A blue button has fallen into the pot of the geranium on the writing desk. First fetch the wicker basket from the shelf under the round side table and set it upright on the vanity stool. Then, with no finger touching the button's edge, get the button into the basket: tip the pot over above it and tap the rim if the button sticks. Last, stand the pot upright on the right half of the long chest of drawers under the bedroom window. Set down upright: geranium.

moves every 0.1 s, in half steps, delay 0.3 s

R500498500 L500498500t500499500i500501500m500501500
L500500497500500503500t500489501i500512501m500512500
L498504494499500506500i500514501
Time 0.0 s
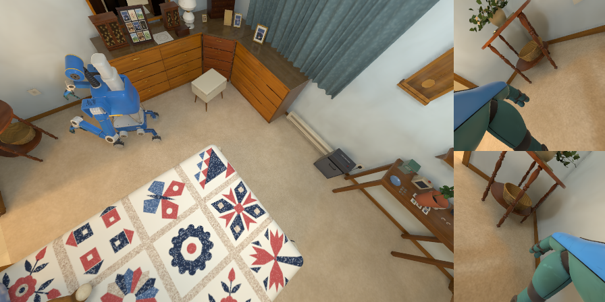C566 R089907569500600500403500476096t515488623i521606624m504606625e176890618 L146907460500600500597500524096t515512623i521394624m504394625e240896442

R503496500 L495512486497500512500t500486501i500513500m500512500
L492522479496500518500t500487500i500512500m500512500
L488530471494500525500t500487500i500512500m500512500
L485536466493500530500t500489500i500505500m500512500
L485538464492500533500t500496500i500505500m500505500
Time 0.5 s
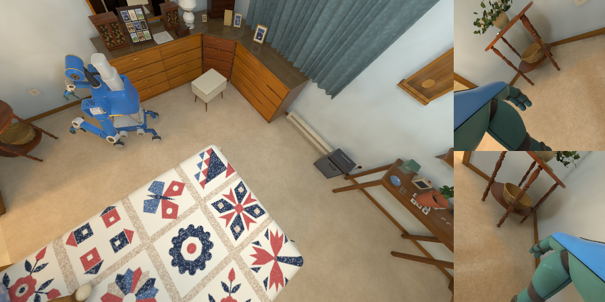C566 R089907569500600500403500476096t515488623i521606624m504606625e176890618 L144909458492600498597508524070t515496625i521412625m504409625e245895442

L484540462492500533500t500497500i500503500m500504500
L482540463492500533500i500502500m500501500
L482540463492500533500t500490499i500507499m500505499
L485538466492500533500t500496500i500503500m500502500
L487534470494500529500t500490498i500507499m500504499
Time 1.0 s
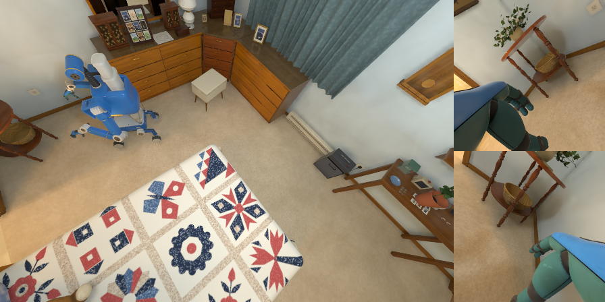C566 R089907569500600500403500476096t515488623i521606624m504606625e176890618 L138921447462592491589539522050t515486624i521421625m504420625e260894446

L490524477496500521500t500504500i500497500m500499500
L494516485496500515500
L497506492
hold
L500498500
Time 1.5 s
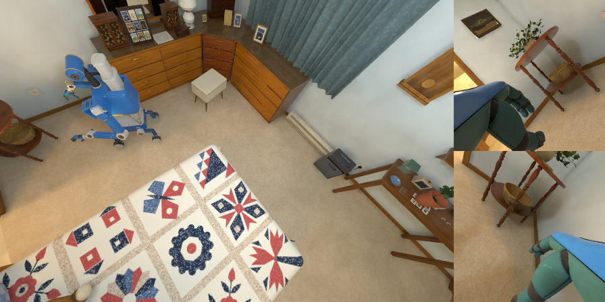C566 R089907569500600500403500476096t515488623i521606624m504606625e176890618 L135928441445583487580556520044t515482624i521423625m504423625e264896454

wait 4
L501494502
hold
hold
hold
B503501498
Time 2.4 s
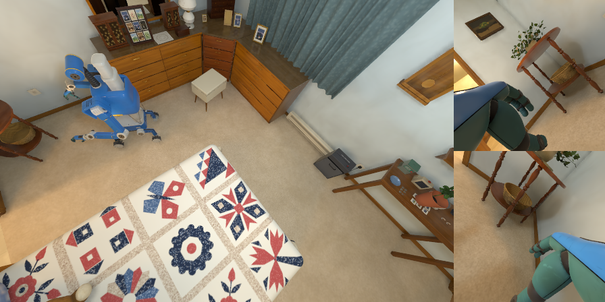C566 R089907569500600500403500476096t515488623i521606624m504606625e176890618 L135928440445582486580557520048t515485624i521422625m504422625e264896455

B509504494
B519507487
B529511481
B538514475
B546517469
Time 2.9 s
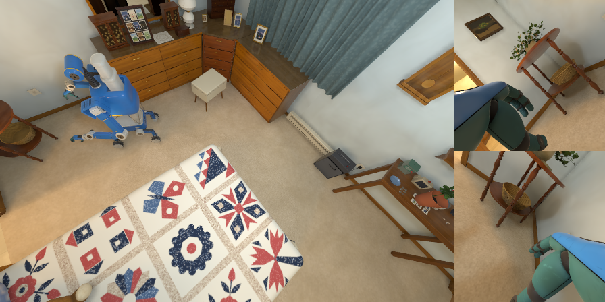C566 R087907570500600500402500478096t515488623i521606624m504606625e174890617 L130928440444582487580557518048t515485624i521422625m504422625e259896452

B552518465
B557520461
B562521458
B565523457
B566523456
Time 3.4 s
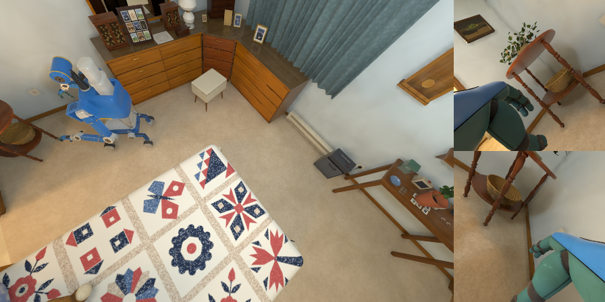C566 R067907574500600500400500491096t515488623i521606624m504606625e162890610 L092928440443582495582557507048t515485624i521422625m504422625e226896437

B566523456
B564522457
B559521460
B555519463
R500498500 B548517468
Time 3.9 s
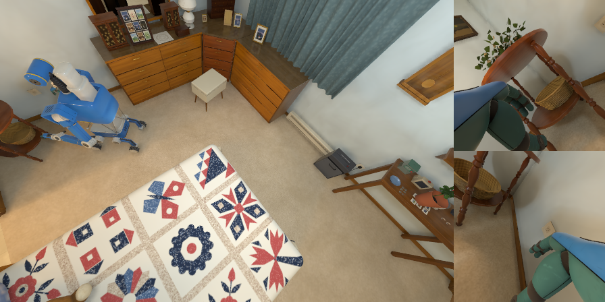C566 R043907582500600500400500507096t515488623i521606624m504606625e143890603 L047928446443582504582557494048t515485624i521422625m504422625e179896422

B541515472
B533512478
B523509484
B513505491
hold
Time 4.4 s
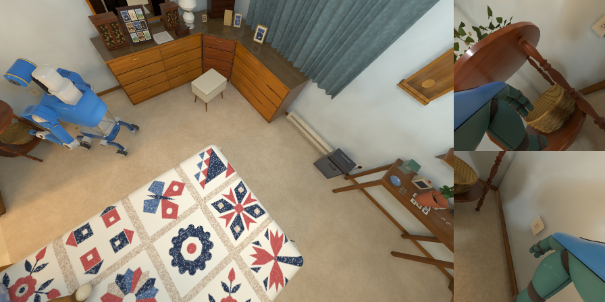C566 R029907590500600500402500517096t515488623i521606624m504606625e129890600 L019928454444582510581557486048t515485624i521422625m504422625e144896416

hold
hold
hold
R506492501500498503500 L490498500500502500500
R514482499501494504500 L476498501500504500500
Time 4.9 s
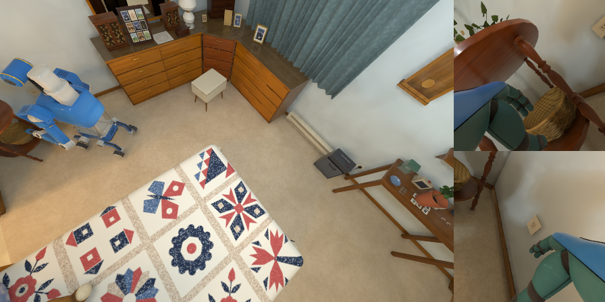C566 R028907591500600500402500519096t515488623i521606624m504606625e128890600 L017928455444582511581557485048t515485624i521422625m504422625e140896415

R526468501500488507500 L456498501500508500500
R534456499500482513500 L440498503500510500500
R543446500499478516500 L422502503500510500500
R550440503499476516500 L418510504500510500500
R552438503500474517500 L421520505501508502500
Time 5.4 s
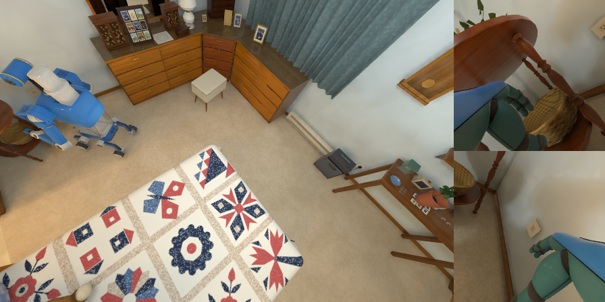C566 R032901591494600500401494510096t515488623i521606624m504606625e133889602 L008928455445582514580557481048t515485624i521422625m504422625e129895410

R551438502500474517500 L427526503
R547444500499478516500 L435526504
R540452500500480513500 L445524504
R528466501499486508500 L464518502
R518476501499492506500 L478510501
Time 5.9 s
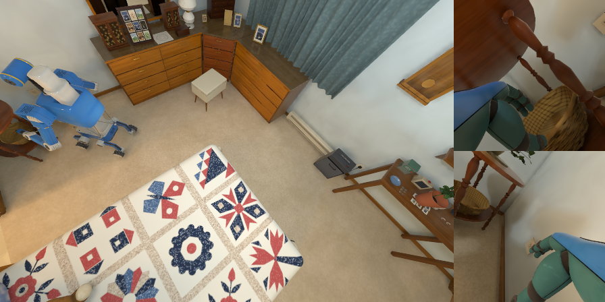C566 R045886591479598497403479488096t515488623i521606624m504606625e148886608 L000934456445582517578558477048t515485624i521422625m504422625e107894411

R510488500500496503500 L490502500
hold
hold
hold
L500498500
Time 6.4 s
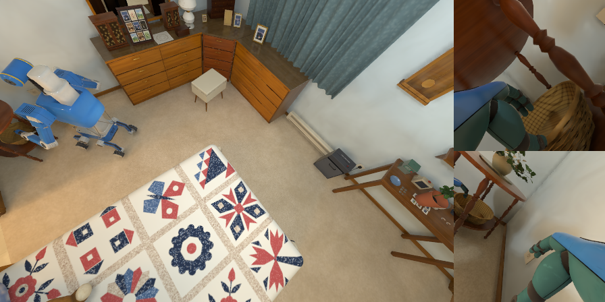C566 R049881592475597495405474481096t515488623i521606624m504606625e152884609 L000937457445582517578558477048t515485624i521422625m504422625e102893413

hold
R500496500
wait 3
L505498496t500495500i500504500m500504500
L505500494
L504506492497498500500t500495500i500504500m500504500
L502516493t500498500i500501500m500500501
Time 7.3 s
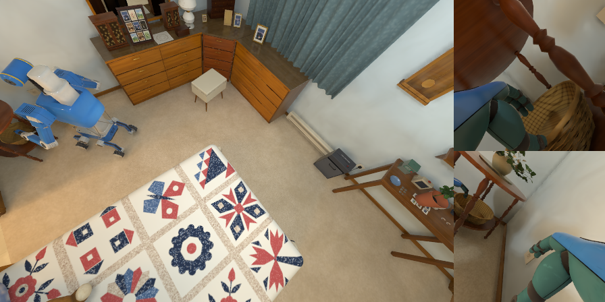C566 R049881592475597495405474481096t515488623i521606624m504606625e152884610 L000937457445582517578558477046t515484624i521423625m504423625e102893413

L500528497500498500500t500490499i500506500m500503500
L493536500t500497500i500502500m500501500
L488542501t501490498i500507499m500505499
L485544504t500504500i500499500m500501500
L485544504t500505501
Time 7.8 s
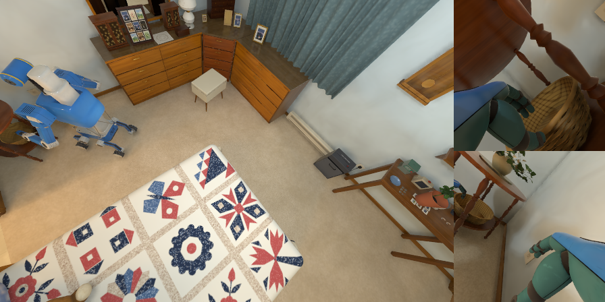C566 R049881592475597495405474481096t515488623i521606624m504606625e152884610 L000943455445582515579557478031t515475624i521429625m504427625e102895416

L486544505m500498500
L490540503
L491534504m500499500
L494524502
L496514501
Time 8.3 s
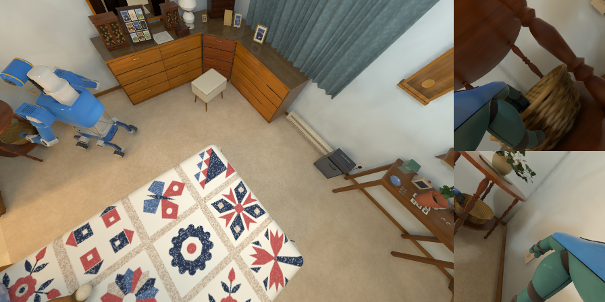C566 R049881592475597495405474481096t515488623i521606624m504606625e152884610 L000956456445582516579557477035t515479624i521428625m504428625e095896424

R502496499
hold
hold
L500498500
hold
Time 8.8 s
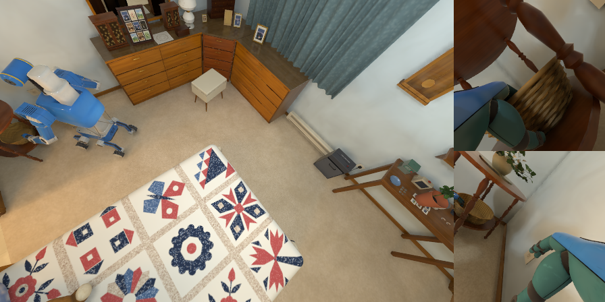C566 R049880592475597495405474481096t515488623i521606624m504606625e152884610 L000960457445582515579557477036t515479625i521428625m504427625e093895428

hold
Lt500494500i500503501m500504501
hold
Lt500494500i500504500m500505500
Lt500495500i500507500m500506500
Lt500495500m500506500
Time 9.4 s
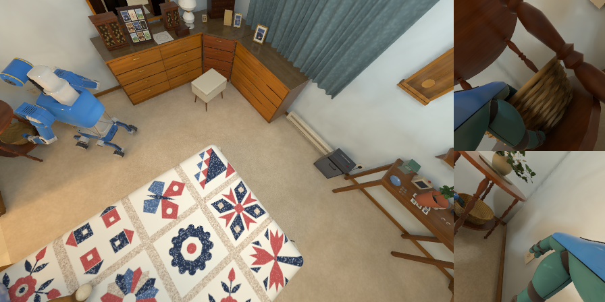C566 R049880592475597495405474481096t515488623i521606624m504606625e152884610 L000960457445582515579557477028t516474625i521431626m504431626e092895428

Lt499496500i500506500m500506500
Lt499496500i500506500m500506500
Lt500495500i500506500m500506500
Lt500495500i500506500m500506500
Lt500500499i500507500m500506500
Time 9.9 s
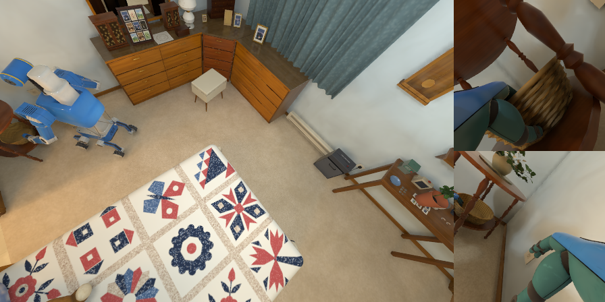C566 R049880592475597495405474481096t515488623i521606624m504606625e152884610 L000960457445582515579557477013t515468625i521440626m504440626e092895428

Lt500501499i500507499m500506499
Lt501492498i500505498m500502499
Lt502477493i499510495m500505497
Lt504467486i498518490m500508495
Lt504466483i498522488m500509494
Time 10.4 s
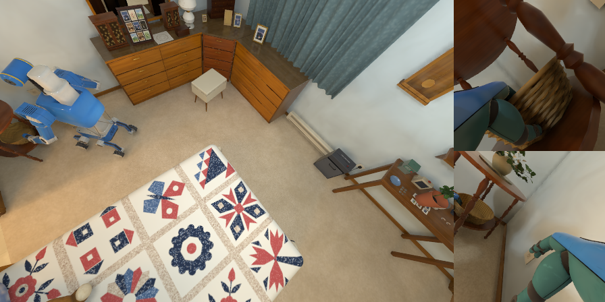C566 R049880592475597495405474481096t515488623i521606624m504606625e152884610 L000960457445582515579557477003t515465624i521448625m504447625e092895428

L500492500i498523488m501510494
L500490500
L502486499501498502500
L499482496
L499478486500494503500
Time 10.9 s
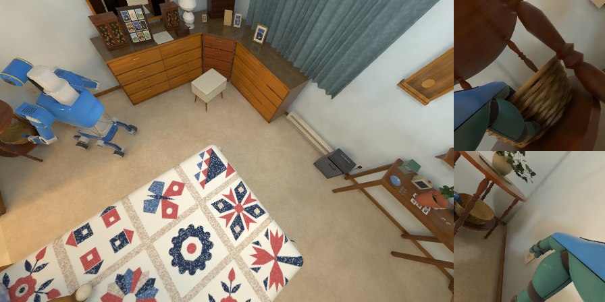C566 R049880592475597495405474481096t515488623i521606624m504606625e152884610 L000960456445582515579557478000t515462624i521448625m505448624e092895427

L498478474500488503500
L498482464501484502500
L497486462501484502500i499520489m499513493
L496492468500486503500
L499496478500490503500
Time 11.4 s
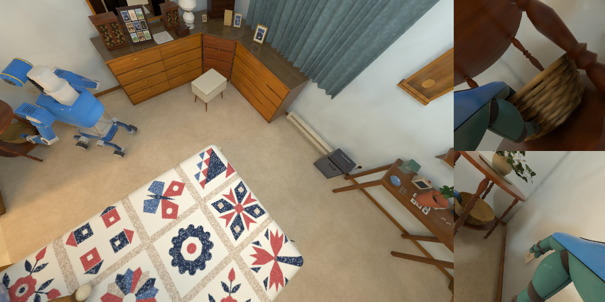C566 R049880592475597495405474481096t515488623i521606624m504606625e152884610 L000956452445582511581557484000t513462623i520449624m505446625e096897427

hold
L502494496t508467483
hold
hold
hold
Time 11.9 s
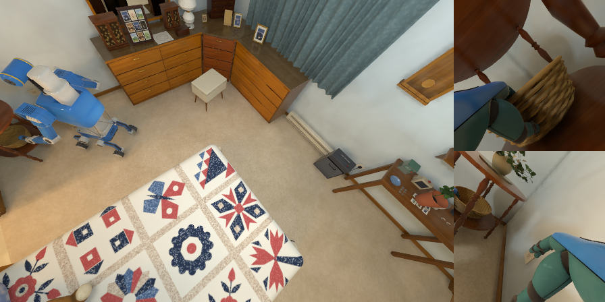C566 R049880592475597495405474481096t515488623i521606624m504606625e152884610 L000955446444582507582557490000t513463624i520449624m501448624e098898430

hold
L498494501
hold
L500494503501500504500
L501494502
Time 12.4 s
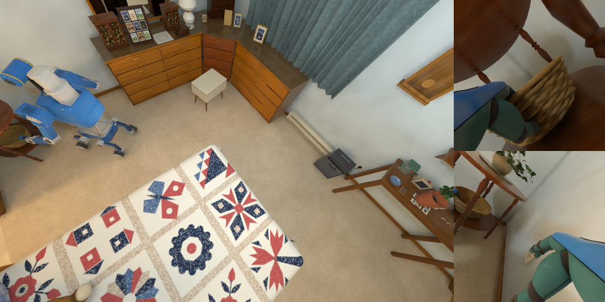C566 R049880592475597495405474481096t515488623i521606624m504606625e152884610 L000955446444582507582557490000t514463624i520448625m501448624e098898430

hold
hold
L509496496
L521496494501500502500
L536494491
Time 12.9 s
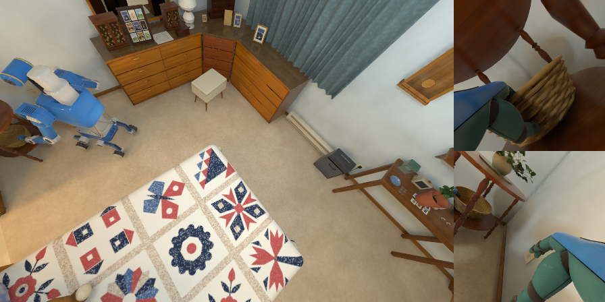C566 R049880592475597495405474481096t515488623i521606624m504606625e152884610 L000955447443582507581558490000t514463624i520448625m501448624e098898430

L549492488
L564496485
L572496483
L574496485
L570494487t506467483m504512493
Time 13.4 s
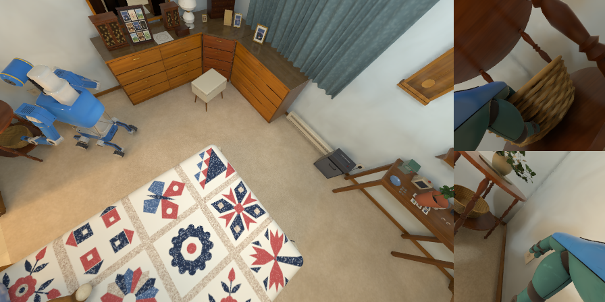C566 R049881592475597495405474481096t515488623i521606624m504606625e152884610 L000955444443582507581557490000t514463624i520448625m501448624e109900427

L569494488
L569492488
L569490488501502502500m499511494
L569486488
L572478483501506502500
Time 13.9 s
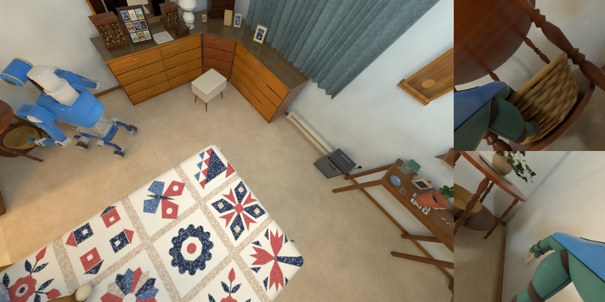C566 R049881592475597495405474481096t515488623i521606624m504606625e152884610 L007954441443582507581557490000t514462624i520449624m507448624e128901423

L576468481500510503500
L579454475500514503500
L581446474501518502500
L582442473501520502500
L582442476502520503500i499519490m498512493
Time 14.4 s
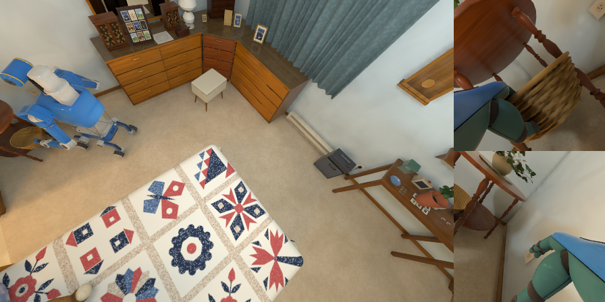C566 R049880592475597495405474481096t515488623i521606624m504606625e152884610 L027947436444582511580557483000t514462623i520449624m507448625e146893412

L580440487502520503500
L574440502501522502500
L566442525501524502500t508467484m499514492
L562444546501528502500
L553446560501528502500
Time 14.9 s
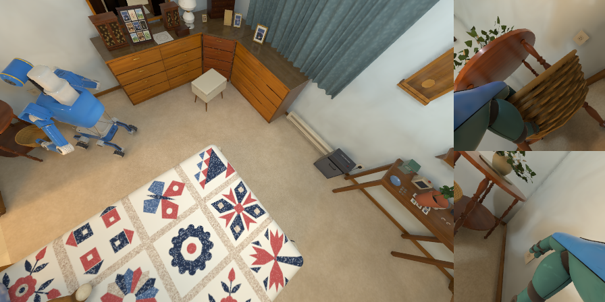C566 R049880592475597495405474481096t515488623i521606624m504606625e152884610 L048932434447582522576557468000t513462623i521449624m506446625e160873392

L543444570501530502500t508467483i498518491m496514491
L531446577501530502500
L517448582501530502500
L499448586504530502500
L491448587504530502500
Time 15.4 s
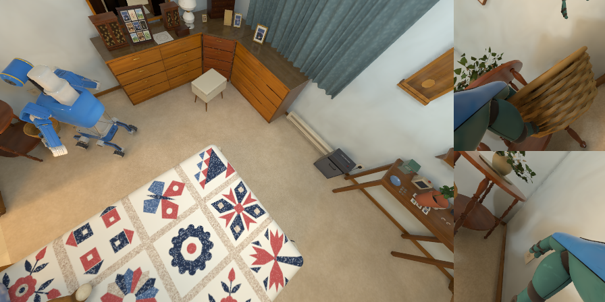C566 R049880592475597495405474481096t515488623i521606624m504606625e152884610 L059919450454582533566557451000t512462623i521450624m507445625e158859381

L485446586503526500500t511467483i498517491m499516491
L481444587501524502500
L475440586501524502500
L471442582503522500500
L473444573503520500500e372484506
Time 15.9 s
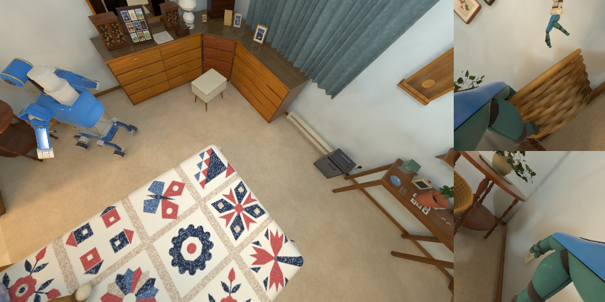C566 R049880592475597495405474481096t515488623i521606624m504606625e152884610 L056905476464582544551557435000t513462623i521450624m506446625e134858374

L478452561503516500500e393482511
L485464544503512500500t512466482m499516490e427488513
L490476527503508500500e460498510
L495486514e479498506
Lm502514491e494500502
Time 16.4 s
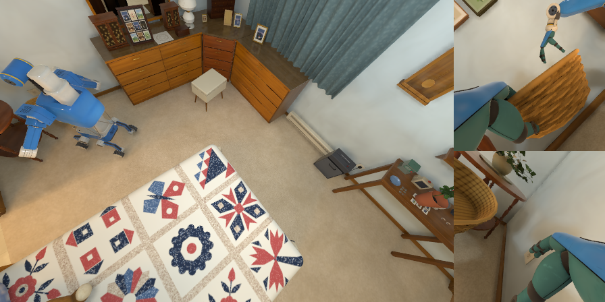C566 R049881592475597495405474481096t515488623i521606624m504606625e152884610 L050894492471582549541557429000t513462624i521450624m504446625e105856375

Lm502511493e503504500
Lt509466482i498520489m503508495
hold
hold
Lt505466482i497521489m500510494 B496500496
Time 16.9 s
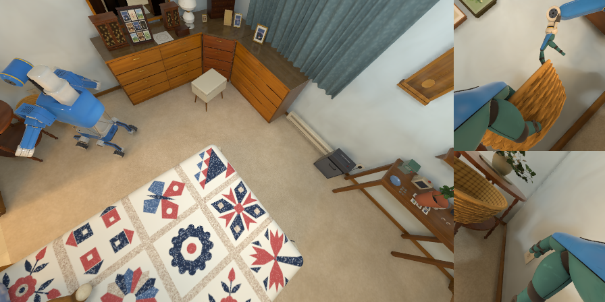C566 R049881592475597495405474481096t515488623i521606624m504606625e152884610 L050894493472582550540557428000t518462624i521447625m504450623e102855376

B489499490
Lt506467483i497520490m498512493 B480498484
Lm497513492 B472498477
B465498470
B458497464
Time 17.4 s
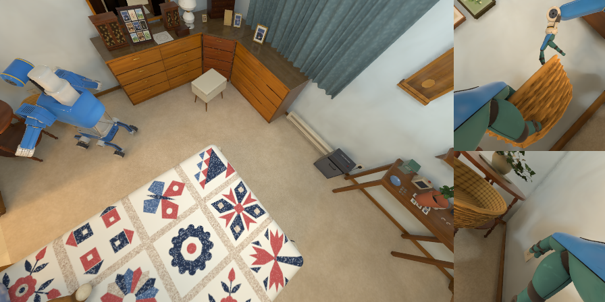C566 R058881594475597496405474484096t515488623i521606624m504606625e159884609 L055894496474582551538557427000t518462624i521447625m508449623e103855377

Lm500510495 B450497458
Li498521489m501508495 B444497453
Lt505466482m502506496 B440497449
B437497446
B432497442
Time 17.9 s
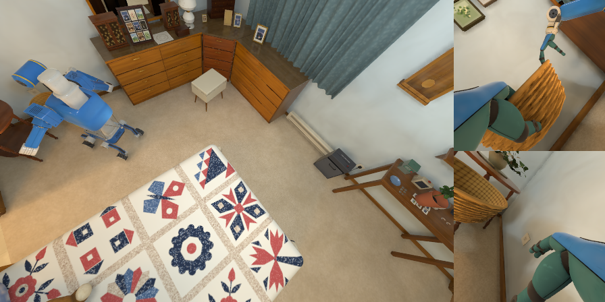C566 R093881603474597499403474497096t515488623i521606624m504606625e198884603 L078894506481582554528557423000t518462624i521447625m502451623e110855381

Lt505467483m501509495 B430497440
B428498439
Li497520490m500512493 B426498438
B428497439
B428497439
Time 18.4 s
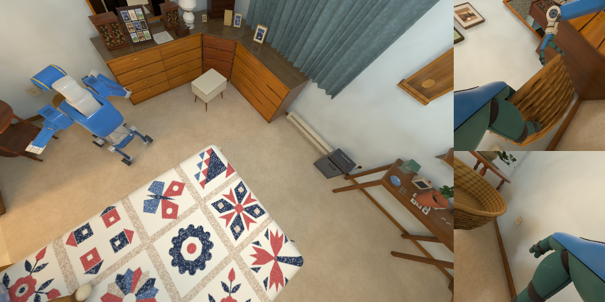C566 R159881605475597505405474520096t515488623i521606624m504606625e255884584 L121893515493582557509557418000t516462624i522448625m504448624e121855386

Lt506466483m503509495 B431497441
B435497444
B438497447
B444497452
B449498456
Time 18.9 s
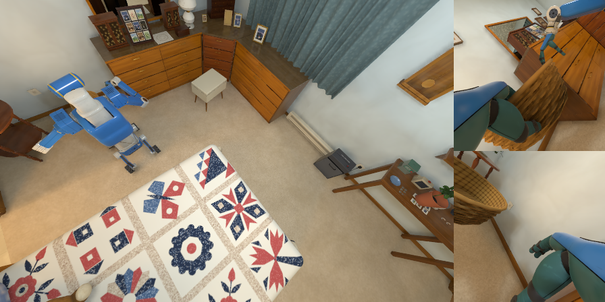C566 R218881594476597511412474540096t515488623i521606624m504606625e307884552 L161893514506582557491557418000t517462624i521447625m502449623e134855388

B455498462
R499498498 Lt504467483m502509495 B462498468
B471498475
B478498481
B486498488
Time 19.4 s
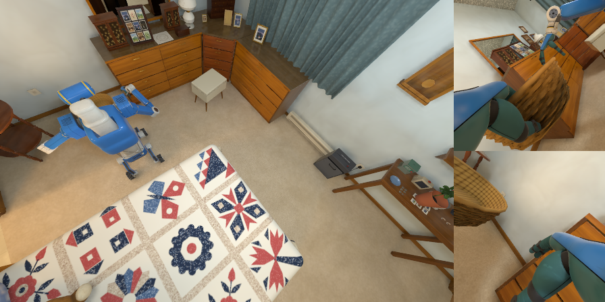C566 R254880580478597514419474552096t515488623i521606624m504606625e339884523 L187893508514582555479557421000t516462624i521447625m502449624e142855387

hold
B501498497
B505494494
B508488489
B510483484
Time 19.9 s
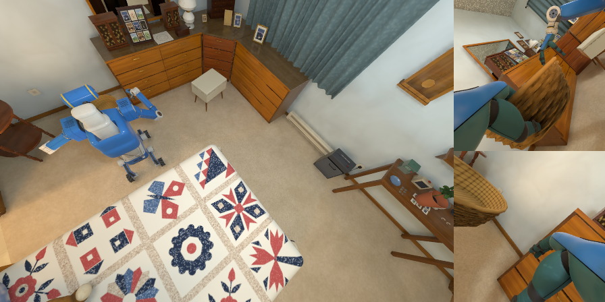C566 R262881576479597515420474555096t515488623i521606624m504606625e347884515 L192893507516582555477557421000t516462624i521447625m502449624e145855388

B513478479
Lt503467483i498521489m503510494 B516474474
B519469470
B522465465
B524460461
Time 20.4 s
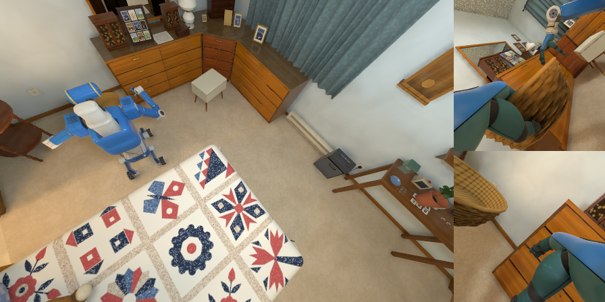C566 R278880588480597517425474561096t515488623i521606624m504606625e357884520 L203893525520582554471557423000t516462624i521447625m505449624e147855406

B526456457
B528452454
B530450450
B531447448
B532444445
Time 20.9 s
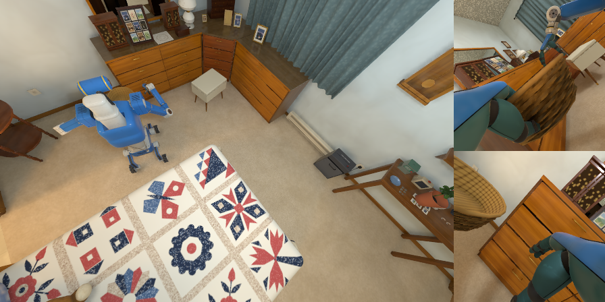C566 R310880606483597519434474570096t515488623i521606624m504606625e380884528 L227893554527582550461557428000t515462624i521448625m507448624e155855447

B533441442
B535439440
B536437439
B536436439
B537434437
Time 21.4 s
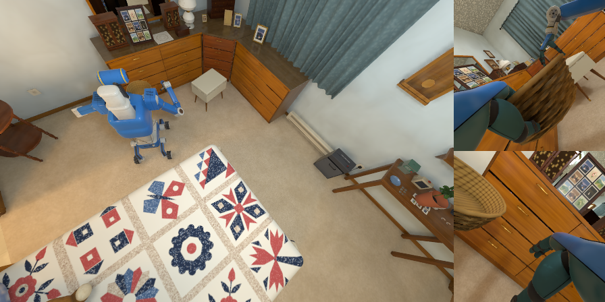C566 R361880624487597522450474583096t515488623i521606624m504606625e413884533 L269893590537582544447557438000t515462624i521448625m507448624e177855501

B537435437
B537434436
B537435437
B537434436
B536436438
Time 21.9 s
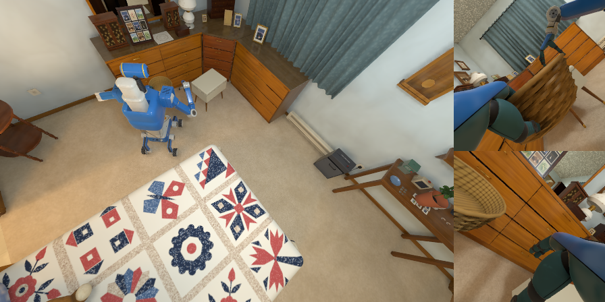C566 R422881632492597524470474592096t515488623i521606624m504606625e451884531 L324894620546582534434557452000t515462624i521448625m507448624e213855554

Lt505467482i499519490m498512493 B536437439
B535439441
B533442443
B532444445
Lt505467483i499520490m501511494 B530448449
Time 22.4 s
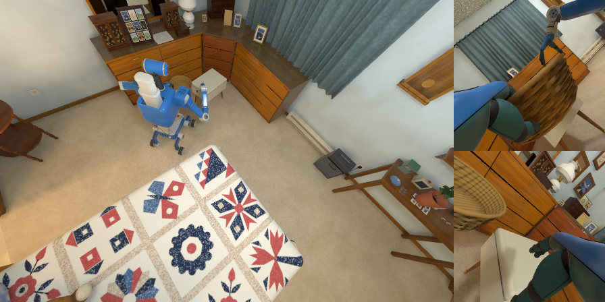C566 R487881624499597526494474596096t515488623i521606624m504606625e487884521 L389894637553582521424557470000t515462623i520448625m504448624e261855597

B528451452
B527454455
B525458459
B523462463
B520467467
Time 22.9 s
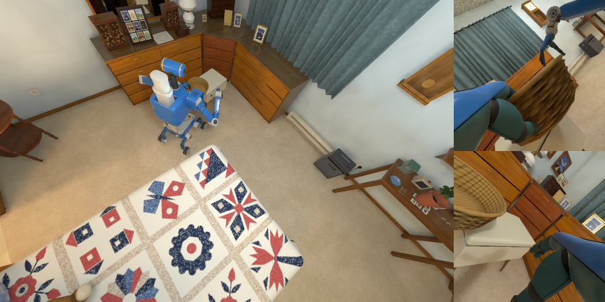C566 R532881608503597526511474596096t515488623i521606624m504606625e514884506 L438893638556582511419557484000t515462623i522448625m503447624e306855623

B517471471
B515476476
B512480480
B509485485
B506491491
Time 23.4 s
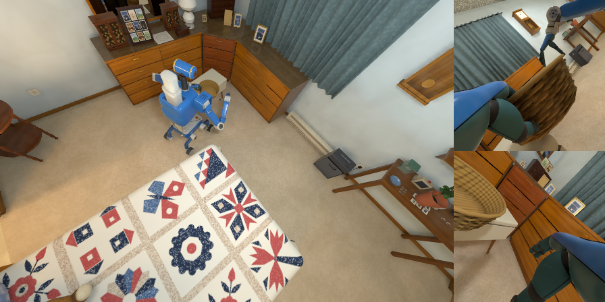C566 R555881596506597525521474594096t515488623i521606624m504606625e530884495 L465893635557582506418557492000t515462623i522448625m503447624e336855635

B503496495
hold
hold
hold
hold
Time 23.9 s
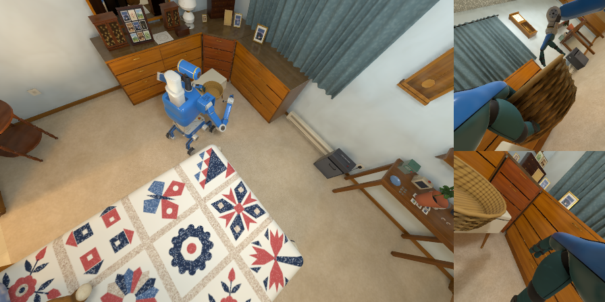C566 R562881592507597525524474594096t515488623i521606624m504606625e534884491 L474893634557582504418557495000t515462623i522448625m503447624e345855638

hold
L497496510500496497500
L495496526500492497500
L493498548500486497500
L490498567499480498500
L488498587499472498500
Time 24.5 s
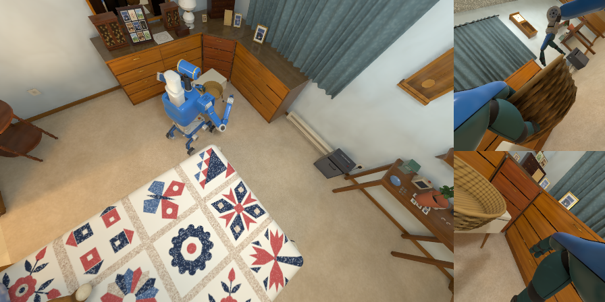C566 R562881592507597525524474594096t515488623i521606624m504606625e534884491 L473893635557582505418557493000t514462623i522448625m503447624e344855637

L487496600500470497500
L487498605502468499500t506467483i498519491m502513493
L488498604502468499500
L487498602500466497500
L488496604500466497500
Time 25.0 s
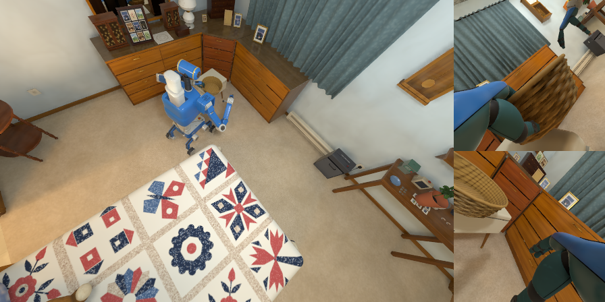C566 R562881592507597525524474594096t515488623i521606624m504606625e534884491 L470894657555582517422557476000t514462623i522448625m504447624e343858634

L487498600502470499500m496513492
L489504591503472498500
L491516572503476498500
L493524548502484499500
L498530527502492499500e515524494
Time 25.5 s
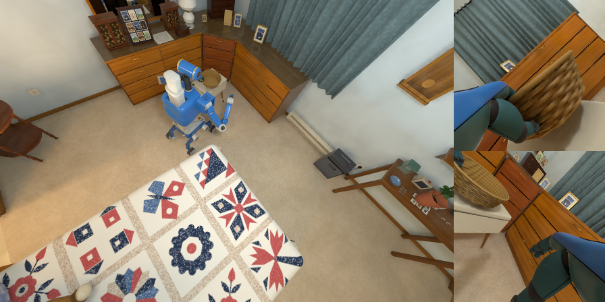C566 R562881592507597525524474594096t515488623i521606624m504606625e534884491 L466895685548582531431557455000t514462623i520449625m508447625e348865634

L498534511
L498530501500498497500
L498522497
L500512497503500498500t507466483m498514492
L500506500
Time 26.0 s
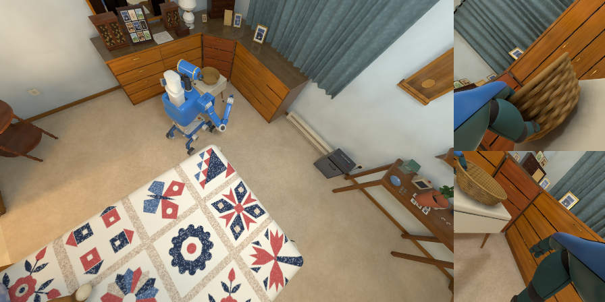C566 R562881592507597525524474594096t515488623i521606624m504606625e534884491 L465903695544582536436557448000t514462623i520448625m507447624e352872632

hold
L499498498
hold
hold
R498494501501500502500 L500498500501500502500t505474488i500514493m499511494
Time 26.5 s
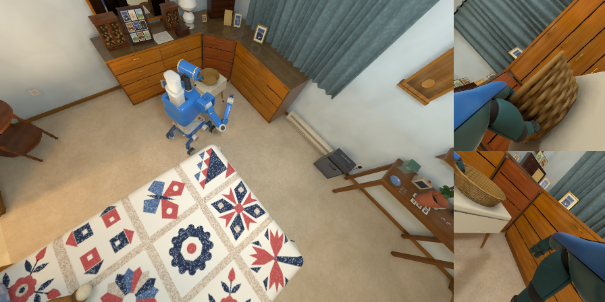C566 R562881592507597525524474594096t515488623i521606624m504606625e534884491 L465906695545582536437558448000t515462624i520448625m506447624e353874630

R495490504502502506500 Lt502491497i500505498m499504498
R490484507504502512500 L500496500t500501500i500499500m500499500
R486480511505504516500 Lt500503500i500497500m501497500
R482474513507504520500 Lt500504500i499495500m501495500
R481472514507506522500 L499494498t501516500i500485500m501482501
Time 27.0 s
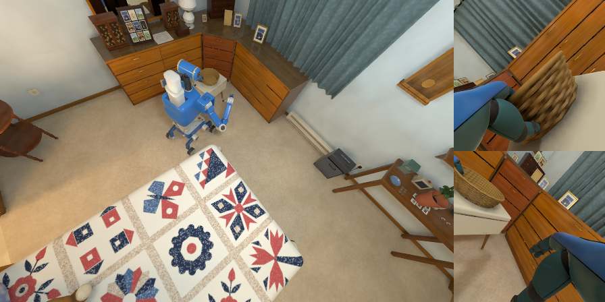C566 R561879593501596527527474593096t515488623i521606624m504606625e534885492 L465906695544582536436557448003t514464624i520446625m505446625e353873631

R480470517507506522500 Lt501530499i500476500m500473500
R480470517507504522500 Lt500535500i501469501m500470501
R479470516508504524500 L500496500t500534499i501462499m498468501
R481472514508506524500 L499492498m498474500
R480472517508506524500 L495486496t500516497
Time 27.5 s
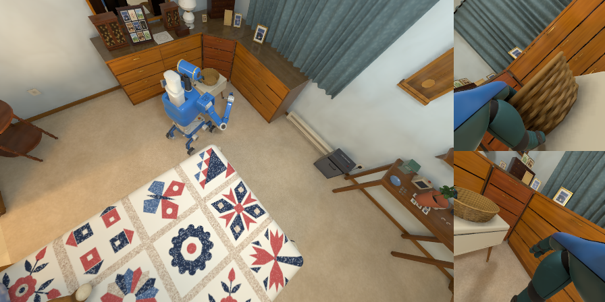C566 R555872598483593532536475590096t515488623i521606624m504606625e536886499 L465906695544582537437558448065t515496625i520416626m506415626e353873631

R479472518508506524500 L492478493t500512496i501496499
R478472517508506524500 L488460491t500508497
R479470516508506524500 L486446488t500501500
R479470516508504524500 L484438485t500498501
R479472516507504522500 L485436484497500500500
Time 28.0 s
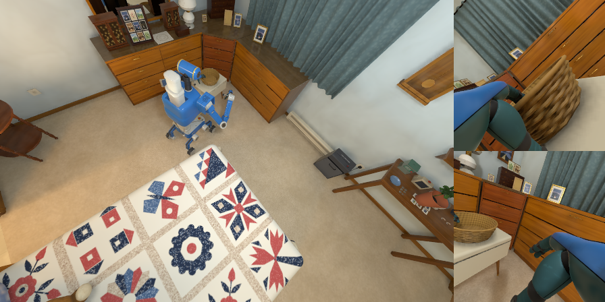C566 R549865602467586539546478586096t515488623i521606624m504606625e537888506 L464901694544582537437558448096t515515622i521394624m504394626e350870632

R481472514507506522500 L490438483493500498500
R479472516508506524500e488512531 L497440480488500494500
R479474516508506524500 L504446475481500492500
R479472516510504523500 L510448470474502489500
R479474516508504521500 L516454468469502488500
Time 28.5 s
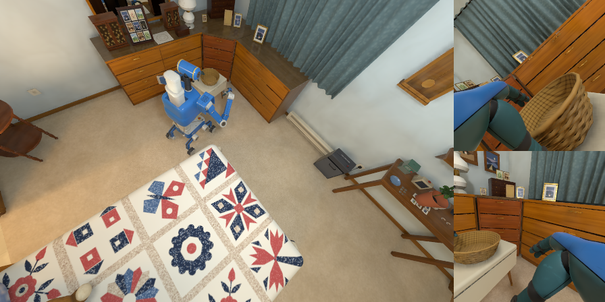C566 R543858607452574546554484583096t515488623i521606624m504606625e536889513 L461885689546583533438556445096t515513623i521394624m504394626e344859634

R479472516507506522500 L518454467468502487500
R478472517508506524500 L518456467466502485500e499464518
R478474517508506524500 L518456467466504485500e500466517
R479474516508506524500 L518456467466504485500e501472514
R479474516508504524500 L518456467468502487500e502478513
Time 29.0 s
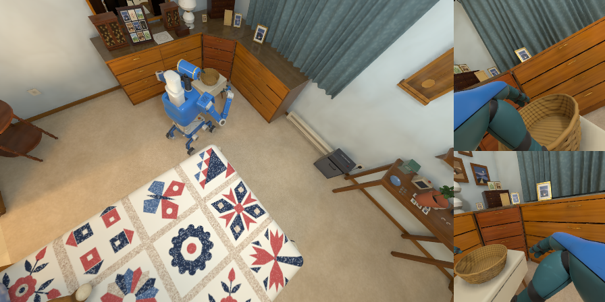C566 R537851611440559554561490579096t515488623i521606624m504606625e533892520 L465873680556582509443546432096t515513623i521394624m504394626e343850639

R480476513507504522500 L518456464468502487500
R483480510506504518500 L519456466468502487500
R488484507504504512500 L519456466466502485500
R494488505503502508500 L519456466466502485500
R497494502 L518458464466502485500
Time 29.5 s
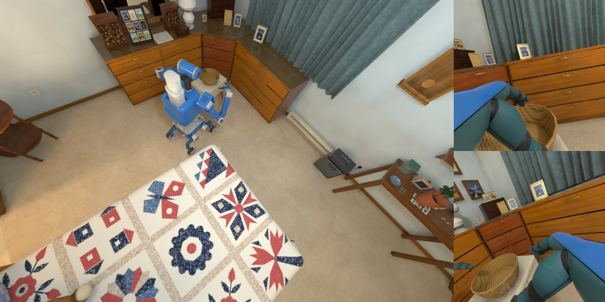C566 R531844616431541560566499575096t515488623i521606624m504606625e529894526 L471861670567572482447529420096t515513623i521394624m504394626e345845643

L518458464468502487500
L518458464468502487500
L519460466468502487500
L517462470470502487500
L514468472476502488500
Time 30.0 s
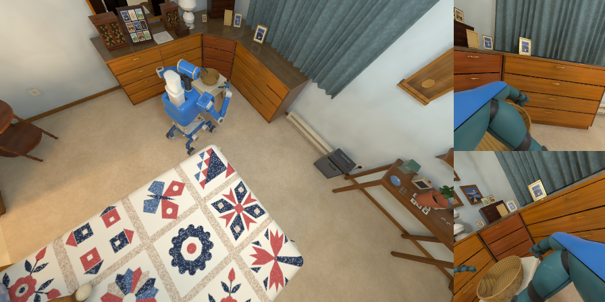C566 R531843617431539561566500575096t515488623i521606624m504606625e528894527 L476851661574556463448513415096t515513623i521394624m504394626e347846645

L510476477483502490500
L508484487488502494500
L502490493
hold
hold
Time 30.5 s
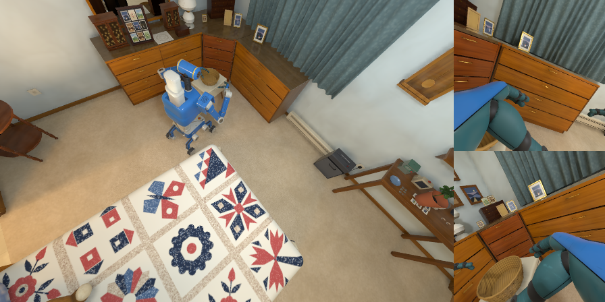C566 R531843617431539561566500575096t515488623i521606624m504606625e528894527 L480843654578540451447500415096t515513623i521394624m504394626e350849646

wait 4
L499500498
hold
hold
hold
R499494498 L500494497
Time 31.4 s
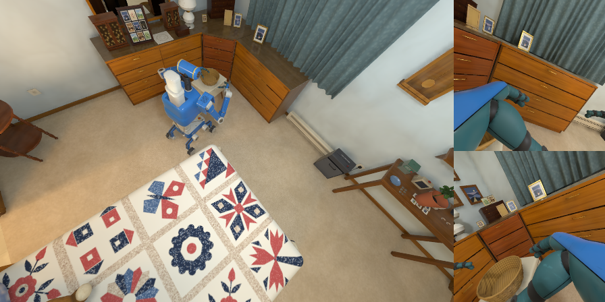C566 R531843617431539561566500575096t515488623i521606624m504606625e528894527 L480843654578540451447500415096t515513623i521394624m504394626e350850646

R499486498e500490503 L500486497e500488500
R500476497e498478501 L499476498e500476500
R500466497e497468500 L499466498e500466500
R500458497e500460500 L499458498e500460500
R499448498e505454504 L500448497e502454503
R499446498e506452505 L500444497e502454503
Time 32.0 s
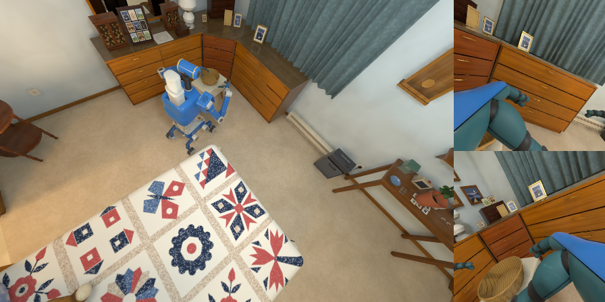C566 R531839617431539561566500575096t515488623i521606624m504606625e528890528 L480839654578540451447500415096t515513623i521394624m504394626e350845646

R499448498e505454504 L500448497e502454503
R500454497e501456502 L499454498e500456500
R500454497e501458502 L499454498e500458500
R500458500e498460501 L499456498e500460500
R500456500e500458500 L500456500e501460502
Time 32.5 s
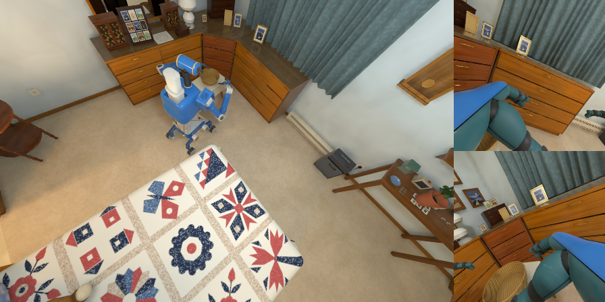C566 R531826617431539561566500575096t515488623i521606624m504606625e529878528 L480826654578540451447500415096t515513623i521394624m504394626e350833646

R500458497e499458498 L500458500e500460500
R500456497e500458500 L500456497e500458500
R499458498e497460500 L500458497e500460500
R499456498e498458501 L500456497e500458500
R499456498e500458500 L499456498e500460500
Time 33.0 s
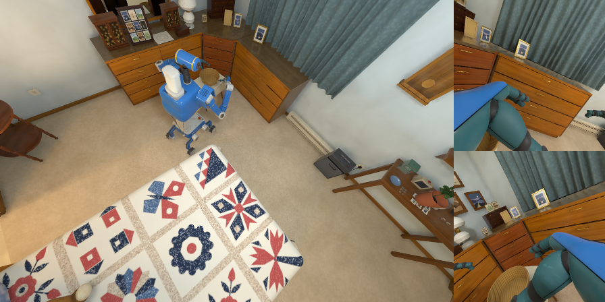C566 R531816617431539561566500575096t515488623i521606624m504606625e529867528 L480816654578540452447500415096t515513623i521394624m504394626e350822646

R500456497e500458500 L499454498e500460500
R500454497e501456502 L499454498e501458502
R500456497e500458500 L500456497e500458500
R499456498e500458500 L500456497e500458500
R499458498e499458498 L500456497e500460500
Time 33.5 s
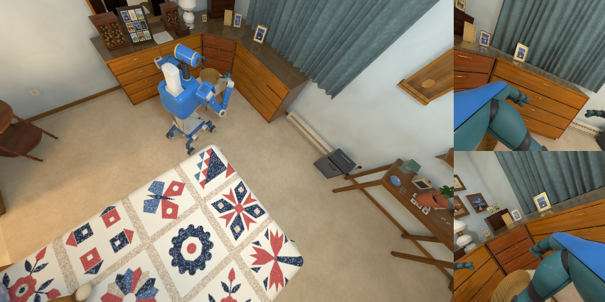C566 R531805617431539561566500575096t515488623i521606624m504606625e529856528 L480805654578540451447500415096t515513623i521394624m504394626e350811646

R499458498e497458500 L499458498e500460500
R500462497e495462496 L499464498e500462497
R500470497e491466494 L499470498e500468497
R500484497e492480496 L500482497e500482497
Re497494500
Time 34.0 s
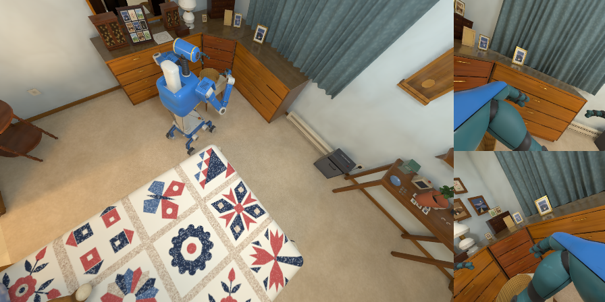C566 R531794617431539561566500575096t515488623i521606624m504606625e529845528 L480794654578540451447500415096t515513623i521394624m504394626e350800646

hold
R500496500
hold
hold
Li500499499
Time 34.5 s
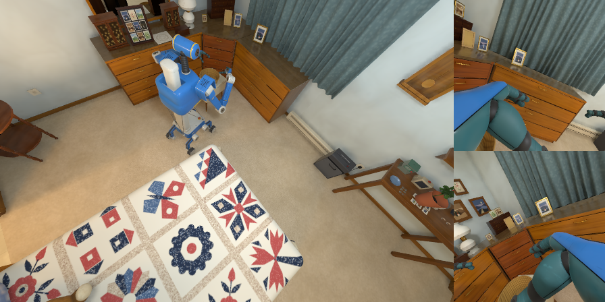C566 R531791617431539561566500575096t515488623i521606624m504606625e528843527 L480792654578540451447500415096t515513623i521394624m504394626e350798646

Lt500505498i500493497m500496498
Lt499513493i500482490m500488493
Lt500519488i500477485m500481487
Lt499518487i500482486m500481486
Li500489490m500487489
Lt500505494i500495494
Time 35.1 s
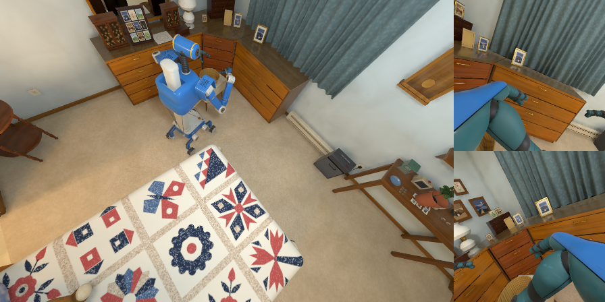C566 R531791617431539561566500575096t515488623i521606624m504606625e528843527 L480792654578540451447500415096t515528614i521377615m504379616e350798646

hold
hold
Rt500499500i500501500
Rt500494498i500507497m500504498
Rt500486493i500516491m500512493
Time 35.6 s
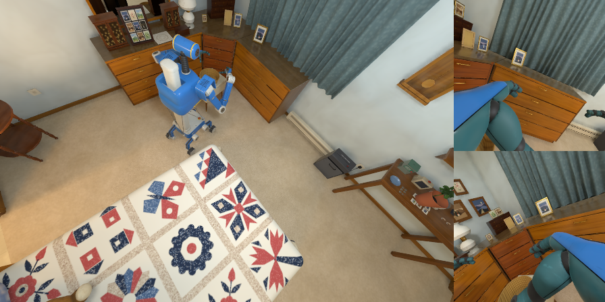C566 R531791617431539561566500575096t515487623i521606624m504606625e528843527 L480792654578540451447500415096t515536606i521370607m504370608e350798646

Rt502480487i500518488m500519487
Rt501482486i500517487m500519486
Rt503489490i500512489m500513490
Rt500495495
Rt498498498m500502498
Rt498499499
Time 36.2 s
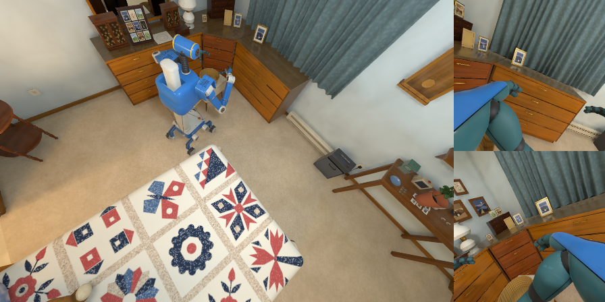C566 R531791617431539561566500575096t517466609i521627611m504628610e528843527 L480792654578540451447500415096t515536606i521370607m504370608e350798646

Ri500500499 B500499497
B500498486
B501496471
B501493455
B501491443
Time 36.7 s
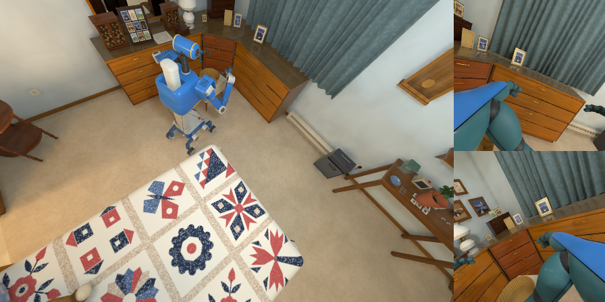C566 R532791615432539562567500574096t516464607i521630607m504630608e528843526 L482792653577539450446500416096t515536606i521370607m504370608e352798647

B501489434
B501489431
B501489431
B501490435
B501491444
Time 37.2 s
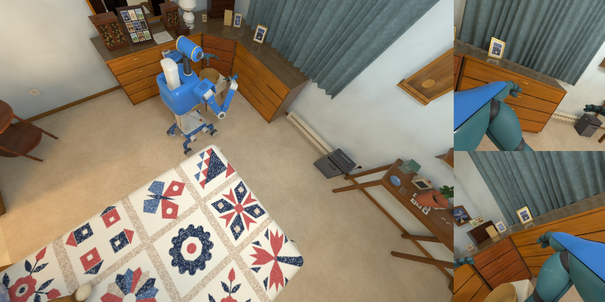C566 R552791587448539576583500556096t516464607i521630607m504630608e527843504 L512792635563540433428500431096t515536606i521370607m504370608e381798659

B501494457
B501496472
hold
B503499496
B508500496
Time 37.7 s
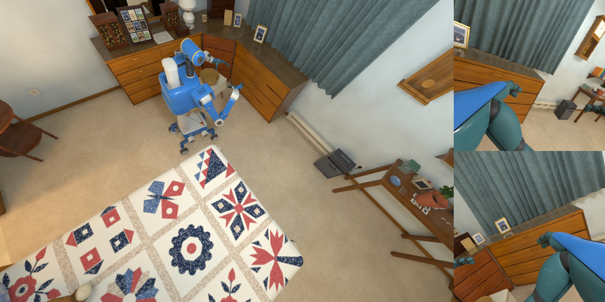C566 R561791565461539584591500542096t516464607i521630607m504630608e522843485 L530792619552540424417500444096t515536606i521370607m504370608e407798665

B515500493
B521499489
B526499486
B531499483
B536498480
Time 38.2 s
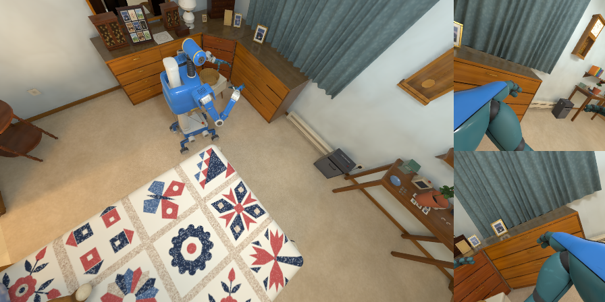C566 R568791565464539585592500540096t516464607i521630607m504630608e526843486 L538792621550540423416500446096t515536606i521370607m504370608e415798668

B541498476
B547498473
B551497471
B556496469
B560497466
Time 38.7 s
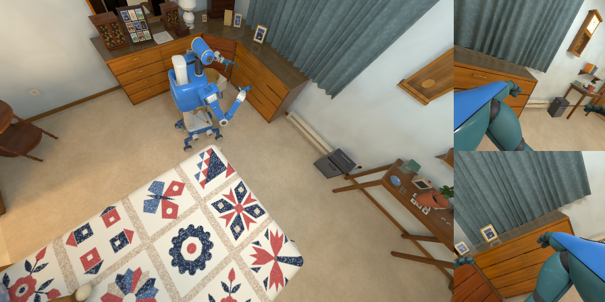C566 R587791564470539587595500533096t516464607i521630607m504630608e540843488 L561792621544540419412500452096t515536606i521370607m504370608e444798678

B563497464
B565496463
B568495462
B570495460
B572495459
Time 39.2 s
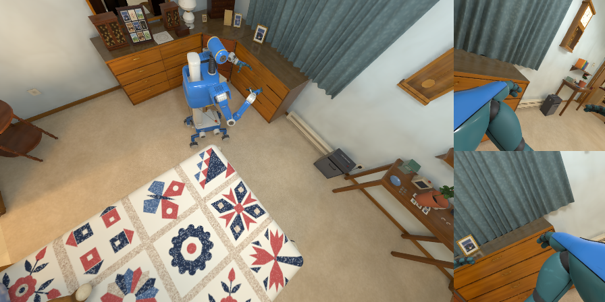C566 R619791559481539590598500520096t516464607i521630607m504630608e563843489 L600792619533540414407500464096t515536606i521370607m504370608e492798690

B574495458
B575495457
B575495457
B577495457
B575495458
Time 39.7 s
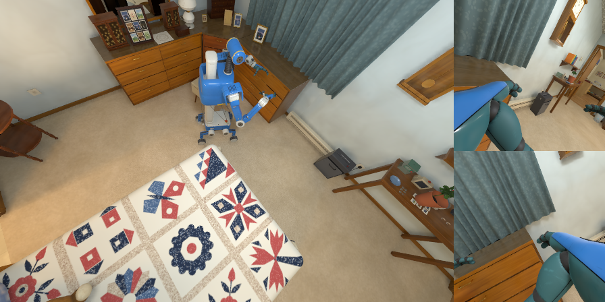C566 R659791545497539592600500503096t516464607i521630607m504630608e590843486 L652792608518540410402500480096t515536606i521370607m504370608e550798696

B574495457
B572495458
B572495459
B570496461
B567496462
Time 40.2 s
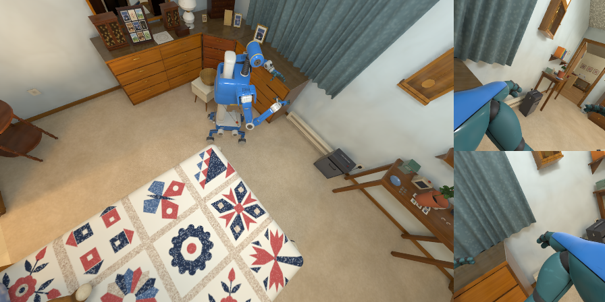C566 R692791529510539591599500489096t516464607i521630607m504630608e617843479 L693792592505540408400500494096t515536606i521370607m504370608e612798693

B563496464
B561496465
B557497468
B553497470
B548497473
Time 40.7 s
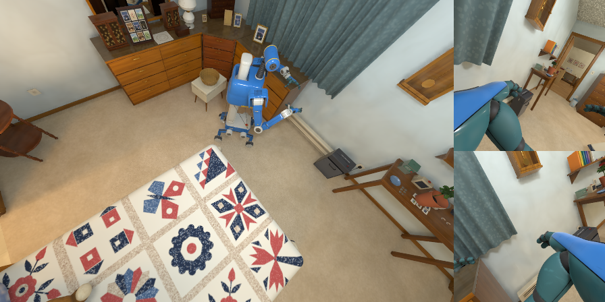C566 R721791508522539589597500476096t516464607i521630607m504630608e640843470 L731792570492540408400500508096t515536606i521370607m504370608e664798682

B543498475
B538498478
B534499481
B528499484
B522499487
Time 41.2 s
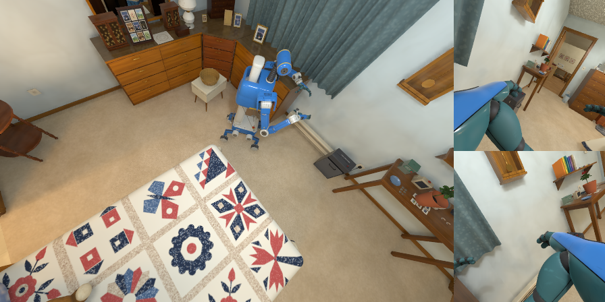C566 R739791491531539587594500466096t516464607i521630607m504630608e655843461 L755792552483540410402500518096t515536606i521370607m504370608e700798670

B516499491
B511500494
hold
B502499500
B503497501
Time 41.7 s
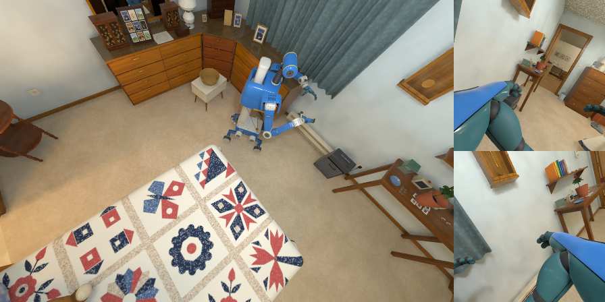C566 R747791483535539585593500462096t516464607i521630607m504630608e662843457 L766792543480540411402500522096t515536606i521370607m504370608e715798664

B506494501
B509492501
B512489502
B515487503
B518484503
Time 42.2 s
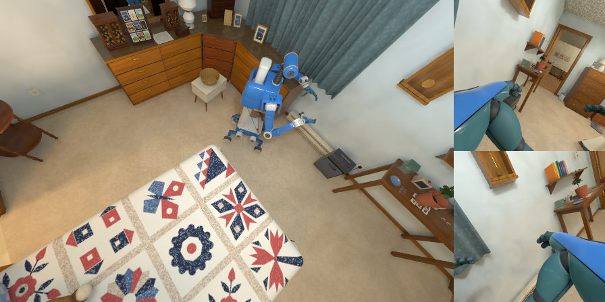C566 R749791481535539585593500462096t516464607i521630607m504630608e664843454 L767792541480540410402500522096t515536606i521370607m504370608e717798661

B521482504
B524480504
B527477505
B529475505
B532473505
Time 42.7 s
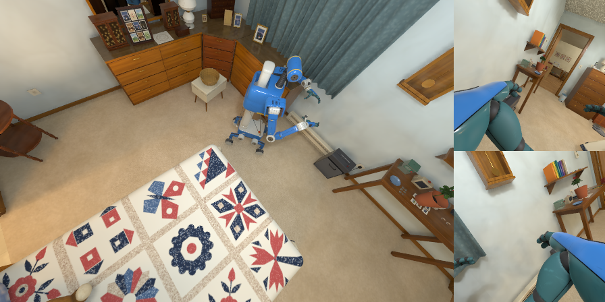C566 R758791470534539586593500464096t516464607i521630607m504630608e672843443 L776792530481540410402500521096t515536606i521370607m504370608e723798650

B535471506
B537469507
B539467507
R498498497 B540465507
B544463507
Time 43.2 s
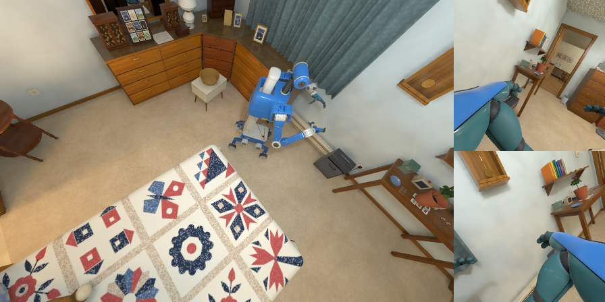C566 R771791454532539586594500466096t516464607i521630607m504630608e687843425 L787792515483540410402500519096t515536606i521370607m504370608e733798633

B546461508
B547460508
B549458508
B551457509
B552456509
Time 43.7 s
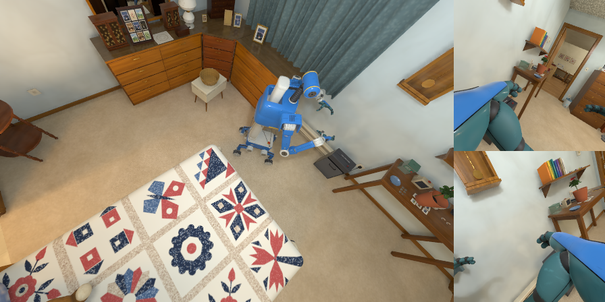C566 R790791432529539587595500468096t516464607i521630607m504630608e707843400 L805792493485540409401500516096t515536606i521370607m504370608e747798610

B553455509
B556453509
B557452510
B557452510
B558451510
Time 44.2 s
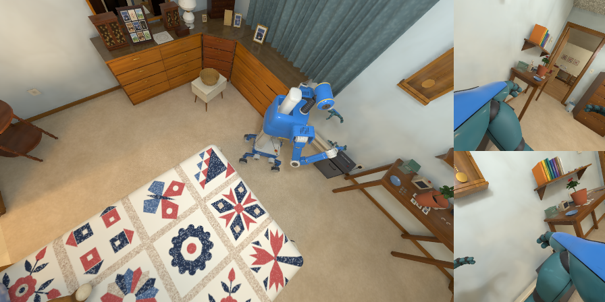C566 R814791406527539588596500471096t516464607i521630607m504630608e732843372 L826791468488539409401500513096t515536606i521370607m504370608e765798582

B558451510
B558451510
B559450510
B560449510
B559450510
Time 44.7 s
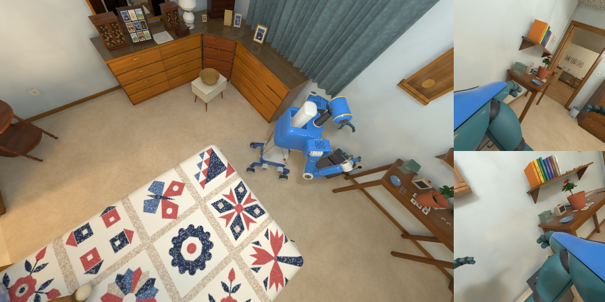C566 R841791379523539589597500475096t516464607i521630607m504630608e760843341 L851792441492540409400500509096t515536606i521370607m504370608e786798553

B560449510
B559450510
B559451510
B558451510
B557452510
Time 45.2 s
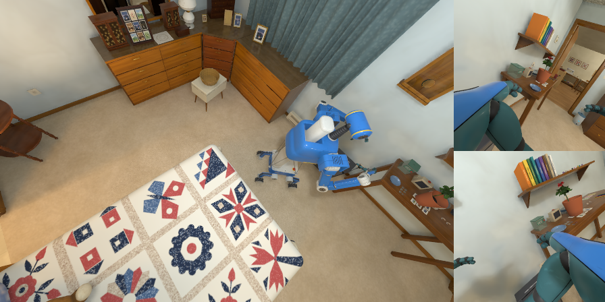C566 R870791351520539590598500479096t516464607i521630607m504630608e791843311 L878792414495540408400500505096t515536606i521370607m504370608e808798523

B558452510
B557452510
B554454510
B553455509
B552456509
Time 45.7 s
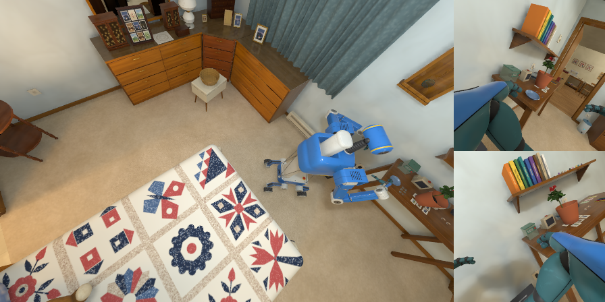C566 R899791326516539591598500482096t516464607i521630607m504630608e821843283 L905792389499540408400500501096t515536606i521370607m504370608e831798496

B551457509
B549458508
B548459508
B545462508
B543464507
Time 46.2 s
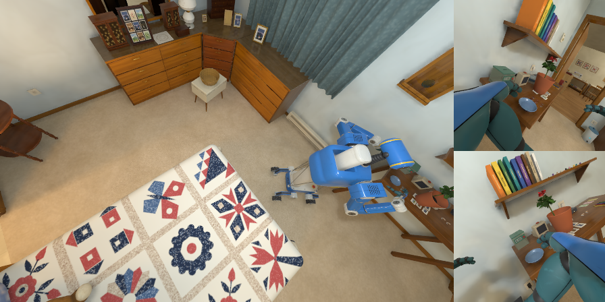C566 R929791302513539591599500486096t516464607i521630607m504630608e850843258 L932792365502540408400500498096t515536606i521370607m504370608e852798472

B540466507
B539467507
B537468506
B534471506
B532473506
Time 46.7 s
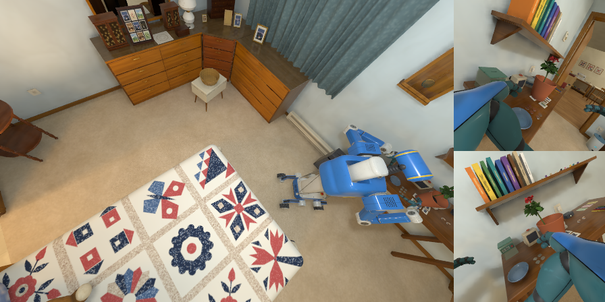C566 R949791287511539591599500488096t516464607i521630607m504630608e874843239 L951791350504540408400500495096t515536606i521370607m504370608e870798453

B529476505
B526478504
B523480504
B521482504
B518484503
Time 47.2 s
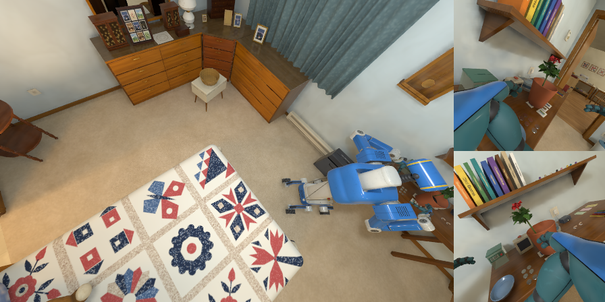C566 R966791275509539592600500490096t516464607i521630607m504630608e891843226 L966792338506540408400500493096t515536606i521370607m504370608e884798439

B515487502
B512490502
B510492502
B507494501
hold
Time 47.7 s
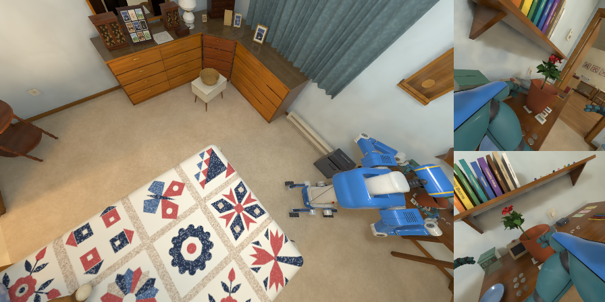C566 R975791268508539592600500491096t516464607i521630607m504630608e901843218 L975792331507540409400500492096t515536606i521370607m504370608e892798432

B501498502
B500493506
B500485512
B501476518
B502468525
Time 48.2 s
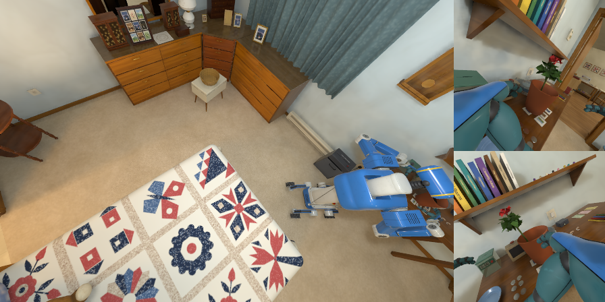C566 R977791268507540592600500493096t516464607i521630607m504630608e904843216 L976792331508539408400500491096t515536606i521370607m504370608e892798429

B502461530
B502455536
B503449541
B504443545
B505438549
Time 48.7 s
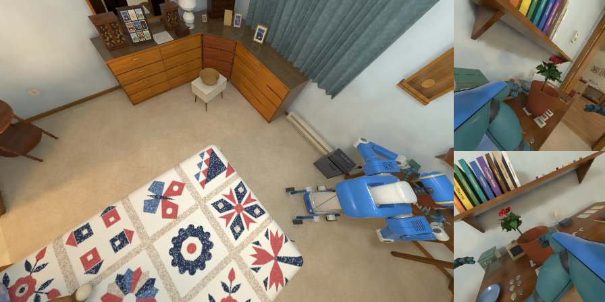C566 R981791261498539592600500502096t516464607i521630607m504630608e913843203 L974792324517540410402500482096t515536606i521370607m504370608e881798414

B505435552
B506431555
B506429556
B506427558
B506428558
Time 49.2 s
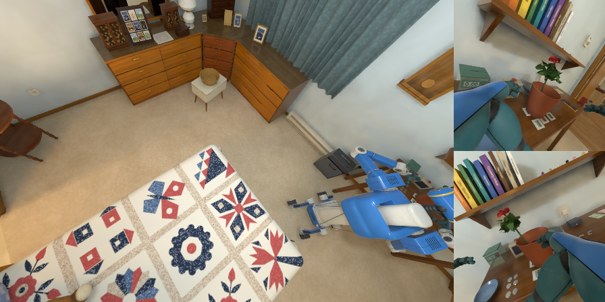C566 R991791251480539590597500522096t516464607i521630607m504630608e934843182 L972791311535540415407500462096t515536606i521370607m504370608e864798384

B506429557
B505429556
B505432553
B505436550
B505440548
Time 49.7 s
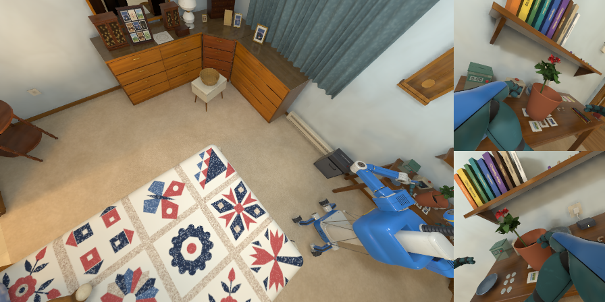C566 R999791243463539584591500540096t516464607i521630607m504630608e962843163 L972792298550540423416500445096t515536606i521370607m504370608e851798345

B504446544
B503451539
B502457534
B502465528
B502473522
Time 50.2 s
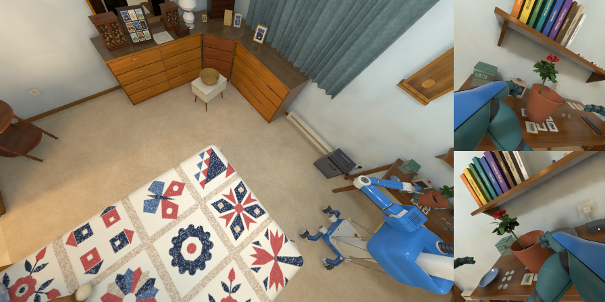C566 R999791237449539577583500555096t516464607i521630607m504630608e987843152 L974792287563540433427500432096t515536606i521370607m504370608e847798313

B501480516
B500488509
hold
hold
hold
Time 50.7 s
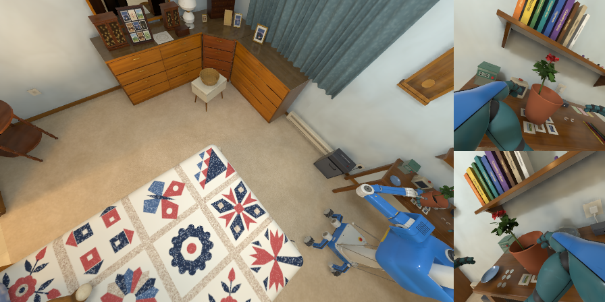C566 R999791235443539573579500562096t516464607i521630607m504630608e999843149 L976792282567540438432500426096t515536606i521370607m504370608e846798299

hold
hold
R510498497 L509496496
R524498499 L520496497
R544496502 L539496498
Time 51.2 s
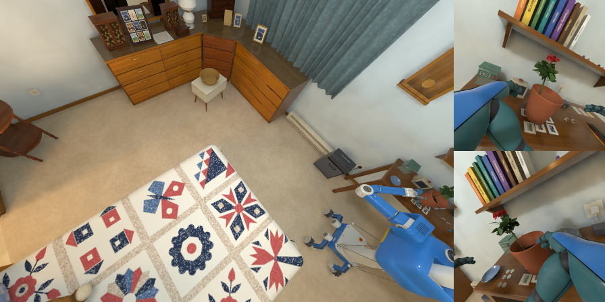C566 R999791236444539573579500561096t516464607i521630607m504630608e999843149 L976792282567540438432500427096t515536606i521370607m504370608e847798299

R562498506 L556496498
R572500516 L567496502500498500500
R576502528 L572498509
R568506541 L567502520
R560508553 L563504528
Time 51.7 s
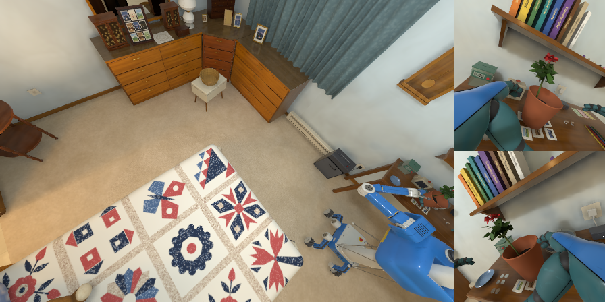C566 R999791239443539572579500562096t516464607i521630607m504630608e999839151 L989791283568540438432500426096t515536606i521370607m504370608e860803303

R554508559 L559506536
R553508558 L554506539
R548508554e518480544 L554506542
R539506546 L553506540
R527502532 L549506536
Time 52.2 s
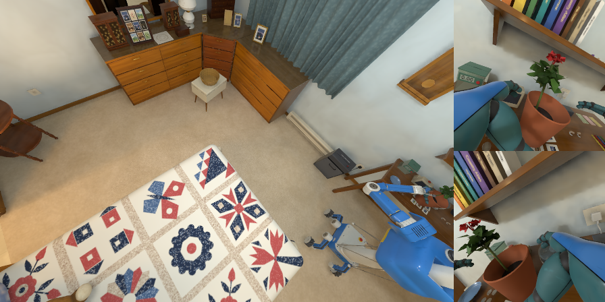C566 R999794252443539572578500562096t516464607i521630607m504630608e999833160 L999793291568540438432500426096t515536606i521370607m504370608e877805306

R519500518 L542504529
R509498508 L530500520
L517498512
hold
L500498500
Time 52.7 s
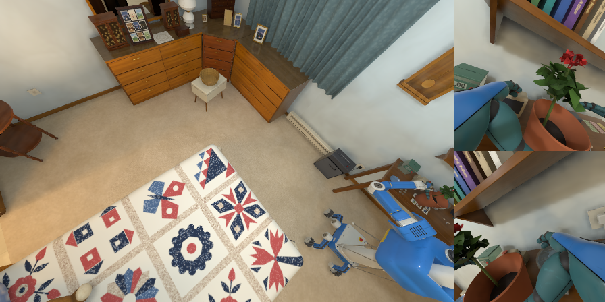C566 R999795260443539572579500562096t516464607i521630607m504630608e999829166 L999795300568540438432500426096t515536606i521370607m504370608e888804307

hold
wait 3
R496496498 L497496500
hold
hold
R499498498
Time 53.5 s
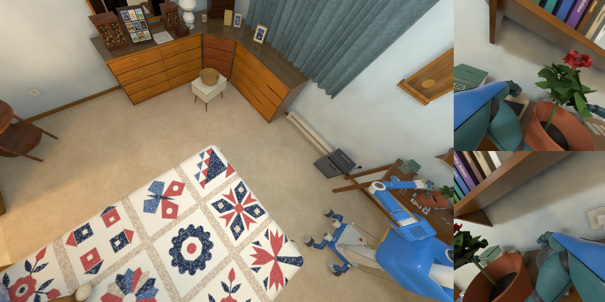C566 R999795260444539573579500561096t516464607i521630607m504630608e999830166 L999795301568540438433500426096t515536606i521370607m504370608e889804307

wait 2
R497500502 L504498495
R494502509 L510502493
R493506520 L519508488499500498500
R487510530 L527512482
R482516536 L533514478
R477518540 L537516472
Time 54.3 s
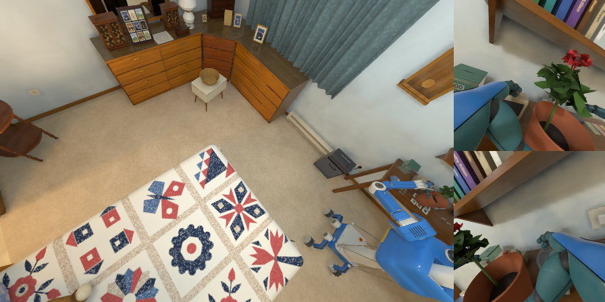C566 R999796262443539573579500562096t516464607i521630607m504630608e999830167 L999796300568539438433500426096t515536606i521370607m504370608e891805306

R474516539 L536518468
R469516538 L535516466
R471516534 L532514469e530510487
R474514529 L527514472e526508488
R479512526 L522510476e523510488
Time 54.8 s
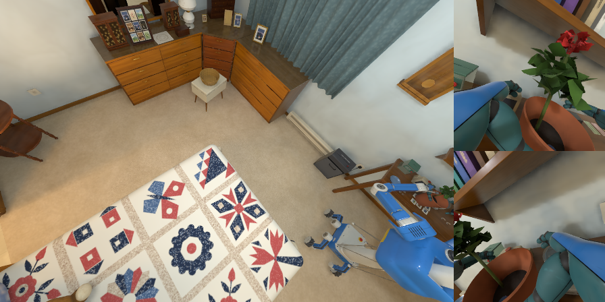C566 R999801273443539573579500561096t516464607i521630607m504630608e999832172 L999801293568539438433500426096t515536606i521370607m504370608e900809303

R481510522 L517510480e520508490
R485508516 L515508484
R486506515 L514506485
R485504514 L514506482
R485506516i500497503e498500501 L516508481i500503503
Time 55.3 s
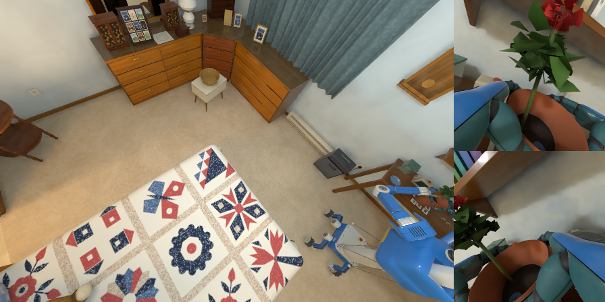C566 R999805279444539573579500561096t515463606i521631606m504630608e999833175 L999805288568539438433500426096t515537606i521369606m504370608e905811300

R483508518e505498496 L516508481t502500500i500505504
R483506518i501494505e506498495 L516508481i500508506
Ri501492506e503500500 Li500509507
R482506516498498501500t502500499i502490507 Li500510508
Lt502499501i500511509
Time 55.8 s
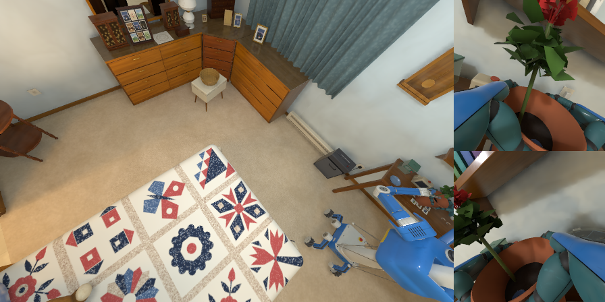C566 R999806280444539574580499561096t514463606i520635603m504631608e999833174 L999805287569539439433501425096t514537606i521365602m504369608e907812299

Ri502489508 Li500512510
R484504515t502503503i501490508m500498501 Li500509508m500505505
Rt501505504i500491507m500497501 Lt501500501i500506505
Rt501505504i500492506 Lt501499501m500501500
Lt501495503i499509506m500502499
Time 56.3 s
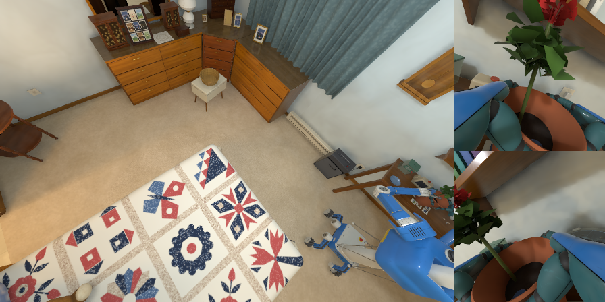C566 R999806281445539574580500560096t514463605i521635603m504631608e999833173 L999805287569539439434501425096t514537606i521365603m504370609e907812299

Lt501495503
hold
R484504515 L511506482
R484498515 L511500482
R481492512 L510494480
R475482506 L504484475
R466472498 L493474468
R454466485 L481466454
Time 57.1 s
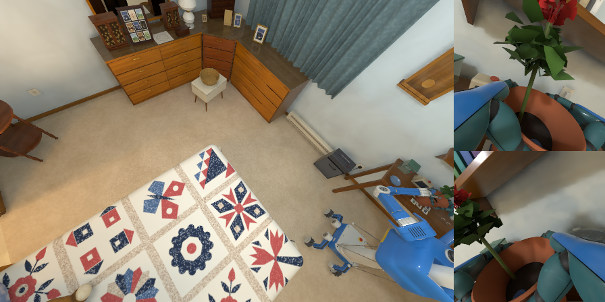C566 R999806281444539574580500560096t513464606i520635602m504631608e999833173 L999805287569539439433500425096t513536606i521365602m503370608e907812299

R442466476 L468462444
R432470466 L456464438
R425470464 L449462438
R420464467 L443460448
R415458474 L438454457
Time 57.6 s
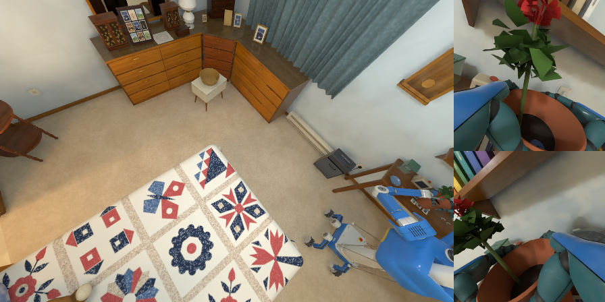C566 R999800276445538574580501560096t513464606i518637601m502633606e999835170 L999801280569539439434500425096t510536606i521368605m501367606e903815299

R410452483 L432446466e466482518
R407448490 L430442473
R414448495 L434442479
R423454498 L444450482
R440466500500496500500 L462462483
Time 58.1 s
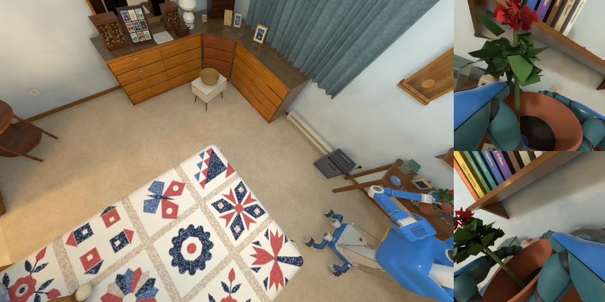C566 R999791267445539574580501560096t514464606i519637600m502634606e999837169 L999791271569538439434500425096t510536606i521373609m499363604e892814301

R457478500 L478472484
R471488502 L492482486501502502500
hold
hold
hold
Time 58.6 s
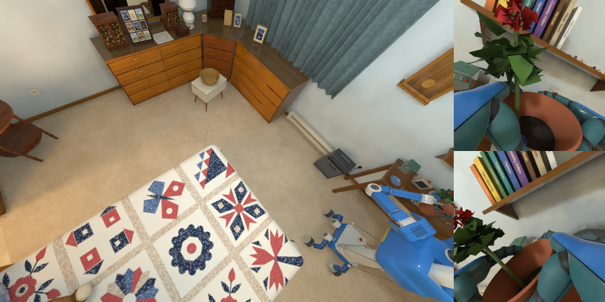C566 R999783266444538574580501560096t513464606i519637600m502634606e999836173 L999783270569539439434499425096t510536606i521373609m499363604e886811303

R489498506 L510492490
R498502507504496499500 L518496491506502501500
R511508512507496500500 L532502496508502501500
R524514515510496500500t502504503i501489509m502493504 L544506499511502502500
R536520518514496502500 L557510502515502504500
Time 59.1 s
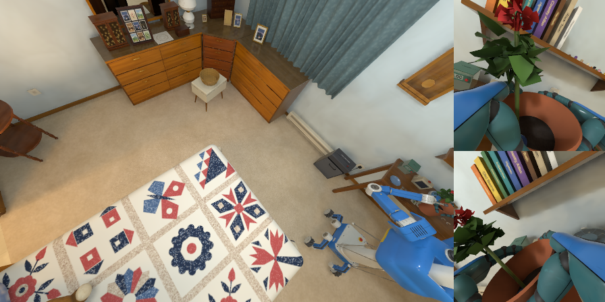C566 R999783266444538574580501560096t514464606i519637600m502634606e999836172 L999784270569539439434499425096t510536606i521373609m499363604e887810304

R541524522517496502500e493508478 L564512505518502504500
R544524522517498502500e506502471 L566514505518502504500
R543524520516498501500i502489508m502494503 L564516505517502502500
R541522522516496501500 L561514504517502502500
R538522524516498501500 L559514508514502502500
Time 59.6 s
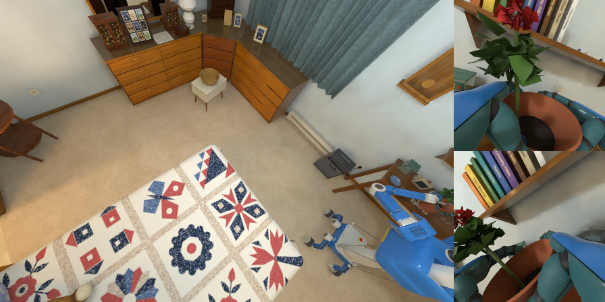C566 R999789270443527577580497560096t514464606i519638600m502634606e999838167 L999789274567548444434506425096t511536606i521373609m499363604e897808304

R532518526511498502500 L553514510511502502500
R524516529507498500500 L546514511508502501500
R517514530 L540510513
R513514530 L535512514
R509512528 L528510511
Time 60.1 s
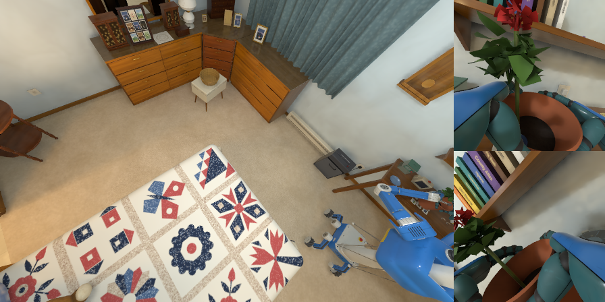C566 R999796276443518580580493559096t514464606i519637600m502634606e999838167 L999796280566555449433512427096t511536606i521373609m499363604e906807303

R504510525 L523510508e517492500
R496510518 L518508501
R490508513 L512508496
R486506511 L507506492
R483504508 L504504489
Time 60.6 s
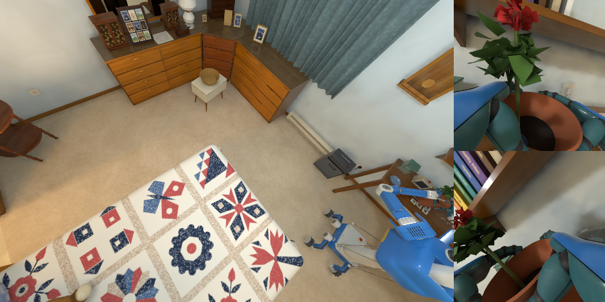C566 R999802281443518580580493559096t514464606i519637600m502634606e999837170 L999801285566556449433512427096t511536606i521373609m499363604e909806302

R482504506 L504502489
R483502508
R484500509 L506500491
hold
hold
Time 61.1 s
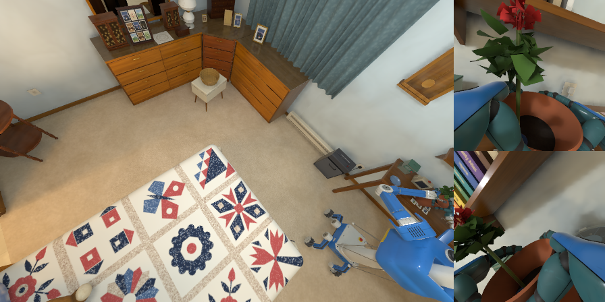C566 R999804281443518580580492559096t514464606i520637600m503634606e999837169 L999803285566556449433513427096t512536606i521373609m501363604e909808301

Rt500502502i500495505m500497502 Lt501498502m501504503
Rt499500500i499500500m499500500 Lt499500500m499500500
Rt500500499i500499500m500499500 L504498492t500500499m500501500
R488498507500496500500t501500500i500499501m500499501 L502498496t501500500m501501501
R493496500t501500500 L497494500
R500494493 L492490503
R505492484i500496503m501497502 L486484508
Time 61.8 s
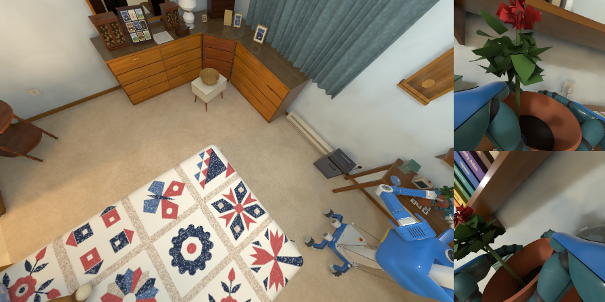C566 R999804281442518580580491560096t514463606i520640597m503637604e999837169 L999803285566556449433513427096t511536605i521373609m500361603e909807301

R510490477496498498500i500496503m501497501 L481482514497500500500m501502501
R515488474490498497500m501497501 L479486518492500499500
R518486474484500495500i500499501 L478494521485502496500t502500500i500498499m501503502
R519486478478500494500i501498503m500499501 L479502526479502496500m502504503
R517488482475498494500t501500500i501496504m500499501 L482506526475500494500t502500500i500498499m502504503
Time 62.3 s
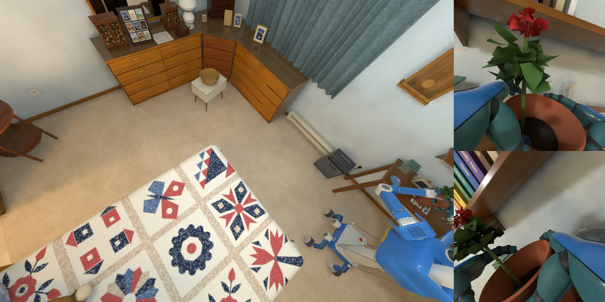C566 R999803277441522578579493561096t514463606i520636601m504633606e999836167 L999800288566553447433510427096t512536606i521373609m502364604e906806303

R514488485480498493500i501495504m500498501 L486504521478500494500i500498499m501503502
R509492488486498495500i500496503m500498501 L490504513485500496500t501500500m501502501
R502494493490498497500i500498502 L495500506493500498500
R500496497i500499502
Lm500501500
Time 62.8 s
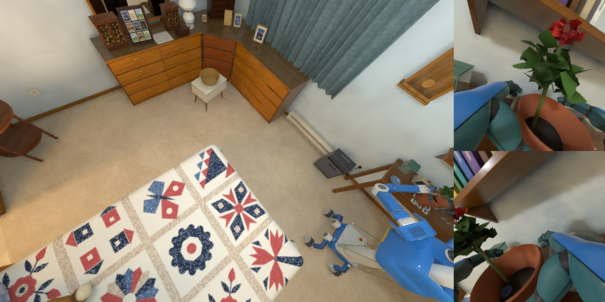C566 R999802273442538572578500563096t515463606i521631605m504631608e999830164 L999802293568540438433500426096t514536606i521370607m504369608e900809303

hold
hold
R497500502 L501498494
R493502508502502499500 L506500491
R489506516 L511504484499500498500
R484510519501502502500 L514506482
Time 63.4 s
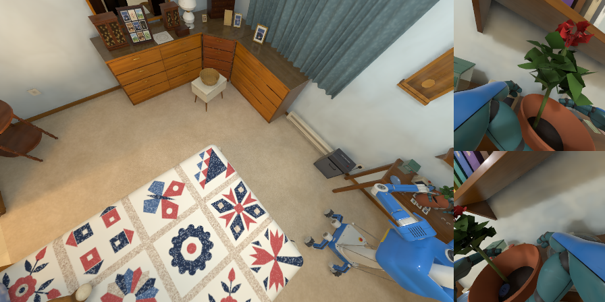C566 R999802273442539571578500563096t515463606i521630607m504631608e999829164 L999802293568540438433500426096t515536606i521370607m504370608e900809303

R482512523i500499500 L517510480
R482510523500502500500 L518508481
R483508520 L517508482
R483508518 L514506482
R484506515i501499501 L512506483
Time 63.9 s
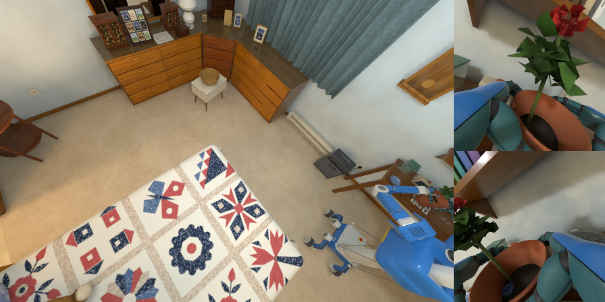C566 R999805278443539573579500561096t515463606i521630607m504631608e999830167 L999804289568539438432500426096t515536606i521370607m504370608e904812301

R484506515i501498502 L512506483
R483506518 L514508482
R483508518t501500501i502496503 L516510481t502500501i501505504e518500494
Ri502495504 L517510480i501507505e516498495
Ri502494505 L517510480t503500501i501509507
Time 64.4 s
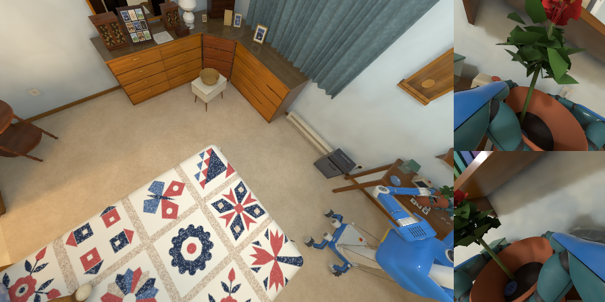C566 R999806280444539573579500561096t514463606i520633604m504631608e999831169 L999806287569539438433501426096t513537606i521365603m504370608e906813299

Rt503500500i501493505 Li501509508
Ri501492506 Li501510508
Li500511509
Rt503501500i502491507 Li500512510
Rt502500500i501494505m500495505 Li499508507m500505505
Ri501496504 Lt501500500i499506505
Rt501500500i500496503m500495504 Li499505504m500505504
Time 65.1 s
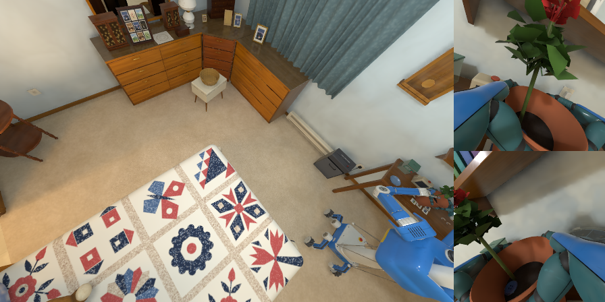C566 R999806280444538574580500560096t515463606i521633604m504630608e999831169 L999806287569538439433501426096t514537606i522366603m504370608e907812299

Rt500505504i500493506m500498500 Lt501496503i499508506m500501500
R482506516i500493505 Lt501495503
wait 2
R482504516 L514506479
R481500514 L513502478
R481492514 L512496476
R480486513 L509488476
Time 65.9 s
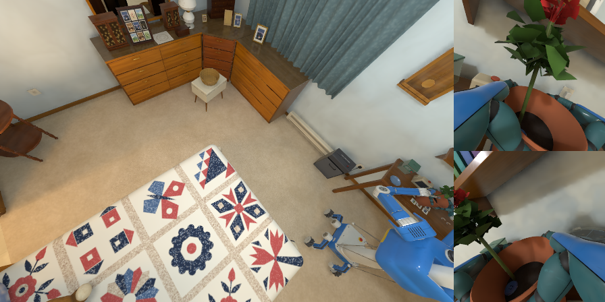C566 R999806280444539574580500560096t513465607i520633604m503629610e999831169 L999806287569538439433501426096t513536606i521365602m504371610e907812299

R477478510 L508482474
R476474508500498497500 L507476472
R476476508 L505474474500502500500
R477482510 L505476476
R478488511
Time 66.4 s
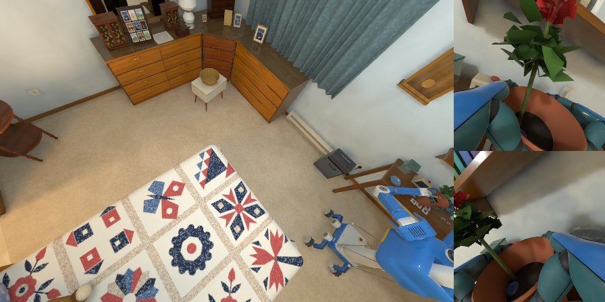C566 R999804280444538573580501560096t511465607i518633604m502630609e999830169 L999804286569539438433500426096t510536606i519365602m503371610e907812299

hold
R478492511
hold
L508488477
R473492508 L504486475
R468488501 L497484470
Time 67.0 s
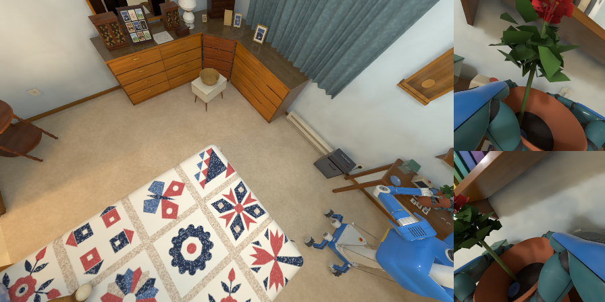C566 R999802280444538573580501561096t511465607i518633603m502630609e999830169 L999803286569538438433499426096t510536606i519365602m503371610e907812300

R458484494 L487480460
R449480486 L478476451
R440478477 L470472443
R435474474 L466470441
R429470476 L460468443
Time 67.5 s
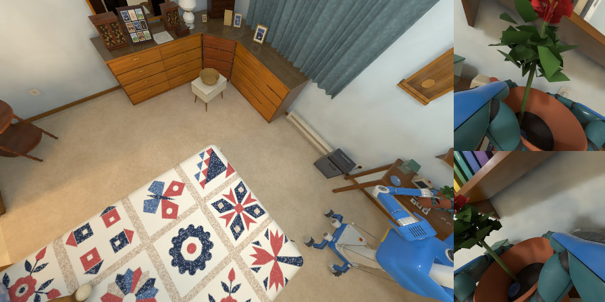C566 R999801277444538573580501560096t511465607i518633603m502630609e999831166 L999801283569538438433499426096t510536606i519365602m503371610e904813299

R426466481 L455462446
R420462487 L451458454
R417458493 L446454461
R413454498 L441450464e476480515
R413452501 L442448466
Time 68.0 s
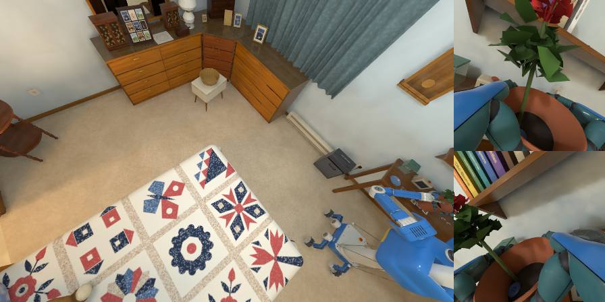C566 R999794268444538574580501560096t511465607i518633603m502630609e999834162 L999795274569538438433500425096t509536606i519365602m503370610e897815300

R418456501 L449454468
R428462501 L457460470
R442472503 L471468472
R455482506 L484478475
R467490510 L495486476
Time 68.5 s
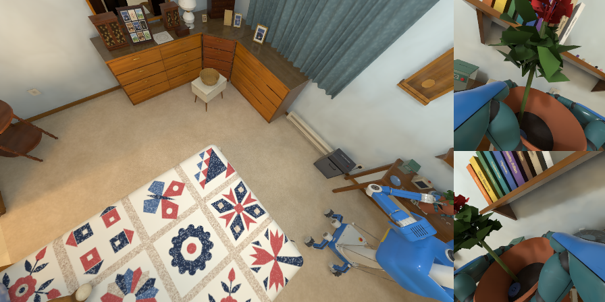C566 R999783265444538574580501560096t511465607i518633603m502630609e999834166 L999784271569538438433500426096t509536606i519365602m502370610e887811303

L503490478
hold
hold
B500501501
B501506502
B503512504
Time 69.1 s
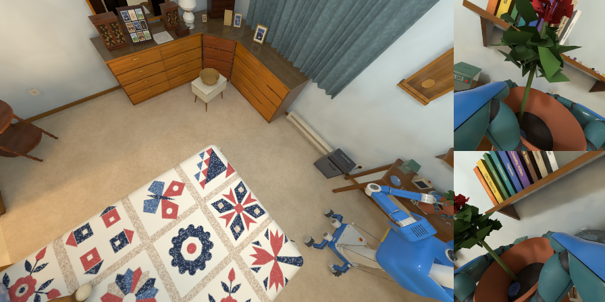C566 R999782264444538573580501561096t511465607i518633603m502630609e999833167 L999782270569538438433499426096t509536606i519365602m502370610e885810303

B504518506
B505525508
B506531510
B507537512
B508542514
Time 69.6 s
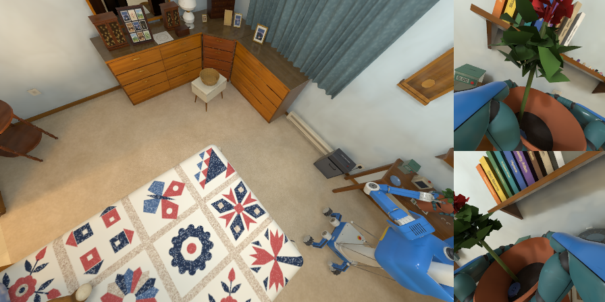C566 R999782272442538573579501562096t511465607i518633603m502630609e999833175 L996782278570538439435499424096t509536606i519365602m502370610e878810309

B509547516
B510552518
B511556520
B512561521
B512563522
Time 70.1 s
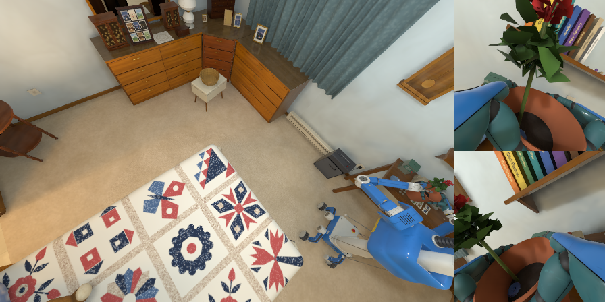C566 R981782300438538569575501567096t511465607i518633603m502630609e994833200 L975782305573538444439499420096t509536606i519365602m502370610e858810327

B513566522
B513569523
R476496508 B513571524
B514573525
B514574525
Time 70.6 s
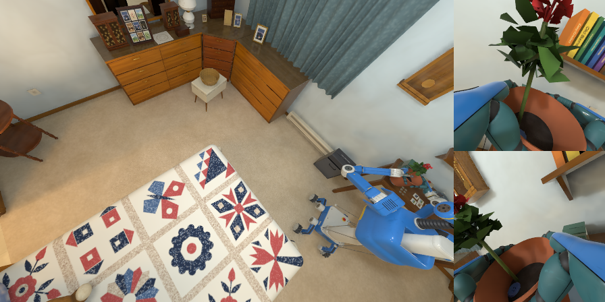C566 R951782336433538563569501573096t511465607i518633603m502630609e973833237 L944782341578538450446499416096t509536606i519365602m502370610e828810352

B513573525
B513573525
B514573525
B514570524
B513569524
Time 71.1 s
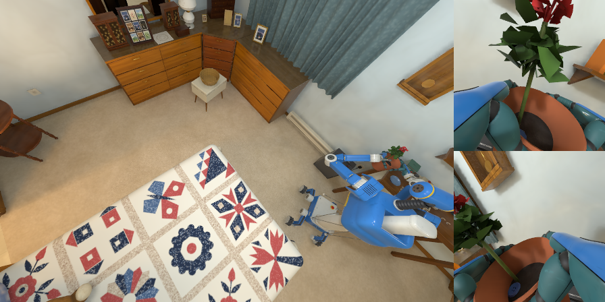C566 R914782372427538557562501579096t511465607i518633603m502630609e945833275 L907782376582538457454499411096t509536606i519365602m502370610e790810377

B512566523
B512564522
B512560520
B511556519
B510552518
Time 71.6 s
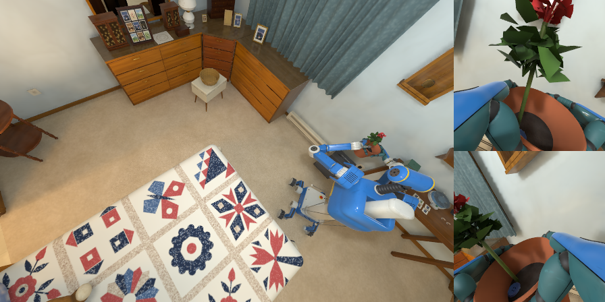C566 R880782400423538551555501583096t511465607i518633603m502630609e916833309 L873782404585538464461499408096t509536606i519365602m502370610e753810397

B509546516
B508541514
B507536512
B506530510
B505525509
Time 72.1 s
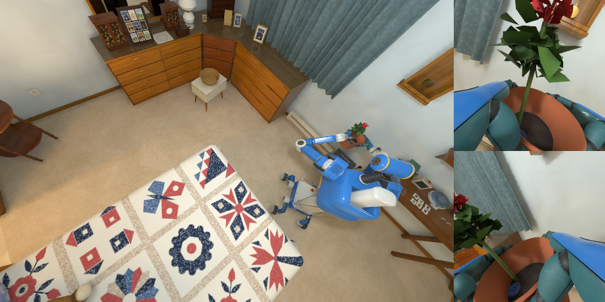C566 R849782422420538546550501587096t511465607i518633603m502630609e893833332 L842782425588538470468499405096t509536606i519365602m502370610e725810409

B504518506
B502512504
hold
B502502502
B506504503
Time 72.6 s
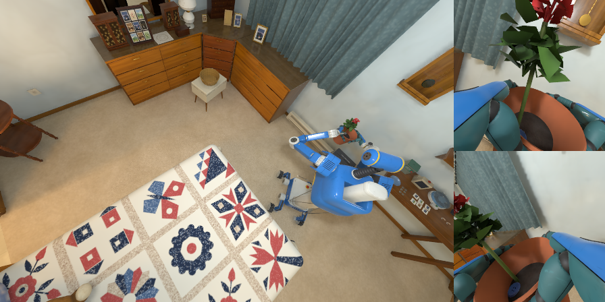C566 R838782429418538544547501588096t511465607i518633603m502630609e882833342 L830782433588538472470499405096t509536606i519365602m502370610e712810414

B510508506
B514512510
B519515513
B523519515
B527522518
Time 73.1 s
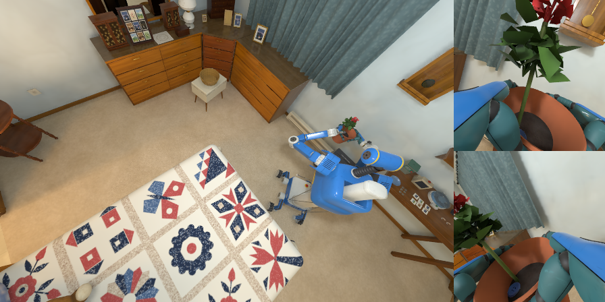C566 R834782436417538542545501589096t511465607i518633603m502630609e880833348 L827782439589538474472500404096t509536606i519365602m502370610e708810417

B531525521
B534528524
B538531527
B541534528
B545537531
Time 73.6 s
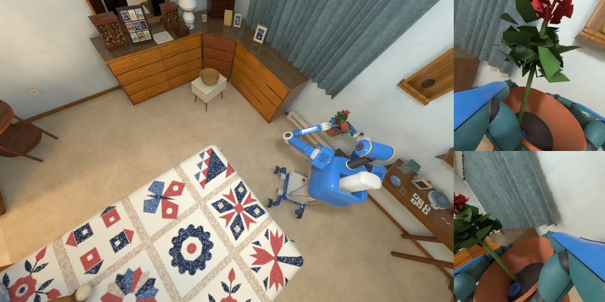C566 R820782456415538536539501592096t511465607i518633603m502630609e871833374 L813782459590538480479500402096t509536606i519365602m502370610e695810430

B547540533
B550542535
B552544536
B554545537
B555546538
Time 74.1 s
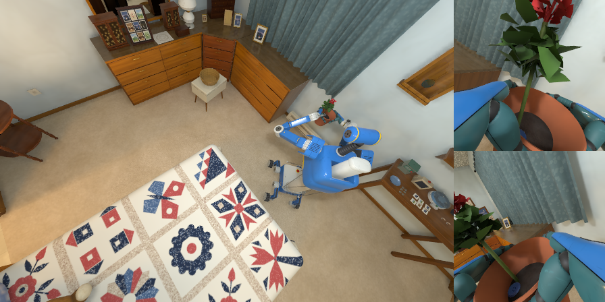C566 R790782493411538525527501596096t511465607i518633603m502630609e853833413 L782782494592538492492500400096t509536606i519365602m502370610e671810448

B556547539
B557548540
B558549540
B557549540
B558549540
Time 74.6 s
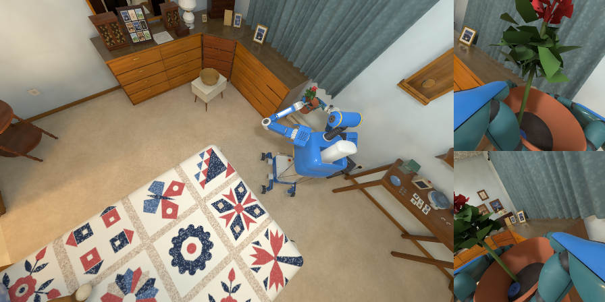C566 R750782528408538512513501599096t511465607i518633603m502630609e825833458 L742782528592538505506499400096t509536606i519365602m502370610e640810467

B557548540
B557549540
B556548539
B554546538
B552544536
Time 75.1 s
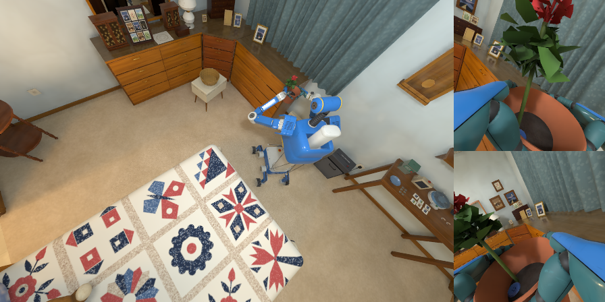C566 R710782556407538499500501600096t511465607i518633603m502630609e789833500 L702782555591538518519499402096t509536606i519365602m502370610e605810482

B550542534
B547539533
B545537532
B542535529
B539532527
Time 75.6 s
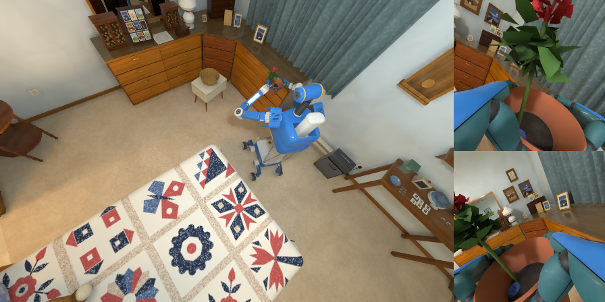C566 R661782579409538486485501599096t511465607i518633603m502630609e752833532 L654782577587538530533499406096t509536606i519365602m502370610e572810490

B535529524
B531526522
B528523519
B523519516
B520516513
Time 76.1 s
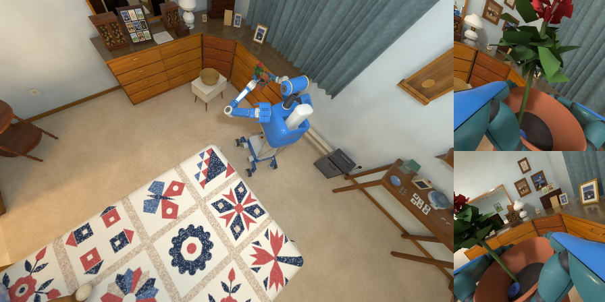C566 R629782590410538478476501597096t511465607i518633603m502630609e723833553 L622782587584538538542499409096t509536606i519365602m502370610e547810493

B515512510
B511508507
B506505504
B503502502
B505501502
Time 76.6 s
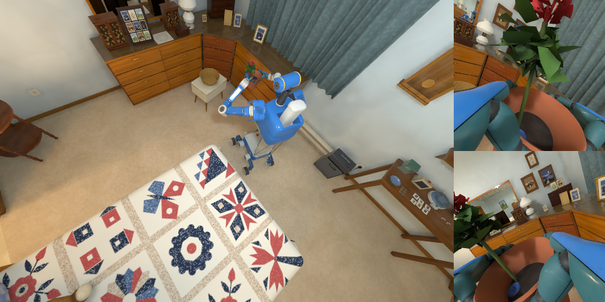C566 R615782594411538474472501596096t511465607i518633603m502630609e708833562 L607782591583538542545499411096t509536606i519365602m502370610e536810494

B512503503
B519505504
B527507506
B534509508
B540511509
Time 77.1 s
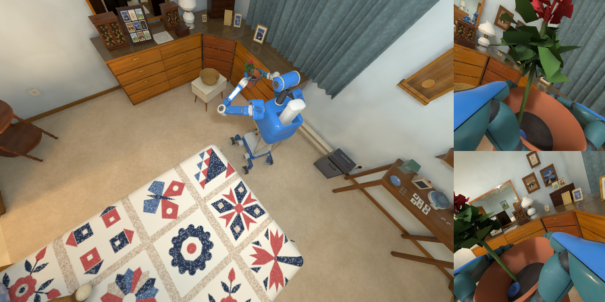C566 R612782597411538473472501596096t511465607i518633603m502630609e704833567 L604782594582538543546500411096t509536606i519365602m502370610e532810497

B546512510
B552514512
B556515513
B561516514
B565517515
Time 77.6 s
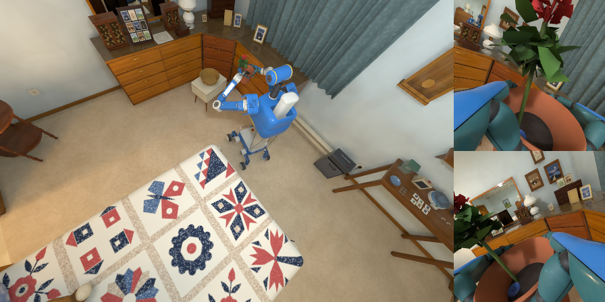C566 R591782616412538470468501595096t511465607i518633603m502630609e686833586 L583782613580538546550500413096t509536606i519365602m502370610e517810511

B568519516
B569519516
B571519516
B572519516
B570519516
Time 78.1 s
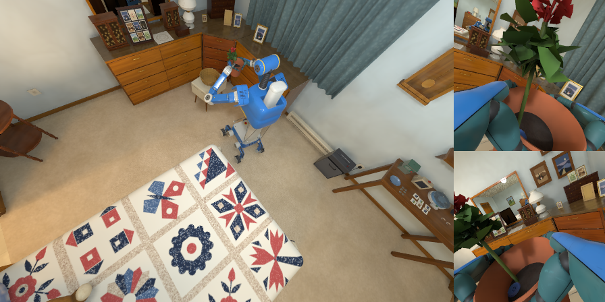C566 R563782638414538465463501593096t511465607i518633603m502630609e658833616 L556782635578538550554499416096t509536606i519365602m502370610e493810531

B569519516
B567519516
B565518515
B562517514
B557515513
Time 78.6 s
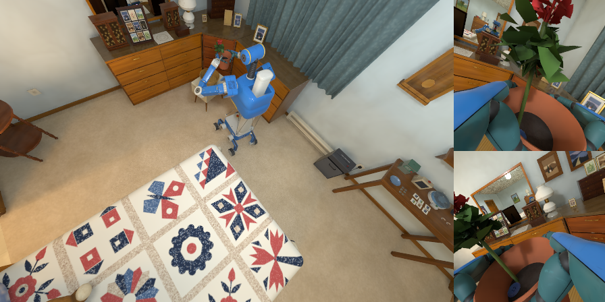C566 R526782665417538460457501590096t511465607i518633603m502630609e626833646 L519782661575538555559499420096t509536606i519365602m502370610e466810551

B552514513
B547512511
B542511510
B535509508
B528508506
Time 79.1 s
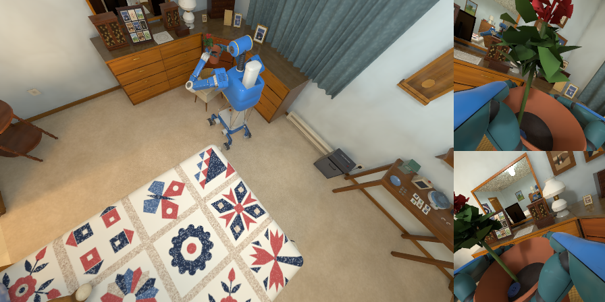C566 R502782680418538456453501588096t511465607i518633603m502630609e599833669 L495782676572538558563499422096t509536606i519365602m502370610e444810566

B521506505
B514504504
hold
hold
hold
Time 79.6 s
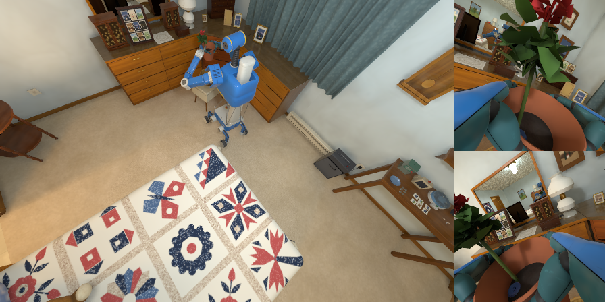C566 R488782688420538454451501587096t511465607i518633603m502630609e585833679 L481782684571538560565499424096t509536606i519365602m502370610e433810573

hold
hold
hold
hold
hold
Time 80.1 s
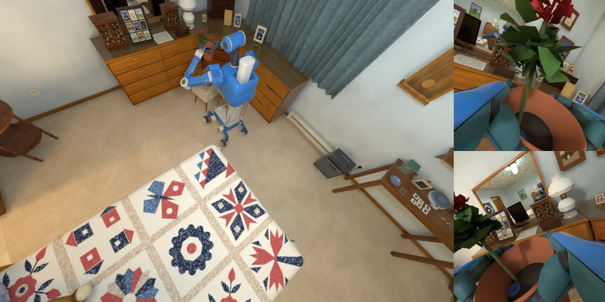C566 R488782688419538454451501587096t511465607i518633603m502630609e585833679 L482782684571538560565500424096t509536606i519365602m502370610e433810573

R490504480499498498500 L525500504496502501500
R491514482495500496500 L526510505491504502500
R496530481488500497500 L529526506483504500500
R498546481479500496500 L534538505476504498500
R504560482474500495500 L538552507469504496500
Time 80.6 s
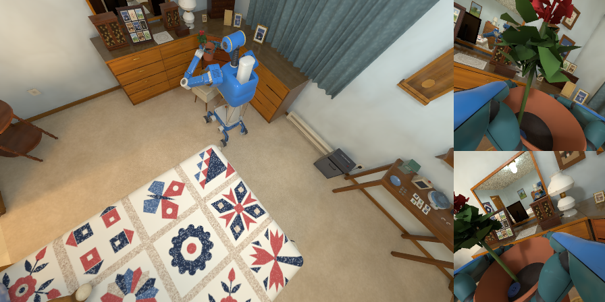C566 R489784688420537454452505587096t511465607i518633603m502630609e586834678 L482785684572540558564496423096t509536606i519365602m502370610e433810573

R504570482471500492500 L540562507466504495500
R506574481468498491500 L542570506465504494500
R506576481467498490500 L541574504464502492500
R506576481469496488500 L541572504464500492500
R506576481469494488500 L541574504464500492500
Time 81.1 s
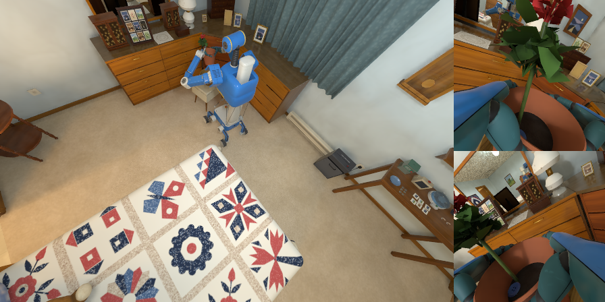C566 R493802688421528446454532583096t511465607i518634603m502630609e593842667 L487802684576548544561471427096t509536606i519365602m502370609e434811576

R507574482468494491500 L542574506464500492500
R504572482468494491500 L541574504464500492500
R504570482469494488500 L541572504463500490500
R503568480469494488500 L540570503464500489500
R503562480469494488500 L538566504464498489500
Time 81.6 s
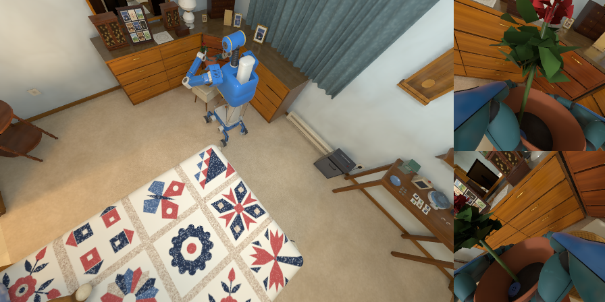C566 R498824688424517437457560568096t511465607i518634603m502630609e600846658 L492823684580552530558444441096t509536606i519365602m502370609e437814582

R501556482469492488500 L536560505466498491500
R498548481470492490500 L534552505466500491500
R497542482469494488500 L532548503464500489500
R495534484469494488500 L531542504466500488500
R492528486469494488500 L530538507466500488500
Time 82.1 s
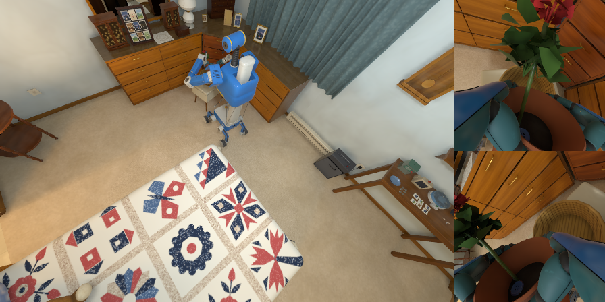C566 R503842687428506431463582545096t511465607i518634603m503630609e603848654 L496840684585550517552423464096t509536606i520365602m502370609e441818588

R488522491469494488500 L526530511466500488500
R486512495470494490500 L522522516466500488500
R480502500470492490500 L518512521466500488500
R478496504467492490500 L515506524466500488500
R476492508469494488500 L512504526468500487500
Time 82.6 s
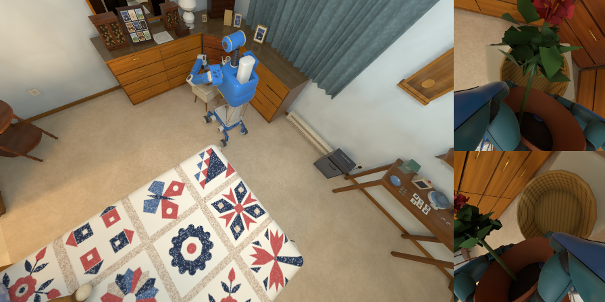C566 R504850689429494429473594520096t511465607i518634603m503630609e601847656 L497848685590543506544411488096t509536606i520365602m503370609e446818598

R474492509469494488500 L512504526466500485500
R474492509470494490500 L512504526466500485500
R474494509470494490500 L510506527468500487500
R473494508473494490500 L514506525472500489500
R475492506478494494500 L516504521477500490500
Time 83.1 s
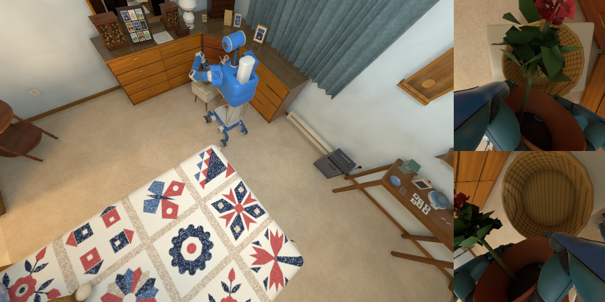C566 R502853694430481431486598487096t512465607i518634603m503630609e593843665 L494851692595530497530407520096t510536606i521365602m503370609e453813612

R477488500485496496500 L518500514484500492500
R479486496492496499500 L520498507489502496500
L522494503495502496500
hold
L523494500
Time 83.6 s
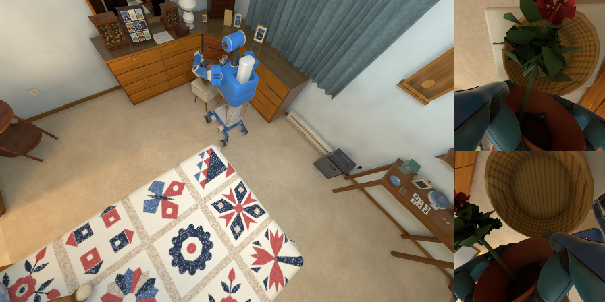C566 R500855698430475434493595471096t512465607i519634603m503630609e588839670 L493852695597523494523409535096t510536606i521365602m503370609e460807623

R483482488502498503500
hold
hold
R480476487505498506500 L523486500503504500500
R480466487510498507500 L522478499510504503500
R479452486517498510500 L520462497516504505500
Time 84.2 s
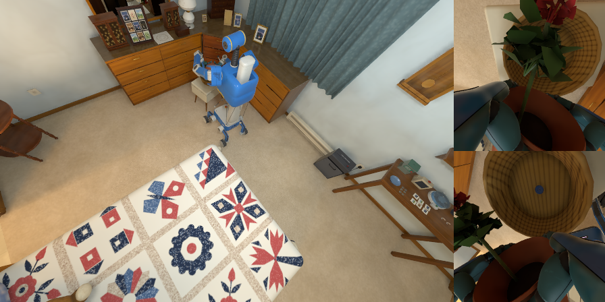C566 R500855698430475434494595470096t512465607i519634603m503630609e588839671 L493852695597522494523409535096t510536606i521365602m503370609e461807624

R479438486524498512500 L519448496523504508500e469500476
R476424485532498516500e493502498 L518434497530504510500
R475418484535498516500 L518430494534504512500
R477414482538500517500 L518424494535504514500
R477412482538500517500 L518424494535504514500
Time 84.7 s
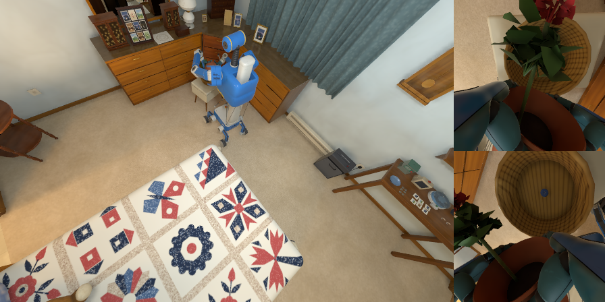C566 R500847698430480431488598483096t512465607i519634603m503630609e589840670 L492845695596529497529407523096t510536606i521365602m503370609e452807617

R478414481538498517500 L518426494535506514500
R478414481538498517500 L516426495535506514500
R478416481538498517500 L516428495535504514500
R479416478538498517500 L518426494535504514500
R479416478538498517500 L517428492535506514500
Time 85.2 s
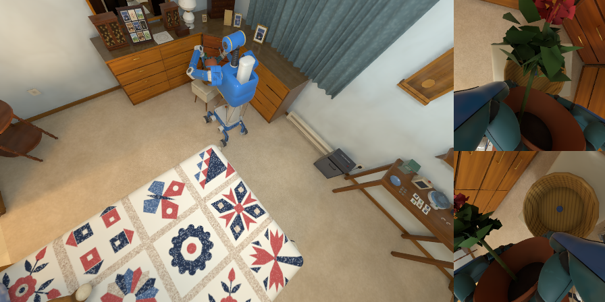C566 R498830697431494428476596515096t511465607i519634603m503630609e591839671 L491828694591541507541409493096t510536606i521365602m503370609e443805607

R480416477539498516500 L517428492535506514500
R480418477538498514500 L518430494535504514500
R479420476539498516500 L517430492535504514500
R478426474538498517500 L515436494534504515500
R478434471536498515500 L514444492534504515500
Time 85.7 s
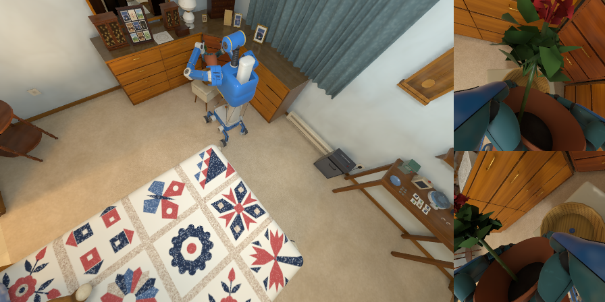C566 R496810696430510430464580547096t511465607i519634603m503630609e591836676 L489809692585548521553424462096t509536606i520365602m503370609e437803600

R478442471538498514500 L513452490534504515500
R476448471539498516500e480492507 L512458489535506516500
R474450469539498516500e481494504 L510460490535506516500
R476452468538498514500e484494505 L510460490536504515500
R476454468538498514500 L512460489535504514500
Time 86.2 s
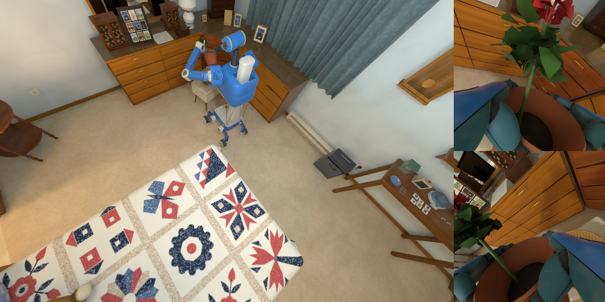C566 R494797694427522435455556570096t511465607i518634603m503630609e590834679 L487796690579550536561448440096t509536606i520364602m503370609e434802592

R476456468539498516500 L512462489534504515500
R478456467539500516500 L513462490535504516500
R479458468538500514500 L513464490535504516500
R479462468535498514500 L511466492531504514500e500508483
R478466471530498510500 L512470493527504512500e500506487
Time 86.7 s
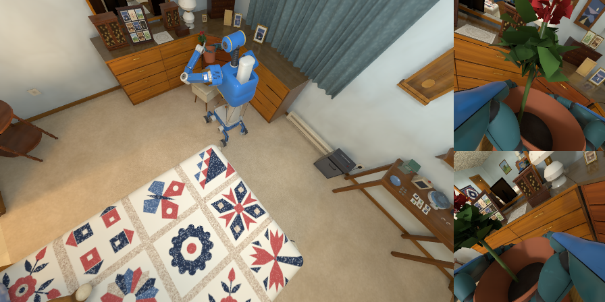C566 R491787691422531445451525583096t511465607i518634603m502630609e589833680 L484787687573547551565477427096t509536606i520364602m502370609e432806583

R481474474523498508500 L515476496520502510500
R485482476516498505500 L517482500512502506500
R487490480
hold
L522494503500502503500
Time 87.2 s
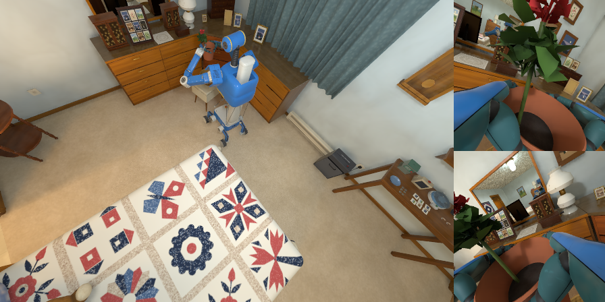C566 R489781689420535452450502586096t511465607i518634603m502630609e588832681 L482781685569541559566499424096t509536606i519364602m502370609e432808576

hold
B500499499
B495492490
B487479476
B479467462
L542488509 B475461455
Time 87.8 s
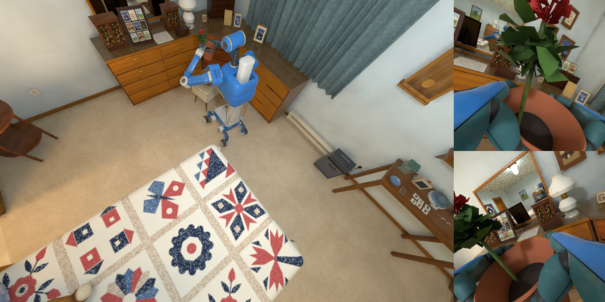C566 R489781690419536453450501587096t511465607i518634603m502630609e591832681 L482781685569540560565500424096t509536606i519364602m502370609e434809577

B476463457
B482473468
B491488483
R462496476505498496500 B497498491
B499501489
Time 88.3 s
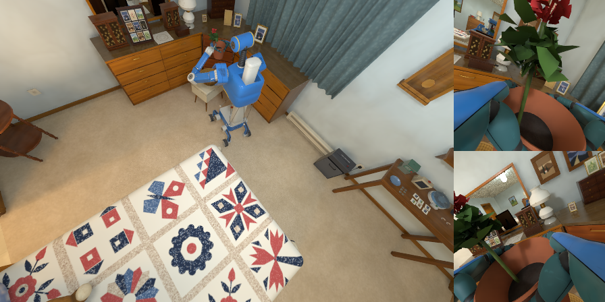C566 R528781699413535465463501593096t511465607i518634603m502630609e625832675 L521781696577541549554501416096t509536606i519364602m502370609e455809595

B499499481
B498498472
R498496487 B498497463
B497496455
B496496447
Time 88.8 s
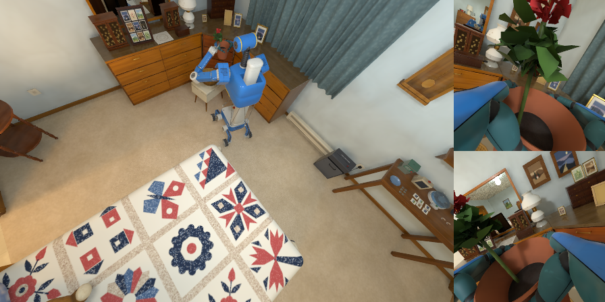C566 R534781700412536470468501595096t511465607i518634603m502630609e632832672 L526781697580540545549500413096t509536606i519364602m502370609e458809602

B496497441
B496497434
B495496430
B494496425
B494496421
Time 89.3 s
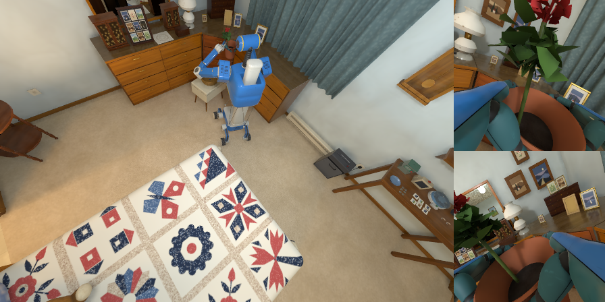C566 R561781707407536487487501599096t511465607i518634603m502630609e652832659 L553781705587540529532501405096t509536606i519364602m502370609e467809626

B494495418
B494495417
B494495416
B494495416
B494495417
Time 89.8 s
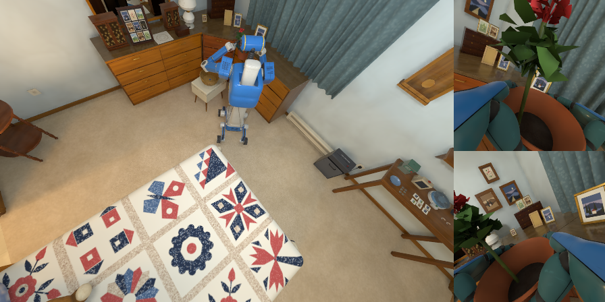C566 R602781706408536514516501599096t511465607i518634603m502630609e676832634 L594781706591540503503500400096t509536606i519364602m502370609e489809655

B494496419
B495496423
B495496428
B495496433
B496496438
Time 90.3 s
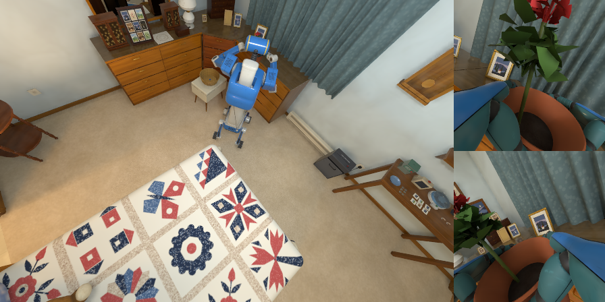C566 R646781690418536544547501588096t511465607i518634603m502630609e691832601 L639781693587540473470501405096t509536606i519364602m502370609e520809678

B496496444
R476496505 B497497451
B497498458
B498498466
B498498476
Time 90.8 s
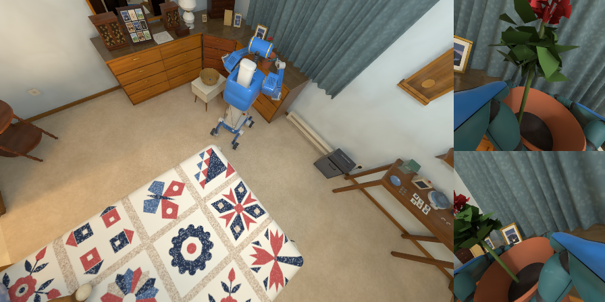C566 R672781672429535561565501576096t511465607i518634603m502630609e696832575 L665781677579540454450500413096t509536606i519364602m502370609e546809688

B499499484
hold
hold
hold
R486496511500500497500 L515496484 B500500500
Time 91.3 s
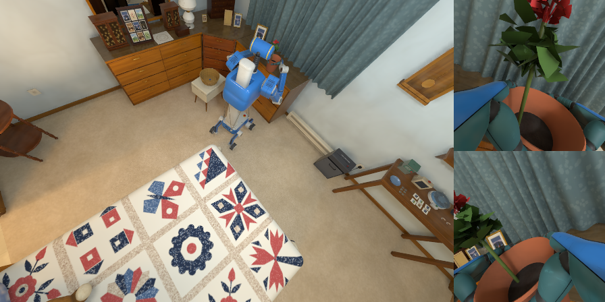C566 R680781664434535567571501570096t511465607i518634603m502630609e697832566 L674781669575540448443500418096t509536606i519364602m502370609e556809690

R497498512 L529498486501504502500
R516502518500502497500 L547500492501508502500
R531506524500506497500 L563502498501508502500
R544508529502508496500 L577504502504510502500
R553508530502508496500 L585506503504512502500
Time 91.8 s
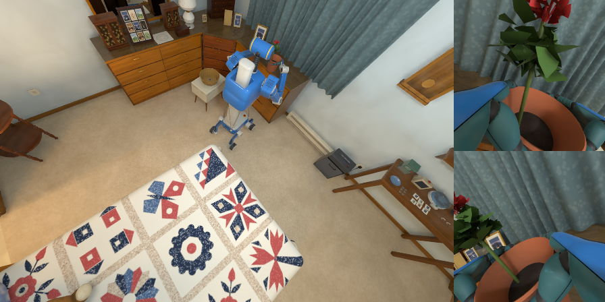C566 R683781665435535567572501569096t511465607i518634603m502630609e697831566 L676782670575540447442500419096t509536606i519364602m502370609e559809691

R557508532500508497500 L589506505503512500500
R557508532500508497500 L589506505503512500500
R557508532502508496500 L588506504503512500500
R558508534502510496500 L588504504503512500500
R558508534502510496500 L588504504503512500500
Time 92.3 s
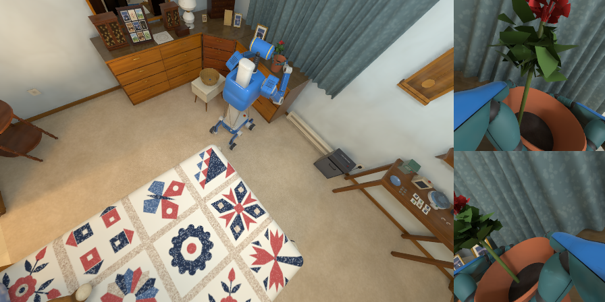C566 R701785672441536572578501563096t511465607i518634603m502630609e700829565 L695785677570541441435501424096t509536606i519364602m502370609e573806691

R555510534500508497500 L585504503503510500500
R546512531500506497500 L574510499503510500500
R532516526502506496500 L559514496503508500500
R514522522 L542518489
R499524516 L524520482503504500500
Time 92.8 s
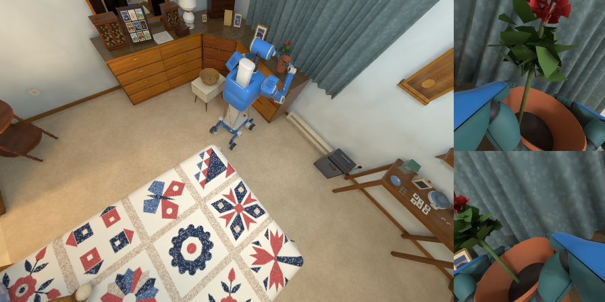C566 R720789678448535577583500556096t511465607i518634603m502630609e702826567 L715789684564541435429501430096t509536606i519364602m502370609e591801689

R487524512500500497500 L514520479
R483520510 L508516477
R481514512 L506510478
R481508512 L508506477
R481506512 L508502477
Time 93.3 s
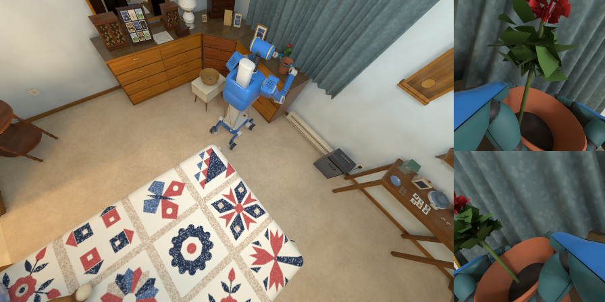C566 R727796680450535579585500553096t511465607i518634603m502630609e700828566 L722797687562541433427501432096t509536606i519365602m502370609e595803686

L507502480
R482504516
hold
hold
Rt502502502i501495505m501498501 Lt503497503i500506506
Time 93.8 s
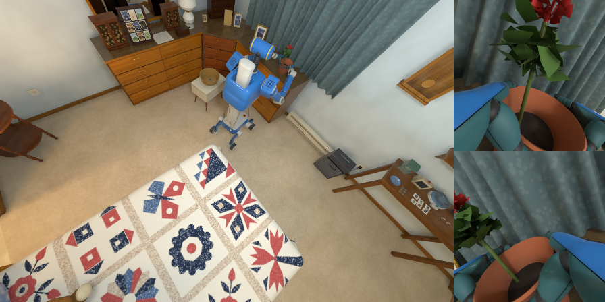C566 R727799680451535580585499553096t512465607i519634603m503630609e700829565 L722799686563541434427502432096t511536606i521365602m503370609e595804686

Rt501501500i500498501m500499500 Lt501499501i500502502m500501500
Rt500499499i500499500m500501499 Lt500500499i500500501m500499500
R484502515i500499501 L505500484t501500500i500501501
R488502511 L503502488
R492500503 L496502495
R496500495 L490500503i500504503m500502500
R502498483i500496503m500498501 L480498513i499505504m500502500
R509494468i499496503 L468494521m500502500e475494514
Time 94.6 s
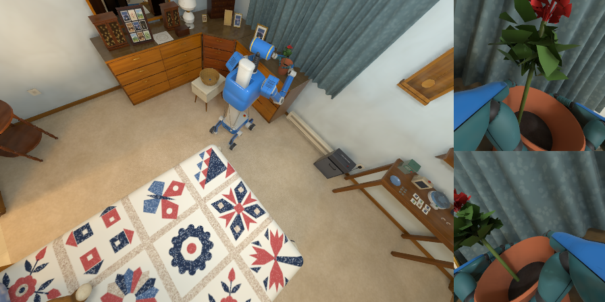C566 R726799679450535579585499553096t511464606i519637600m503632607e700829565 L722799686562541434426502432096t509536606i521361599m503368609e595804686

R510488453i499497503m500499501 L455488524i498503502
R507482442t501500500i500499501m500501499 L447482522t502500500i500502502m501499499
R493480438t502500500i501499502m501500500 L438480511t503500500i500503502
R478480437i502498502 L432478496i501503502
R459478436t502500500 L426478478t502500500i500502502
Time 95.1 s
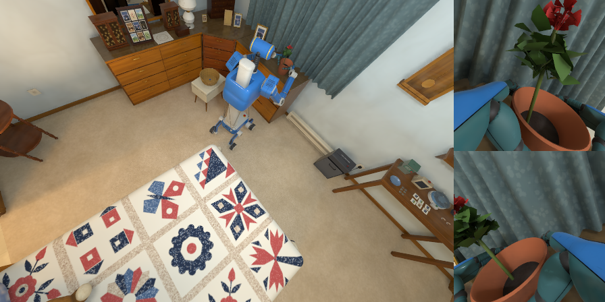C566 R728798672450536579584499554096t512464606i519632604m503630608e701830558 L714798690562542433426502432096t511536606i520366603m503370609e587804689

R442478436 L421478465i500501502
R433478438 L419478456t501500500m500501500
R430478437 L421480452i500501501
R438480444 L429480456t501500500
R446482451 L437482460
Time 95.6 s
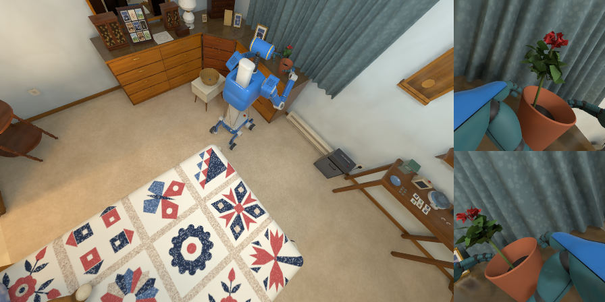C566 R718793653451536579585499553096t515464606i521630606m504630608e698834546 L694793684562542434427502432096t514536606i521369607m504369608e569806692

R460486467 L456486471
R474490479 L473492480
R487496490 L488496491
L496498498
hold
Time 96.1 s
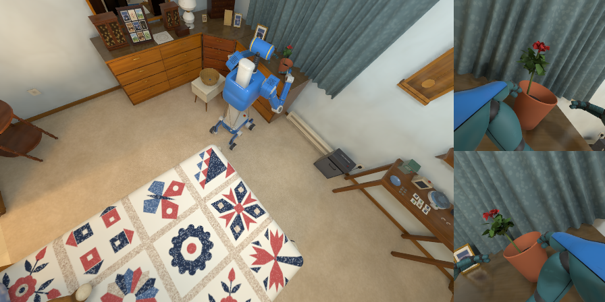C566 R706789642451536579585499553096t515464606i521630606m504630608e694836538 L680789675562542434426502432096t515536606i521370607m504370608e557807691

hold
hold
hold
hold
hold
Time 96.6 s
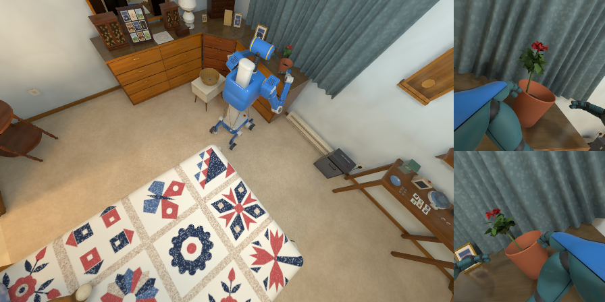C566 R705789642450536579584499554096t515464606i521630606m504630608e694836538 L680789675562542433426502433096t515536606i521370607m504370608e556807691

hold
hold
hold
hold
hold
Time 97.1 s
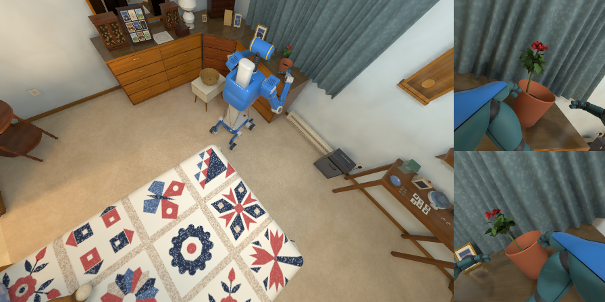C566 R705789642450536579584499554096t515464606i521630606m504630608e694836538 L680789675562542433426502433096t515536606i521370607m504370608e556807691

done
